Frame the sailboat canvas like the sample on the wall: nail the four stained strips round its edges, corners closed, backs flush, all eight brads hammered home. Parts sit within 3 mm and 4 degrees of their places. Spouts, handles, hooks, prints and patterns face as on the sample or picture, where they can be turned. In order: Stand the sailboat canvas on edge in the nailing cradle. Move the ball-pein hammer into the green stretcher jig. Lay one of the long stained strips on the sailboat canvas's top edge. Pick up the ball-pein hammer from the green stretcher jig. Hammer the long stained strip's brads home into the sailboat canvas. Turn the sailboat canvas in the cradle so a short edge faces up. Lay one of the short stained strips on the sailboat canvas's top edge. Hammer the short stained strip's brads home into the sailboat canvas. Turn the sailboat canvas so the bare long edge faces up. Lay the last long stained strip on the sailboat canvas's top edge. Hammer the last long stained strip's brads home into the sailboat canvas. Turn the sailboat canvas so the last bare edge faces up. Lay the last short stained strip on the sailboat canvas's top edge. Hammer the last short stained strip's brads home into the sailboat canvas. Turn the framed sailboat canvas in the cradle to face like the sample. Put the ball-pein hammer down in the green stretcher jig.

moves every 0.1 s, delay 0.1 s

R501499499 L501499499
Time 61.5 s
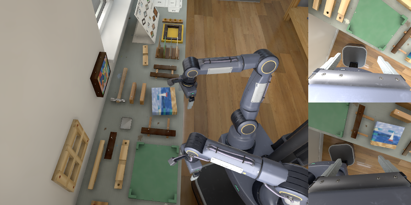C557 R541730406500600500470500595110e620669411 L539740322500600500470500595110e609674289

R501496499 L501496499
R501489499e500491500 L501490499e500491500
R502481499e500482500 L502482500e500482500
R502477500e500478500 L502476500e500477500
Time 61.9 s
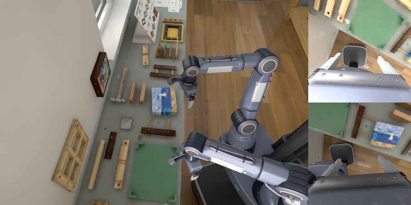C557 R541727406500600500470500595110e619668411 L539737322500600500470500595110e609673289

R502477500e500478500 L501476499e500478500
R501480499e499478500 L501480499e499479500
R501488499e499485500 L501488499e499485500
hold
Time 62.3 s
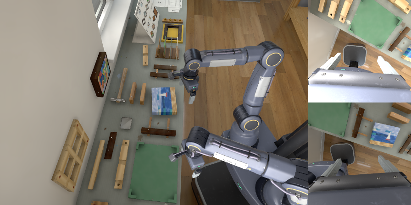C557 R541718406500600500470500595110e620658411 L539728322500600500470500595110e609664289

hold
hold
hold
hold
B504496496
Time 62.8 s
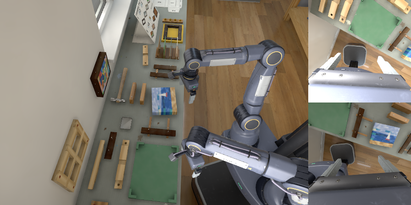C557 R541718406500600500470500595110e619657411 L539728322500600500470500595110e609662289

B510488489
L500500501 B518478480
B525470473
B530463467
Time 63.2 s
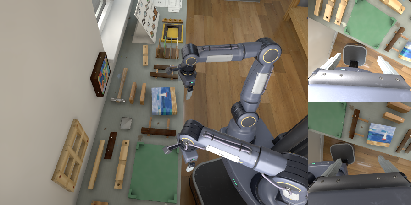C557 R538718415500600500474500596110e616657415 L532728330500600500474500597110e603662293

B535457461
B538452456
B540449453
B542447452
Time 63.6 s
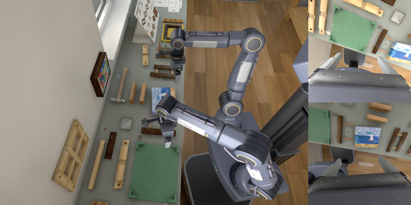C557 R527718441500600500485500599110e606657431 L511728359500600500486500599110e579662312

B541448453
B541448453
B538452457
B535457461
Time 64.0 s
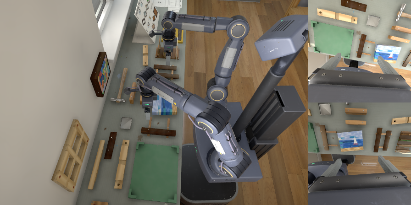C557 R520718474500600500499500600110e597657453 L492728394500600500499500600110e553662338

B530463466
B524471473
B517479480
B509488489
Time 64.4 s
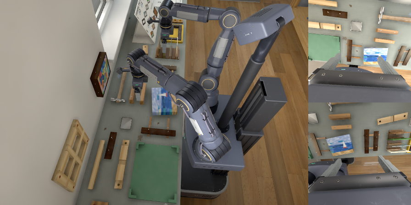C557 R517718496500600500509500600110e592657469 L482728420500600500509500600110e536662360

hold
hold
hold
hold
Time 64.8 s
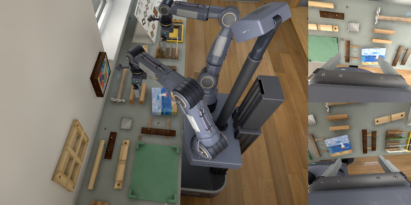C557 R518718499500600500510500600110e591657472 L482728422500600500510500599110e534662364

hold
hold
hold
R500507495498499501468 L507505499503500501468
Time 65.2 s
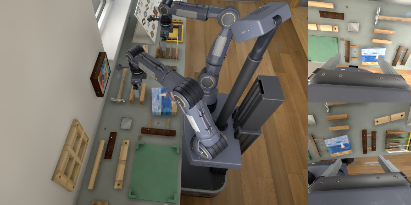C557 R517718499500600500510500600110e591657472 L482728423500600500510500599110e533662364

R498518491495498503500 L515513499506500503500
R496534485491497505500 L526524500510499505500
R494546480488496507500 L534533502514499507500
R493555477486495508500 L536541508517499507500
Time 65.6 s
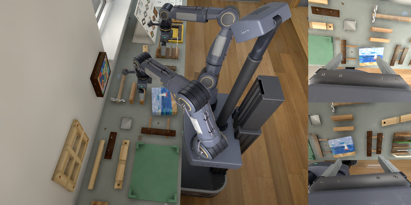C557 R516729495496599490506510599104e591657472 L489736423495599510509490599095e538659359

R493556476485494509500 L531544516517499507500
R492557475484494509500 L524547525517499508500
R492557476484494509500 L520548530516499508500
R493558476485495509500 L517549524516499507500
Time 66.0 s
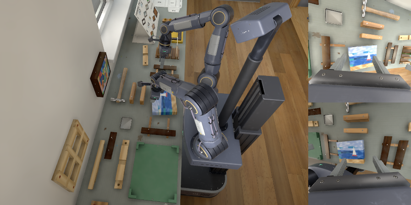C557 R512757483484592464493535593078e579658477 L502758433483591536511465593078e542657357

R493556477485495509500 L515548513515500507500
R494550478486495508500 L514546497513500507500
R495542481488495507500 L513542486511500506500
R497527487493497505500 L510529485508500504500
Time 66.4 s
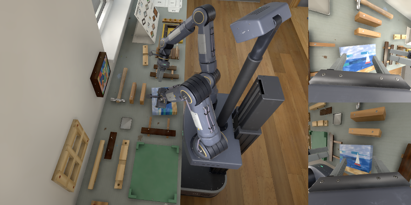C557 R509776476479582447484551585078e564663486 L507775435475582551514451586078e540660366

R499514493497499503500 L506517489505500502500
R500504497499500502500 L502506494503500501500
L501502497
R501499499
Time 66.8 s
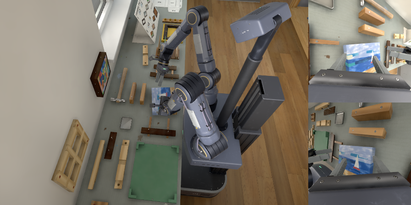C557 R508782473476578442480554581078e557668492 L509782431473578557515445582078e536663372

hold
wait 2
R501498499
R501498498 L501499499
hold
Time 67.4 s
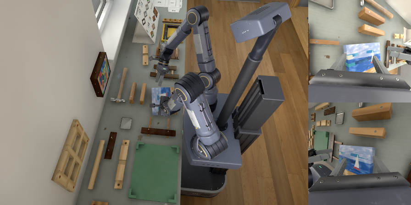C557 R508782473476578442480554582078e558668492 L509782431473578557515445582078e536663372

hold
L501499499
hold
R499503498 L499503500
R497510496 L496511501
R495519495500499500500 L494519503
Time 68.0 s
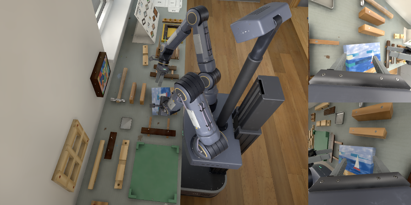C557 R508783472476578442480554582078e557668492 L509783431473578557515445582078e535664372

R495525494 L495525504
R497524494 L497524504
R499520494500500500500 L499520504500499501500
R501513493 L501513505
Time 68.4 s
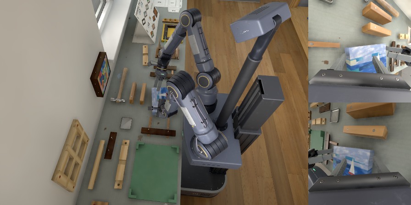C557 R506793470477578442479555581078e550675496 L507793433473578557515445582078e529671381

R502505491 L501505507
R501500491 L501500507
R501499493 L501499505
R501496493 L501496505
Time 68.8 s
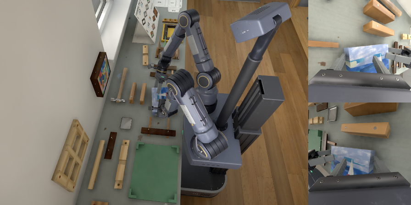C557 R506796468476578443480554582080e548677498 L507796435472579555515447583080e529674386

R502492493 L501492504
R503485494 L502484504
R504477494 L503476504
R504471494 L504470504
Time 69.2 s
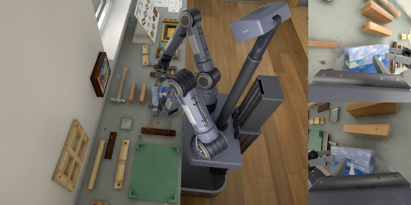C557 R506792468476579443480553582080e550675496 L507792435472579554514447584080e531671384

R504466493 L503465504
R503465494 L502464504
R502465494 L501464504
R505469494 L504468504
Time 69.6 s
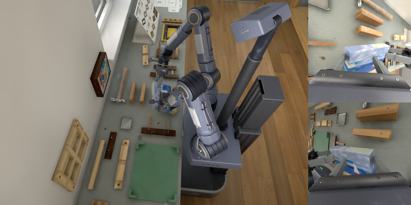C557 R507779468476579444480553582080e559666489 L508779435472579554514447584080e538663374

R511472494 L510471505
R521477494 L520476505
R530482495 L529481505
R536487495 L535486505
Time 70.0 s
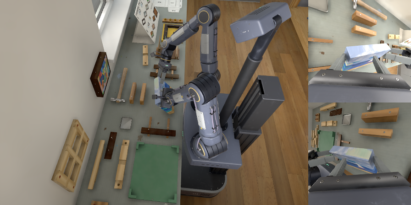C557 R512769469476579444480553583080e569661483 L514769435472579554514447584080e547657366

R536492495 L535491505
R530496494 L529495505
R523498493 L521497504
R515494493497499500500 L513494504503501501500
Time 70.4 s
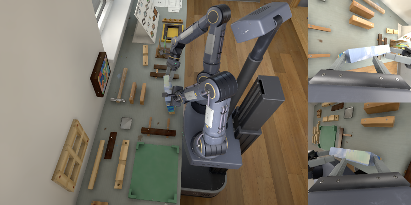C557 R525766469476579444480553583080e579658478 L526767436472579554514448584080e561654366

R508486493497499502500 L507485504503501502500
R504475493497499504500 L503473504503501505500
R502463494498499506500 L501461504502501507500
R495461496498499507500 L493459506502501508500
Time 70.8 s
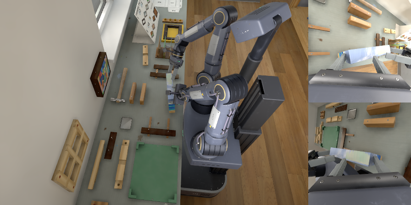C557 R528759469472578443478552582080e586656473 L529760436469578554517448584080e570653362

R482469498497500506500 L480467509503502506500
R468481501497501503500 L464479512503504504500
R457492504497502501500 L453489514503504502500
R452498504497503500500 L447495515502504501500
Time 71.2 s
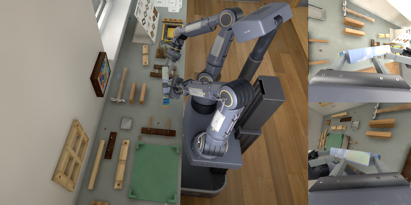C557 R516748472465576445477550583080e589656471 L516749439465576556523450583080e567652357

R449501505497503500500 L444498515502505501500e443507506
R445501506498503500500 L440498516503506501500e440512504
R443501506498503500500 L439499516503506501500e440516502
R444500505498503501500 L439499516503505501500e443520500
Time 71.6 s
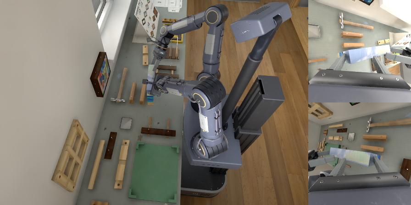C557 R496749477462575446481551584080e577658479 L494750444469576557528450582080e550655359

R455500502498502501500 L452498513503504501500
R469499499498501500500 L467497510503503501500
R483498497 L483496507
R495498494498500501500 L495496505
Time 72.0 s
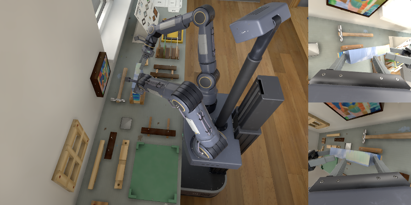C557 R479750480460575448485551585080e564663484 L475750447471575559531449580080e532662360

hold
hold
hold
R499504493498498500500 L501503504
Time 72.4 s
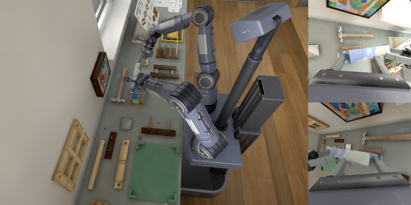C557 R478750480459575448485551585080e563663485 L475750447471575559532449580080e531663360

R498510493 L501509504
R498515493 L501514503
R500517493 L501515503
R501519493 L502517503
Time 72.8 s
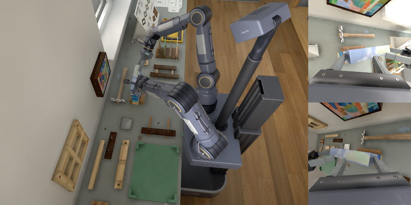C557 R477755480459575448485551585080e560664486 L474755447471575559532449580080e529664361

R501520493 L502518504
R501519493 L502518504
R501518493 L502517504
R501513493 L502512503
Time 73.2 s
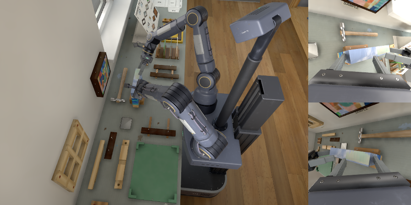C557 R477764480459575448485551585080e556667489 L474764447471575559532449580080e524667363

R501507493 L502506503
R501502495 L502500502
R501500497 L502498499
R501499499 L501498497
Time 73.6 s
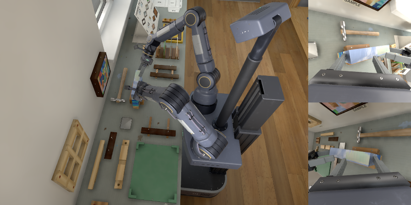C557 R477767480459575448485551585079e554669490 L474767447471575559532449580079e521669363

R501499502 L501498495
hold
L501499497500500500500
hold
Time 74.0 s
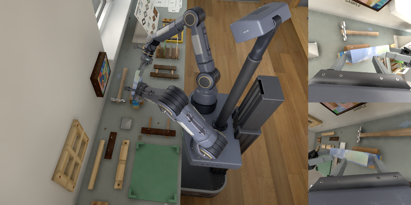C557 R477767481460574446484552584078e554669491 L474767446471574560532448579078e520669361

L501499499
R501498500 L500498498
R502494506 L500494492
R503487513501500499462 L500489484
R503477518502501495500 L500486471
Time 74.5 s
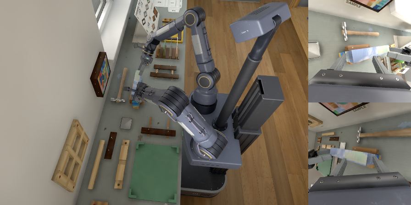C557 R478765484460575446484552584078e555669491 L474765443471574560532448579078e521668358

R502469520504503491500 L498486459
R499466516506507486500 L498490447
R495466512507511482500 L498492439
R488475503507516482500 L499494436
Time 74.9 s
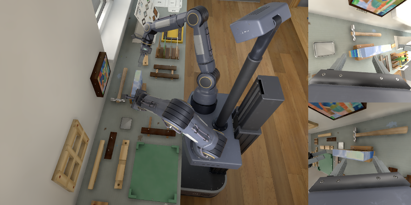C557 R477751492471585455502547588078e556665485 L473760422471574560532448579078e524666338

R481486495506521484500 L499494436
R476499487505525488500 L499494437
R473508483505527490500 L499494437
R473517480505529491500 L499495435
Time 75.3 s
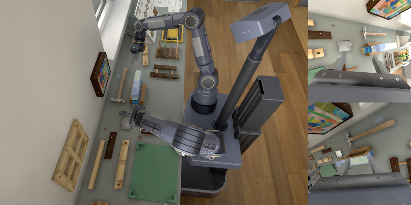C557 R469749489477592470536537586050e552665481 L472758399471574560533448579078e531666320

R475524480504530492500 L498495436
R478531481502531494500 L498494436
R479536481501531494500 L498494435
R481539481501531495500 L499495436
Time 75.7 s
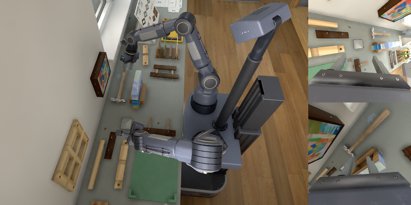C557 R458760481478596484573527563040e540667474 L471755372471574560532448579078e543667307

R482541481501531495500 L499495436
R483542481500531495500 L499494436
R483540481500531495500 L499494437
R484538482501529496500 L498494436
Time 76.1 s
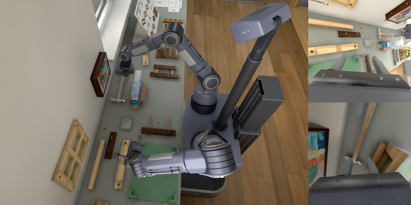C557 R450778473481598494595520525040e526674463 L470753345471574561532448579078e552666304

R486533485501525497500 L499495437
R491523490500518498500 L499495438
R495515494500511498500 L499494438
R498507497500505499500 L499494437
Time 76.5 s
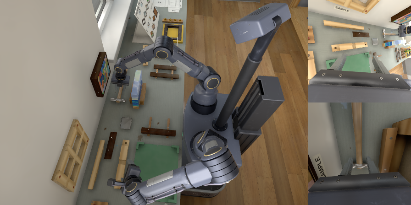C557 R445791467485599501599515493040e514684451 L469751317471574561532448579078e553668300

L499494441
L500495450
L500496464
L500498481
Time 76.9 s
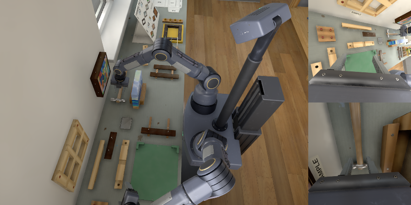C557 R444792466486599501599514491040e512685449 L469749294471574561532448579078e551674293

L500499493
hold
L501499501
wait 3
R501499501
R501499502 L502498502
R502500503 L502498503
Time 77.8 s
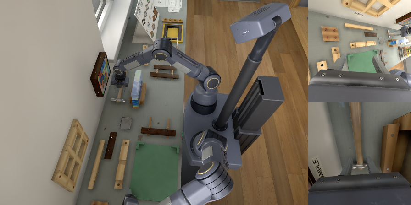C557 R444792466486599501599514491040e512685449 L468749290471574560532448579078e549676291

hold
hold
R500499500
R500500501
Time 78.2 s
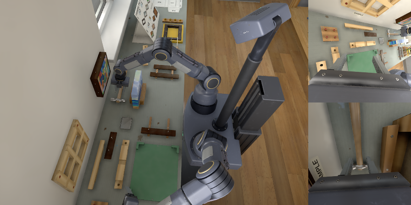C557 R444792467486599501599514491040e512685450 L469748291471574560532448579078e550676291

R500507504
R499514507500501500500
R497520507
R496521505
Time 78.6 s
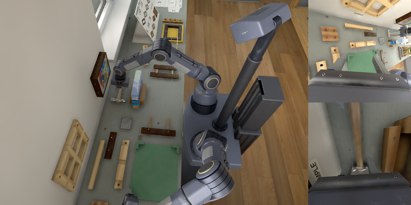C557 R444796468486599502599514490040e510689451 L469748291471574560532448579078e550676291

R497519502
R498516501500500500460
R500509501
hold
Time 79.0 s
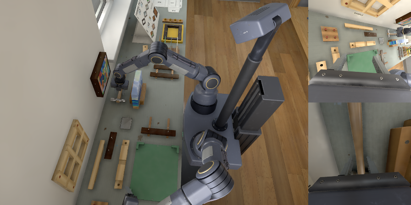C557 R442803469486599502599514490040e507693451 L469748291471574560532448579078e550676291

R501499501
hold
hold
R501497501
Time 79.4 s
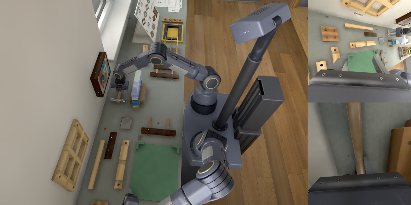C557 R442804469487599502599513490023e507694452 L469748291471574560532448579078e550676291

R502490500
R504481500
R506469497499500501500
R506462491499499501500
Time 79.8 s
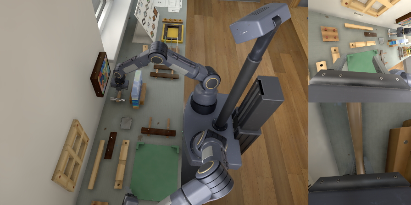C557 R443801469487599502599513490023e508692451 L469748291471574560532448579078e550676291

R503471473499498502500
R500486455499496502500
R498498444499494503500
R498501440498492503500
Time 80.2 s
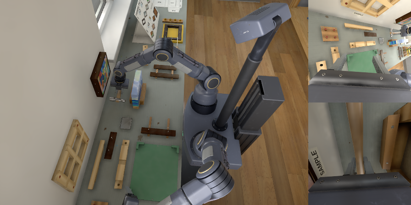C557 R444790458484599500599516493023e514684446 L469748291471574560532448579078e550676291

R502501441498490503500
R506499444499488503500
R513497448499485503500
R519496452500482502500
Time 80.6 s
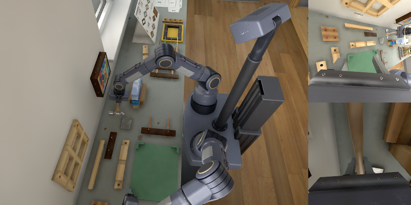C557 R444791433481598497598519507023e516683435 L469748291471574560532448579078e550676291

R526494458500478502500
R532492459500475501500
R536490465501473501500
R540490467502471501500
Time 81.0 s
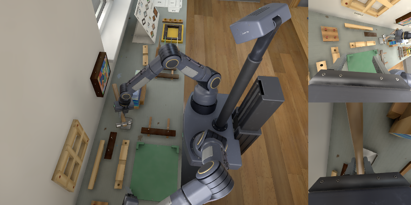C557 R454790414480598491590522537023e521678430 L469748291471574560532448579078e550676291

R542489469502470501500
R542489469501470501500
R542489469501470501500
R543490469502469501500
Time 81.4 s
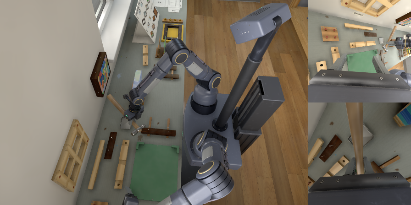C557 R471786400483598486565521573023e529671430 L469748291471574560532448579078e550676291

R543490469502470501500
R543489468502470501500
R542489469502470500500
R543489469502469500500
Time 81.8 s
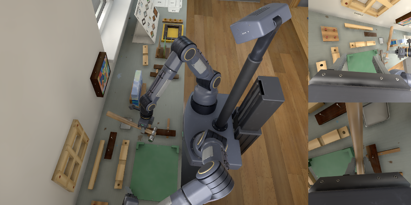C557 R491782384490598483519519596023e537666429 L469748291471574560532448579078e550676291

R542490470501470501500
R541491469501470501500
R537496467502472500500
R529505466502475498500
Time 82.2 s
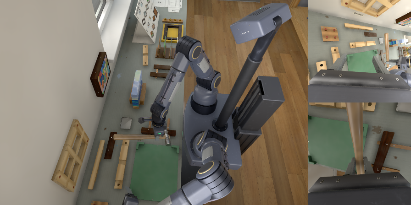C557 R507779372495598483480516597023e541664427 L469748291471574560532448579078e550676291

R519518461502479497500
R509527461502484496500
R503531467502488496500
R501532474501491497500
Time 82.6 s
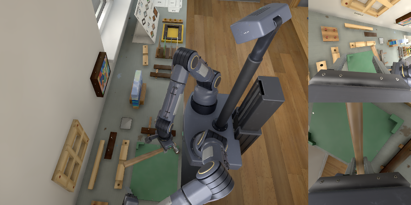C557 R515786356504599487451514586023e535672415 L469749291471574560532448579078e550676291

R500527487
R500522497500499499500
R500517502
R500511501
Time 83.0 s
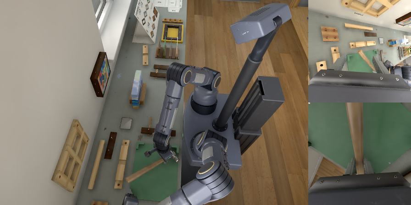C557 R515798349508599489444514582023e529683406 L469748291471574560532448579078e550676291

R501505501
hold
R501500502
hold
R501501502500500500523
hold
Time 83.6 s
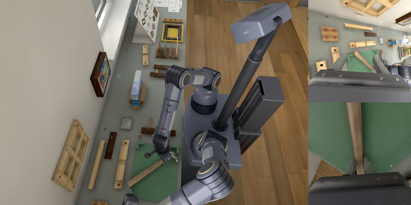C557 R515802349508599489444514582023e528685404 L469748291471574560532448579078e550676291

hold
hold
hold
hold
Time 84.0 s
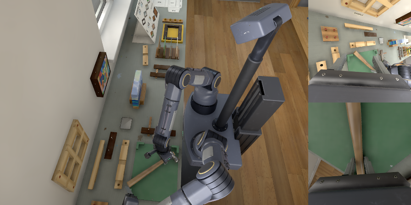C557 R515802349508599489444514582034e528685404 L469749291471574560532448579078e550676291

L502499501500500500466
L505502505499499497500
R501498500 L511507512498497493500
R501490500 L520514523497495487500
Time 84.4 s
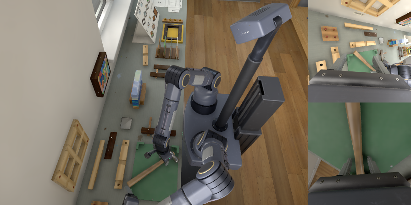C557 R515802349508599489444514582046e528685404 L469749291472575560531448580078e550675292

R501482502500501501510 L528521533496494481500
R500475512500505502500 L534526541494492476500
R499474525501511503500 L537528543494491474500
R498480542503519505500 L540528545494491473500
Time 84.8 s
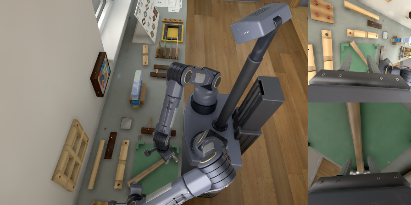C557 R515796351507599489446513583048e531680407 L480758304487584553510448585044e551670298

R496489556504526508500 L540528544494491473500e491499505
R496493564504529509500 L539528544493491472500e485503501
R496493563504529508500 L538527544493491473500
R497494557503526507500 L539526545494491473500
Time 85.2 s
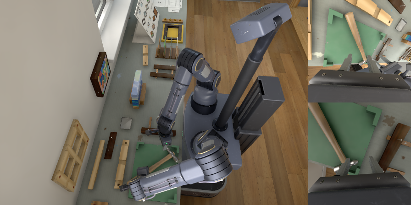C557 R514790372494600493477505597056e543668414 L496770323515588545479458588044e547668301

R498495547503521506500 L539525545494490473500
R499496533503514505500 L539526546494490472500
R499497518502508503500 L536524544494491474500
R500499508 L531520538495492478500
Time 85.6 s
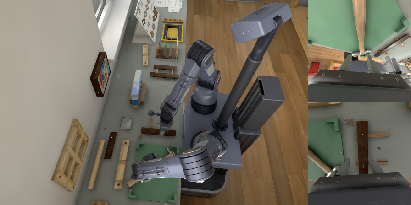C557 R512788392484599500508501600056e552662417 L512782342543580541454480587044e534674302

L524514528496494483500
R501500501 L515508517497497490500
L507503509499498496500
L503501504500499499500
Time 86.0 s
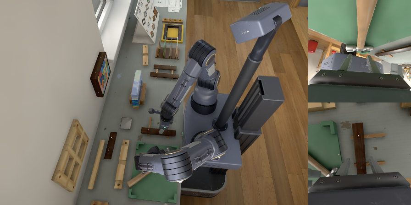C557 R512788394483599502511500599056e553662417 L523789354560569541444500583044e520682304

L501500501
hold
hold
hold
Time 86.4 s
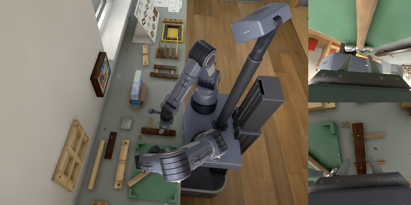C557 R512788394483599502510500599056e553662417 L523789355560568541443500582044e520683304

hold
Le502504492
Le505510483
Le507515477
Le507517476
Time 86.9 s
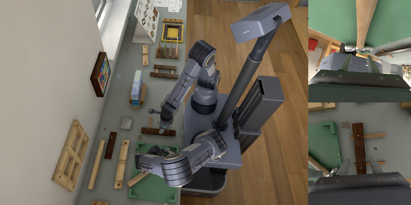C557 R512788394483599502510500599056e553662417 L523789355560568541443500582044e522686299

Le507519475
Le507520476
Le508522477
Le508524478
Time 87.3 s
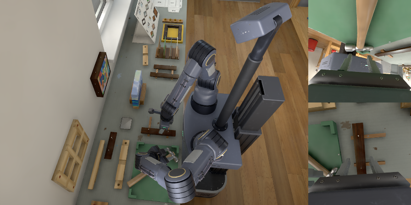C557 R512788394483599502510500599056e553662417 L523789355560568541443500582044e524692291

Le509527477
Le507523482
hold
R501499501
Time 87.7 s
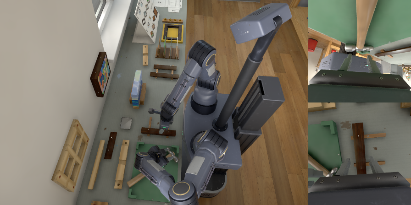C557 R512788394483599502510500599056e553662417 L523789354560568541443500582044e527702282

hold
hold
R501501501
R500507501
R500513501 L501500501
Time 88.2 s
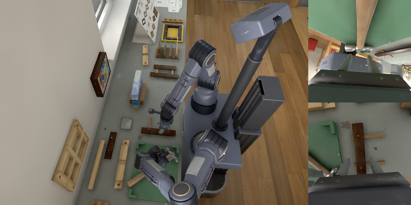C557 R512788394483599502510500599056e553663416 L523789355560568541443500582044e528703281

R500518501 L500507500
R499521502 L500515499500499500500
R499523502 L500520499
R499522501 L500521499e493519496
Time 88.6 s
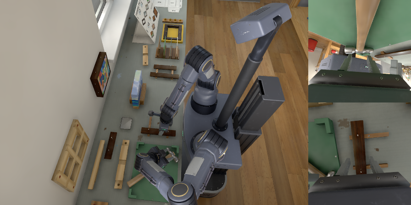C557 R511795394483599502510500599056e549666411 L523792354560568542443500582044e526705281

R500515501 L500517500
R500509501500501501460 L501512500500500500460
R500503501500501501460 L501506501500500500460
R501500501500500500460 L501501501500500500460
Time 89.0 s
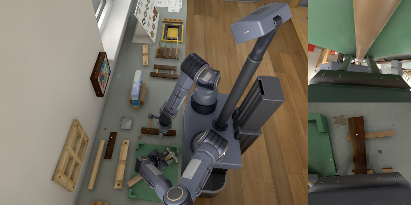C557 R511802394483598502511500599056e545671406 L523800354560568542443500582044e524711280

hold
R501499501500500500460
R501499500500500500490 L501499501500500501468
R501499500500500500490
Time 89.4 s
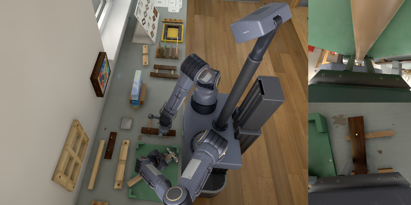C557 R511802395483598502511500599040e545671406 L523801354560568542443500582025e524712280

R501500501500500500490
R500498501
R501491501
R500481502499499500500
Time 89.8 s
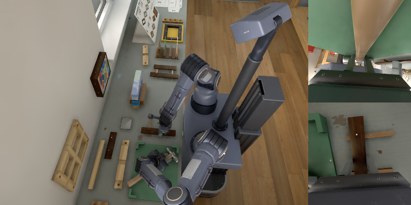C557 R511802395483599502511500599040e545671406 L523800354560568542443500582025e524711280

R499468507499493500500 L501500500500500500500
R496456513499487500500
R492450521499480500500
R489449528498475500500 L501499501
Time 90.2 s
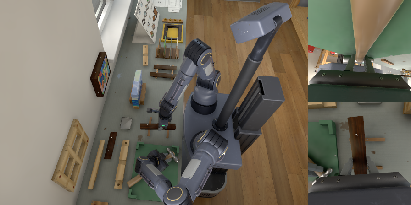C557 R509787398483599499498501600040e549662419 L523800354560568542443500582025e524712280

R487451534498471500500 L501497501503500499500
R486456536499471501500 L500493501507499499500
R484460539499471501500 L500490501514499502500
R482463543499471501500 L500488501520498505500
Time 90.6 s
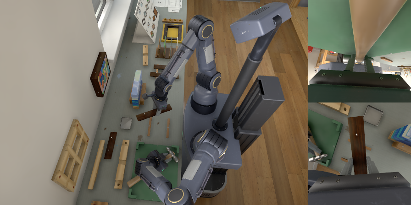C557 R502765414485598488453504588040e557655458 L522799354559564550442491581025e527714277

R481469547499471501500 L500487501524497509500e535521477
R479474549500471501500 L499487501526497512500e542526475
R479479552500471501500 L499488501527496514500
R479484554501471501500 L499489501528495514500
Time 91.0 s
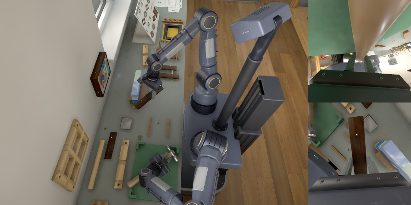C557 R495754432490598482424504565040e562656468 L522794354549552570443458571025e539720269

R484495553501472502500 L499490501527495514500
R488504552502472502500 L499490500527495514500e541543490
R493512548503474502500 L499489501527494515500e541548495
R497515541503478502500 L499489500526494515500
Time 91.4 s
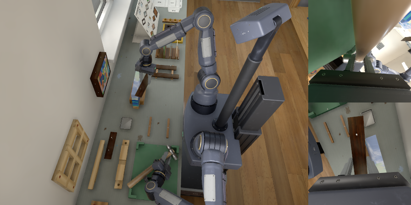C557 R488754457497598481403502526040e559660475 L521790354532525591454420538025e562741263

R500512528502485501500 L500486500525494514500
R500508516501491501500 L500482501523495514500
R501503506 L499475503519495513500
R501500502 L495469507515495512500e515520505
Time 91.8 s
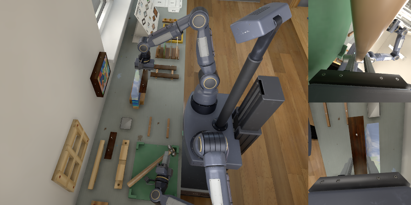C557 R487758465498598482401500511040e556661476 L520784354523501597469405509025e571754264

L484464518508493510500e501512503
L472463530502491508500
L466462536499491506500
L464462537499490505500
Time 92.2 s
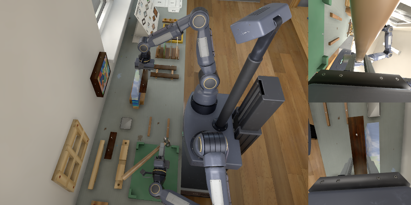C557 R487758465498598483401500511040e557661476 L512770363513495599482402497024e571759265

L463462538499490505500
L464463538498490505500
L463462539498490505500e453487506
L463462538498489505500e452483509
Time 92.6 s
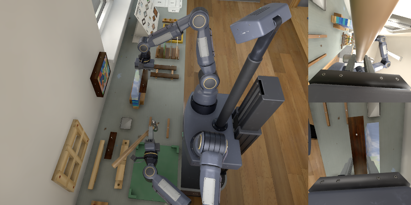C557 R487758465498598483401500511040e557661476 L496754379499498600490401498024e555755265

L462461538498489506500
L464463536498490505500
L470468530499492504500
L476474524499493504500
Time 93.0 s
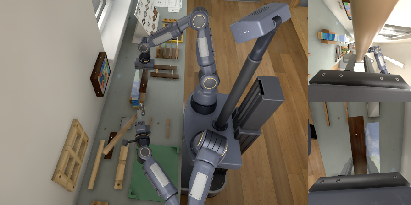C557 R487758465498598483401500511040e557661476 L480739394485500599497400499024e535745270

L486485514
L494493506500498501500
L499497501500499501500
hold
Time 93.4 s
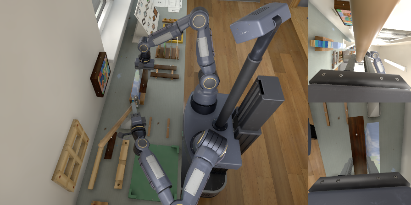C557 R487758465498598483401500511040e557661476 L475734399480500598499400500024e526739274

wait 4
L501499500
hold
hold
R492500500
R484500501501500500500
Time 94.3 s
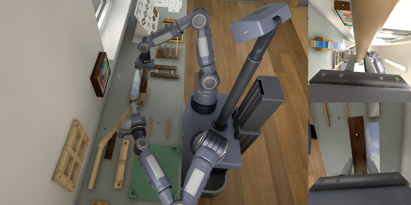C557 R487758465498598483401500511040e557661476 L475734399480500598500400500024e526738274

R477502502 L501499500
R475504502
R479508502
R488509502
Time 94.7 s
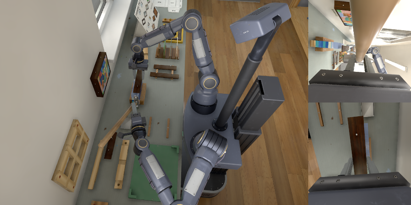C557 R477759466498599483401500511040e548664476 L475734399480500598500400500024e526738274

R495509501
R499508500
R501506500
R501504500
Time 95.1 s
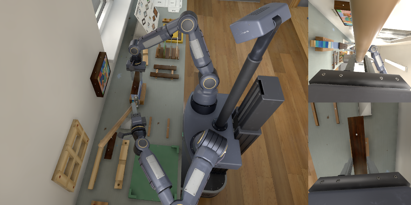C557 R475764466498599483401500511040e544666476 L475734399480500598500400500024e526738274

hold
R501500500
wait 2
R502500501
hold
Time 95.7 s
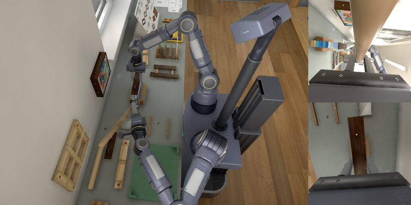C557 R475764466498599483401500511040e543666476 L475734399480500598500400500024e526738274

R502500501
R501501500500499500518
hold
R501500500500500500500
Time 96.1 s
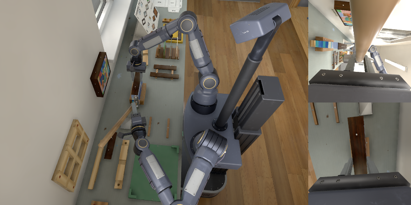C557 R475765466498599483401500510040e543666476 L475734399480500598500400500024e526738274

hold
hold
hold
R501498501500500500508 L501498501
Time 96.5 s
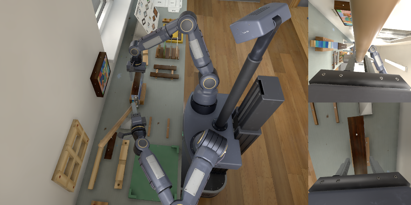C557 R475765466498599483401500510058e543666476 L475734399480500598500400500024e526738274

R501494502498500500500 L500499508500497500500
R501490506495500501500 L499499519500494500500
R502493516485500502500 L498499537500490500500
R502498527475500502500e499514528 L497499551500487501500
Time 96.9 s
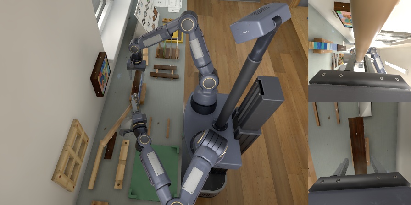C557 R475762468498597478401500510066e544666478 L474734405473500596500400500024e523737276

R502501531473500502500 L496499559500484501500
R502501526476500503500 L496499559500483500500
R502500518482500502500 L497499556500484500500
R502499510489500501500 L497499550500485501500
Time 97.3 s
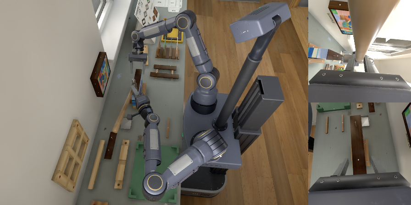C557 R475763479494583444401500510066e544673490 L472734429452500588500400500024e502726296

R501499503495500501500 L498499536500489501500
L500498522500493501500
L500498509
hold
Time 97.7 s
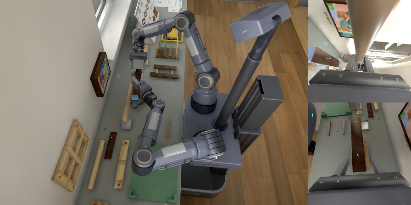C557 R475763481494578438401500510066e543676494 L471735443440500580500400500024e491722320

R501499499
hold
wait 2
L501498498
R501499498
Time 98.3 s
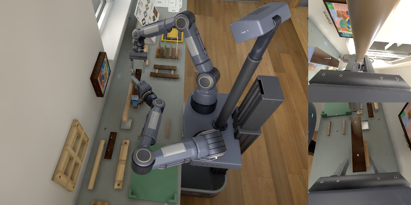C557 R476763481494579439401500510066e543676493 L471735444440500580500400500024e490722321

L501497498
hold
hold
hold
R501502500497500500500
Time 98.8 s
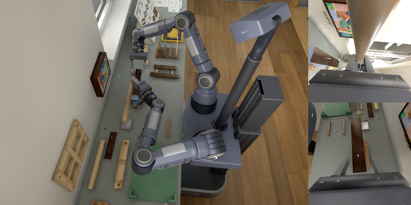C557 R476763481494579439401500510066e543676493 L471734443440500580500400500024e491722321

R502506502493500501500
R502513504487500501500
R502518503482500502500
R501528497479500502500
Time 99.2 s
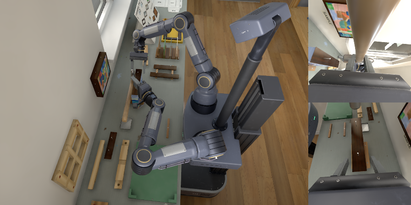C557 R476766482493572431401500510066e541681497 L471734443440500580500400500024e491722321

R500533491479500502500
R500534488482500502500
R500528488487500502500
R501517491492500501500
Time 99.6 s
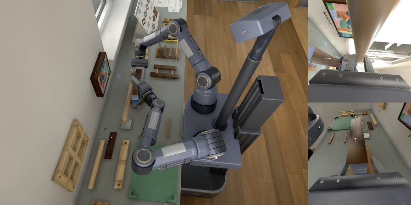C557 R475779480492549413400500510066e535698508 L471734443440500580500400500024e491721321

R501506496497500500460
R501500498500500500460
R501499499500500500460
hold
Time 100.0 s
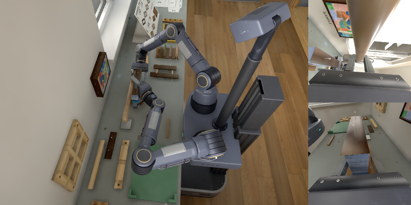C557 R475784477491542410400500510066e534704510 L471734443440500580500400500024e491721321

hold
R500499499501500500460
R501499499501500500461
hold
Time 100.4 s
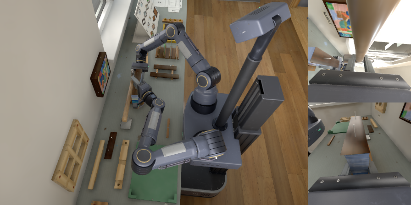C557 R475784478491542410400500510038e534704510 L471734443440500580500400500024e491722321

L501493498503500501500
L499467493517500503500
R501499499500500500500 L498456488525499506500
L505530497500500507500
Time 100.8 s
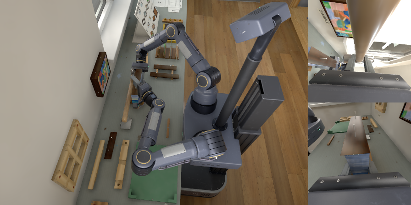C557 R475784478491542410400500510038e534704510 L471729443440491580502400491024e490726320

L513600509473501506500e495519511
R501500499 L505527502493501502500e499509502
R501501499 L493421490524500498500e502500491
L498476496505500499500e501492497
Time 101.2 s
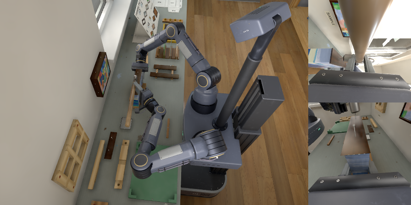C557 R476784478491542410400500510038e534704510 L473743443441491580509401495025e489738320

L509574507477500503500e496500511
L503522502495500501500e499506503
L493422490524500497500e502501491
L498476496505500499500e501492496
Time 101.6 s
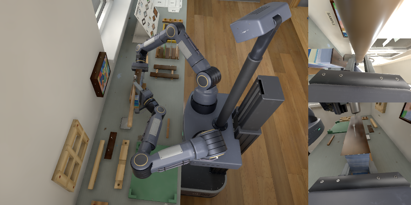C557 R476784478491542410400500510038e534704510 L473744443441491580509401495025e489738321

L510575507477501503500e496500509
L503520501495500502500e499506502
L493423490523499498500e502501491
L498475496505500499500
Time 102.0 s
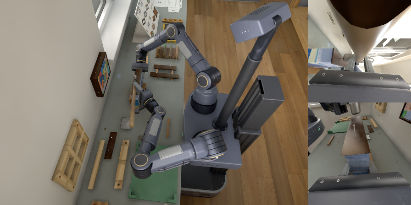C557 R476784478491542410400500510038e534704510 L473744443441491580509401495025e489738321

L510577507477501503500
L503521501496500502500
L492421490524500498500e503501491
L498478496504500499500e501494496
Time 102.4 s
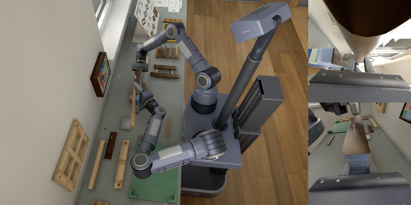C557 R475784478491542410400500510038e534704510 L473744443441490580509401494025e489738321

L510576507476500502500e496500511
L504521501495500501500e499505501
L493421490524500498500e503501490
L498478496505500500500e501496496
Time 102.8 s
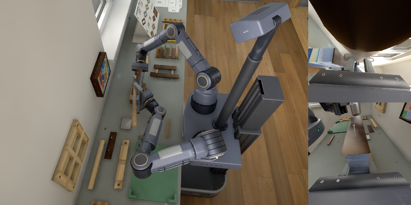C557 R476784478491542410400500510038e534705510 L473744443441491580508400495025e489738321

L509575507477500503500e496501511
L503521501495500501500e499505502
L493420490524500498500e503500490
L498476496505500499500
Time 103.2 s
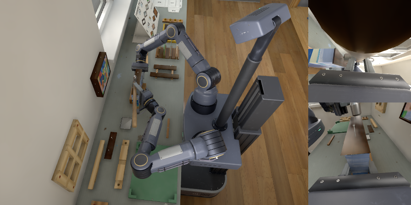C557 R476784478491542410400500510038e534705510 L473745443441491580509400495025e489739321

L509576507477500503500
L503523501495500501500
L493423490524500498500e503503490
Re499501500 L498475496506500500500e502497495
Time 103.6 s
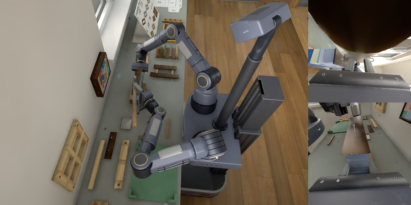C557 R476784478491542410400500510038e534705510 L473745443441491580508400495025e489738321

L509574507477501503500e497502509
L503520501495500501500e499505501
L493424490523499497500e502500491
Re499502501 L498475496506500500500e501495496
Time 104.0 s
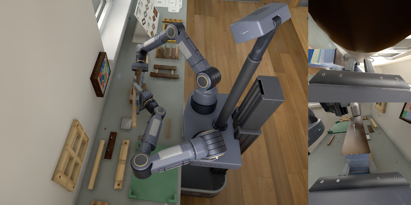C557 R476784478491542410400500510038e534705510 L473746443441491580508400496025e489739321

Re496500499 L511581508475501503500e496501511
L507548503487500502500
L496454492514500499500
L493444491515500497500
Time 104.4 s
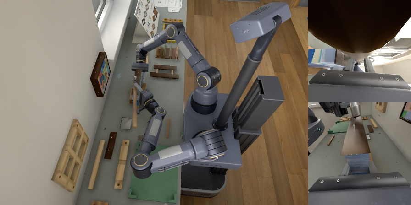C557 R476784478491542410400500510038e533704510 L473748443441493580510401498025e489739321

L499471495
L501494499502500501500
hold
hold
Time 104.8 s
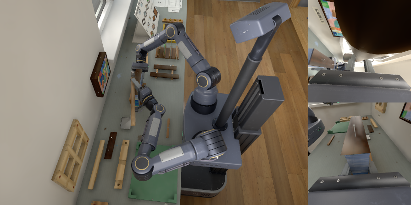C557 R476784478491542410400500510038e533704510 L471734441441484579507401485024e490737319

L497473494509503500500
L496463491512508501500
L503535501489512503500
L512603510469513504500
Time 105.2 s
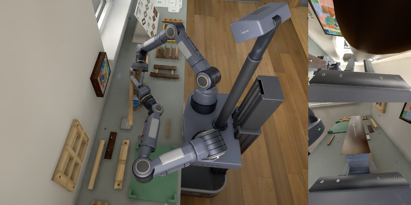C557 R476784478491542410400500510038e533704510 L470726439445476580506403476024e491738315

L504526502493503501500
L492420489524493497500
L498478497504498500500
L510575508477507503500
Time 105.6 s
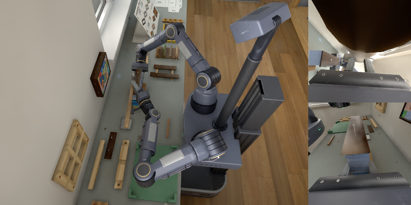C557 R476784478491542410400500510038e533704510 L470733440449482584506402482025e492739313

L502521501495502501500e501510499
L493423489523493498500e500507500
L498476496505497500500e500497499
L511577509477507503500e499497502
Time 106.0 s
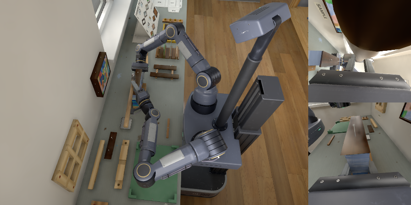C557 R476784478491542410400500510038e533705510 L470733440449481584507402482024e492740313

L503520501496502501500
L493422489524493497500
L498475496505498499500
L511576509476508503500
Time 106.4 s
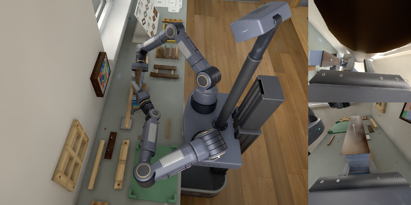C557 R476784478491542410400500510038e533704510 L470734440449481584506402482025e492741313

L502524501494502502500
L492422489524493498500
L499478496505498500500
L511576508477507503500
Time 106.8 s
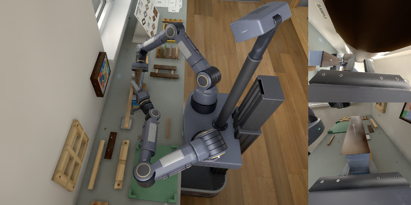C557 R476784478491542410400500510038e533704510 L470734440449481584507402482025e492741313

L503524501494502501500
L492422489523493498500
L499477497505498500500
L511577509476508503500
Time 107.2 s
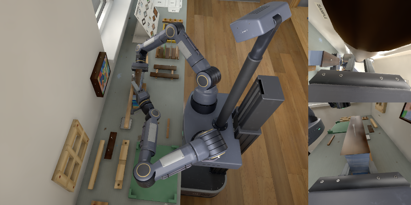C557 R476784478491542410400500510038e533704510 L470734440449481584507402482025e492740313

L502522501495502501500e501509498
L492422489524493498500e500508499
L499479497504498500500e500498499
L511577509476507503500e499496502
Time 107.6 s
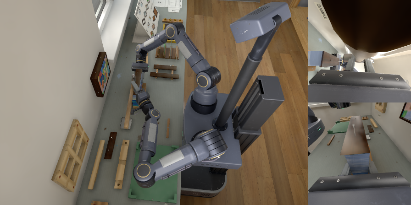C557 R476784478491542410400500510038e533704510 L470734440449481584507402482025e492741313

L503522501495502501500e501506499
L493423489523493497500
L498478496505498499500
L511579509476508503500
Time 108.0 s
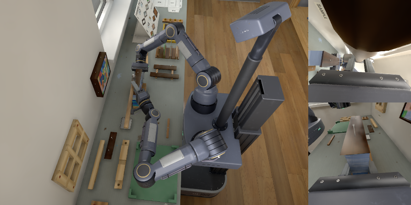C557 R476784478491542410400500510038e533704510 L470734440449481584506402482025e492741313

L502523501495502502500
L493420489524493498500
L499476497504498499500
L511578509475508503500
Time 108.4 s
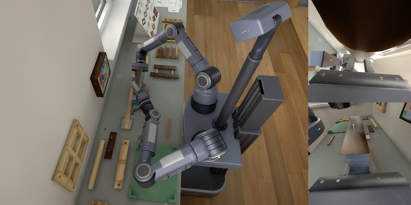C557 R476784478491542410400500510038e533704510 L470734440449480584507402481025e492742313

L502523501494502502500
L492424489523493498500
L499475496506497499500
L511576508477507503500
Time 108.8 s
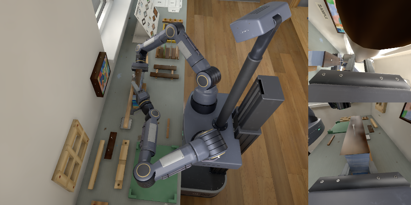C557 R476784478491542410400500510038e533704510 L470735440449481584507402482025e492741313

L502521501495502501500
L492420489524493498500e500507500
L499478496504498500500e500496499
L511582508475508503500
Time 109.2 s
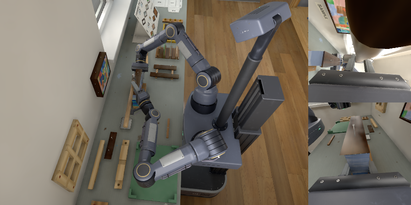C557 R476784478491542410400500510038e533705510 L470731440449479583507402480025e492740313

L505547503487505502500
L497458493512497499500
L495445492514495497500
L499472495
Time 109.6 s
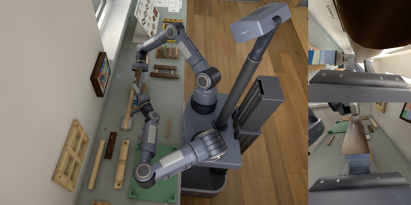C557 R476784478491542410400500510038e533705510 L471743441452488587507401491025e493742312

hold
L501498499501500501500
hold
hold
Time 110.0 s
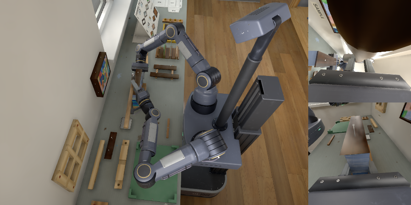C557 R476784478491542410400500510038e533705510 L471737440450483585507401485025e493741312

L501493517501499500500
L502487536503498500500
L504478554505498500500
L504471561507497499500
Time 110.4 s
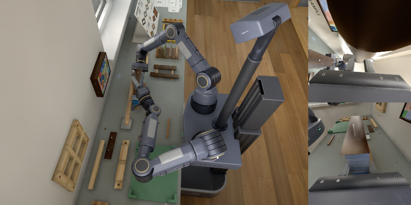C557 R476784478491542410400500510038e533705510 L471734447449482584507402483025e489740321

L503462553508496499500
L504472535505497500500
L511545525484503502500e499496520
L516606519467508504500e500499508
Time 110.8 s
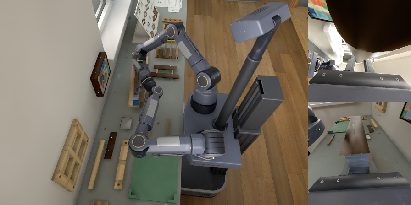C557 R476784478491542410400500510038e533704510 L472722468445475580507404475025e485736346

L504526502493502501500e500505499
L491424488523494498500
L497477496505498499500
L512578508476507503500
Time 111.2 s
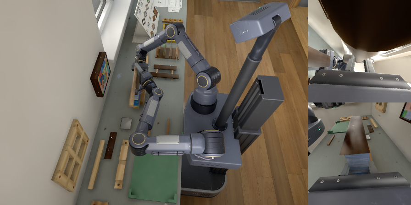C557 R476784478491542410400500510038e533704510 L473730471446481582507402482025e485737347

L503522501495502501500e500507498
L491422488524494498500
L498478496505498500500
L512576508477506503500
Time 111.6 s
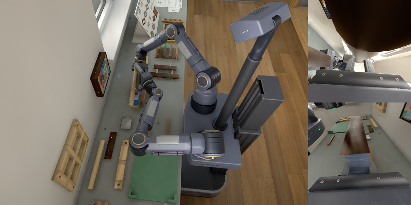C557 R476784478491542410400500510038e533704510 L473731471447482583507402483025e485738347

L503525502494502501500e500505499
L490421489524494498500e500505499
L497477496505498499500e500498499
L512577507476506503500e500497502
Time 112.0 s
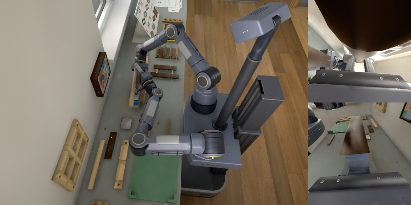C557 R476784478491542410400500510038e533704510 L473731471447481582507402482025e485738347

L504522500495502501500e500504498
L491423489523494498500e500502500
L497476496505498500500e500496499
L512576508477506503500e500498503
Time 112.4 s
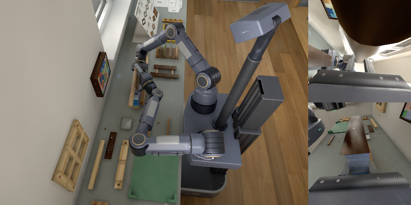C557 R476784478491542410400500510038e533705510 L473732471447482582507402483025e485738347

L504524501495502501500e500505499
L491421489524494498500e500503500
L497477496504498499500e500497499
L512577508476506503500e500497503
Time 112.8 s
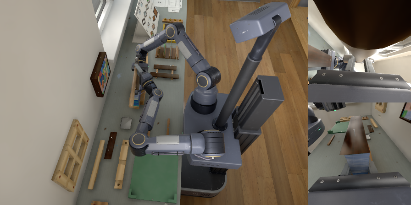C557 R476784478491542410400500510038e533705510 L473732471446481582507402482025e485738347

L504524501495502501500e500504499
L491424489524495498500e500504499
L497478496505499500500e500496498
L512575508477506503500e500498503
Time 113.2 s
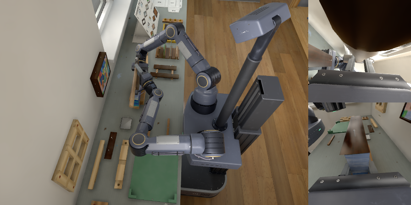C557 R476784478491542410400500509038e533705510 L473733471447482583507402483025e485739347

L504523501494501501500e500507499
L491423489523494497500
L497476496505499499500
L512575508477506503500
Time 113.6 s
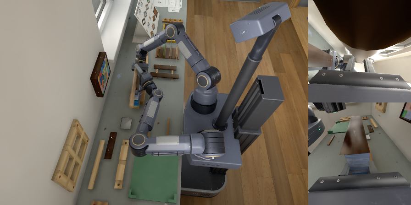C557 R476784478491542410400500510038e533704510 L473733471446482582507402483025e485740347

L504524501494501502500
L491423489523494498500e500504499
L497477496505499499500e500500497
L512578508477507503500
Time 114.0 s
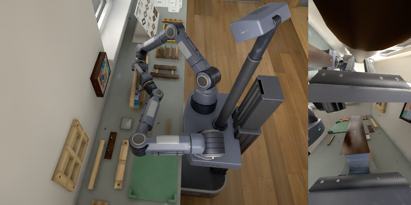C557 R476784478491542410400500510038e533704510 L473733471446481582507402483025e485739347

L504526502494502502500
L491423489523494498500
L498477496504498499500
L512574507477506503500e500499502
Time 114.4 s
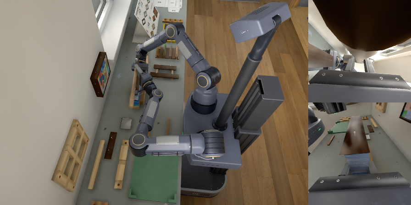C557 R476784478491542410400500510038e533704510 L473734471447482583507402483025e485740347

L504525502494502501500
L490420489525494497500
L497476496506498499500
L512579508476506503500
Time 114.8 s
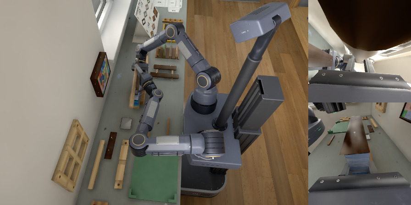C557 R476784478491542410400500510038e533704510 L473733471446481582507402482025e485740347

L504524501494502502500e500505498
L491422489523494498500e500507498
L497475496505498499500
L512578508476506503500
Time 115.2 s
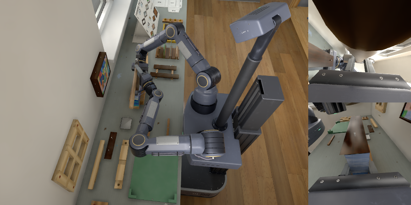C557 R476784478491542410400500510038e533704510 L473733471446481582507402482025e485741347

L504525501494502502500
L491422489523494498500
L498478497504499499500e500495500
L512581509475507503500e500501502
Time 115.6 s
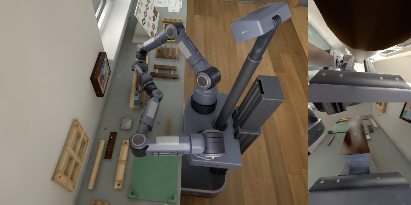C557 R476784478491542410400500510038e533704510 L473734471446482582507402483025e485740347

L506550503487504502500e500506498
L495454491514496499500e500502496
L493445491514495497500
L498473495
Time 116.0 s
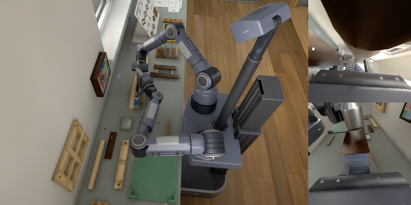C557 R476784478491542410400500510038e533704510 L474742472448488585508401490025e485741347

L500495498502500500500
hold
L500494499502500500500
L496472499509498500500
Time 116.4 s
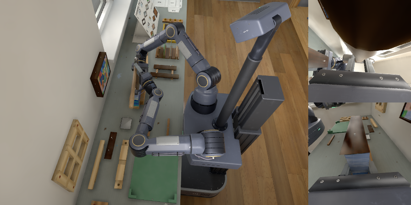C557 R476784478491542410400500510038e533704510 L473736471447483583507401485025e485740346

L494465501511497500500
L506536510489504502500
L519602514469510504500
L505525500493502501500e500505497
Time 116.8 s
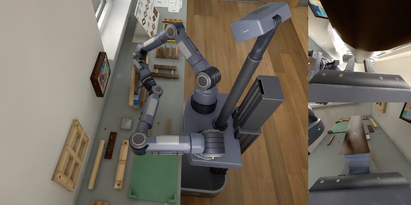C557 R476784478491542410400500510038e533704510 L473735473448482583507402484025e485740348

L488424489523493497500
L496478496505498499500
L515576508476508503500
L505524501494502502500
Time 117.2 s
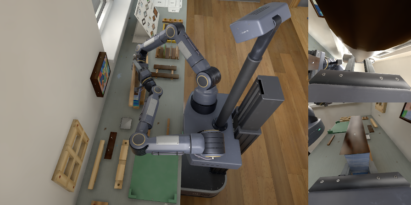C557 R476784478491542410400500510038e533704510 L474742474450489586507401492025e485740348

L487422489524492498500e500506500
L497478497504498499500e500498500
L515578508476508503500
L505523501495502502500
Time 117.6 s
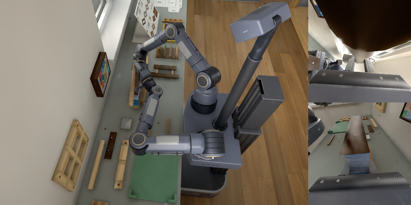C557 R476784478491542410400500510038e533704510 L473736473447484583507401485025e485741348

L487423489523493498500
L497476496504498499500
L515574507477507503500
L505525501494502501500e500507498
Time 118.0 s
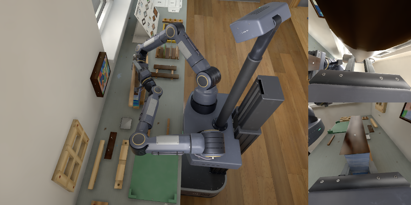C557 R476784478491542410400500510038e533704510 L473735473447483583507401485025e485740348

L487422489524493497500e500508499
L496475496506498499500e500499499
L516577508476508503500e500496501
L505524501494502502500
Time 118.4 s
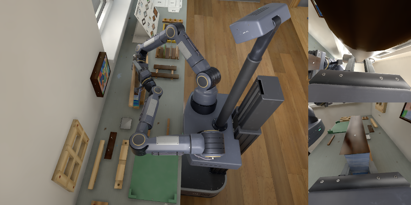C557 R476784478491542410400500510038e533705510 L474743474449488585508401491025e485742348

L487423489523493498500
L497478497504498499500
L515574507477507503500
L505524501494502502500e500506497
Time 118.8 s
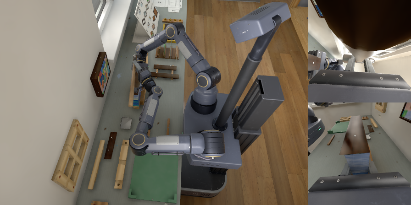C557 R476784478491542410400500510038e533705510 L473736473447483583507401485025e485741348

L487421489524493498500e500507499
L496477497505498499500e500499500
L516580508475508503500
L509547502487504502500
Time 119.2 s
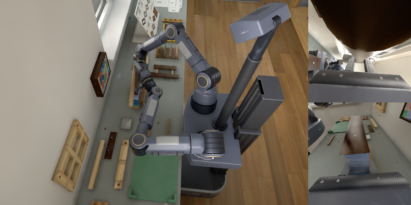C557 R476784478491542410400500510038e533705510 L473737473448484584507401486025e485741348

L493453491514496499500
L489443492516495497500
L496469495
hold
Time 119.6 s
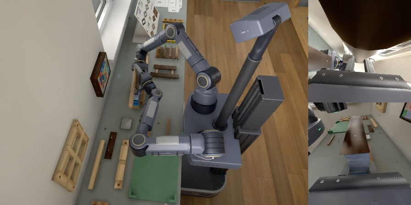C557 R476784478491542410400500510038e533704510 L473737473448484584507401485025e485742348

hold
L501498490
L502498479499502500500
L501497462498504500500
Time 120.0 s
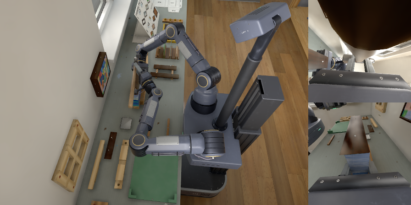C557 R476784478491542410400500510038e533704510 L473736471448483584507402484025e485742346

L501497449498505500500
L501497441498505500500
L502497437497506500500e522494427
R501498499501500500500 L502496436497507499500e531497427
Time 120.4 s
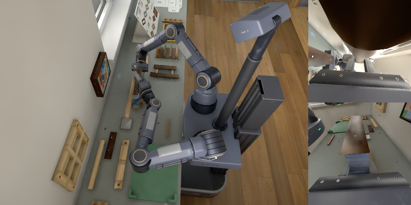C557 R476784478491542410400500510038e533705510 L473736452453486587506401487025e488738324

R501496499502500500500 L502497436497506499500e538500428
R501493499504500500500 L502496437497506500500
R500489499507500499500 L502497436497506500500
R500483499512501499500 L502496436497506499500
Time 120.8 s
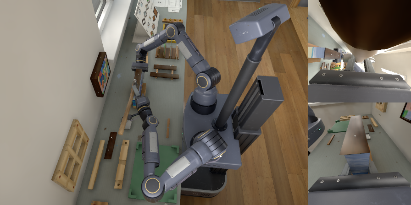C557 R476783477492544411400500509038e534703509 L474735425462491592503400492025e504738293

R500479497515500499500 L502497436497506499500
R500474497518500498500 L502497436497506500500
R500472496521500498500 L501497438498506500500
R500472494524500498500e511456467 L500497445498505499500
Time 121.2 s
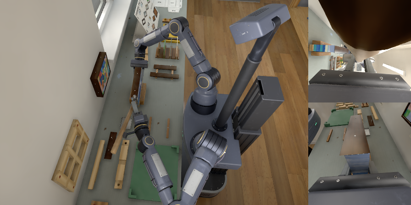C557 R475775477493564423401501510038e537689501 L475734398471497595502400497025e528745273

R500473493526500497500 L501497455498504499500
R500477492525500497500 L501497474499503500500
R500480491526500497500 L500499488
R500484491526500498500 L500498497
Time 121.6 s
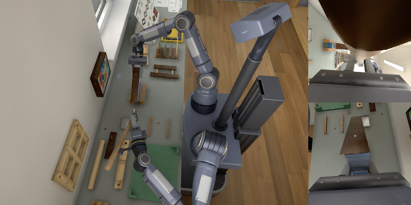C557 R475765474496588452401501510038e542672486 L475734380477500597500400500025e542748268

R500487490526500498500 L501498499
R500492489525500497500
R500496488525500497500
R499501488524500498500
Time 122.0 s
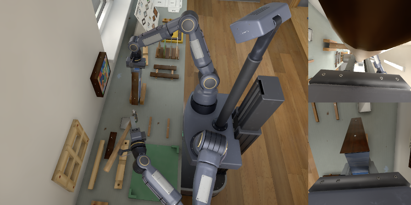C557 R475760470499600490401500511038e544664474 L475734379477500597500400500025e543749268

R500504489522500498500
R500506490519500498500
R501507492516500498500
R501506494513500498500
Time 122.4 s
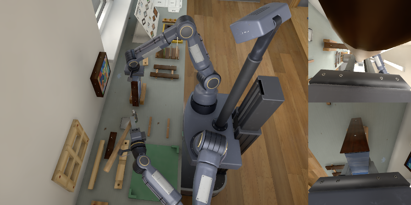C557 R474762465502597524401500511038e539664461 L474734379477500597500400500025e542749268

R501505495509500499500
R501504497505500499500
R501503499503500499500
R501502500
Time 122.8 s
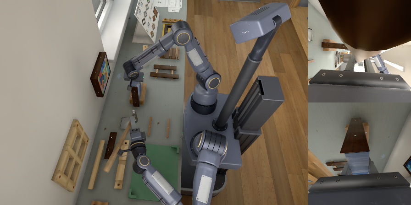C557 R474765463504593538401500511038e534665454 L474734379477500597500400500025e543749268

R501502500
hold
hold
hold
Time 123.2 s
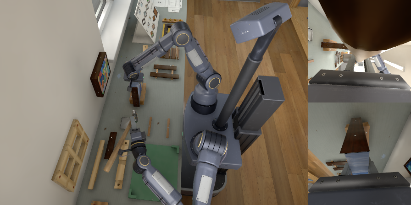C557 R474765463505592539401501511038e534666454 L475734379477500597500400500025e543749268

hold
hold
L501499502
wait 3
R501503501501500500518
hold
hold
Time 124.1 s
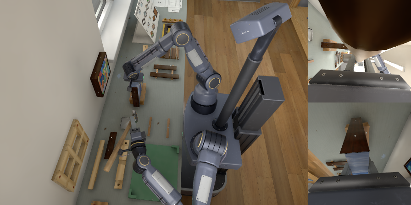C557 R474765463505592539401501511038e533666454 L475734379477500597500400500025e542749268

R502502500
hold
hold
R501495499
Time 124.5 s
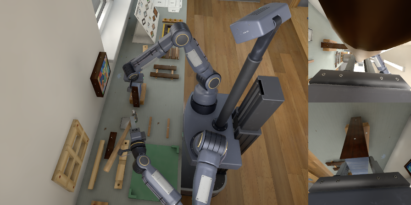C557 R474766463505592539401501511056e533666453 L474734379477500597500400500025e542749268

R500487496
R500476491
R499464486499500501500
R498457484498500501500
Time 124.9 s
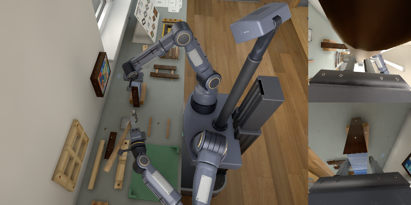C557 R473761461505592539401501511056e535665453 L474734379477500597500400500025e542749268

R496456486496500502500
R491464480494500503500
R485476468492500503500
R479487455491500502500
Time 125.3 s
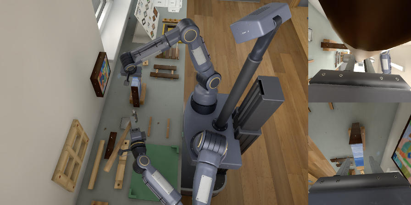C557 R470742451501594533401498511056e540662453 L475734379477500597500400500025e542749268

R476495447490499501500
R474499443489499501500
R475501442488500501500
R476505443488500501500
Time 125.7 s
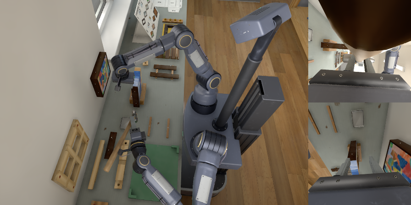C557 R461740431500598521401498510056e533666447 L474734379477500597500400500025e542749268

R478511448489500502500
R479519453489500502500
R481526458488500501500e479522484
R483534461487500501500e479523487
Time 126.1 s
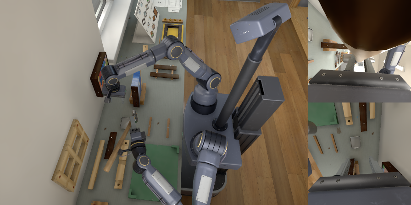C557 R451745408498600504401498511056e522675439 L474734379477500597500400500025e542749268

R486541466488500501500
R488549468488500501500
R488553472488500501500
R489556473487500501500
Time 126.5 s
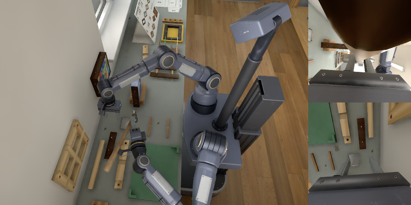C557 R444762392498599487401499511056e513685434 L474734379477500597500400500025e542749268

R490556474488500501500
R492547478490500501500
R494536484492500501500
R496520491495500501500
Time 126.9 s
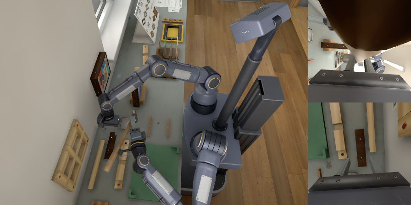C557 R439784381498596471401501511056e505699433 L474734379477500597500400500025e542749268

R499508497
R501501500499500501500
hold
hold
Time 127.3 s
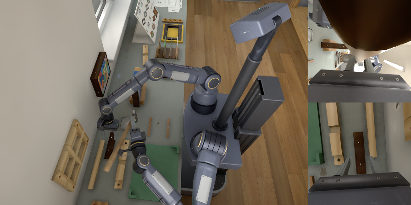C557 R438790378497594467401501511056e503704433 L474734379477499597500400500025e542749268

R500507501
R500516500
R500522499
R501523498
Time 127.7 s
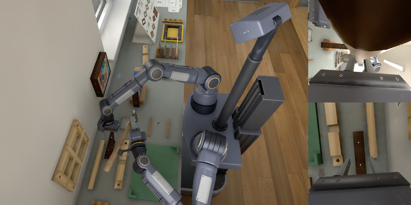C557 R438793378497594466401500511056e502706433 L474734379477499597500400500025e542749268

R501523497
R501520497
R501513498
R502506500500500500460
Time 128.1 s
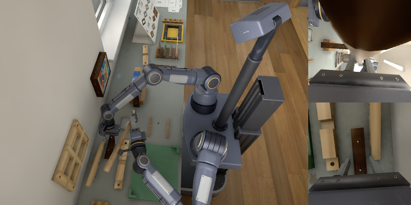C557 R437803377496594466401500511056e500712431 L475734379477500597500400500025e542749268

R503505501500500500460
R501499501499500500460
hold
R501499501500500500500
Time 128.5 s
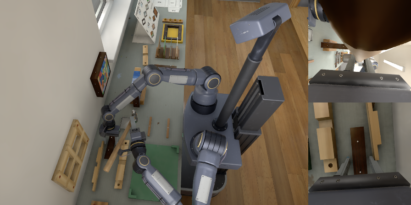C557 R437805377496594466401500511056e500713432 L474734379477499597500400500025e542749268

R501498501500500500460
R501498501500500500490
R501499501500500500490
R502498500500500501490
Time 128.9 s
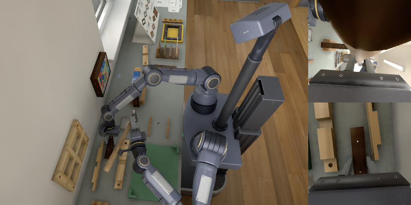C557 R437804377497594466401500511040e500713432 L474734379477500597500400500025e542749268

R502490500
R501480502500500500500
R502467509
R504456517
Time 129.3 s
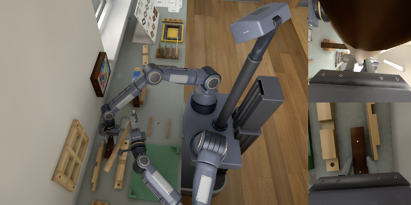C557 R437801377496594466401500511040e501710432 L474734379477499597500400500025e542749268

R507451526
R509449533501499501500
R509451538
R509453541
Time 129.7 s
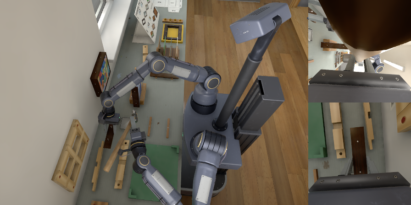C557 R440782386496594466401499510040e506695441 L474734379477499597500400500025e542749268

R509459544
R508465548
R507473550500500500500
R507478553
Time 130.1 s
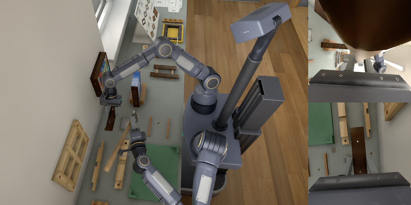C557 R443764405495594467401498510040e514683453 L474734379477499597500400500025e542749268

R508484557
R508489560
R510491562499500500500e516493527
R514490560
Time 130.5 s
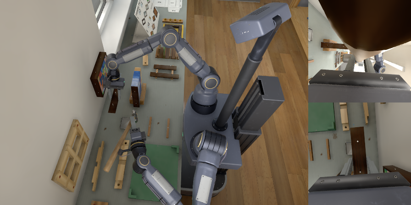C557 R446757429495594467401498510040e522678466 L474734379477499597500400500025e542749268

R519488557499500500500
R523486554498500499500
R527484552
R527484546498500499500
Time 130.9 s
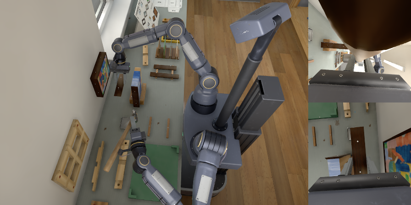C557 R453752453495593464401499510040e531674477 L474734379477500597500400500025e542749268

R522488534
R514492522
R507496510
hold
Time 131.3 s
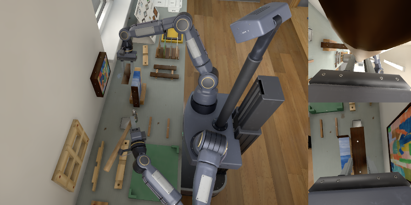C557 R462747468496593463401500510040e539671483 L475734379477500597500400500025e542749268

hold
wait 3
R501499501
hold
hold
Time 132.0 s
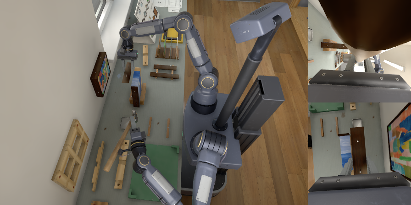C557 R462747469496593463401500510040e540671483 L474734379477500597500400500025e542749268

hold
R509500501
R518500501
R526502501
R528505500
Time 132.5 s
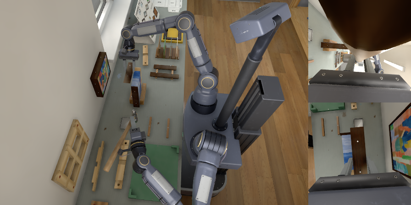C557 R465747469496593463401500510040e543670483 L474734379477500597500400500025e542749268

R523508500
R514509500
R507509500
R503508499
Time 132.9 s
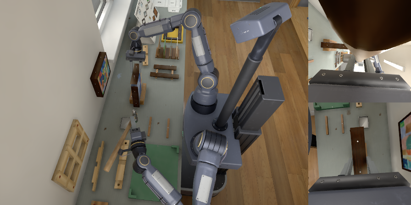C557 R475751469496593463401500510040e549667484 L475734379477500597500400500025e542749268

R501507498
R501505498
hold
hold
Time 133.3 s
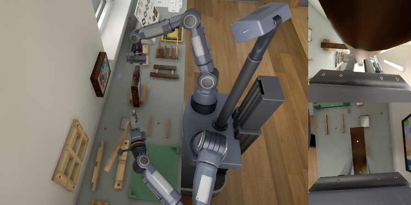C557 R475754469496593463401500510040e549667484 L474734379477500597500400500025e542749268

hold
R500499500
R500500500
hold
R501500500500499500518
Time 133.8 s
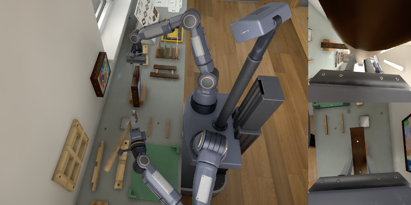C557 R475754468496593463401500510040e548667484 L474734379477500597500400500025e542749268

hold
R501500500500500500500
hold
hold
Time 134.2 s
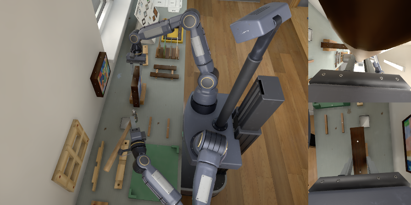C557 R475754468496593462400500510046e548667484 L474734379477500597500400500025e542749268

hold
R501499501500500501508 L501498502
R501494502498500501500 L501497509500499500500
R501490505495500500500 L501496519500498500500
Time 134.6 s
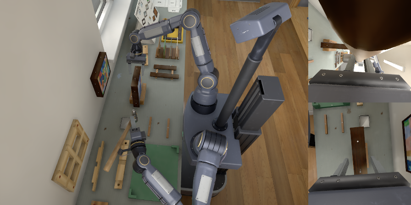C557 R475754468496593462400499510066e548667484 L474734380477499597500400500025e542749268

R502494514488500501500 L500493536500496500500
R502500522481500502500 L499491551500495500500
R502503523480500502500 L499490561500494501500
R502502517484500502500 L499490562500493501500
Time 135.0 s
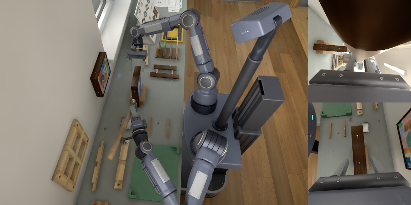C557 R475752475494583445400500510066e548670489 L474731397471499596500400499025e532741271

R502501508491500501500 L500489561500493500500
L500489560500494500500
L499489561500494501500
R501499500 L499489561500493501500
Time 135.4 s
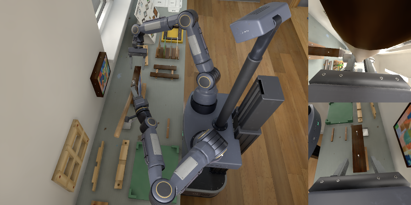C557 R475753478493576436400500510066e547674494 L473728423462499592500400499025e510721289

L500489559499493501500e472458570
L499490553499494500500e481468564
L499491538500496500500e489482546
L500494523e494491529
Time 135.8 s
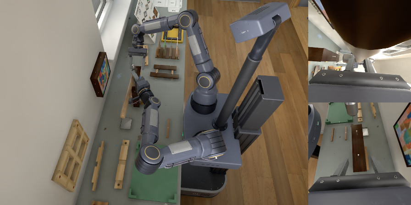C557 R475753479493576436400500510066e547675494 L472724447453500588500400500025e497705317

L500496509500499501500e497496513
hold
hold
hold
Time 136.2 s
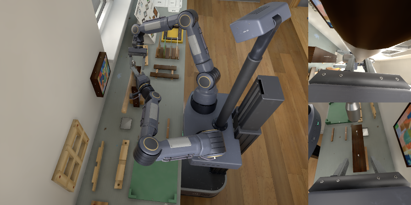C557 R475753478494576436400500510066e547674494 L472723451452500588501400500025e495702324

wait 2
L501498498
R501498498
L501498498
hold
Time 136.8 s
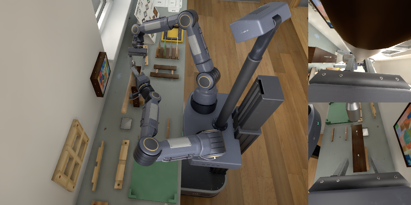C557 R475752478494576436400500510066e547674494 L472723451452500588501400500025e495702324

hold
hold
R501503500497500500500
R502507501493500501500
R502513502487500501500
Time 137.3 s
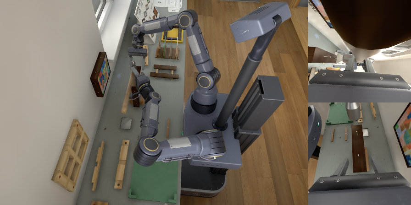C557 R475754478494575434400500510066e546675495 L472723451452500588501400500025e496702324

R502519501482500502500
R500528497481500502500
R500535492482500502500
R500538488484500502500
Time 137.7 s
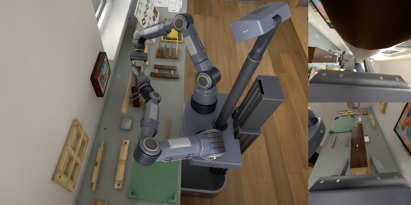C557 R475764478492555417400500510066e542685503 L472723451452500588501400500025e496702324

R500539486486500502500e483540515
R500528488490500501500
R501516492495500500460
R501505497498500501460
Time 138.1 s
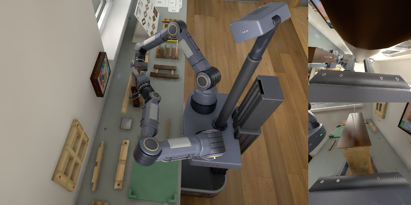C557 R475778474491539408400500509066e536701510 L472723451452500588501400500025e496702324

R501501499500500500460
hold
hold
R501499499500500500460
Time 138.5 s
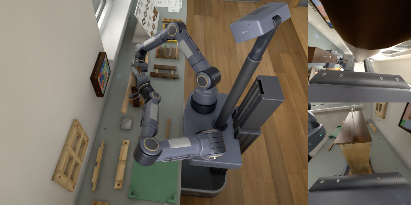C557 R475779473491539408400500509047e535703510 L472723451452500588501400500025e496702324

R501499499500500501461
hold
R501499499500500500500 L500493498503498500500
L494466497515493503500
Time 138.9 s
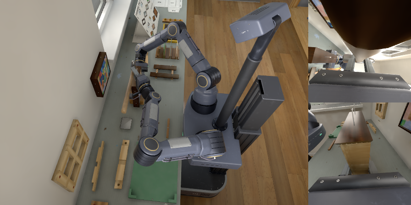C557 R475779473491539408400500510038e535703510 L472723451452499588501400500025e496702324

L491455497521489506500
L504530503496497506500
L518599508472506505500
R501500499 L505524500494502502500
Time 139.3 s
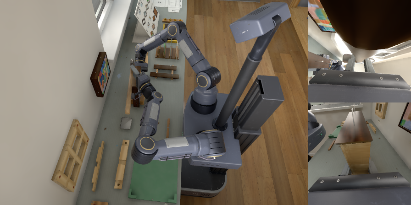C557 R475779473491539408400500510038e535703510 L472727452446492584508400496025e492708328

R501501499 L488424492523494498500
L496476496505498499500
L515573505477507502500
L505524500495502501500e496510500
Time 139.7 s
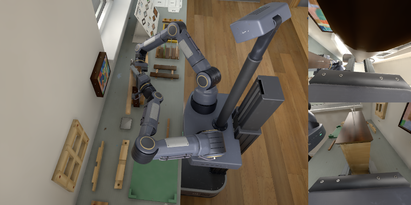C557 R475778473491538408400500510038e535703510 L473733452448497586509400502025e492709329

L488424492524494498500e500504494
L496478497505498500500e502496497
L515576505476506503500e498501508
L505524500494502501500e498506501
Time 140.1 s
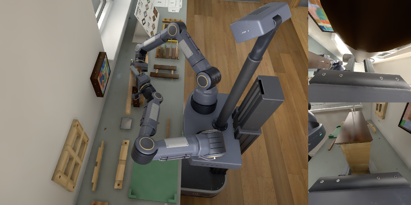C557 R475779473491538408400500510038e535703510 L472728452447492584508400496025e492709328

L488420492524494498500e502498493
L496478497505498499500e502496497
L515577504476507502500
L505524500494502501500
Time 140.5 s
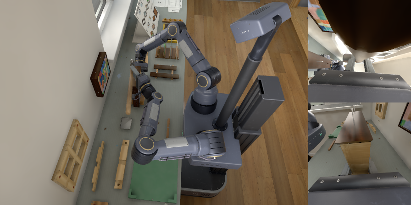C557 R475779473491538408400500510038e535703510 L472728452447492584508400496025e492709328

L488423492524494499500
L497478497505498500500
L515576504476506502500
L505524500494502501500
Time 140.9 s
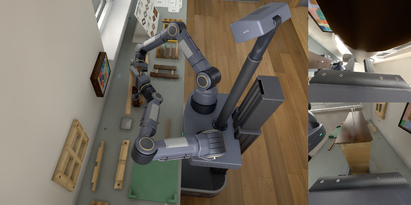C557 R475779473491538408400500510038e535703510 L472728452447492584508400496025e492709328

L488422493524494498500
L496478497505498499500e501498497
L516576504476506502500
L505526500494502501500
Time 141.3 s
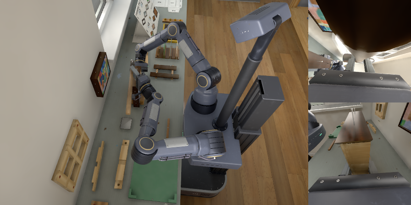C557 R475779473491538408400500510038e535703510 L472729452447493584508400496025e492709328

L488422492524494499500
L496478497505499500500
L515573504477506502500
L505523500495501501500
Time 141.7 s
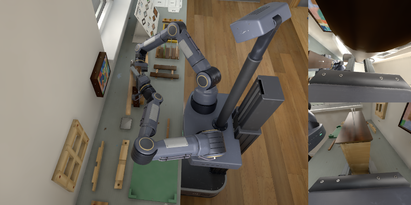C557 R475779473491538408400500510038e535703510 L472729452447492584508400496025e492710328

L488422493524494498500e501502494
L496478497505499500500e502497496
L515575504476507503500e498503506
L504520499495501501500
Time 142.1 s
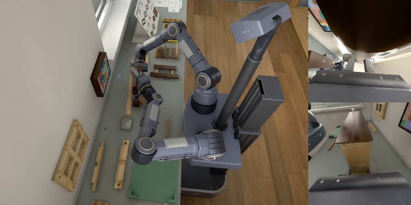C557 R475779473491538408400500510038e535703510 L472730452447492585508400496025e491710328

L488422492524493498500
L496476497506498499500
L515574504477507502500
L505524500494502501500
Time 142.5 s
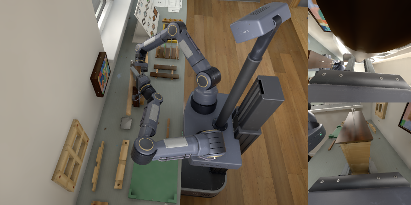C557 R475779473491538408400500510038e535703510 L472730452447493584508400496025e491711328

L488421492524493498500
L496477497505498500500
L515575504477507503500
L505525500494502501500e497509501
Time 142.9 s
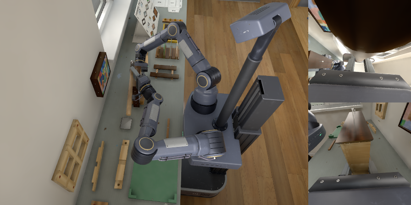C557 R475779473491538408400500510038e535703510 L472730452447493584508400497025e492710328

L488421493524494498500
L496476497505498500500
L515574504477506503500
L505523500495502501500
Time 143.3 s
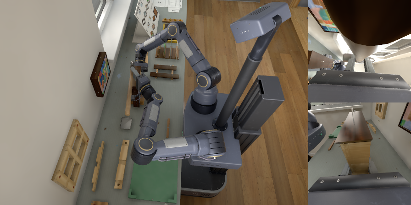C557 R475779473491538408400500510038e535703510 L472730452447493584508400497025e491711328

L488421492524494498500
R501501498 L496476497505498499500
L515578505476507502500
L504523500495502501500e497510500
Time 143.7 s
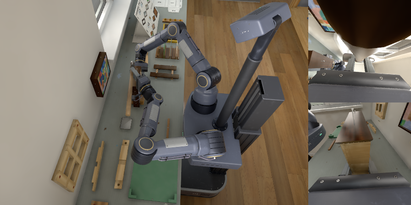C557 R475779474491538408400500510038e535703510 L472731452447493584508400497025e491710328

L488421492524493498500e500504493
L497478497505498500500e501498497
L516580505475507503500
L509550501486504502500
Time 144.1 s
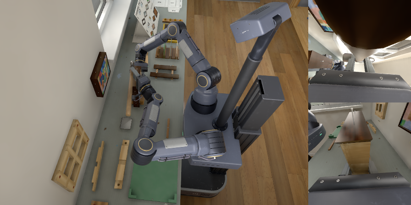C557 R475779474491538408400500509038e535703510 L472730452447492584508400496025e491712328

L494456494513497499500
L489445494515496497500
L497472496507498500500
hold
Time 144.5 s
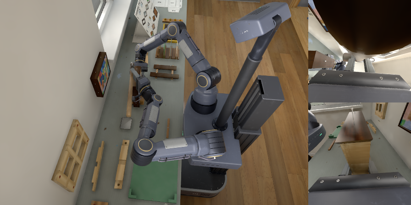C557 R475779474491538408400500509038e535703510 L470724451446487583507401489025e491712327

hold
L501471497509500500500
L503461496512501500500
L509533503489506502500
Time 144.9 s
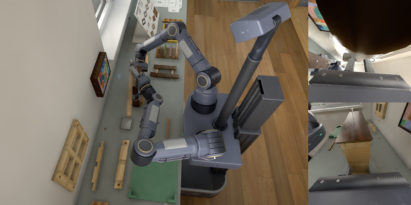C557 R475779474491538408400500509038e535703510 L470717450445480581508402481025e491713327

L513604508469509503500
L503529501492502501500
L493420492523494498500
L499477497505498500500
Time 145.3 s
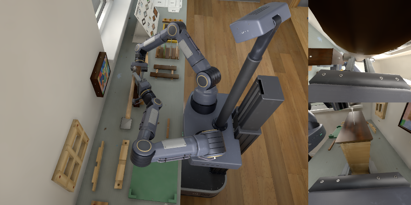C557 R475779474491538408400500509038e535703510 L472723451448485584508401487025e491713326

L509576505477506502500
L503524500494502501500e497511499
L493422492523494498500e501502493
L499478497504499500500e502495497
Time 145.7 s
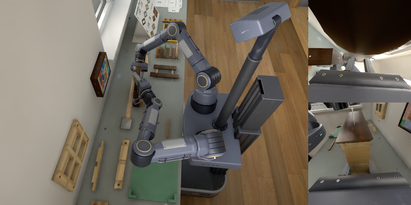C557 R475779474491538408400500509038e535703510 L472729451449489585508401492025e490715327

L510578505476507503500e498501507
L503525500494502501500
L493421492524494498500
L499476497505498500500
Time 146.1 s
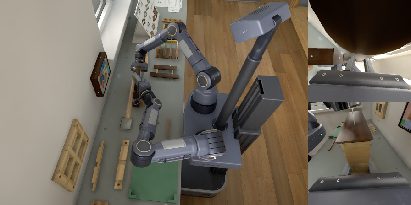C557 R475779474491538408400500509038e535703510 L472729451449489586508401492025e490716327

L510579505476506502500
L503525500494502501500
L493420492524494498500
L498476497505498500500
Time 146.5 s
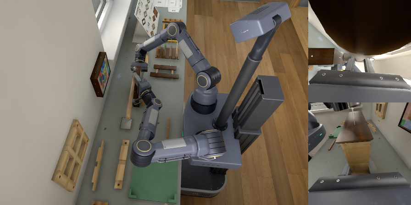C557 R475779474491538408400500509038e535703510 L472722451448484584507401486025e491713326

L510579505476506503500
L503524500494502501500
L494423492523494498500e501501494
L499478497505498500500
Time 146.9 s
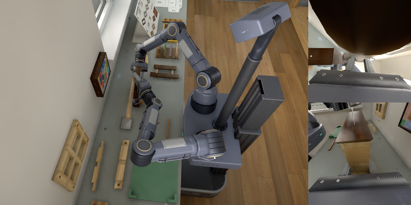C557 R475779474491538408400500509038e535703510 L472729451449489585508401492025e490715327

L509577505477506503500
L502521500495502501500
L493423491523495498500
L499478497505499500500
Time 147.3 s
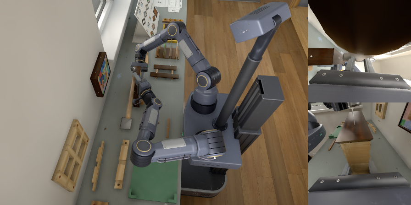C557 R475779474491538408400500509038e535703510 L472730451449489585508401492025e490716327

L509576505477506503500
L503522500495501501500
L494423491523494498500
L499478497505499500500
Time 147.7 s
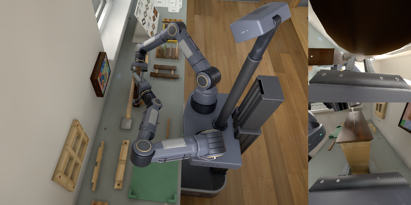C557 R475779474491538408400500510038e535703510 L472729451449488585508401491025e490715327

L509577505476506502500
L503525501494502501500
L493419492524494498500e501502493
R501501498 L498478497505498500500e501498497
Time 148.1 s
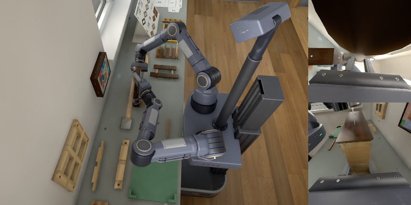C557 R475779474491538408400500510038e535703510 L472730451449489585508401491025e490715327

L509577505476506503500e498502507
L503521500495502501500
L494420491524494498500
L499476497505498500500
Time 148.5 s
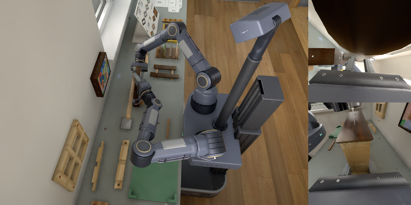C557 R475779474491538408400500510038e535703510 L472730451449489585508401492025e490716327

L510581506475507503500
L505548501487504502500
L496456493513497499500
L494442494515495497500
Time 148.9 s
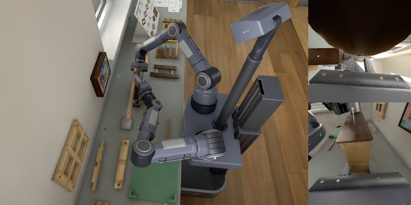C557 R475779474491538408400500509038e535703510 L473737451451494587509400498025e490716327

L499470496
hold
L500499498501500501500
hold
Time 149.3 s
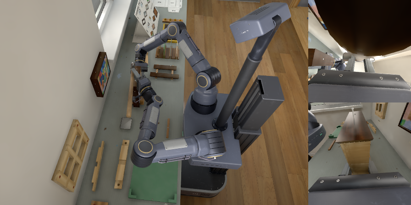C557 R475779474491538408400500509038e535703510 L472725450448486584508401488025e491713326

hold
L502493510501500500500
L502487522503500500500
L503479534505499500500
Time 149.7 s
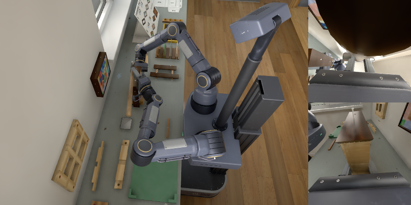C557 R475779474491538408400500509038e535703510 L472723453448485584508401487025e491714328

L503473538506499500500
L503465532507499499500
L503473522
L508548516483505502500
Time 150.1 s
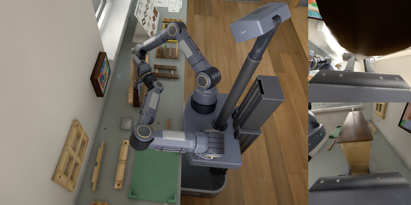C557 R475779474491538408400500509038e535703510 L473712468447478582507403478025e489712343

L512608513467510504500
L503528500492503501500e498507500
L494420491523494498500
L499478496505498500500
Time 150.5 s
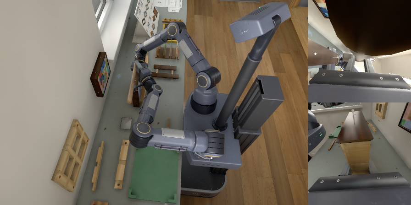C557 R475779474491538408400500509038e535703510 L474726472451490587508401493025e488713347

L509576505477506503500
L502527501494502501500
L493419491524493498500
L499478496505498499500
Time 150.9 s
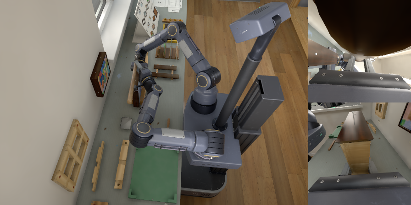C557 R475779474491538408400500509038e535703510 L474726472451489586508401492025e488713347

L509576505477507502500e498506504
L502527501494502501500e497509500
L494420491524493499500e500500496
L500477497504498500500
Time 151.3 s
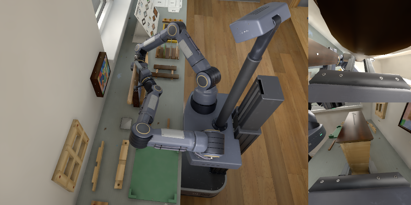C557 R475779473491538408400500509038e535703510 L473720471449484584508401486025e488713346

L509578505476507502500
L502524500495502501500
L494422491524494498500
L499476496505498500500
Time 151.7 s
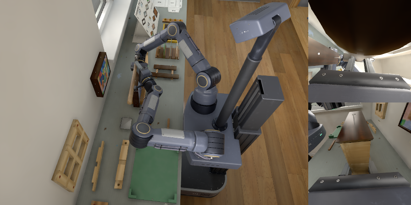C557 R475779473491538408400500509038e535703510 L474727471451489586508401492025e488714347

L509577505476507503500
L502524501495502501500
L494420492524493498500e499502496
L499476496505498500500
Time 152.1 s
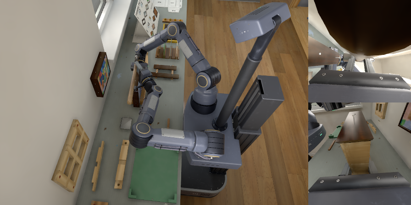C557 R475779473491538408400500509038e535703510 L474727472451489586508401492025e488714347

L509579505476507502500
L502526500494502501500
L494420492524493498500
L499477497505498500500
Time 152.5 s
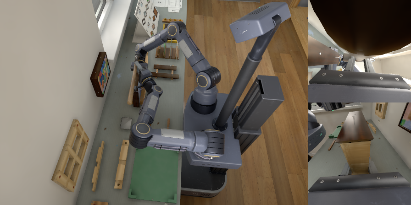C557 R475779473491538408400500509038e535703510 L474728471450490586508401493025e488715347

L509575505477507503500
L502525500494502501500e498508500
L494421491523494498500e500501495
L499477496505498500500
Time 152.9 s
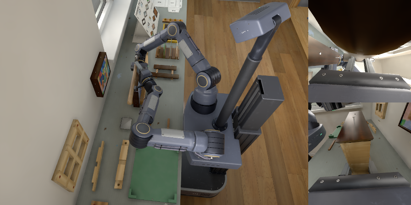C557 R475779473491538408400500509038e535703510 L474728471450490586508401492025e488715347

L508577505477507502500
L502525501495502501500
L494422492523494498500
L500478497505498500500
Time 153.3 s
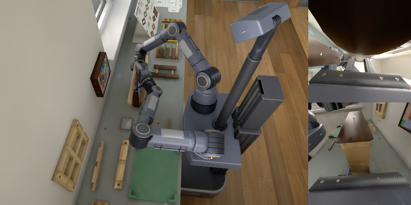C557 R475779473491538408400500509038e535703510 L474728471451489586508401492025e488715347

L509575505477506503500
L502525500494502501500e497510499
L494421491523494498500e499503494
L499476496506498500500e501496498
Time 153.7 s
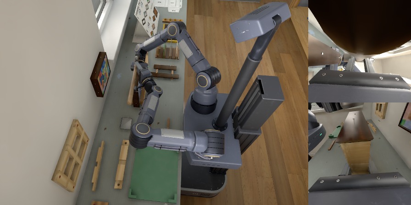C557 R475779473491538408400500509038e535703510 L474728471451490586508401493025e488715347

L509578506477507503500e500501507
L502525501494502501500e498507500
L493419491524493498500e500499495
L499477496504498499500
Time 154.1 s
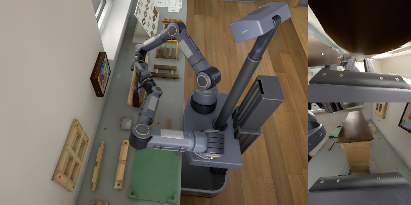C557 R475779473491538408400500509038e535703510 L474729471451489586508401492025e487717347

L509576505477507502500
L503526501494502501500
L494420492524493498500
L499474497505498500500
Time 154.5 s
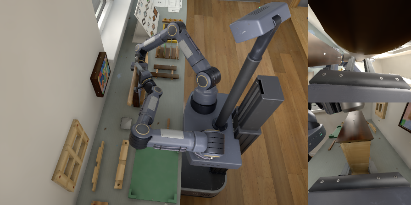C557 R475779473491538408400500509038e535703510 L474723471449485585507401487025e488714346

L508575504477507503500
L502526500494502501500e497510499
L494420491524493498500
L499477497504498500500
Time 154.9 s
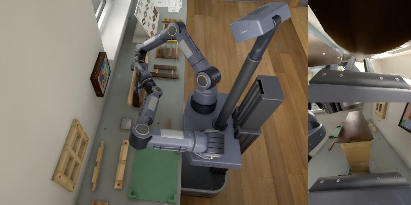C557 R475779473492538408400500509038e535703510 L474729471450489586508401492025e487717347

L509582506475507503500
L504550502487504501500
L497454493514497499500
L495442493515496498500
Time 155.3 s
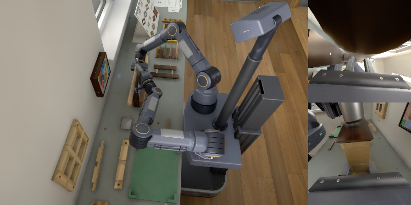C557 R475779473492538408400500509038e535703510 L475736472452495588508400499025e487717347

L499472496507498500500
hold
hold
L498473496508497499500
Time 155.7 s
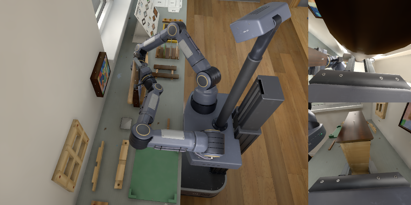C557 R475779473491538408400500509038e535703510 L474724471450486585508401488025e488715346

L496464496511495499500
L504537504489502501500e499505505
L512604509469509503500e498509507
L503526500493502501500
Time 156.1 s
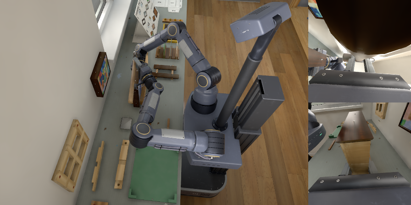C557 R475779473491538408400500509038e535703510 L474732472450492586508400496025e488714347

L493420491524493498500
L499477497505498500500
L511578505476507503500
L502523500495502501500
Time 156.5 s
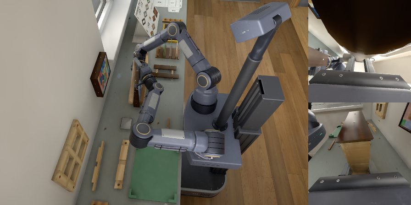C557 R475779473491538408400500509038e535703510 L474732472450492586508400496025e488714347

L492423492523494498500
L498476497505498500500
L511575505477507502500e499505505
L503526500494502501500
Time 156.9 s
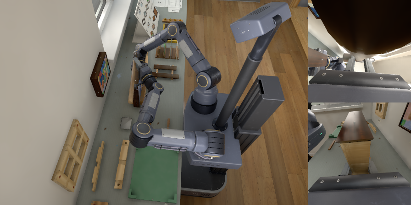C557 R475779473491538408400500509038e535703510 L475738472451497587509400501025e488716348

L492423491523494498500
L499477497505498500500
L511577505477507502500
L503523501495502501500
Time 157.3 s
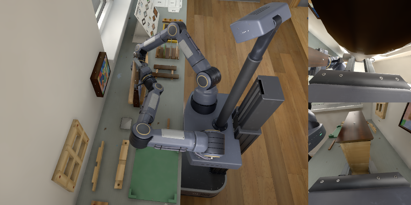C557 R475779473491538408400500509038e535703510 L474733472450493586508400496025e488715347

L492419492524493498500
L498476497505498500500e500498497
L510575504477507503500
L503523500495502501500
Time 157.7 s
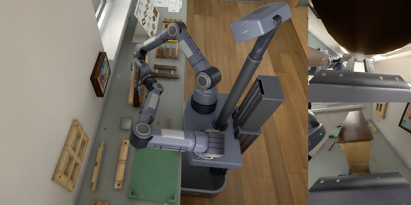C557 R475779473491539408400500509038e535703510 L474732472450492586508400496025e488715347

L493421492523494498500
L499476498504498500500
L510577505476507503500
L503523500495502501500
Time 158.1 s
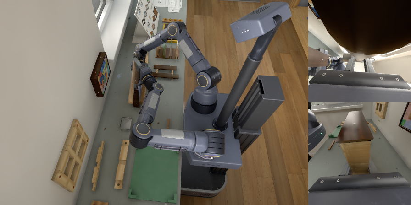C557 R475779473491539408400500509038e535703510 L474733472450493586508400496025e488715347

L492420491524493498500
L498476497505498499500e501498499
L511580505475507502500
L506549501487504502500
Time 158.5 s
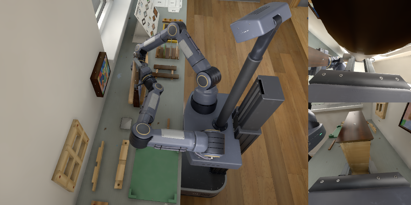C557 R475779473491538408400500509038e535703510 L474732472450493586508400496025e488715347

L496454494514497499500
L493443494516495498500
L498472496507498500500
L501494498
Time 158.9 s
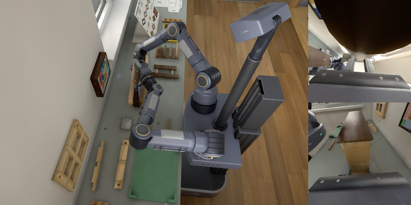C557 R475779473492538408400500509038e535703510 L473726471448487584507401489025e488716346

hold
L501499497
L502499490500502500500
L502498480499504500500
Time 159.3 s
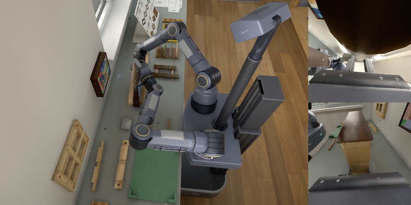C557 R475779473492538408400500509038e535703510 L473726470449486585507401488025e488716346

L502498464498507500500
L502499451498509500500
L502500442498511499500
L503499439497512499500
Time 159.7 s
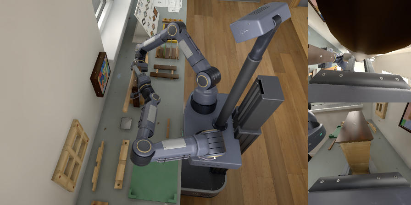C557 R475779473492538408400500509038e535703510 L474726454459489590505401491025e490716328

R501499499 L504499438497512499500
R501497499501500500500 L504500438497512499500
R501494499504500500500 L503503437497512500500
R501490499508501500500 L503506438498511500500
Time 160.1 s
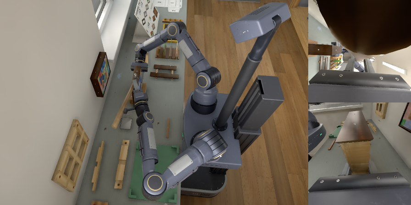C557 R475778473492539408400500509038e535703510 L475727428476495597502400495025e502726297

R501486499512501499500 L503511441498511499500
R500482498516500498500 L503514447498511499500
R500479497521500498500 L503513459499509499500
R501479496523500498500 L503508475500505500500
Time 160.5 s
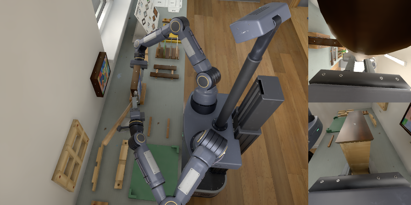C557 R475773473492558419400500510038e538692505 L476732404491499600500400499025e518750281

R501480496525500497500 L502503489
R500482495526500497500 L501500497500501500500
R500485494526500498500
R501488494527500498500
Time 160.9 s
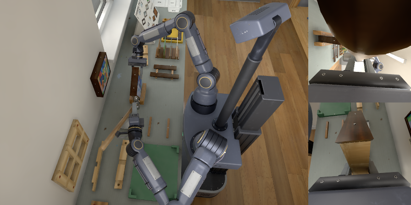C557 R474765471495585447401500510038e543675492 L476734400495499600500400499025e523755279

R501492493527500497500
R500497492526500497500
R500503491527500497500
R500507491527500497500
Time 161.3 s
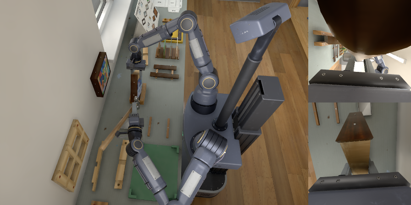C557 R474764468499599485401500510038e544667479 L476734400495499600500400499025e523754279

R500510491525500497500
R500512492523500498500
R501512493520500498500
R501512493517500498500
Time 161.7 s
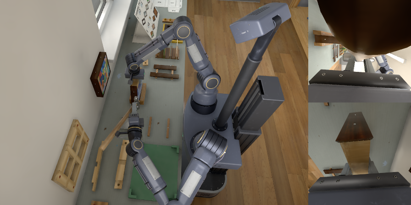C557 R474769464502597522401500510038e537666465 L476734400495499600500400499025e523754279

R501510495513500498500
R501509497510500499500e486507476
R501506499506500500500e491505483
R501504499503500500500e494504491
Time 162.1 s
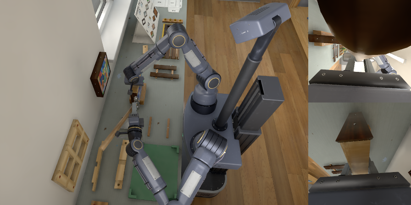C557 R474774462504592540401500511038e530668454 L476734399495499600500400499025e523754279

R501502500e495503497
R501501500501500500500e496502499
hold
hold
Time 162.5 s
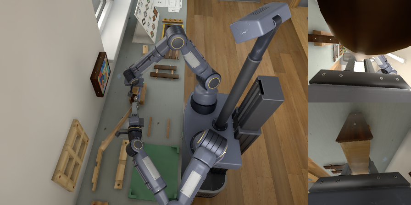C557 R474775462504591542401500511038e528669451 L477734399495499600500400499025e523754279

L501499500
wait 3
L501498501
L501498502
hold
hold
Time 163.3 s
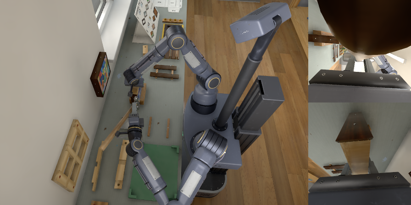C557 R474775462504591542401500511038e528669452 L476734400495499600500400499025e522754279

hold
R501501500500500500518
hold
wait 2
R501500501
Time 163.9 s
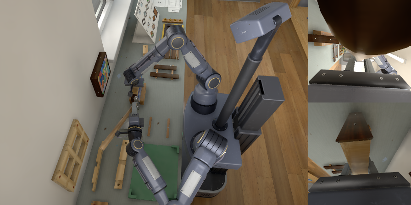C557 R474775462504591541401500511043e528669452 L476734400495499600500400499025e522754279

hold
R501495499 L502499501
R501487495
R500476490
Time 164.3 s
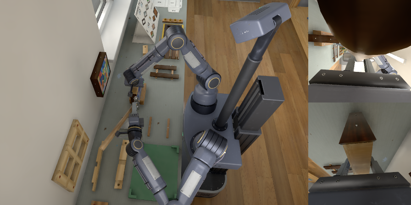C557 R474775462505591542401500511056e528669451 L476734400495499600500400499025e522754279

R500465487
R504465497497506503500
R510474519491514507500
R515484539487520510500
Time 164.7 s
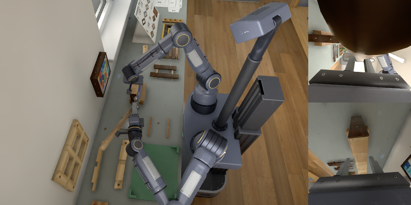C557 R474762458504591540401498514056e535665453 L477734400495499600500400499025e522754279

R517489548485522512500
R517492547485523512500
R518494545485524512500
R519499542485525512500
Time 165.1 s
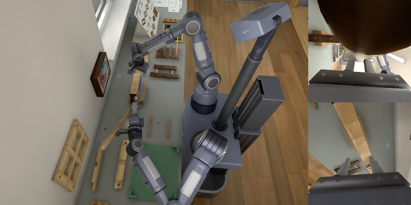C557 R480757476498598520411489545056e549660467 L477734400495499600500400499025e522754279

R520504535486524511500
R522511530486525511500
R524517524486526510500
R526523518486526509500
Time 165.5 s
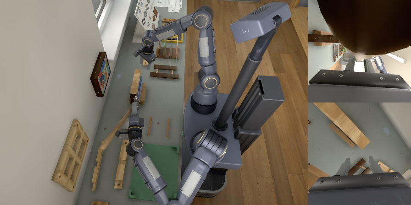C557 R488759492485599502436489576056e562659475 L477734400495499600500400499025e522754279

R527528512487526509500
R529532508489526508500
R533535507490526507500
R538534511493524505500
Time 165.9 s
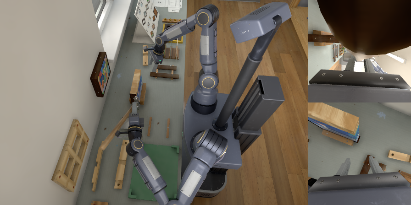C557 R499771498470595492471499596056e567659479 L477734400495499600500400499025e522754279

R543529516498520502500
R545524520501517500500
R542518521503514499500
R533513518503510498500
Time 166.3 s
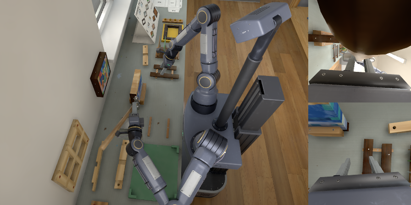C557 R517784504464593497501504600056e569661483 L477734400495499600500400499025e522754279

R520508511503506498500
R508503504
hold
hold
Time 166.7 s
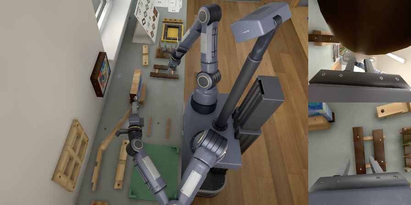C557 R526787509466594504512500599056e571661485 L477734400495499600500400499025e522754279

R501500500
hold
hold
R500506500
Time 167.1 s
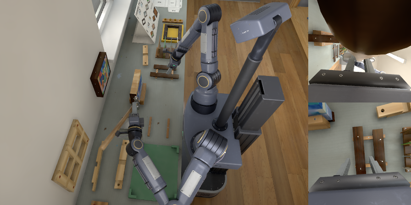C557 R526788509466594504512500599056e571661485 L477734400495499600500400499025e522754279

R499513500
R498519501
R497521501
R497523500
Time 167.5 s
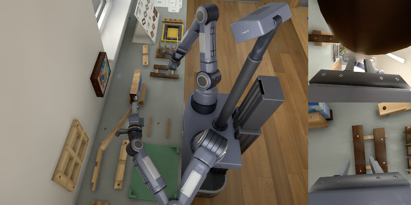C557 R525792509466594504512500599056e568664490 L477734400495499600500400499025e522754279

R497521500
R498514501500501501500
R499507501500501501460
R500502500500500500460
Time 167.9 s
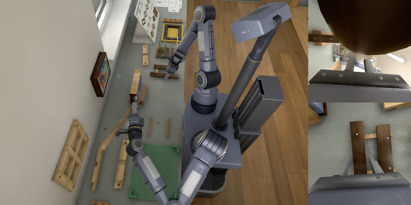C557 R524801510466594504512500599056e569672501 L477734400495499600500400499025e522754279

R500500499500500500460
R501500499500500500460
R502500499500500500460
hold
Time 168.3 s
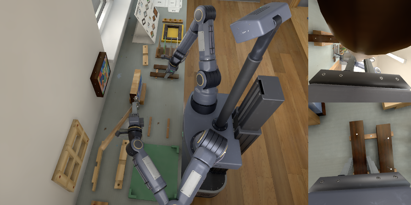C557 R523802510466594504512500599040e570673502 L477734400495499600500400499025e522754279

R501498500
R501491500
R500483499499499500500e487483475
R497477494498494501500e485479467
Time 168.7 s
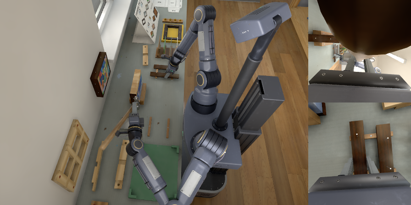C557 R524801510466594504512500599040e569672500 L477734400495499600500400499025e522754279

R494474488497487501500e491481469
R492477480496479500500
R490483476494474499500
R486484475495472500500
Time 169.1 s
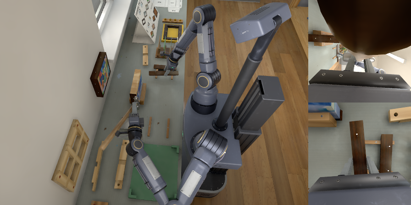C557 R521791505466594494494504600040e565664488 L477734400495499600500400499025e522754279

R483481474496471501500
R480477473497470502500
R478476474498469502500
R477475475498469503500
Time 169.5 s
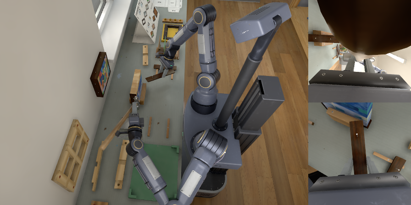C557 R514783494472593475453510588040e565662485 L477734400495499600500400499025e522754279

R476475475499470503500
R475473473500469503500
R475473472500470503500
R472471470502472502500
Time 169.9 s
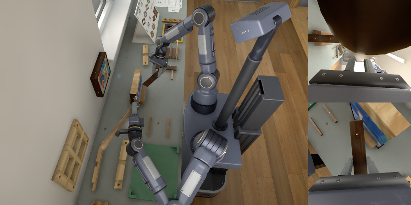C557 R503772483484592463419508558040e563662483 L477734400495499600500400499025e522754279

R470469468503473502500
R472471470504477502500
R476476475504481502500
R484484483503488501500
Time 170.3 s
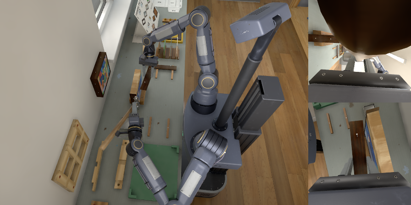C557 R491760470496593463403505522040e558662480 L476734400495499600500400499025e522754279

R492491491501494501500
hold
hold
hold
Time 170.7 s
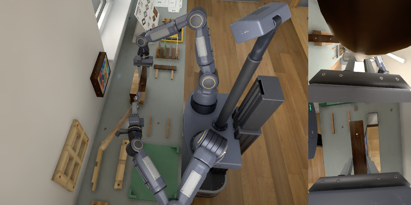C557 R486755465499594466401503510040e555662479 L477734400495499600500400499025e522754279

hold
hold
R501500501
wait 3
R493499502501500500500
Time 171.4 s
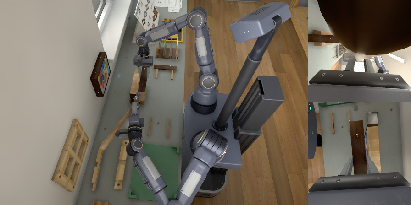C557 R486756466499594465401503510040e555662479 L477734400495499600500400499025e522754279

R484500503
R477503503501501500500
R476505504
R480507503
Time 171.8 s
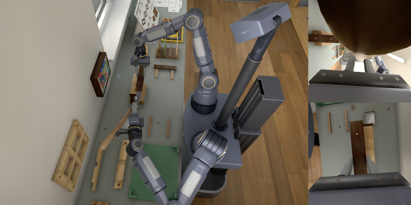C557 R480756467499594466401503511040e550664479 L477734400495499600500400499025e522754279

R488508502
R495508501500501501500
R500507500
R502506498
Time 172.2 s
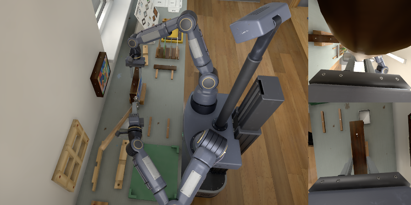C557 R473760468499594467401503512040e544667480 L477734400495499600500400499025e522754279

R501504498
hold
R501500500
hold
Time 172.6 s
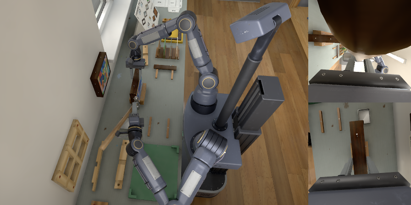C557 R474762467498594467401502512040e543668480 L477734400495499600500400499025e522754279

R501499500
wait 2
R501500499
hold
R501501499
R501501500500500500518
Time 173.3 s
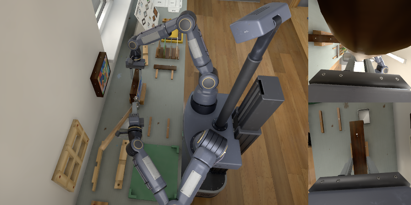C557 R474762467498594467401502512040e543668480 L477734400495499600500400499025e522754279

hold
R501500500
hold
R501498500500500500508 L501498501
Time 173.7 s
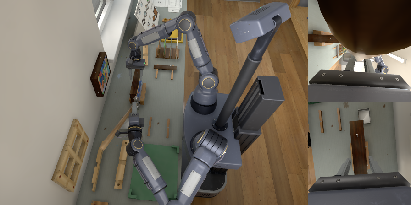C557 R473763467498594467401502512058e542668480 L477734400495499600500400499025e522754279

R501494502499500500500 L500498508500498500500
R502490507496500501500 L498498519500496500500
R502493521488500501500 L495498534500492501500
R503499533480500502500 L491497547500489501500
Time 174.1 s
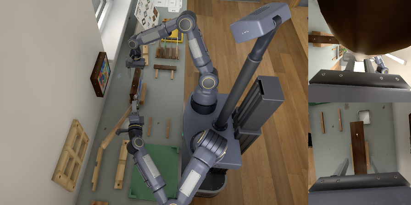C557 R474761468498593465401502512066e543668480 L476734403492499600500400499025e520752280

R503503534480500502500e492520526 L487497556500486500500
R503501527484500502500e492518520 L486497559500484500500
R502500514491500501500 L491496555500484500500
L497495550500484501500
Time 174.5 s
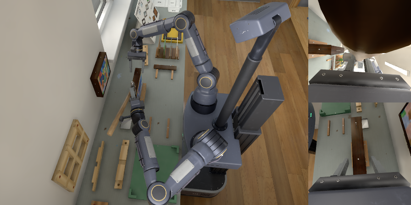C557 R474761481496580440401503511066e541676491 L470733429470499595500400499025e501723300

R501499500499500500500 L502496540499486501500
L504497529499490500500
R501499499 L503498515500495500500
L502498504500498501500
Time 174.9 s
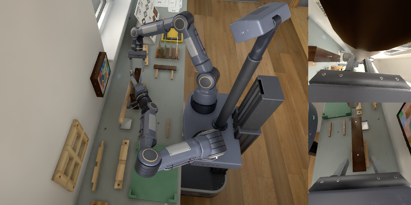C557 R474761482496579439401503511066e541676492 L470733444455500589500400499025e496708317

hold
hold
hold
hold
hold
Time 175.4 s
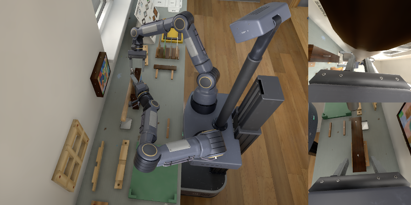C557 R474761482496579439401503511066e541676492 L470733445453500588500400500025e495707319

R501499498 L501498498
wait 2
L501499499500500500500
hold
R501500500499500501500
R501503501495500501500 L501498499
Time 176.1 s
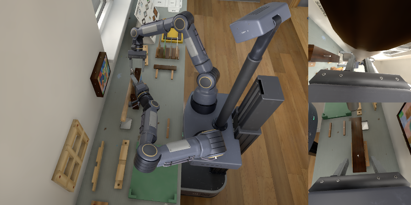C557 R474761482496579439401503511066e541676492 L470733445453500588500400500025e495707319

R501509502490501501500
R502516503484501502500
R502524500480501503500
R501531494479501503500
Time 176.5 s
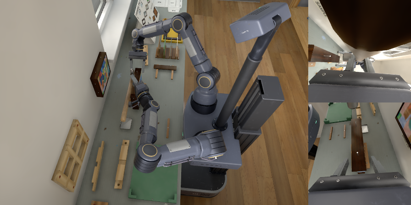C557 R475765483494569428401503512066e539682497 L470733445453500588500400500025e495707319

R500534489481501502500
R501533487484500502500
R501524489489500502500
R501511493
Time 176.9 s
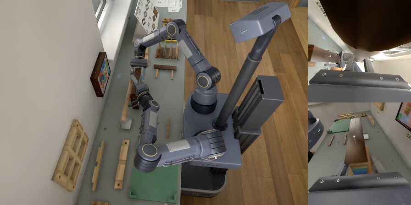C557 R474779479491547412401503511066e533699507 L470733445453500588500400500025e495707319

R501502497499501500460
R501499498500500500460
R501499499500500500460
R500499499500500500460
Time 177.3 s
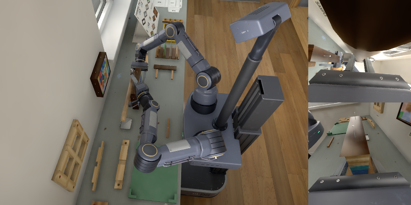C557 R475782478491542410401503512054e533703508 L470733445453500588500400500025e495707319

R501499499500500500460
R501499499500500500490
R501499499500500500490 L497481496509497501500
R501499499500500500490 L490451491524492502500
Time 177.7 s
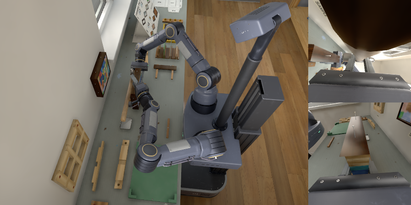C557 R474782478491542410401503512038e532703508 L470733445453500588500400500025e495707319

L494486494515495503500
L510581507482506505500
R501500499 L512576507479507504500
R500501499 L495455493514496499500
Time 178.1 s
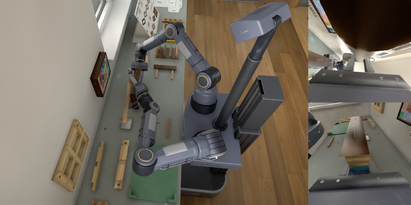C557 R475782478491542410401503511038e532703508 L469738445451492587504400493025e492718320

R501502499 L491436491517494497500
L508542504486504502500
L511566507481506503500
L494457494514496499500
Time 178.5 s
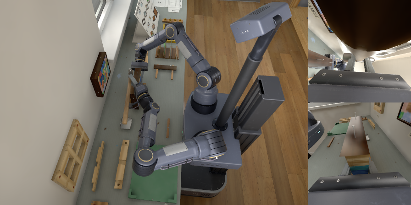C557 R475782478491542410401502511038e532703508 L470738445451492587505400494025e492718320

L491437491518494497500
L509544503485504502500
L511566506481506503500
L494457494514497499500
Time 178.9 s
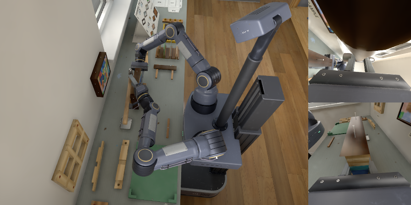C557 R475782478491542410401502511038e532703508 L470738445451492587505400494025e492718320

L491437491517495497500
L509544504485504502500
L511566506481506503500
L494456494514496498500
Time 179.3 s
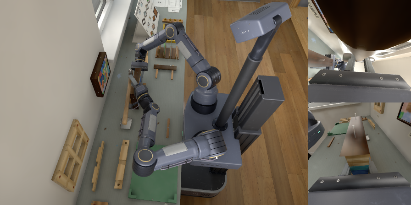C557 R475782478491542410401502511038e532703508 L470739445451492587505400494025e491718320

L491437491518494497500
L510543504486504502500
L511565506481506503500
L494459494513497499500
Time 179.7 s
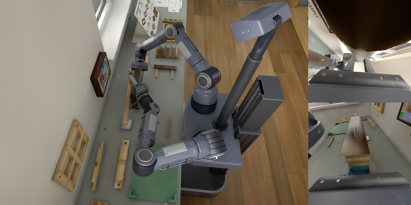C557 R475782478491542410401502511038e532703508 L470738445451491587505400493025e491719320

L491438491517495497500
L509540503486504502500
L511565506481506503500
L494459494514496499500
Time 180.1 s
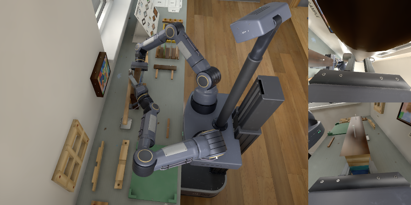C557 R475782478491542410401502511038e532703508 L470739445451492587505400493025e491719320

L490438491517494497500
L510543504485504502500
L512565506481506503500
R500501499 L495459494514497499500
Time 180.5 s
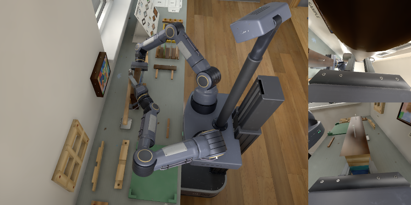C557 R475782478491542410401503511038e532703508 L471746445453496588506400499025e491722320

L490438491517495496500
L508540504486504502500
L511565506482506503500
L495460494513496499500
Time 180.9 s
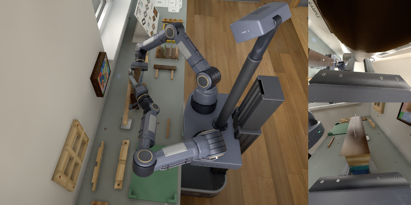C557 R475782478491542410401503511038e532703508 L469739445451492587505400493025e491720320

L491438491517494496500
L510543504485505502500
L511564506482506503500
L494457494514496499500
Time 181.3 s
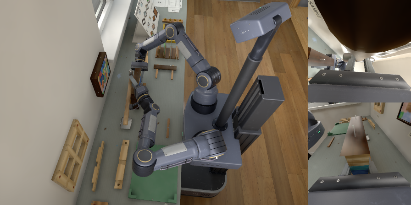C557 R475782478491542410401503511038e532703508 L470740445451492587504400494025e491720320

L491438491517494497500
L508539503487504502500
L511565506482506503500
L495460494513497499500
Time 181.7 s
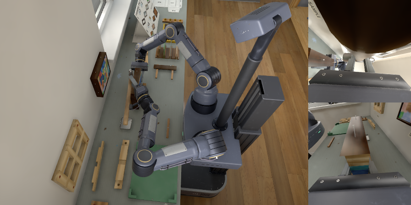C557 R475782478491542410401503511038e532703508 L470740445451492587505400493025e491720320

L491438491516495496500
L509542504486504502500
L511565506482505503500
L495460494513496499500
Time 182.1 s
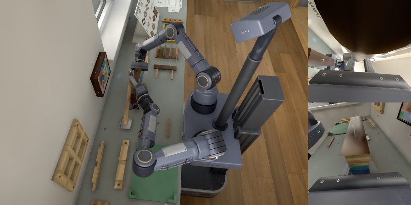C557 R475782478491542410401503511038e532703508 L470740445451492587505400493025e491721320

L490438491517495496500
L508540504486504502500
L511565506481506503500
L495457493514496499500
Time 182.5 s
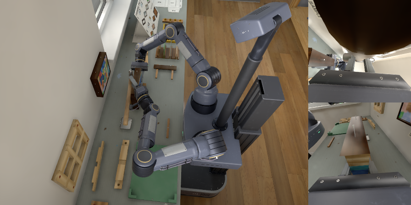C557 R475782478491542410401503511038e532703508 L470741445451492587505400494025e491721320

L491439491518495497500
L508540503487504502500
L513578507477507503500
L500493497503500500500
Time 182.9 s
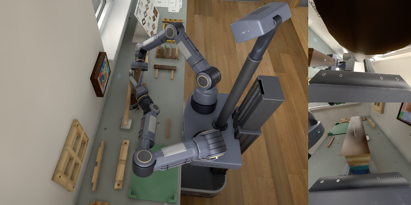C557 R475782478491542410401503511038e532703508 L470742445451492587505400494025e491722320

L492449491514495495500
L493454493511496499500
L500485497504499500500
hold
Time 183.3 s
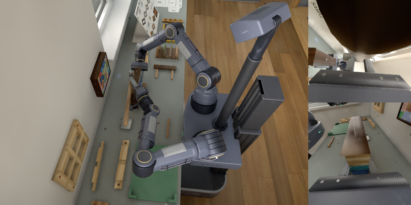C557 R475782478491542410401503511038e532703508 L469734443449486585504401486025e491721318

L501498499
L499483497505499500500
L495456494513497500500
L500492499502500501500
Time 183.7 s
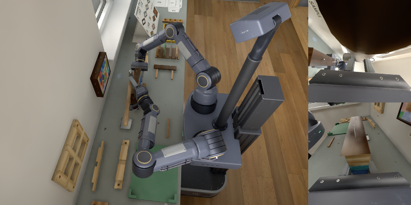C557 R475782478491542410401503511038e532703508 L468729443448482583503402480025e491722318

L513583511474508504500
L512577508477507503500
L494456493514496498500
L492435490518494497500
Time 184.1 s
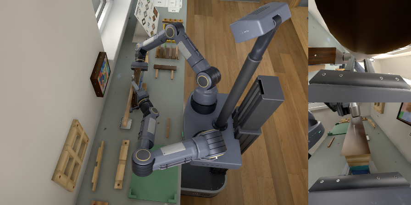C557 R474782478491542409401503511038e532703508 L470747445454495588506400498025e491723320

L508539503487504502500
L510566507481506503500
L495459494514496499500
L492435491518494498500
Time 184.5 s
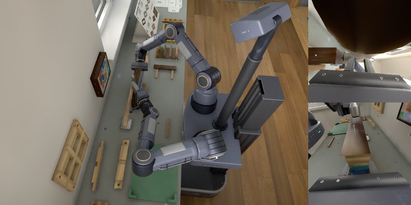C557 R475782478491542409401503511038e532703508 L470747445454495588506400498025e491724320

L508542504486505502500
L510566507481506503500
L495460493513496499500
L492436490518494497500
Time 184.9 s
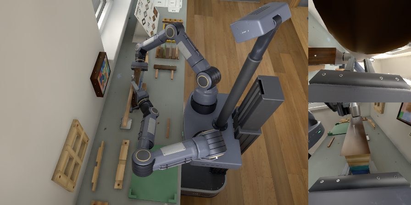C557 R475782478491541409401503511038e532703508 L470747445454494588506400497025e490724320

L508540503487505502500
L510567507481506503500
L495461494513496499500
L493437491517494497500
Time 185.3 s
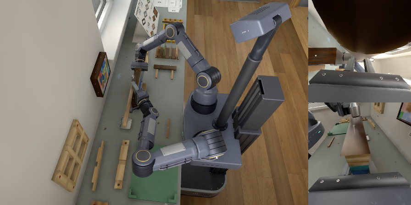C557 R475782478491541409401503511038e532703508 L470747445454494588506400497025e490725319

L508542504486505502500
L510566507481506503500
L494460494513496499500
L493437491517494497500
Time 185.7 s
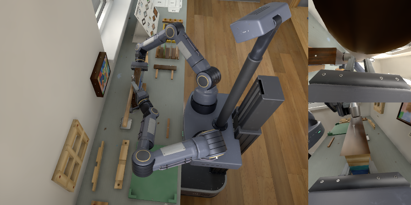C557 R475782478491541409401503511038e532704508 L470747445454494588506400497025e490725320

L509544504485505502500
L510566507481506503500
L494460493513496499500
L492437491518495497500
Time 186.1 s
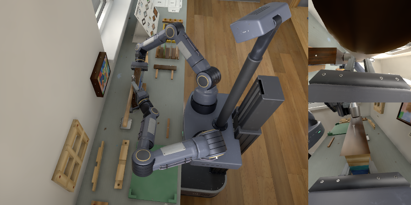C557 R475782478491541409401503511038e532704508 L470747445453495588506400497025e490724320

L509544504486505501500
L510566506481506502500
L495459493513496499500
L492437491518494498500
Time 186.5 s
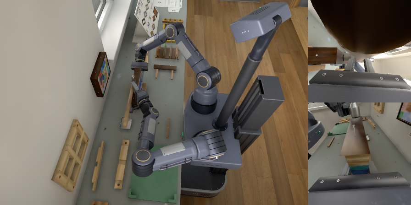C557 R475782478491541409401503511038e532704508 L470747445454495588505400497025e490724320

L508542504486504502500
L510566507481506503500
L495459494513497499500
L492437491518495497500
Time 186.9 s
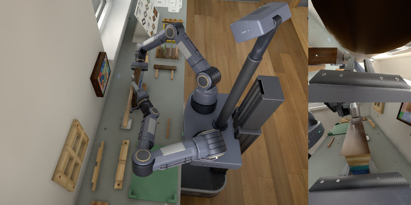C557 R475782478491542409401503511038e532703508 L470747445453495588506400497025e490724320

L508540503486504502500
L511566507481506503500
L495460494513496499500
L492437491518494497500
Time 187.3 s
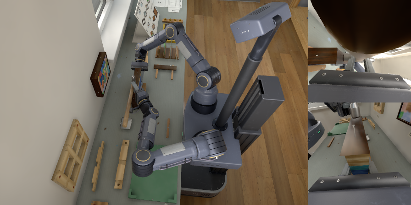C557 R475782478491542409401503511038e532704508 L470748445454495588506400497025e490724320

L508541503486504502500
L510565506481506503500
L495460494513497499500
L492437491517495497500
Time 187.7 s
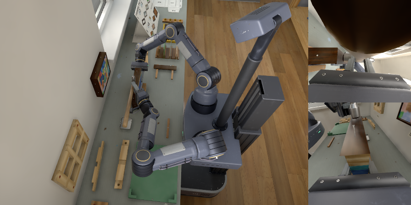C557 R475782478491542410401503511038e532703508 L471748445453494588506400497025e490725320

L509544504485504502500
L510565507481506503500
L494456493514496498500
L491437490517494497500
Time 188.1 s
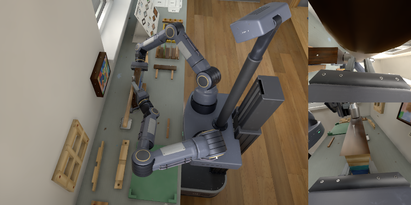C557 R475782478491542409401503511038e532704508 L471748445454495588506400497025e490725320

L509543504486505502500
L510565507482506503500
L494456493514496499500
L492437491517494497500
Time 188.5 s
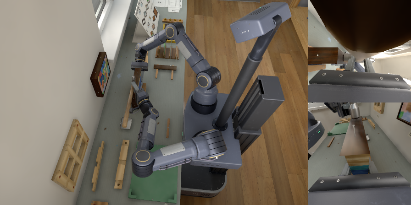C557 R475782478491542409401503511038e532704508 L470748445454494588506400497025e490726319

L508540504486504502500
L513580508477508503500
L500495497502500500500
L493448491514495496500
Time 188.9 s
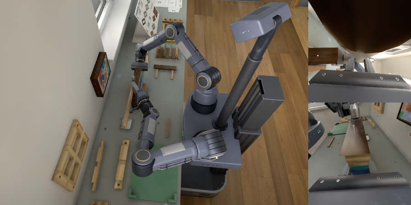C557 R475782478491542410401503511038e532703508 L471748445454495589508400498025e490725320

L495455493511496499500
hold
hold
L501499499501500501500
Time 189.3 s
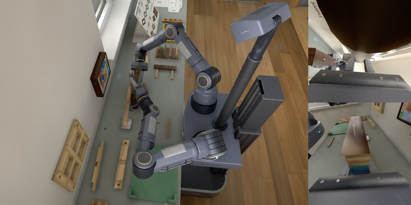C557 R475782478491542410401503511038e532703508 L468734443449485585504401485025e491723318

hold
hold
hold
L496471498508497499500
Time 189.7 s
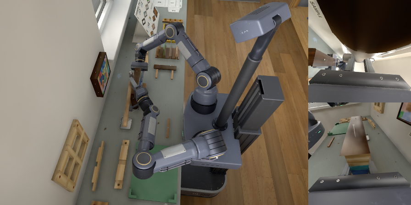C557 R475782478491542410401503511038e532703508 L468734443450484585504401484025e491724317

L494461498511496499500
L506534507488503502500
L517602512469509504500
L505524501494502501500
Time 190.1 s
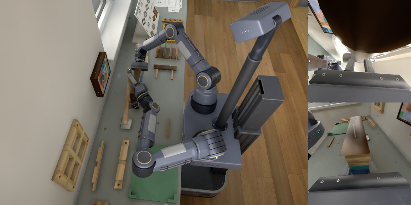C557 R475782478491542410401503511038e532703508 L468733444449485585504401485025e491722319

L489421489523493497500
L497477496504499499500
L514572507477507503500
L504521501495502502500
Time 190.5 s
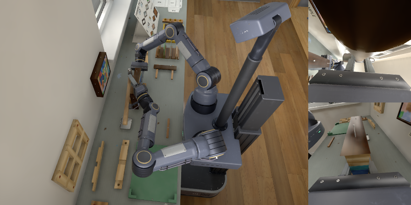C557 R475782478491542410401503511038e532703508 L468734444449486585503401486025e491722319

L488421490524493498500e503496494
L497477496505498499500
L514574507477507503500
L504521501495502501500
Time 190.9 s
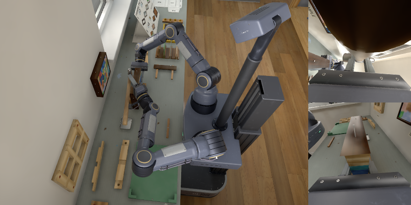C557 R475782478491542410401503511038e532703508 L468734444449486585504401486025e491721319

L488420489524493497500
L498478496504498500500
L514575507477507504500
L504524502494502501500
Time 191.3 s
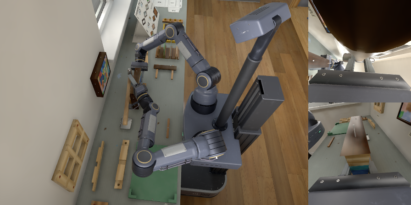C557 R475782478491542410401503511038e532703508 L468734444449486585504401486025e491721319

L488423490523493497500
L498476496506498500500
L515575507477507503500
L504524502494502501500
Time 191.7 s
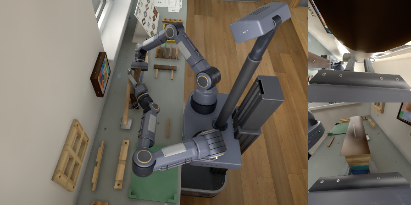C557 R475782478491542410401503511038e532703508 L468734444449486585504401485025e491721319

L488422490523493498500
L497475496506498500500
L515577507477508503500
L504524501494502501500
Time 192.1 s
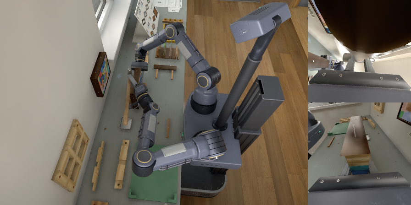C557 R475782478491542410401503511038e532703508 L468734444449486585504401486025e491721319

L488423489523493497500
L497475496506498500500
L515575508477508504500
L505522502494502501500
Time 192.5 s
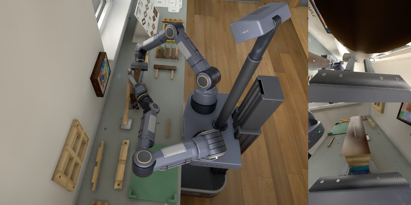C557 R475782478491542410401503511038e532703508 L468734444449486585504401486025e491722319

L488421489523493497500
L497475497504498499500
L514574507477507503500
L504522501495502501500
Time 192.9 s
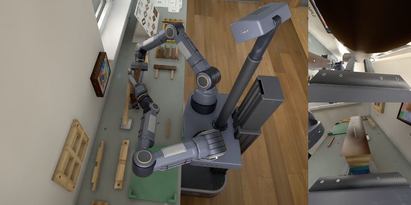C557 R475782478491542410401503511038e532703508 L468734444449486585504401486025e491721319

L488421489524493498500
L498477497504498500500
L515580508475508503500
L508547503487505502500
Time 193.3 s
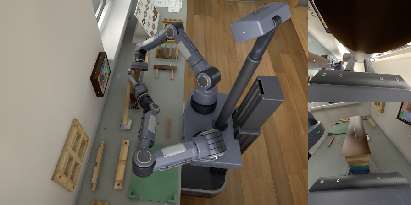C557 R475782478491542410401503511038e532703508 L468735444449486585504401486025e491721319

L493456492513496499500
L491442491516494497500
L498471495
hold
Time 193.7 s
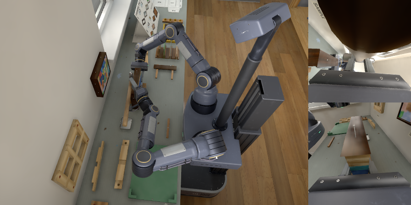C557 R475782478491542410401503511038e532703508 L468735444449486585504401486025e491722319

hold
L502493516502500500500
L502486535503499500500
L503478553504499500500
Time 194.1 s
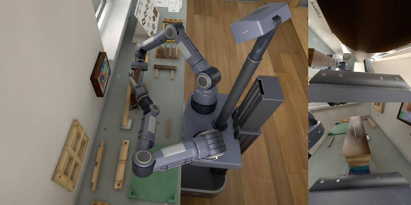C557 R475782478491542410401503511038e532703508 L468734445449484584504401484025e490723321

L504471559506498500500
L503464548508498500500
L504473533
L513547524483505502500
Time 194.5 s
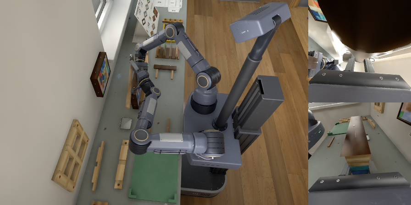C557 R474782478491542410401503511038e532703508 L469723468447478581504403476025e487720345

L520607518467510504500
L505525501493503501500
L489424489522493498500
L497477496504498500500
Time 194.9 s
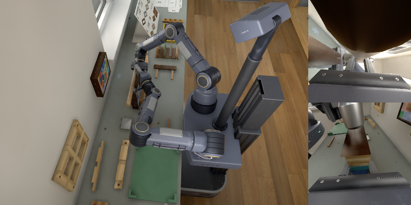C557 R474782478491542410401503511038e532703508 L473741475452492588505400494025e487722350

L514577508477508503500
L504523501495502501500
L488420489524492497500
L498475496505498500500
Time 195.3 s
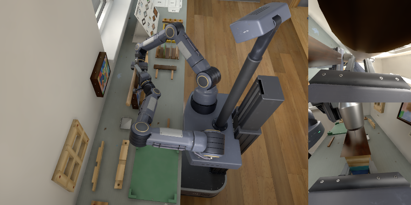C557 R474782478491542410401503511038e532703508 L473741475452493588505400494025e487721351

L514576507477508503500
L504523501495502501500
L488424489523493498500e499502492
L498477496504498500500
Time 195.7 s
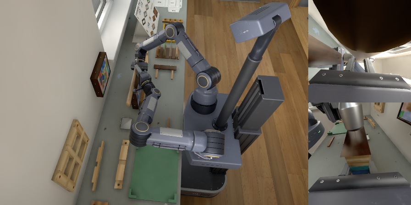C557 R474782478491542410401503511038e532703508 L473741475452492588505400494025e487721351

L514575507477507503500
L505523502495502501500
L488425489523493497500
L497478495504498499500
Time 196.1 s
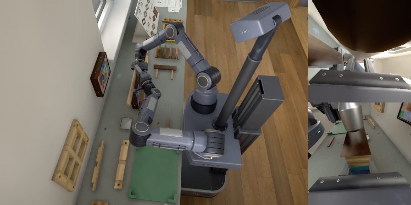C557 R474782478491542410401503511038e532703508 L472735475450487586505401488025e487720350

L514578507476508503500
L505524502494502502500
L489424490522493498500
L497476496505498499500
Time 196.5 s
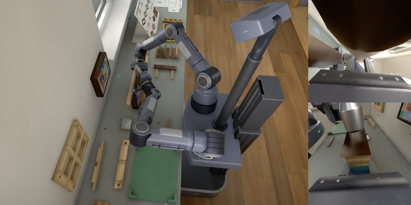C557 R474782478491542410401503511038e532703508 L473742475452492588505400494025e486722351

L514576507477508503500
L505526502494502501500e498510501
L488420489524492498500
L497477496505498500500
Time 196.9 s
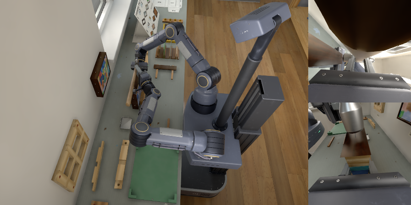C557 R474782478491542410401503511038e532703508 L473742475452493588505400495025e487722351

L514578508476508503500
L505524502494502501500
L488420489524493497500
L497477495505498499500
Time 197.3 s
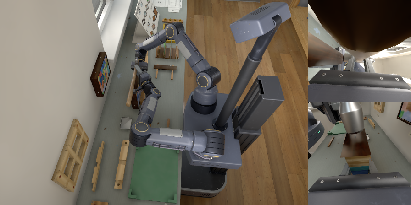C557 R474782478491542410401503511038e532703508 L473742475452493588505400495025e486722351

L514577507477507503500
L505523502495502502500
L488422490523493498500
L497475495505498499500
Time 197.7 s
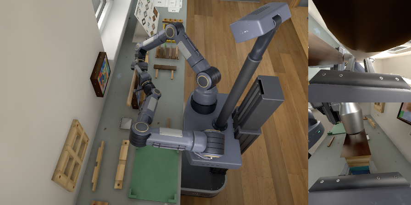C557 R474782478491542410401503511038e532703508 L473742475452492588505400494025e486722351

L515578507476508503500
L505523502495502501500
L488421490524493498500e499502492
L497475496505498500500e500499496
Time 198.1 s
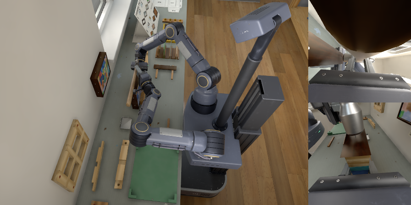C557 R474782478491542410401503511038e532703508 L472736475450488586504401489025e487721350

L513575506477507503500e500503508
L505525502494502501500e499506502
L488422489523493498500e500498493
L497477496504498499500
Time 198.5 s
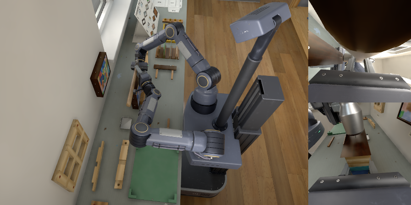C557 R474782478491542410401503511038e532703508 L473742475452492587506400494025e486723351

L514576507477507503500
L505527502494503501500
L488421489524493497500
L497474496506498499500
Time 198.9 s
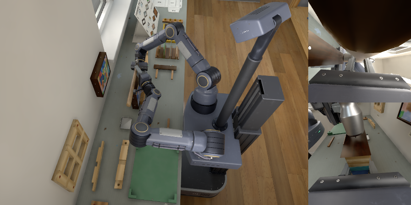C557 R474782478491542410401503511038e532703508 L473743475453493588505400495025e486723351

L515575508477507504500
L504523501495502502500
L488422489523493497500
L497478496504498499500
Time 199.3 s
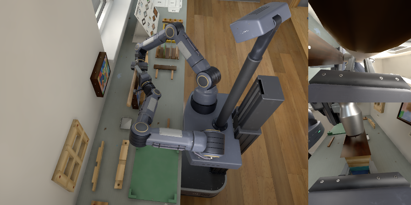C557 R474782478491542410401503511038e532703508 L473743475452492587506400494025e486723351

L515581508475508504500
L509550504487505502500
L494455492513496498500
L491441490516494498500e500497491
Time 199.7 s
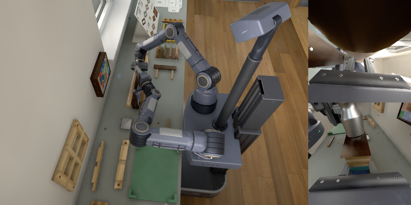C557 R474782478491542410401503511038e532703508 L474746476454496589506400498025e486723351

L497472495
L499495499502500500500
hold
hold
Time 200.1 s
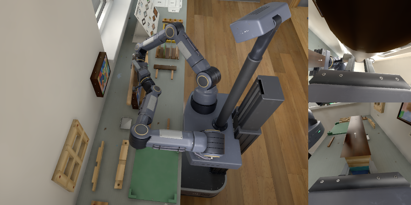C557 R474782478491542410401503511038e532703508 L471732473449485585504401485025e486722349

L497475495508497500500
L495468493511496499500
L507538503489503501500
L519604511469510504500
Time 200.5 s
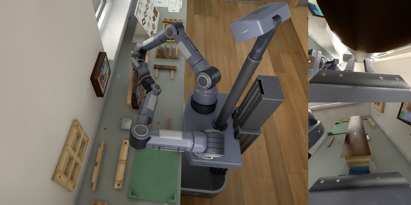C557 R474782478491542410401503511038e532703508 L470724472446478582504403476025e486722349

L506525502493502502500
L488422490523492497500
L496477496504498499500
L515576507477508503500
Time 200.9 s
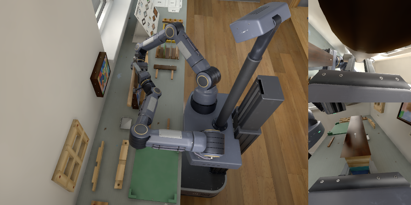C557 R474782478491543410401503511038e532703508 L471732473448483584504402483025e486722350

L505525501494502502500
L487421490524492498500
L496476496504498499500
L515576507476508503500
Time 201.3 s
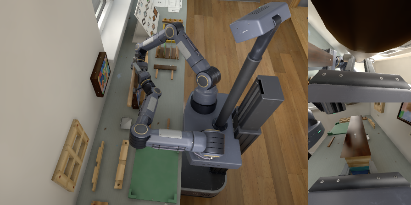C557 R474782478491543410401503511038e532703508 L471732473448483584504402483025e486722350

L505522501495502501500e498511499
L488424490523493497500e499504492
L496477496506498500500e500498497
L515573507478507504500e500502509
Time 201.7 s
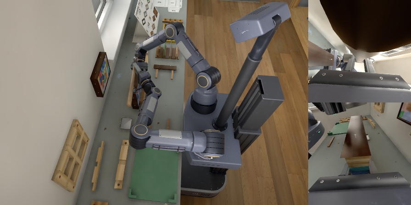C557 R474782478491543410401503511038e532703508 L471733473448485584503401484025e486723349

L505523502495502501500
L487421490523493497500
L496475496505498499500
L516577507476508503500
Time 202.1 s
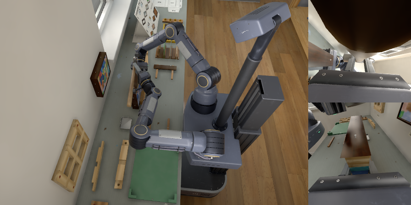C557 R474782478491542410401503511038e532703508 L470732473448483584504402483025e486723349

L505522501495502501500
L487420489524492498500
L496477496505498500500
L515576507477508503500
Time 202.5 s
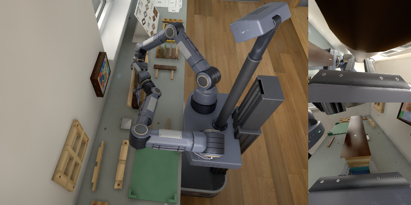C557 R474782478491543410401503511038e532703508 L471732473448484584504402483025e486723350

L505524501495502501500
L488423490523493497500
L496476496505498500500
L515577507476508504500
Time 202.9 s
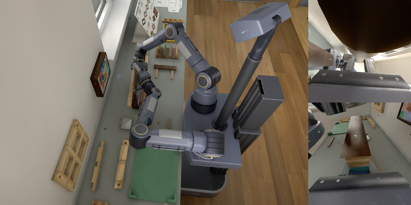C557 R474782478491543410401503511038e532703508 L470728473447481583504402480025e486721350

L505525502494502501500e498511500
L487420490524492497500e499502491
L496475496506498499500
L516576507477508504500
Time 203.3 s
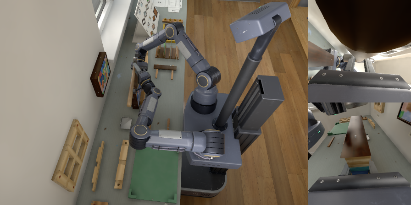C557 R474782478491542410401503511038e532703508 L470732473448484584504402483025e486724349

L505525501494502502500
L488424490522493497500
L497478496505498499500
L515577507477508503500
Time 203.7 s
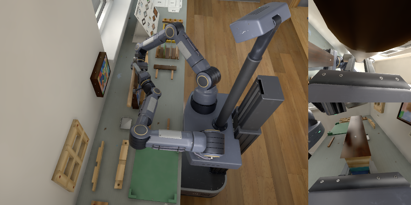C557 R474782478491543410401503511038e532703508 L470728473447481583504402480025e486722349

L505525502494502502500
L487422490523493498500
L497476496505498499500
L516582507475508503500
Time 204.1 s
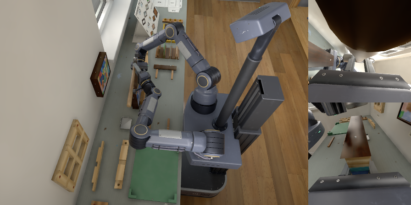C557 R474782478491543410401503511038e532703508 L470729473447481583504402480025e486722349

L510551504486505502500
L492453493514496499500
L489444491514494497500
L497470495
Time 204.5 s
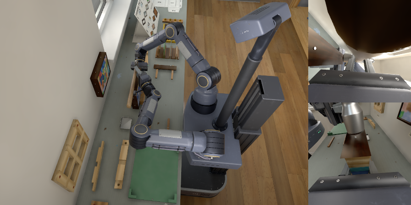C557 R474782478491542410401503511038e532703508 L471737473450487585504401488025e486722349

L501494498502500500500
hold
hold
L497473498508498500500e499505499
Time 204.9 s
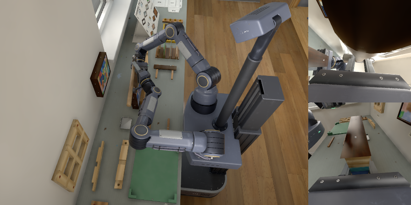C557 R474782478491542410401503511038e532703508 L471734473449485585504401485025e486723349

L495463498511497500500e499505500
L506535506489505502500
L519602512470511504500
L506525501494502501500
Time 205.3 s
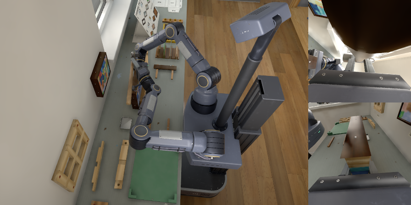C557 R475782478491542410401503511038e532703508 L471734474450485585504401485025e486723349

L488421490523492497500
L496477496504498499500
L515576507476509504500
L505525501494503502500
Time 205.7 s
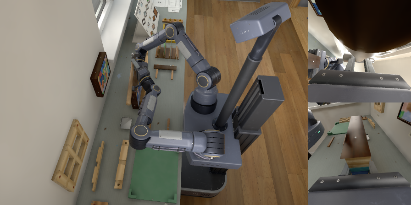C557 R475782478491543410401503511038e532703508 L471734474450486585504401486025e486723349

L488422490523492497500
L496476496505497499500
L515575507477508503500
L505524501494502501500
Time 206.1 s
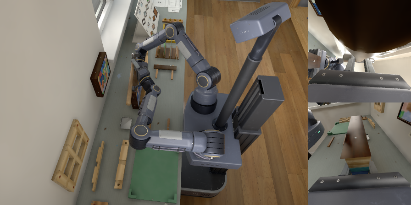C557 R475782478491543410401503511038e532703508 L471734474450486585504401486025e486722349

L487419490524492498500
L497477497505498500500
L514575507477508503500
L505523501495502501500
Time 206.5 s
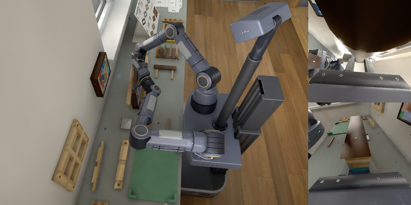C557 R475782478491543410401503511038e532703508 L471734474450486585504401486025e486722350

L488422489523492498500e499503492
L496475495506498500500e500499495
L515581507475509503500e500502507
L509551504486505502500e499506502
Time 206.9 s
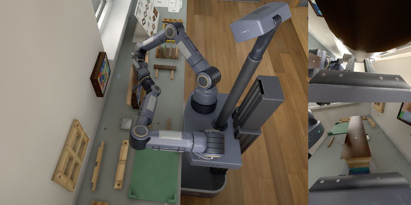C557 R475782478491543410401503511038e532703508 L471734474450485585504401486025e486723349

L493452493514495499500e500499494
L490443492515495497500
L497473495507498499500
hold
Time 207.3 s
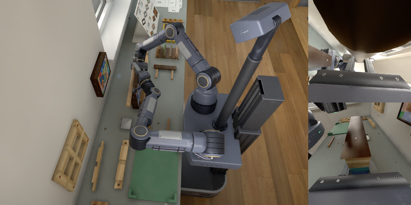C557 R474782478491542410401503511038e532703508 L471735473450485586504401485025e486724349

L501498499
L501497498
L501494492499501501500
L500490483499503501500
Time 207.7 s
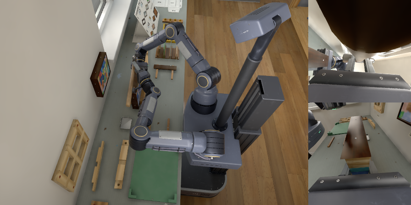C557 R474782478491542410401503511038e532703508 L471734473450485585504401485025e486724348

L499484468498506501500
L500482456497508501500
L501486445497509501500
L503494441497510500500
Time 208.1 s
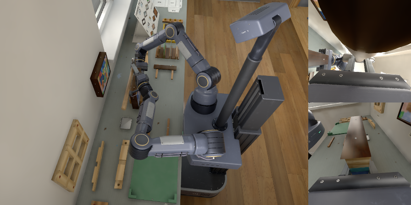C557 R474782478491542410401503511038e532703508 L471729461457487589504401488025e488719333

R501500499501500501500 L504500440496511500500
R501497499 L505502438496511500500
R502493499504500501500 L506504436497511500500
R502488499507500501500 L506505436497511500500
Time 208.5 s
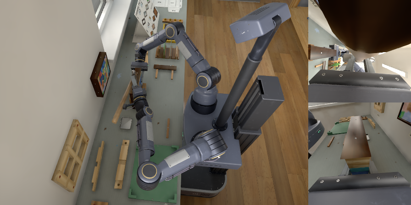C557 R475782478491543410401503511038e532702508 L472729436472493596502400494025e498726303

R502482499512500501500 L507506436497510500500
R502478498515499500500 L508507439497510500500
R502473496520499499500 L508506449498509500500
R501471495523500498500 L506505463499506500500
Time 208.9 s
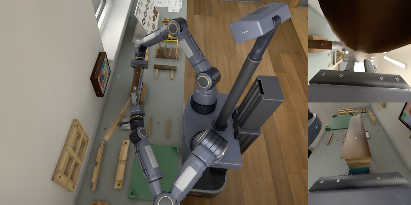C557 R475774477492560421401500511038e537686500 L475732407488499599501400500025e519754281

R500472494525500498500 L504502481500503500500
R500473492526500497500 L501500493
R500477491526500497500
R500480491526500497500e508475466 L501499500
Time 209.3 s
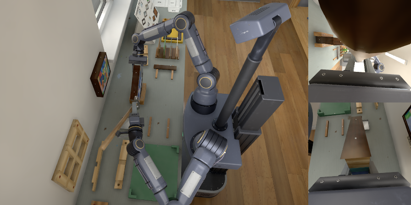C557 R475765474494584445401500511038e542673489 L476734400492500600501400500025e523757279

R500485490526500497500
R500488488526499497500
R500495488526499498500
R500499487526500498500
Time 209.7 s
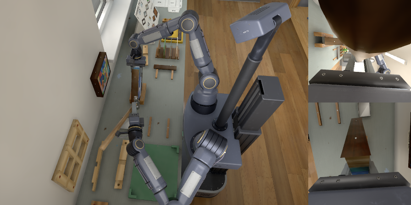C557 R475759470498598482401500510038e545665475 L476734400492500600501400500025e523757279

R500503487525500498500
R499506488523500498500
R500508490519500498500
R500509492517500498500
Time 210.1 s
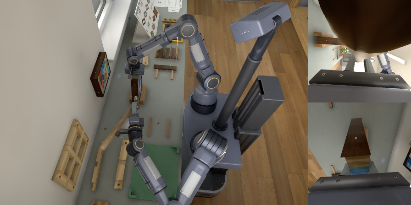C557 R474760465501598520400499510038e541663462 L476734400492500600501400500025e523757280

R501508494513501498500
R501506495509500499500
R501504497506500500500
R501503499503500500500
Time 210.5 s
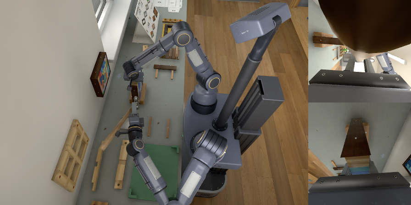C557 R473764462504592540401500510038e535665452 L476734400492500600501400500025e523757279

R501502500502500500500
R501502501
hold
hold
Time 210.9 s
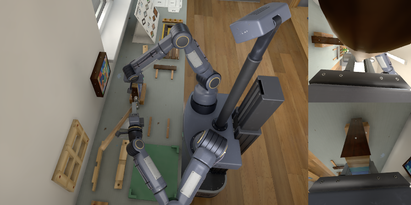C557 R473766462504590542400500510038e533666450 L476734400492500600501400500025e523757279

hold
hold
hold
L501498502
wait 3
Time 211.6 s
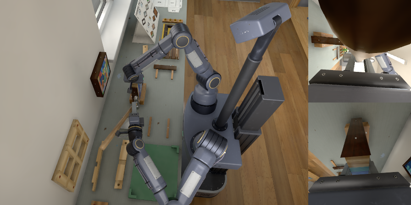C557 R473766462504591542401500510038e533666450 L476734400492500600501400500025e522757280

R501501500501500500518
hold
hold
hold
hold
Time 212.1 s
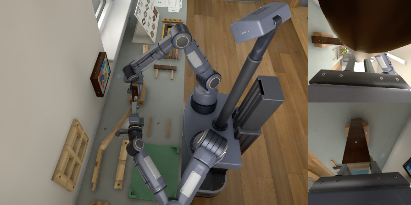C557 R473766462504590543401500510056e533666450 L476734400492500600501400500025e522757280

hold
R501498500
R501491497
R501482493
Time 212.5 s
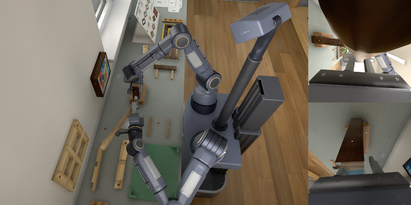C557 R473766462504590543401500510056e533666450 L476734400492500600501400500025e522757280

R500470488499501500500
R499459486497502498500
R501454497492506494500
R505455512486511489500
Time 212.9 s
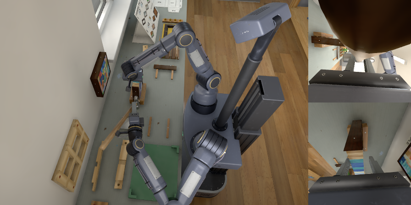C557 R473754457506591541401501511056e537663450 L476734400492500600501400500025e522757280

R510462524483516489500
R514474528484518491500
R521486532487521494500
R526499534491523497500
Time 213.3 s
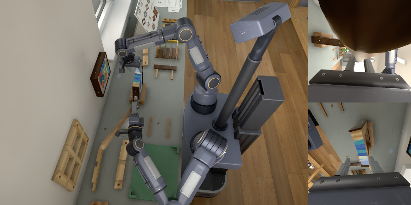C557 R476738465525595517406519529056e538664459 L476734400492500600501400500025e522757280

R533510537494525501500
R536519539497526503500
R538524540498527504500
R537525540499527504500
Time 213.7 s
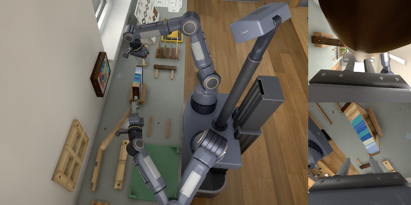C557 R489742480528596498422524559056e547662469 L476734400492500600501400500025e522757280

R538525541499528504500 L501499500
R538525541499528504500
R538526542499528505500
R537525541499527505500e510501508
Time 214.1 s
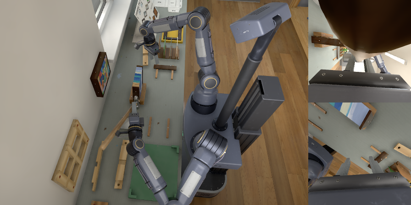C557 R505753497518597486451521585056e557660476 L476734400492500600501400500025e522757280

R537525541499527504500
R537525541499527504500
R535526540500526505500
R532527538502524507500
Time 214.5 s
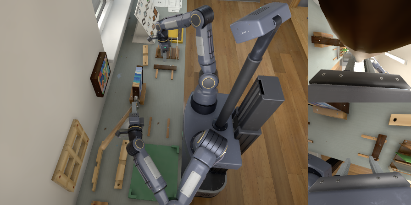C557 R520764515505598479487521597056e560661480 L476734400492500600501400500025e522757280

R522529529505518511500
R512532521509512515500
R501533512513505517500
R495529505515500516500
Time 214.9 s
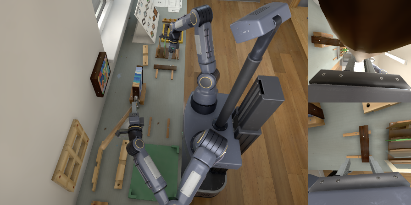C557 R530777528484598487512515598056e561664486 L476734400492500600501400500025e522757280

R495521502512499512500
R498512501508499508500
R499505500
hold
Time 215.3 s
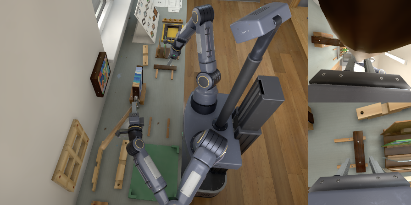C557 R528787530467594503510501599056e564665490 L476734400492500600501400500025e522757280

hold
hold
R500506499
R498513500
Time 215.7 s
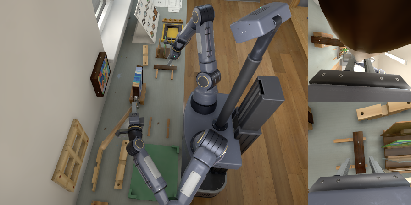C557 R528787530466594504510500599056e564665490 L476734400492500600501400500025e522757280

R498519500
R497521500
R497522499500501500500
R497521500
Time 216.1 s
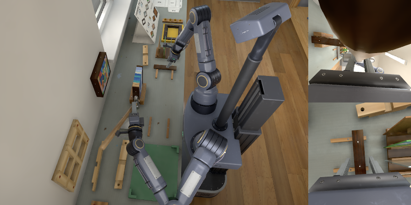C557 R527795530466594503510500600056e561670495 L476734400492500600501400500025e522757280

R498515500
R499508500500500501460
R500502500501500501460
R501500499500500500460
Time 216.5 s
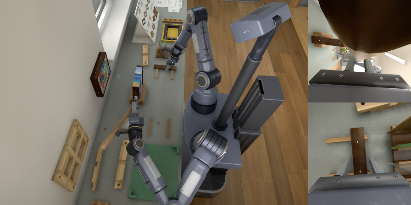C557 R525802530466594504511500599056e560675501 L476734400492500600501400500025e522757280

R501499499500500500500
R500500500500500500460
R501500500500500500490
R501498500500500500490
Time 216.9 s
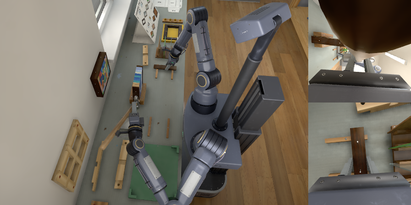C557 R525802530466594504511500599040e560674501 L476734400492500600501400500025e522757280

R501491500500500500490
R500482498500499500500
R498473492498495500500
R495468485495489500500
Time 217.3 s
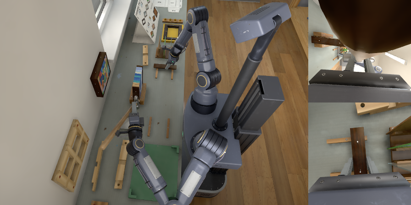C557 R525798530466594504510500599040e560672498 L476734400492500600501400500025e522757280

R491468476493482499500
R488471469492476499500
R486473465493473499500
R484473463494472501500
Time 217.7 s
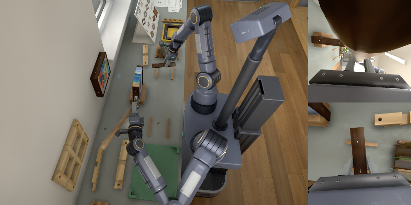C557 R521784518469594484481510598040e563665488 L476734400492500600501400500025e522757280

R482474461496471503500
R480473459498470504500
R478473458499469505500
R479474459498470505500
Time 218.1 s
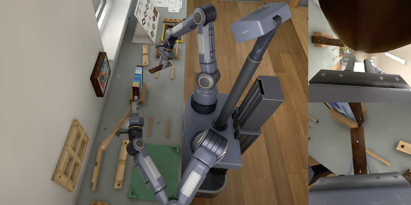C557 R513774504475592470446513583040e566662485 L476734400492500600501400500025e522757280

R480474460498470505500
R479473460499470506500
R478471460501472506500
R476469460504474505500
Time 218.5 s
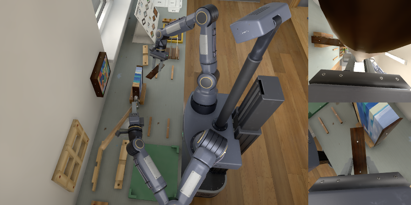C557 R504763487485590459414509551040e567661482 L476734400492500600501400500025e522757280

R475468462507478505500
R475468464508480506500
R480474472506485505500
R487482482504491503500
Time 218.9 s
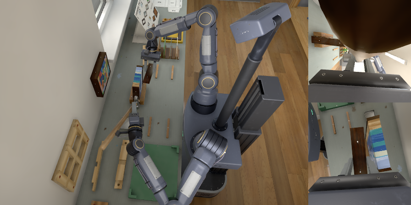C557 R493750470492593463402499519040e567659479 L476734400492500600501400500025e522757280

R494491492502496502500
hold
hold
hold
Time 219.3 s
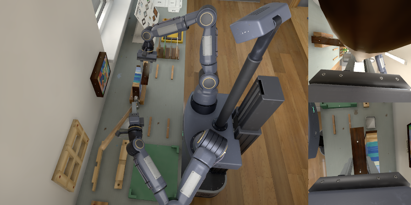C557 R490745466492594467401495510040e566659478 L476734400492500600501400500025e522757280

hold
hold
R501500501
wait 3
R493499501
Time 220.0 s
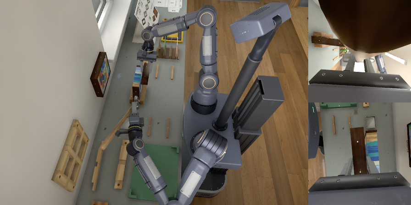C557 R489746466492594466401495511040e566659478 L476734400492500600501400500025e522757280

R485499501e483502497
R478501502
R476504502501500500500
R481508503
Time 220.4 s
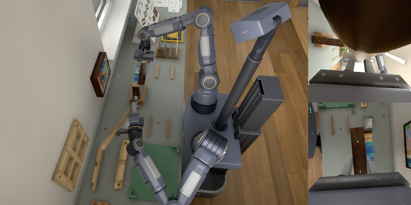C557 R484746466492594466401495510040e560660477 L476734400492500600501400500025e522757280

R488510501
R495509501
R499507500
R501505500
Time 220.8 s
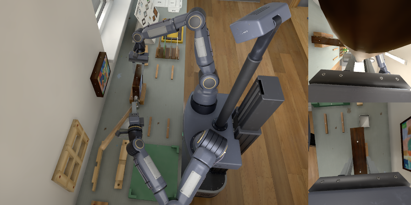C557 R477750467492594467401495510040e553662477 L476734400492500600501400500025e522757280

R501504500
hold
hold
hold
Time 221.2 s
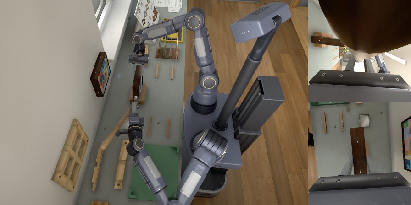C557 R477752467492594467401495511040e552663477 L476734400492500600501400500025e522757280

hold
R501500500
hold
R501501500
R501501500500500500518
hold
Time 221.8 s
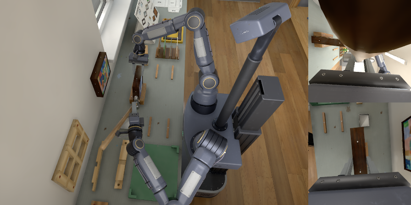C557 R477752467492594467401495511040e552663477 L476734400492500600501400500025e522757280

hold
R501500500
hold
hold
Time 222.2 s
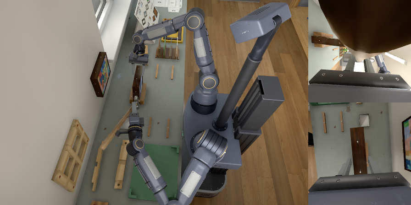C557 R477753467492594467401495511056e552663478 L476734400492500600501400500025e522757280

R502498501500500500508 L502498502
R502494502498500500500 L502497509500499500500
R501490505495499501500 L501494518500498500500
R501494513488499501500 L498488531501495500500
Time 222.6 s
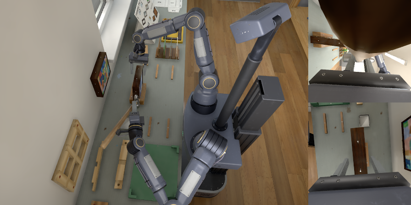C557 R477751468492593465401495511066e552663478 L476733403491500600500400500025e521756280

R502500521481499502500 L496481543501492500500
R501502522480499502500 L491473546500489501500
R501501517484499502500 L487468545499487501500
R502500509491499501500 L490472547500486500500
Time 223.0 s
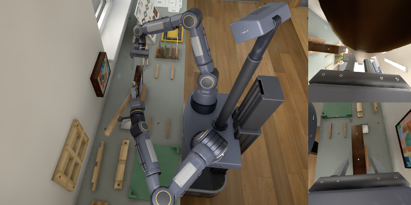C557 R477751476491582444401495510066e550667484 L473725420479499598501400499025e510737287

L496481550500485500500
L505494551500485500500
L509503548500486501500
L509507537499489501500
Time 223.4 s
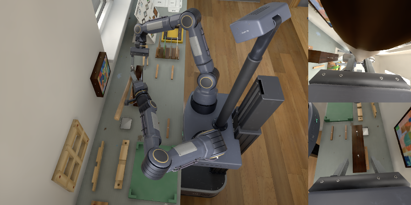C557 R478751477491579439401495510066e548669487 L472720441459499591500400499025e504697310

L507506524499493501500
L504502510
L502500503500499500500
hold
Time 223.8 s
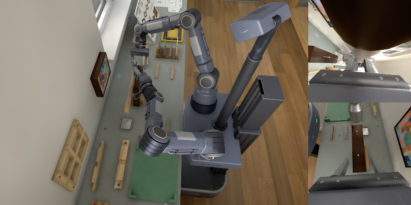C557 R478751477491579439401495510066e548669487 L474723450451500587501400500025e502689328

hold
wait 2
L501498498
R501498498 L501497498
hold
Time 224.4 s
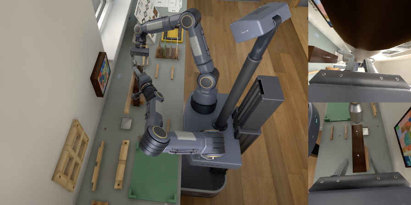C557 R478751477491579439401496510066e548669487 L474723450451500587500400500025e502688329

hold
hold
R501502500496500501500
R501506501492500502500
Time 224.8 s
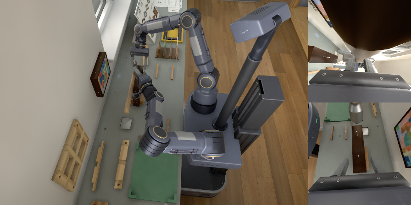C557 R478751477491579439401495510066e549669487 L474722450451500587500400500025e502688329

R501513503487500502500
R501519502482499502500
R500529498481499502500
R499535494482499502500
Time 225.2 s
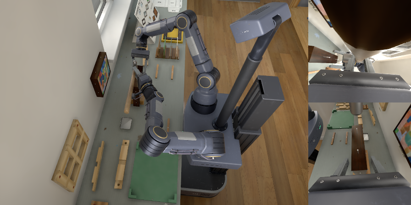C557 R478758478489564424401495510066e544675493 L474722450451500587500400500025e502688329

R498539489484499502500
R498539487486500502500
R499529489490500501500
R501516494495500501460
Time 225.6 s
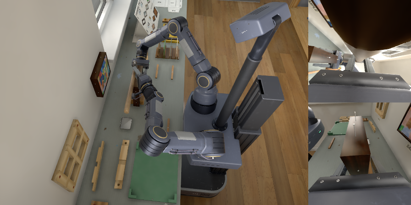C557 R476774474489545411401495510066e535691503 L474722450451500587500400500025e503688329

R501505497498500501460
R501501498500500500460
hold
R501499499500500500460
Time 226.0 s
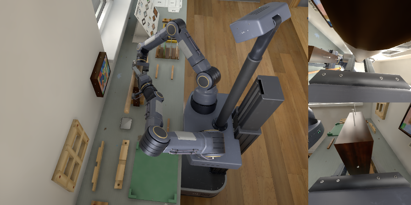C557 R476777473488542410401494510057e534696505 L474722450451500587500400500025e503688329

R501499499500500500460
R501499499500500500460
hold
hold
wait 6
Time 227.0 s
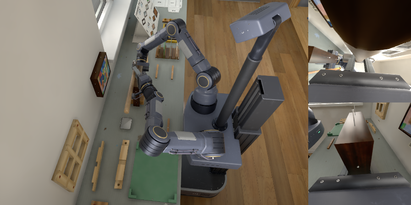C557 R476777473488542410401494510041e534696505 L474722450451500587500400500025e502688329

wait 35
L501493498503499501500
L498467493517494506500
L498456489526491511500
L506530498501499511500
L514600509473506507500
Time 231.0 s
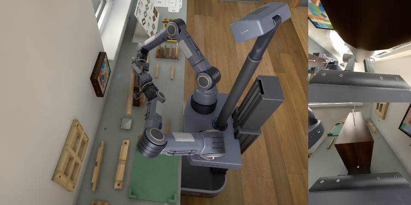C557 R476777473488542410401494510041e534696505 L473712448446479581509402480025e499694329

R501500499 L505525502493501501500
R501501499 L493422490523495497500
L498478496505499500500
L510577507476506503500
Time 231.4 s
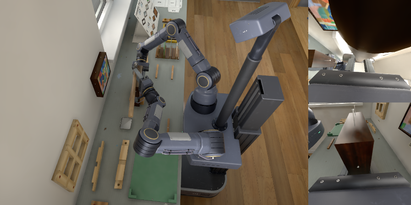C557 R476777473488542410401495510041e534696505 L474718449447479582512402483025e497697330

L503523502495502501500
L492421489524495498500
L498476496505498500500
L511575508477505503500
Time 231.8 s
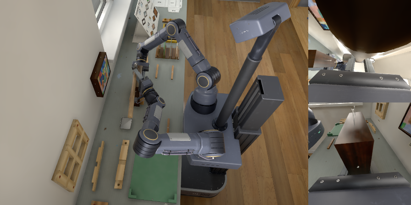C557 R476777473488542410401495510041e533696505 L474719449447479582513402483025e496698330

L503523502495502501500
L492425490523495497500
L499477496505498499500
L512574508477505503500
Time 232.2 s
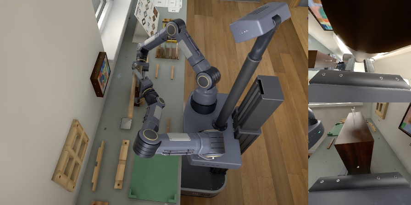C557 R476777473489542410401495510041e533696505 L474720449447479582512402483025e496698330

L503524502494502502500e497505504
L491423489524495498500e508488488
L498475496506499499500
L511574508477505503500
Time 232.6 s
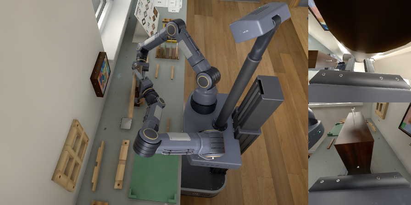C557 R476777473489542410401495510041e533696505 L474720449447479582513402483025e496698331

L503525502493501501500
L492420489524495498500
L499476496505499500500
L511577508476506503500
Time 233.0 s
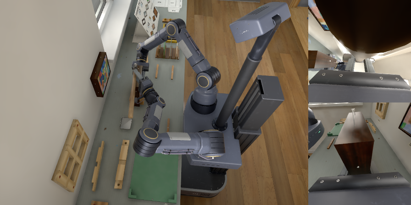C557 R476777473489542410401495510041e533696505 L474719449447479582512402483025e496697331

L503524501495501501500
L491421489525495498500
L498475496505499499500
L511577508475505503500
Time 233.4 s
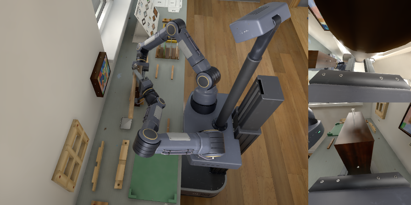C557 R476777473489542410401495510041e533696505 L474720449447478582513402482025e496699331

L504525502494501501500
L492424490524495498500
L498477496505499500500
L511578508476506503500
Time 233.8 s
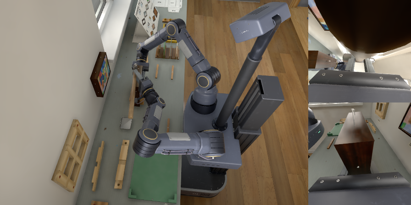C557 R476777473489542410401495510041e533696505 L474720449447478582512402482025e496699331

L504525502494502501500
L492420489524495498500
L499478496504498500500
L511576507476505503500
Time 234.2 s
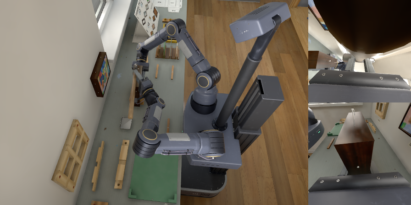C557 R476777473489542410401495510041e533696505 L474720449447479582513402483025e495699331

L503523502495502501500
L491422490524495497500
L498475496505498499500
L512575508477505503500
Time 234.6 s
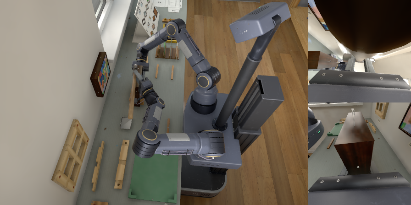C557 R476777473488542410401495510041e533696505 L474717448446476581513403480025e496698331

L504525502495502501500e496506505
L492424489523495498500
L498475496505498500500
L511575508476505503500
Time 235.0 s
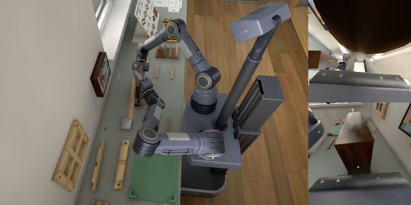C557 R476777473488542410401495510041e533696505 L474721449447479582512402483025e496699331

L503522502495502501500
L491421489524495498500
L498478496505499500500
L511574508477505503500
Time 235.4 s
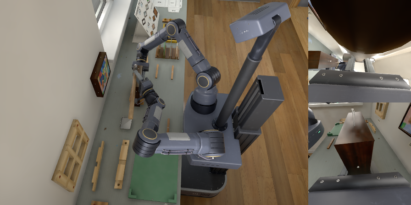C557 R476777473488542410401495510041e533696505 L474721449447479582513402483025e495699331

L503522501495501501500
L492424489523495498500
L498477496505499499500
L512577508476506503500
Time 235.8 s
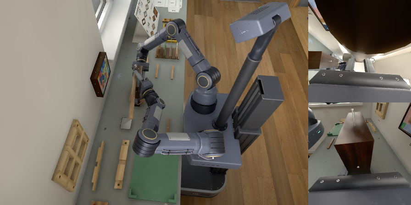C557 R476777473488542410401495510041e533696505 L474722449447479582513402483025e495699331

L507550504486504502500
L496456493513497499500
L493442491515496497500
L499472495508498499500
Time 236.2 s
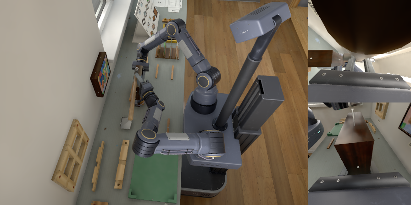C557 R476777473488542410401495510041e533696505 L475729449449485584513401491025e494701332

L500494498
hold
L501494499501500501500
L502474497508499501500
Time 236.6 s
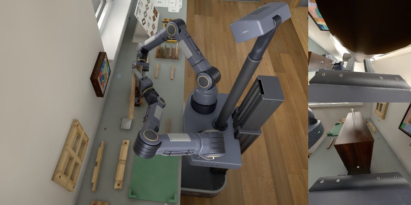C557 R476777473488542410401494510041e534696505 L474723448447480582512402484025e495700331

L504467497511499500500
L507538506489504502500
L509604514468508503500
L502526502492502501500
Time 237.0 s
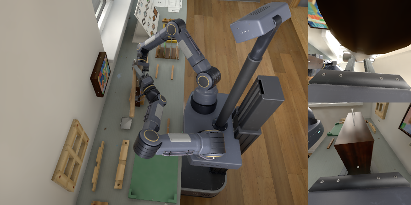C557 R476777473488542410401494510041e533696505 L476722449448479583513402484025e495700331

L497423489523495498500
L500478496505498500500
L507577508476505503500
L502526502494502501500e497505505
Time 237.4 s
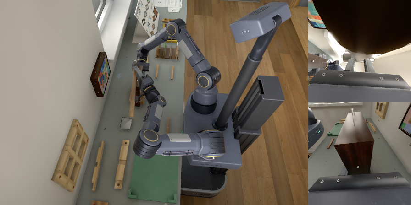C557 R476777473488542410401494511041e533696505 L476723449448480583513402484025e495700331

L496421489524495498500
R502501499 L500477497504499500500
L507577509476505503500
L501526502494502501500
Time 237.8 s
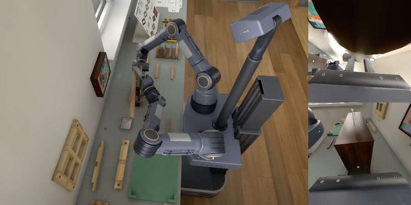C557 R476777473488542410401494510041e533696505 L476723449448480583513402485025e495699332

L496420489524495498500
L500477496505498500500
L507578509476505502500
L501525502494502501500
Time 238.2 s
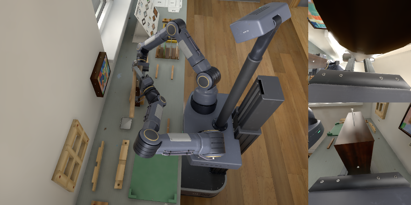C557 R476777473488542410401494511041e534696505 L476730450449485585514401491025e493702334

L496423489523496498500
L500477496504499500500
L507576508476505503500
L502524502495501501500
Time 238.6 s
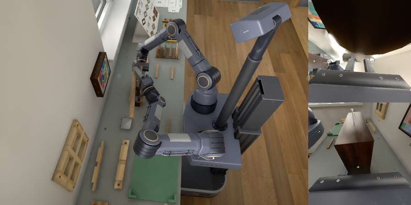C557 R476777473488542410401494511041e534696505 L476730450450486585514401492025e493702334

L496422489524495498500
L500476497505499500500
L507577508476505503500
L502522501495501501500e497504505
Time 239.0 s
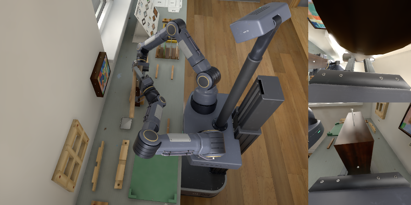C557 R476777473488542410401494511041e534696505 L476731450450485585514401491025e493703334

L496423489523495498500
L500476497504499499500
L507575509477505502500
L501524502495502501500
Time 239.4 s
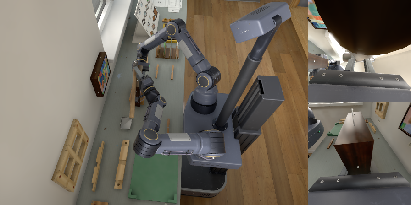C557 R476777473488542410401494511041e533696505 L476724449448481583513402485025e495699332

L496421489524495498500
L500477496504499500500
L508576508476505503500
L501523501495501501500
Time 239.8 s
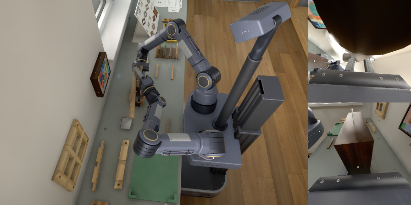C557 R476777473488542410401494510041e533696505 L476724449449481584513402486025e495700332

L496421489524495498500
L499476497505499500500
L507575509477505503500
L502522502495501501500
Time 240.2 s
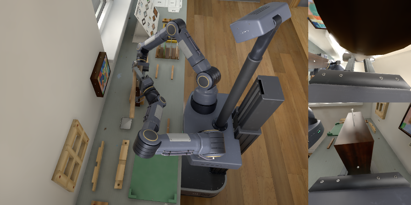C557 R476777473488542410401494510041e533696505 L476725449448481584513402486025e495700332

L496420488524495498500e509486487
L500476496505499500500
L507579509475506503500
L503548504487503501500
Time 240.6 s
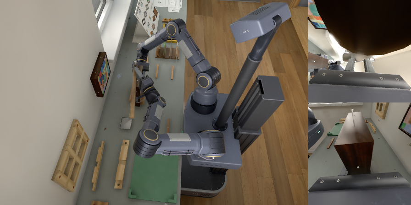C557 R476777473488542410401494510041e534696505 L476725449448481583513402486025e495700332

L498453492514497499500
L496443490515496498500
L501470495508499500500
hold
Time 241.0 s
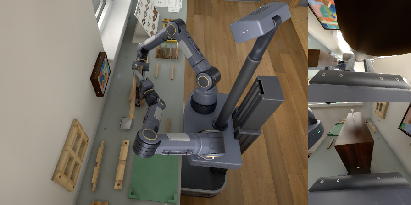C557 R476777473488542410401494510041e534696505 L476726449449481584513402486025e495700332

hold
hold
L502492510501500500500
L503486522503499500500
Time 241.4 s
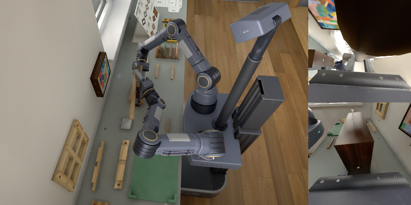C557 R476777473488542410401494510041e534696505 L476725449449479583513402484025e495701331

L504478534505499500500
L504471538506499500500
L504463531508499499500
L505472522505500500500
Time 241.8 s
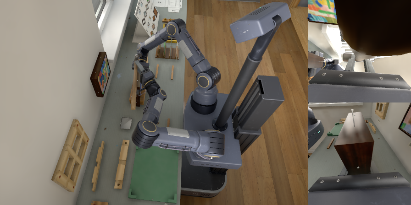C557 R476777473488542410401494510041e534696505 L477717461448475581513403478025e493700343

L505547519483504502500
L505607517466507503500
L501529502492502500500
L499424488523495498500
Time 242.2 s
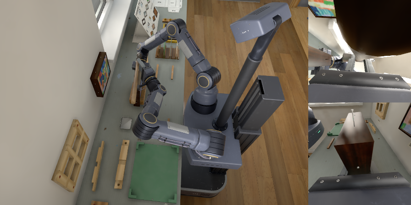C557 R476777473488542410401494510041e534696505 L478732471452490587514401497025e493702352

L500477495505499500500
L505578508476506503500
L500527502493502501500
L498421489524495498500
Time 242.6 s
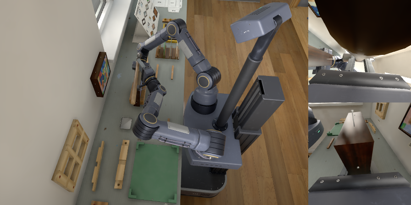C557 R476777473488542410401494510041e534696505 L479733471452491587514401497025e493702352

L501474496506498500500
L505576508477505503500
L500525502494501501500
L497422488524495498500
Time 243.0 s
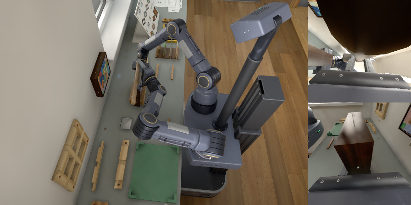C557 R476777473488542410401494510041e534696505 L479733471452491587514401497025e493702352

L501474495506499499500
L505577508476505502500
L501524502494501501500
L498424489523495499500
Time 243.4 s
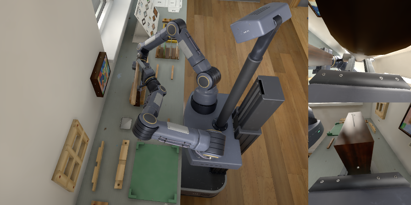C557 R476777473488542410401494510041e534696505 L479733471452491587513401497025e493702352

L500475495505499500500
L505578508476506503500
L501524502495501501500
L498422489524495498500
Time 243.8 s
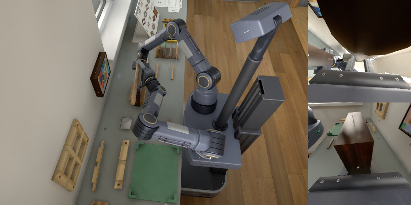C557 R476777473488542410401494510041e534696505 L479734471452491587514401497025e492702352

L501478496505499500500
L505578508476505503500
L501527502493501501500
L497420489524495498500
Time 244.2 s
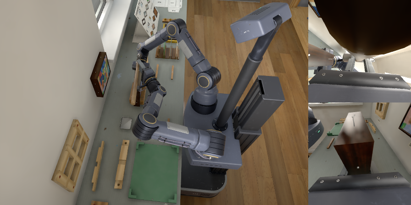C557 R476777473488542410401494510041e534696505 L479735471452491587514401497025e492703352

L500477496505499500500
L505577508476505502500
L501524502494502501500
L498423489523495498500
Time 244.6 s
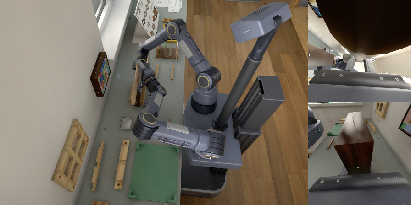C557 R476777473488542410401494510041e534696505 L479734471452491587514401497025e492703352

L500475495506498500500
L505576508477505503500
L501525502494502501500
L498422489523495498500
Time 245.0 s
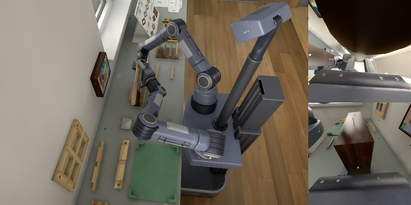C557 R476777473488542410401494510041e534696505 L479735471452491587514401497025e492703352

L500475495506498500500
L505578508476505502500
L501527502494502501500
L498420489524495498500
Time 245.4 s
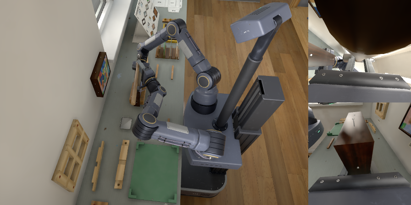C557 R476777473488542410401494510041e534696505 L479735471452491587514401498025e492703352

L500476496505499500500
L505575508476505503500
L500524501495501501500
L498424489524495498500
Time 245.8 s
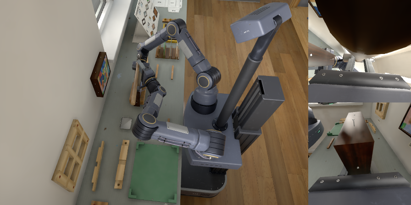C557 R476777473488542410401494510041e534696505 L479735471452491587514401497025e492703352

L500475495506499500500
L505579509475506503500
L501527502493502501500
L498423489523495498500
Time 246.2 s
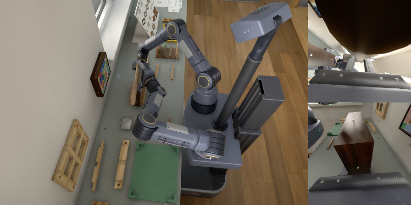C557 R476777473488542410401494510041e534696505 L478735471452491587514401497025e492704352

L500475495506498499500
L505577508476505502500
L501524502495501501500
L498422489524495499500
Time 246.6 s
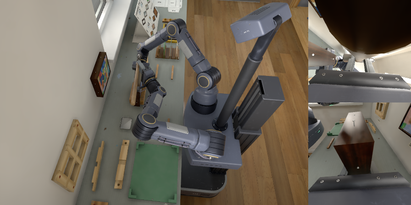C557 R476777473488542410401494510041e534696505 L479736471452491587513401498025e492704352

L500476496505499500500
L505580508475506503500
L502552504486503501500
L499454492514497499500
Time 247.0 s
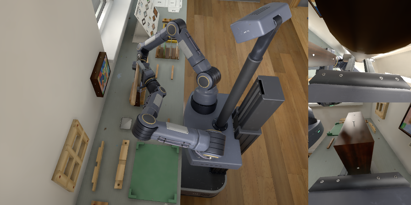C557 R476777473488542410401494510041e534696505 L479737471452492588514401498025e492704352

L499444491515496498500
L500472495507499500500
hold
hold
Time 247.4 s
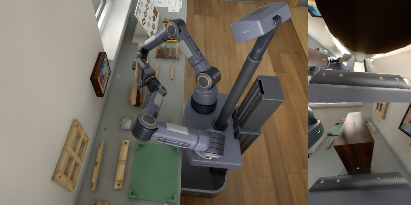C557 R476777473488542410401494510041e534696505 L478723469449480584513402485025e492702350

hold
hold
L500472496508498499500
L499463495511498499500
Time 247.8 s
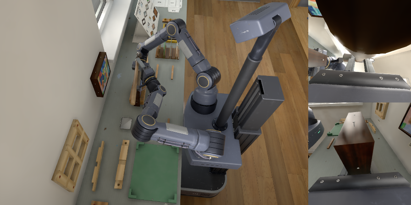C557 R476777473488542410401494510041e534696505 L478722469449479584512402483025e492703350

L502536505489504502500
L506604512469508504500
L502528502492502501500
L497421489523494497500
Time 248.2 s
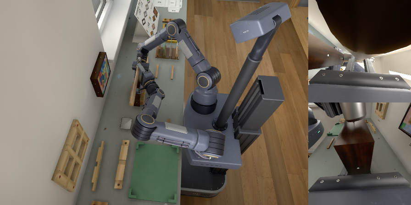C557 R476777473488542410401495511041e534696505 L479737471454490588516401497025e491705351

L499475496505498499500
L506576508476506503500
L501525502494502501500
L496420489525494498500
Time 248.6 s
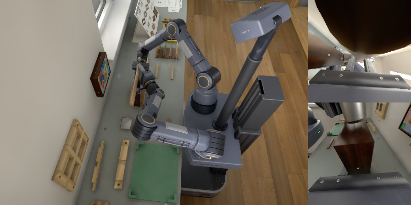C557 R476777473488542410401494511041e534696505 L478737471454491588515401498025e492704352

L500474495506498500500
L507577508476506503500
L502527502494502501500
L496419489525494498500
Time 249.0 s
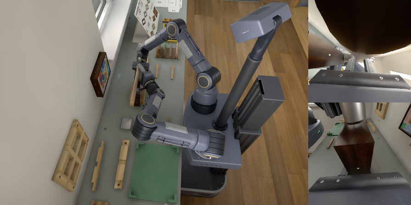C557 R476777473488542410401494511041e534696505 L479738471454491588515401498025e492705352

L499477496505499500500
L506574508476506503500
L501524501494502501500
L496420489524494498500e504489491
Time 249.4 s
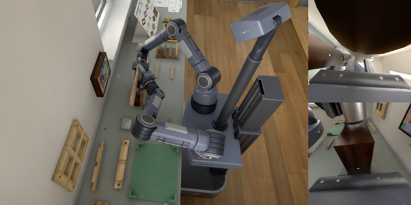C557 R476777473488542410401494511041e534696505 L478738471454491588516401498025e491705352

L500475496506498499500e503492498
L508575508477506502500e498507513
L501523501495502501500
L495423489523494498500
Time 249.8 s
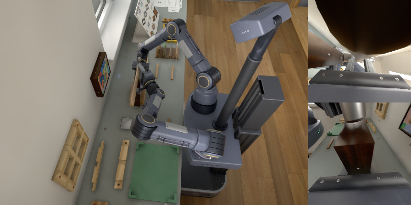C557 R476777473488542410401494511041e534696505 L479738471454491588515401497025e492704352

L499475496505498500500
L508576508476506503500
L502526502494502501500
L496420489525494498500
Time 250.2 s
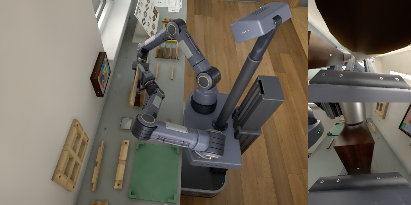C557 R476777473488542410401494511041e534696505 L479738471454491588515401498025e492704352

L499475496506498499500
L506575508476506502500
L502524501494502501500
L496420488524494498500
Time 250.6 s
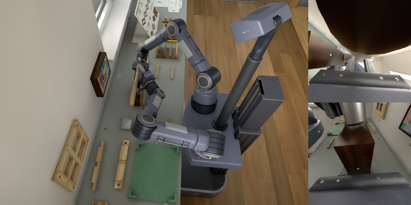C557 R476777473488542410401494511041e534696505 L478738471454491588515401498025e492705352

L500477496505498500500
L507577509476506503500
L502523502495502501500
L496423489524495498500
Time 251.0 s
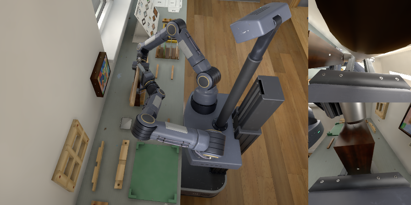C557 R476777473488542410401494511041e534696505 L479738471454491588515401498025e491705352

L499475495506498499500
L506575508476506503500
L502526502493502501500
L496423489523494498500
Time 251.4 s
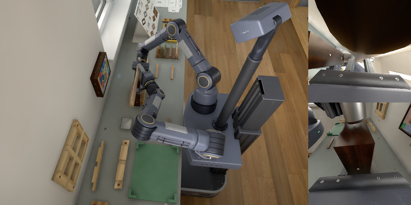C557 R476777473488542410401495510041e534696505 L478736471453489587513401494025e491706351

L500477496505498500500
L507576508477506503500
L502525502494502501500
L496422489523495498500
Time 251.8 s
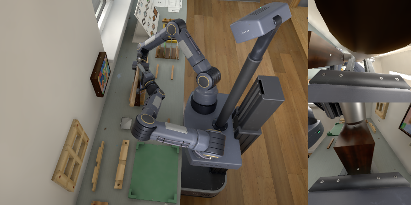C557 R476777473488542410401494511041e534696505 L479739471454490588515401497025e491705352

L499476496505499499500
L507580508476506503500
L503549504487503502500
L498454493513497499500
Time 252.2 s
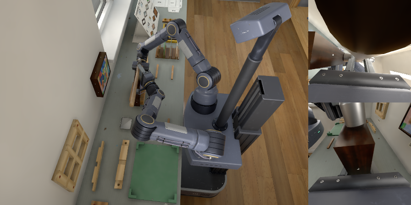C557 R476777473488542410401495511041e534696505 L479739471454491588516401498026e491706352

L497444491515496497500
L500471495
hold
hold
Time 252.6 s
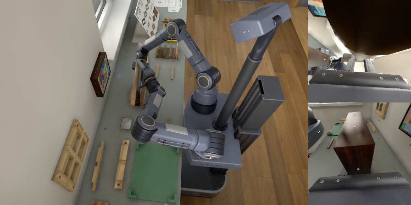C557 R476777473488542410401494510041e534696505 L477725469450481585512402485025e492704349

L501498499
hold
L503495496
L505489491500501500500
L507479481498502498500
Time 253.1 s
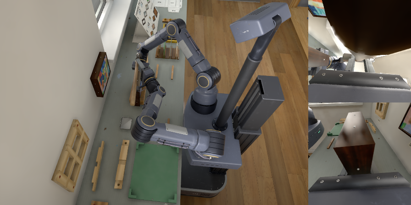C557 R476777473488542410401494510041e534696505 L478724468450481585512402485025e492703349

L511468470497503497500
L513463461497504497500
L512466457497505497500
L509474455496506496500
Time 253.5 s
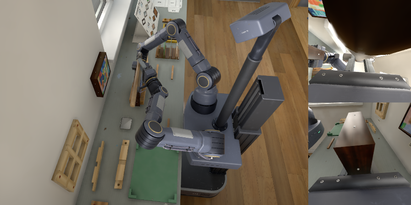C557 R476777473488542410401494510041e534696505 L482713457453486587507401488025e500690334

L506482453496506496500
R501500499 L501492451497506497500
R500499499500500499500 L497502449497506498500
R499497499502500498500 L493511446497506498500
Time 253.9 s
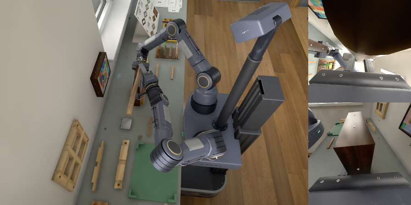C557 R476777473488542410401494510041e534696505 L484706438461494592501400494025e514684310

R499494499504500498500 L490518445498506498500
R499490499508501497500 L488522443498506498500
R499486498513501497500 L487524442498506498500
R499483497518500497500 L487524442498506499500
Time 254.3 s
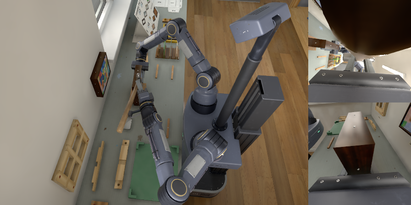C557 R476775473489548413401498511041e534692502 L481713415470500595497400499025e520709284

R499480498522500496500e508464470 L487526442498506499500
R499479499526500496500e510462465 L489527446499505500500
R500482498528500497500 L494528452501504502500
R501486495527500497500 L499526462503502503500
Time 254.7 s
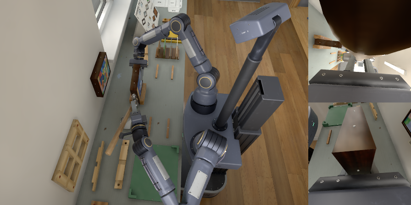C557 R475769471493572431401500511041e538678491 L475724391478504597495400503025e531743272

R501490494527500497500 L501521474503501504500
R500493493527499497500 L502513485502500503500e513530503
R500496493526499497500 L501505494501500502500e504514503
R500501493527500497500 L501501499e501505501
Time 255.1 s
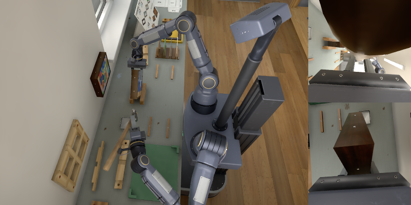C557 R475765469496594465401500511041e542667477 L475733379480500598500400500025e540760271

R501505493527500497500
R500508492526500497500
R500510493524500498500
R501512494521500498500
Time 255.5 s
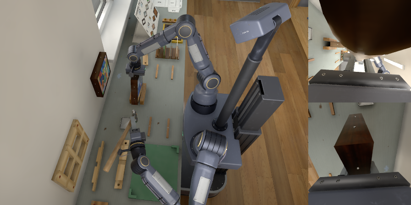C557 R474767465501600504401500510041e539664463 L475734379480500598500400500025e540762271

R501512494518500498500
R501511495515500498500
R501508497511500499500
R501507498507500499500e491506480
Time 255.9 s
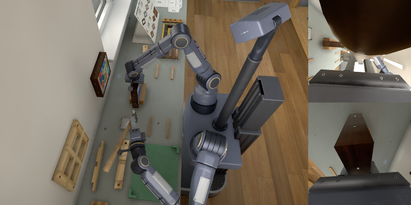C557 R474773463503595532401500510041e532666448 L475734379480500598500400500025e540762271

R501506499504500500500
R501505500502500500500
R502503501
hold
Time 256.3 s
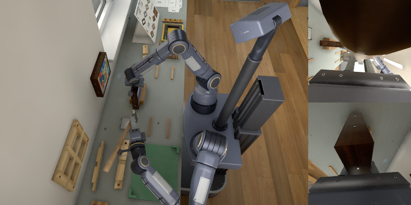C557 R474776462504592539401500510041e529669442 L475734379480499598500400500025e541762271

R502501501
hold
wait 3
L501499503
hold
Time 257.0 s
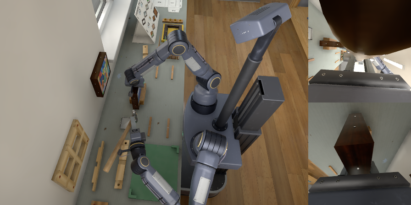C557 R474776462503592540401499510041e529669442 L475734379480499598500400499025e540762271

hold
hold
R501501501499500500515
hold
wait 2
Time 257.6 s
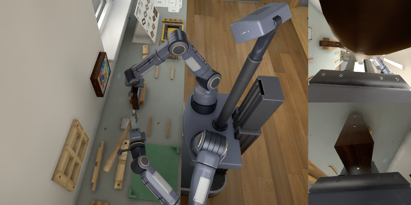C557 R474776462503592539400499510042e529669442 L475734379480499598500400500025e540762271

hold
hold
R501499501 L506500502
L513504506499501501500
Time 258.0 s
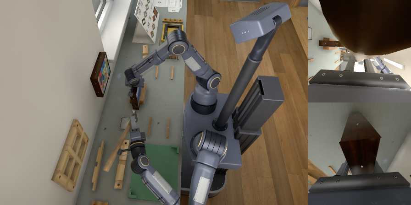C557 R474776462504592539401500510056e529669442 L475734379480499598500400500025e540762271

R501495499 L524511510497503501500
R501488496 L538519514495505501500
R501476491 L545526508495508500500e521509496
R501463487 L546531495497511498500e530523500
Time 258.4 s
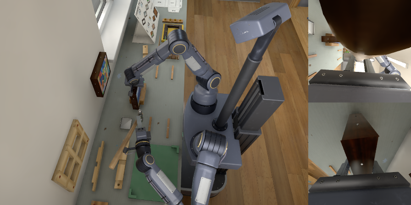C557 R474774461504592539401500510056e530668442 L484739383483503599501400503025e544761270

R504457497 L542535481499514496500
R511459518 L539538470501516494500
R517466536497501500500 L536535466502517493500
R520471543492501500500 L536531464503518492500e531515505
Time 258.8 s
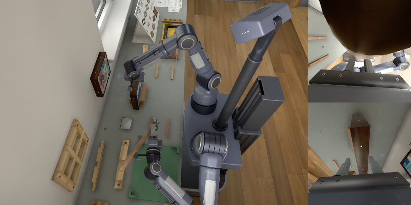C557 R476756463503592538401499510056e543660450 L504756374506505600496400505025e563774271

R520479542484500501500 L533516465504518492500e520507503
R520486537476500502500 L529495467507517491500e510500500
R518491533473500503500 L523486473507515491500e504498498
R516492529474500503500 L518494480507511492500
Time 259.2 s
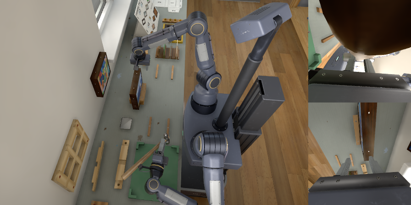C557 R485748480501599512401500511056e556658467 L517760360530495595484401500025e570775272

R513493523478500502500 L513515487505508495500
R509494516485500502500 L510540494
R505496509491500501500 L506551498499502498500e506507504
L505548499494502495500e500496498
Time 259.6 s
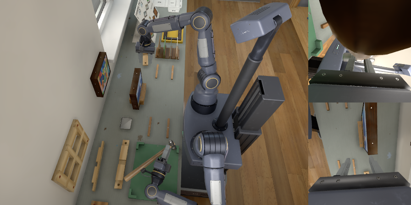C557 R489746488498599486401500511056e559659473 L521768355538488592477403497025e572779273

L503539499488503491500e491489494
R501500500 L501530500483504488500e487484491
L501521501479505487500
L501513501476505486500
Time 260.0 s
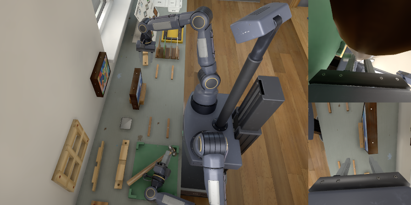C557 R489745489498598482401500511056e559659473 L522785355541497591466407513025e570775272

L501508501475505485500
L502506501475505484500e471466491
L503507501474505484500e469468495
L502507501473504484500e466469499
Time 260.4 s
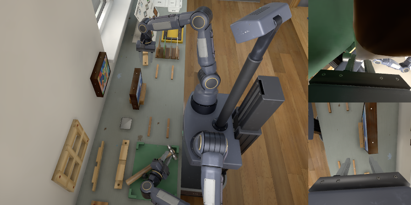C557 R489746489498598482401500511056e559659473 L523790355550522584452427548025e558760266

L502507500474504484500e464468502
L502508500474503485500e463470506
L502509500474503485500e461472510
L502509500475502487500e465479512
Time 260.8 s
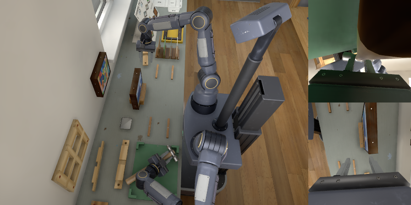C557 R489745489498598482401500511056e559659473 L523794355562541567444463574025e543746267

L502509500478501490500e471485512
L502510500484501495500e478487510
L502507500491500499500e488491507
L501503500496500500500e495498503
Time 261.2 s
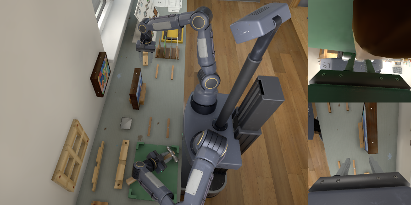C557 R489746489498598482401500511056e559659473 L524799355569552550443496582025e531738272

hold
hold
L501500500
hold
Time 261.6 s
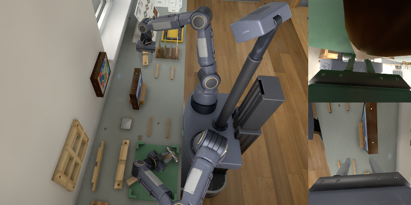C557 R489745489498598482401500511056e559659473 L524800355569554548443499582025e529737272

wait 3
R501500501
hold
hold
R501499500
hold
L501501501499500501521
hold
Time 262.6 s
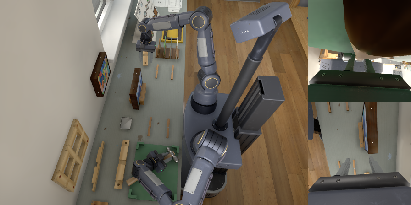C557 R489746489498598482401500511056e558659473 L524800355569554548443499582025e529737272

hold
hold
hold
hold
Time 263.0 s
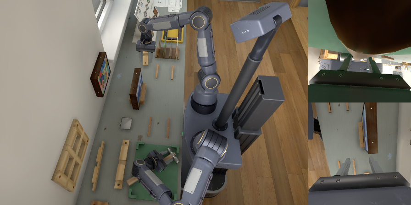C557 R489746489498598482401500511056e558659473 L524800356569555548443500582046e529737272

L501498500
L501491500
L500482499500500500504
L493474499499502504500
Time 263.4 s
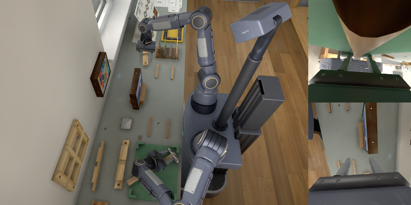C557 R489746489498598482401500511056e558659473 L524798355569555548443500582046e529736272

L482470498498505510500e496474504
L466476496496508517500e489474509
L452484495494510523500e484473514
L443490496493512527500e481477516
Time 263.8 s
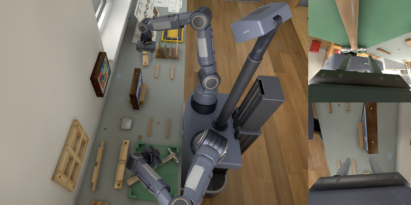C557 R489745489498598482401500511056e558659473 L513787354561568540451494587050e528726274

L440495497493512529500e481480518
L437500499494511529500e482484517
L434504500494510529500e482491516
L432506501493509530500e482495516
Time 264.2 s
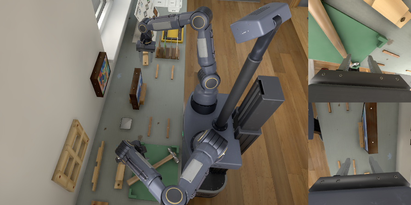C557 R489746489498598482401500511056e559659473 L487786353533591524471486595050e520717281

L432507501493508530500e484497515
L433507499494508530500e487499513
L432507496494508530500e489502510
L434506491493507530500e491505507
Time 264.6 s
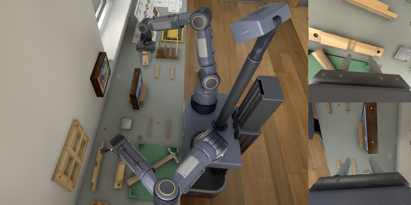C557 R489746489498598482401500511056e559659473 L458789353494599513489487598050e513715288

L436505487493506530500e494506504
L439505483493506529500e496509501
L447504482494505526500e497510500
L460503485495503520500e497510500
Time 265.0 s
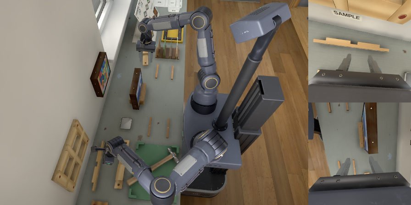C557 R489745489498598482401500511056e559659473 L431790348455589506503495600050e510718290

L475502490497502513500
L489501495499501507500
L497501497
hold
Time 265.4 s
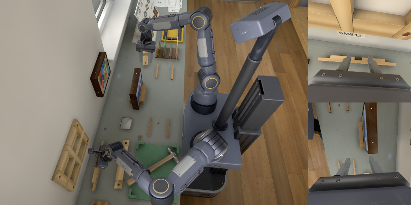C557 R489746489498598482401500511056e559659473 L421791344441581504506499600050e509720290

L501500500
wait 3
L501500499
hold
hold
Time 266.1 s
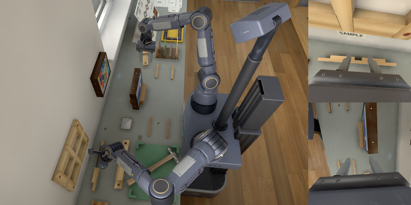C557 R489746489498598482401500511056e559659473 L421791344441581504506499600050e509721290

hold
L499501499499500500500
L498503499
L497507499
L498511500
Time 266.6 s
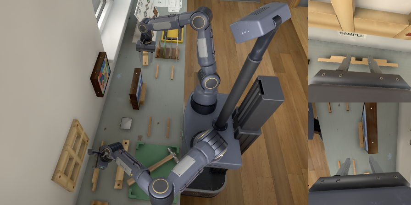C557 R489746489498598482401500511056e559659473 L420792344441581503505500600050e509721290

L499511500
L499509501
L500505500
L500502500
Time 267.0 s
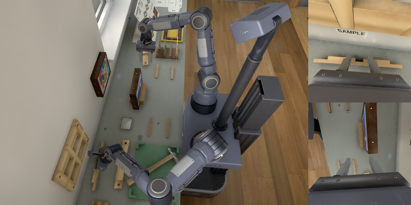C557 R489746489498598482401500511056e559659473 L419797343441581503505500600050e508724291

L499500500
L496500500
L494500501
L493501501
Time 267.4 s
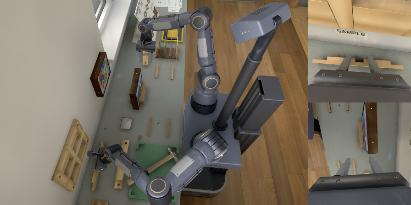C557 R489746489498598482401500511056e559659473 L418797344441581503506500600050e507724291

L493501500
L494501500
L495500500
L495500500
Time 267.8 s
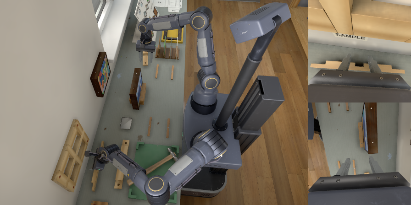C557 R489746489498598482401500511056e559659473 L415798344441581503505500600050e505726293

L495500500
L495499501
L496496501
L497494500e498501502
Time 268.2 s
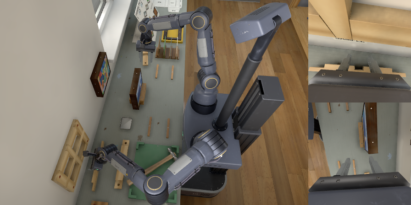C557 R489746489498598482401500511056e559659473 L412798344441581503505500600050e504726294

L500491500
L503490500
L508486499
L514483499
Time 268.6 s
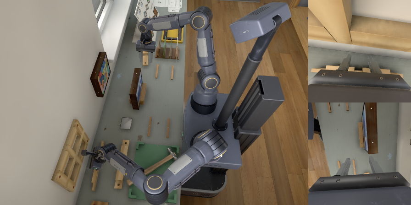C557 R489746489498598482401500511056e559659473 L412796344441581503506500600050e504725294

L522474499e514482489
L530466499e519476487
L534462498e523470487
L534462498e524469489
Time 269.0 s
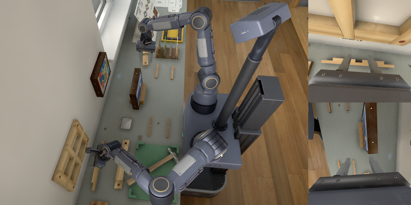C557 R489746489498598482401500511056e559659473 L421785343441581503505500600050e510717290

L531465498e523471492
L526471499e520476495
L516481499e512487497
L507491500e505495499
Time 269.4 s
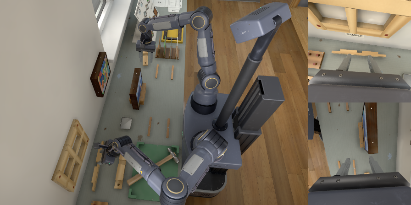C557 R489746489498598482401500511056e559659473 L433771343441581503505500600050e520705286

hold
hold
L501499500
hold
L500500500
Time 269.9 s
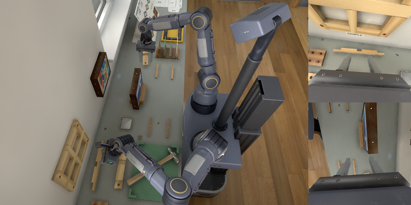C557 R489746489498598482401500511056e559659473 L435769343441581503506500600050e522703285

L496507500
L491515501500499499500
L484528501500499497500
L478537502500500496500
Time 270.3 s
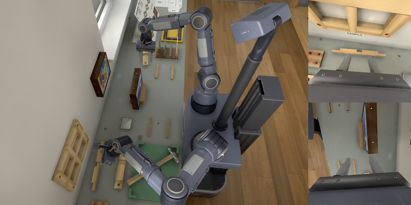C557 R489746489498598482401500511056e559659473 L432774343442582503505500600050e519705286

L475543501500500496500e473534511
L476542501499500496500e475535512
L482535501499500497500e481528511
L490524501e489519507
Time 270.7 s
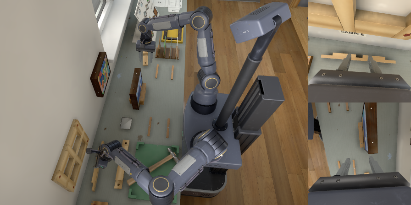C557 R489746489498598482401500511056e559659473 L422791343448585502505500600050e509718291

L495517500500500500500
L498511500
L499505500
L499502500
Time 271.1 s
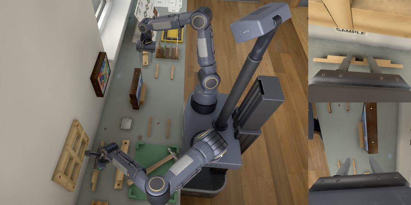C557 R489745489498598482401500511056e559659473 L419798344448585502505500600049e506724293

L497502500
L496502501
L495502501
L495502501
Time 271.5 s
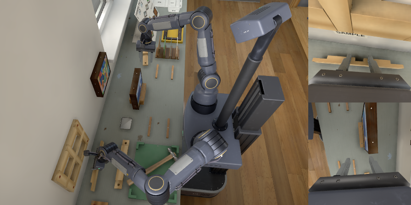C557 R489746489498598482401500511056e558659473 L417797344448585502505500600049e505724293

L495502500
L495502500
L496501500
L496501500
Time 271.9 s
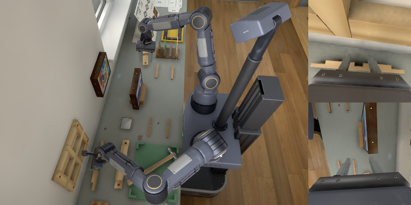C557 R489746489498598482401500511056e559659473 L415799344448585502505500600050e504726295

L497501500
L498501501
hold
hold
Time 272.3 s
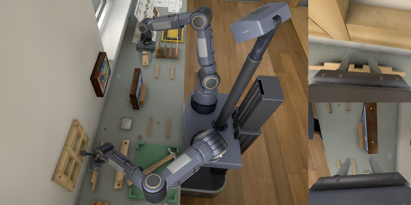C557 R489746489498598482401500511056e559659473 L413800344448586502505500600050e503727296

hold
hold
L501499499
L501498499
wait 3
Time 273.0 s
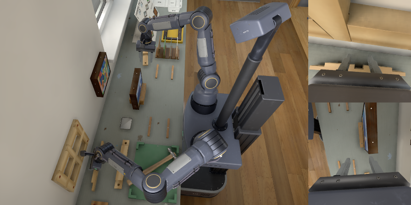C557 R489746489498598482401500511056e559659473 L413799344448585502505500600050e503726296

L502494500
L504489500501500499500
L509489500
L513494500
L513499499e505499494
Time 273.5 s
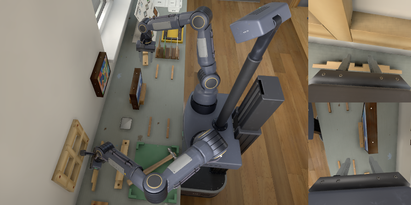C557 R489746489498598482401500511056e559659473 L415796344449586503505500600050e504724295

L510504499e504502495
L506506500e501504498
L503506501e499505500
L501505500
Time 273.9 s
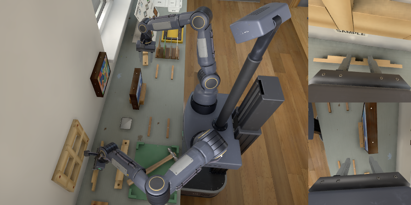C557 R489746489498598482401500511056e559659473 L419798344449586503505500600050e506724293

hold
L499504500
L497504500
L495503500
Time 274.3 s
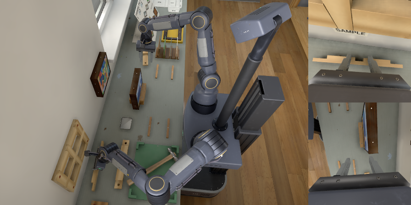C557 R489746489498598482401500511056e559659473 L419798344448586503505500600050e505724293

L495504500
L495504500
L496504500
hold
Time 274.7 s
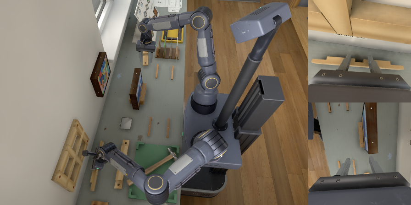C557 R489746489498598482401500511056e559659473 L416798344448586503505500600050e504725294

hold
hold
hold
L500494501500500502540
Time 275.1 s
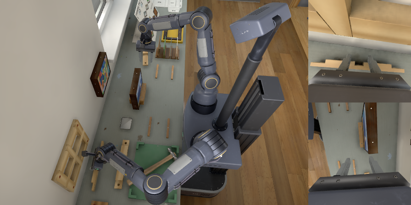C557 R489746489498598482401500511056e559659473 L416799344449586503505500600050e504726295

L499489503500500503540
L501489509500500506540
L504491517500500509540
L506495522500500511540e499501501
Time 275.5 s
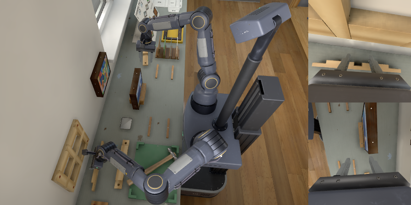C557 R489746489498598482401500511056e559659473 L415796345445584503505500600062e504724294

L508497523500500513500e498507501
L508499521501500513500e498512500
L506500518501500512500e499515498
L503501511501500508500
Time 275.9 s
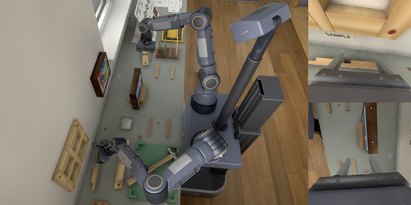C557 R489746489498598482401500511056e559659473 L418795355431573503505500600100e504726295

L501503505500500504500
L499506502500500502500
L498508501
L499508499
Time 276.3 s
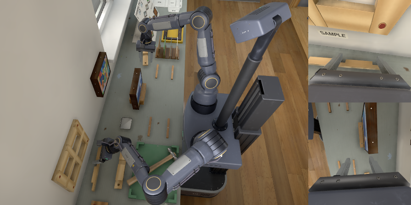C557 R489746489498598482401500511056e559659473 L418796358426567504505500600102e503730295

L500506499
hold
L500500500
L500499500500500500460
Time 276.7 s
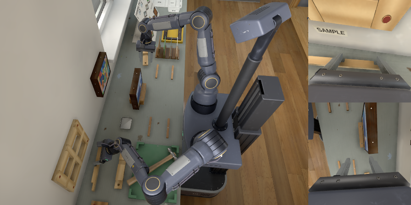C557 R489746489498598482401500511056e559659473 L418799358426567504505500600102e503733295

L501499500500501500460
L501499500500501500460
L501499500500500500460
L501499500500499500460
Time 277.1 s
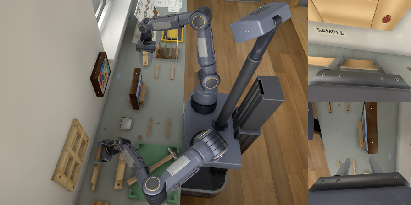C557 R489746489498598482401500511056e559659473 L418799358426567504506500600086e503732295

L501499500500500500490
L501499500500500500490
L501499500500500500490
hold
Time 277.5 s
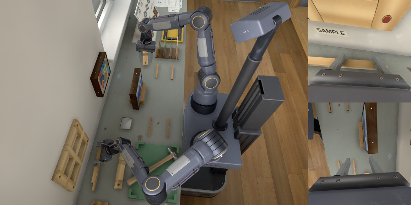C557 R489746489498598482401500511056e559659473 L418799358426567504505500600085e503732295

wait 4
L501498500
L503497500499500498500
L506496499499500493500
L509497499499501488500
L511499500499501485500
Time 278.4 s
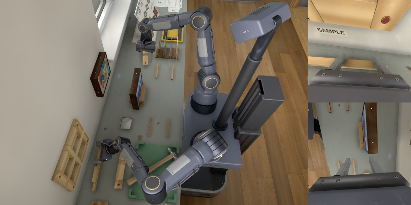C557 R489746489498598482401500511056e559659473 L419798358429570503505500600085e503730296

L513501500498501483500
L514501500498501482500
L514501499499501481500
L514501500499501481500e494501509
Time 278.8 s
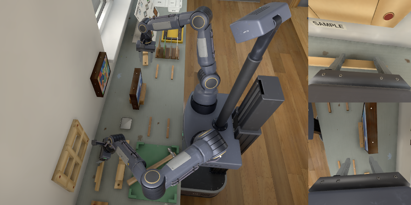C557 R489746489498598482401500511056e559659473 L424799358448585503507501600085e501722299

L515502500498501481500
L516503500498501482500
L515502499499501482500
L515503499499501481500
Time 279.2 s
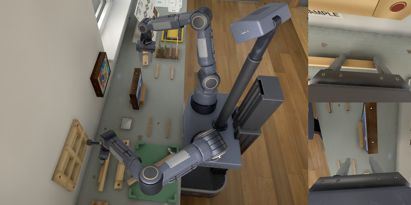C557 R489746489498598482401500511056e559659473 L429800357473596501509501600085e499723303

L515503500498501481500
L515503500498500483500
L514503500498500484500e491512515
L509503499499501488500
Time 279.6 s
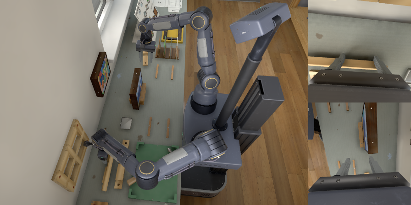C557 R489746489498598482401500511056e559659473 L435801357499600500510500600085e495725309

L504503500499501491500
L502502500
L501502500
L501501499500500500500
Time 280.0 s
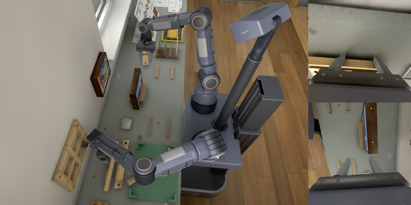C557 R489746489498598482401500511056e559659473 L438803357513599498511500599085e492729313

hold
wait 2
L501499500500500500515
hold
hold
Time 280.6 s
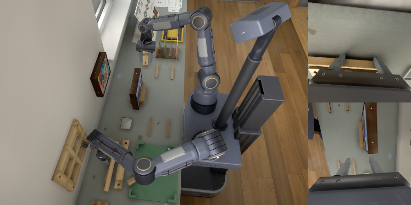C557 R489746489498598482401500511056e559659473 L438803357514599499511500599085e492729313

hold
hold
hold
L500499500500500501500
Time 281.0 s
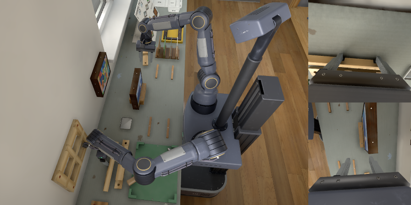C557 R489746489498598482401500511056e559659473 L438803357514599498511500599100e492729313

L498498500500499503500
L497497499501499506500
L496496499501500508500
L496495500501500509500
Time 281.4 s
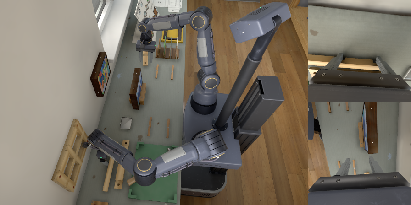C557 R489746489498598482401500511056e559659473 L437803357508600499510500599100e493728312

L495493501501500511500
L496491500501500511500
L499487500501500510500
L503485496501500510460e512489483
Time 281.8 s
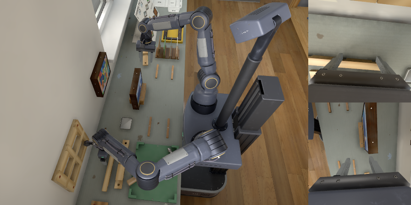C557 R489746489498598482401500511056e559659473 L435800357493600500510500599100e496724307

L509484489501500510500
L516488481501500508500
L521494473501500506500
L521499471501500504500
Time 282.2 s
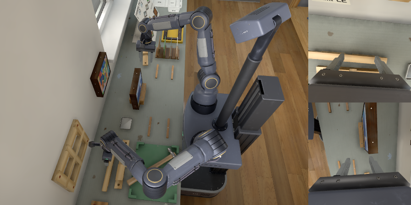C557 R489746489498598482401500511056e559659473 L440794350479598502510500599077e506716295

L517503476501500503500e521496478
L512504484e514501485
L508504491e507502492
L505502497e502500498
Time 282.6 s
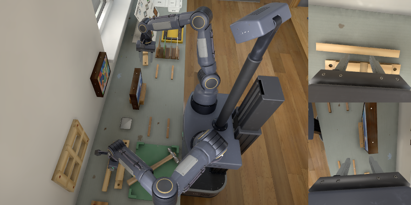C557 R489746489498598482401500511056e559659473 L445796343476597503510500599060e512715288

L502501499e500500500
Le499502500
hold
hold
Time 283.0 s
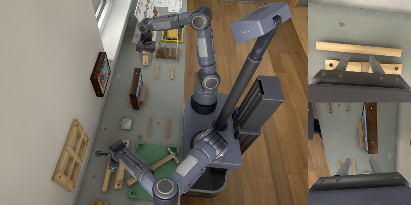C557 R489745489498598482401500511056e559659473 L446796342476597503510500599060e513715288

L502503500499500498500
L504507500499500495500
L503511500499500495500
L501514500
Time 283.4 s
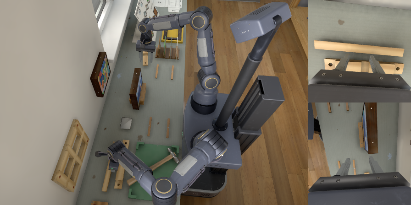C557 R489746489498598482401500511056e559659473 L447799342481598502510500599060e512716288

L495513501
L488509501500500502500
L481504502500500503500
L477500503501500504500e491511507
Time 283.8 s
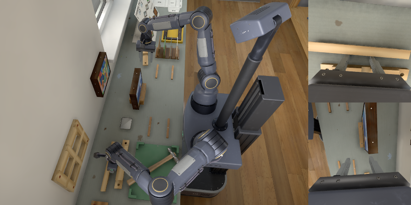C557 R489746489498598482401500511056e559659473 L443804342480598501510501599060e509720290

L474499504501500505500e491510508
L474499503500500505500e490509510
L477498503500500504500e490509510
L481497502500500503500e494505507
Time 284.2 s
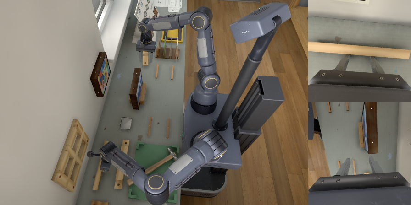C557 R489746489498598482401500511056e559659473 L432804344475597502510501599060e505724294

L492492501
L505484499500500501500
L518471497
L526460497e519472486
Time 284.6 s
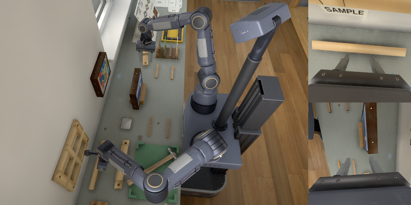C557 R489746489498598482401500511056e559659473 L430799344473596502510500599060e504723295

L531451497500500499500e523468486
L533448496500500498500e525466489
L532450497500500498500e525467492
L529456498500500498500e523471494
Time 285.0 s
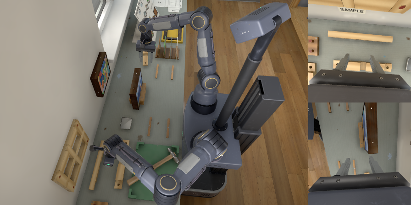C557 R489746489498598482401500511056e559659473 L444776342474596502510501599060e516706289

L520469498
L512482498
L505493500500500499500
hold
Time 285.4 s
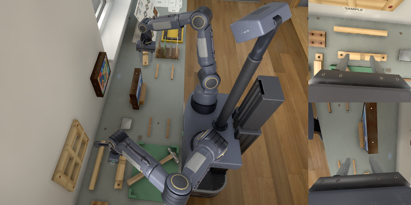C557 R489746489498598482401500511056e559659473 L450767342475597502510500599060e521700288

hold
hold
hold
hold
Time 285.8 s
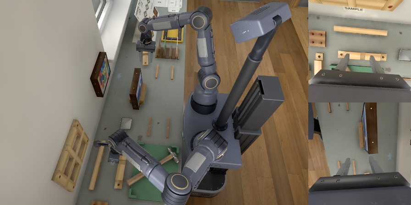C557 R489746489498598482401500511056e559659473 L450767342475597502510500599060e521699288

hold
hold
hold
hold
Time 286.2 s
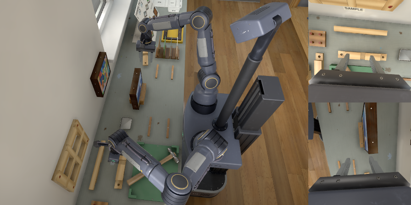C557 R489746489498598482401500511056e559659473 L450767342475597502510500599060e521699288

done
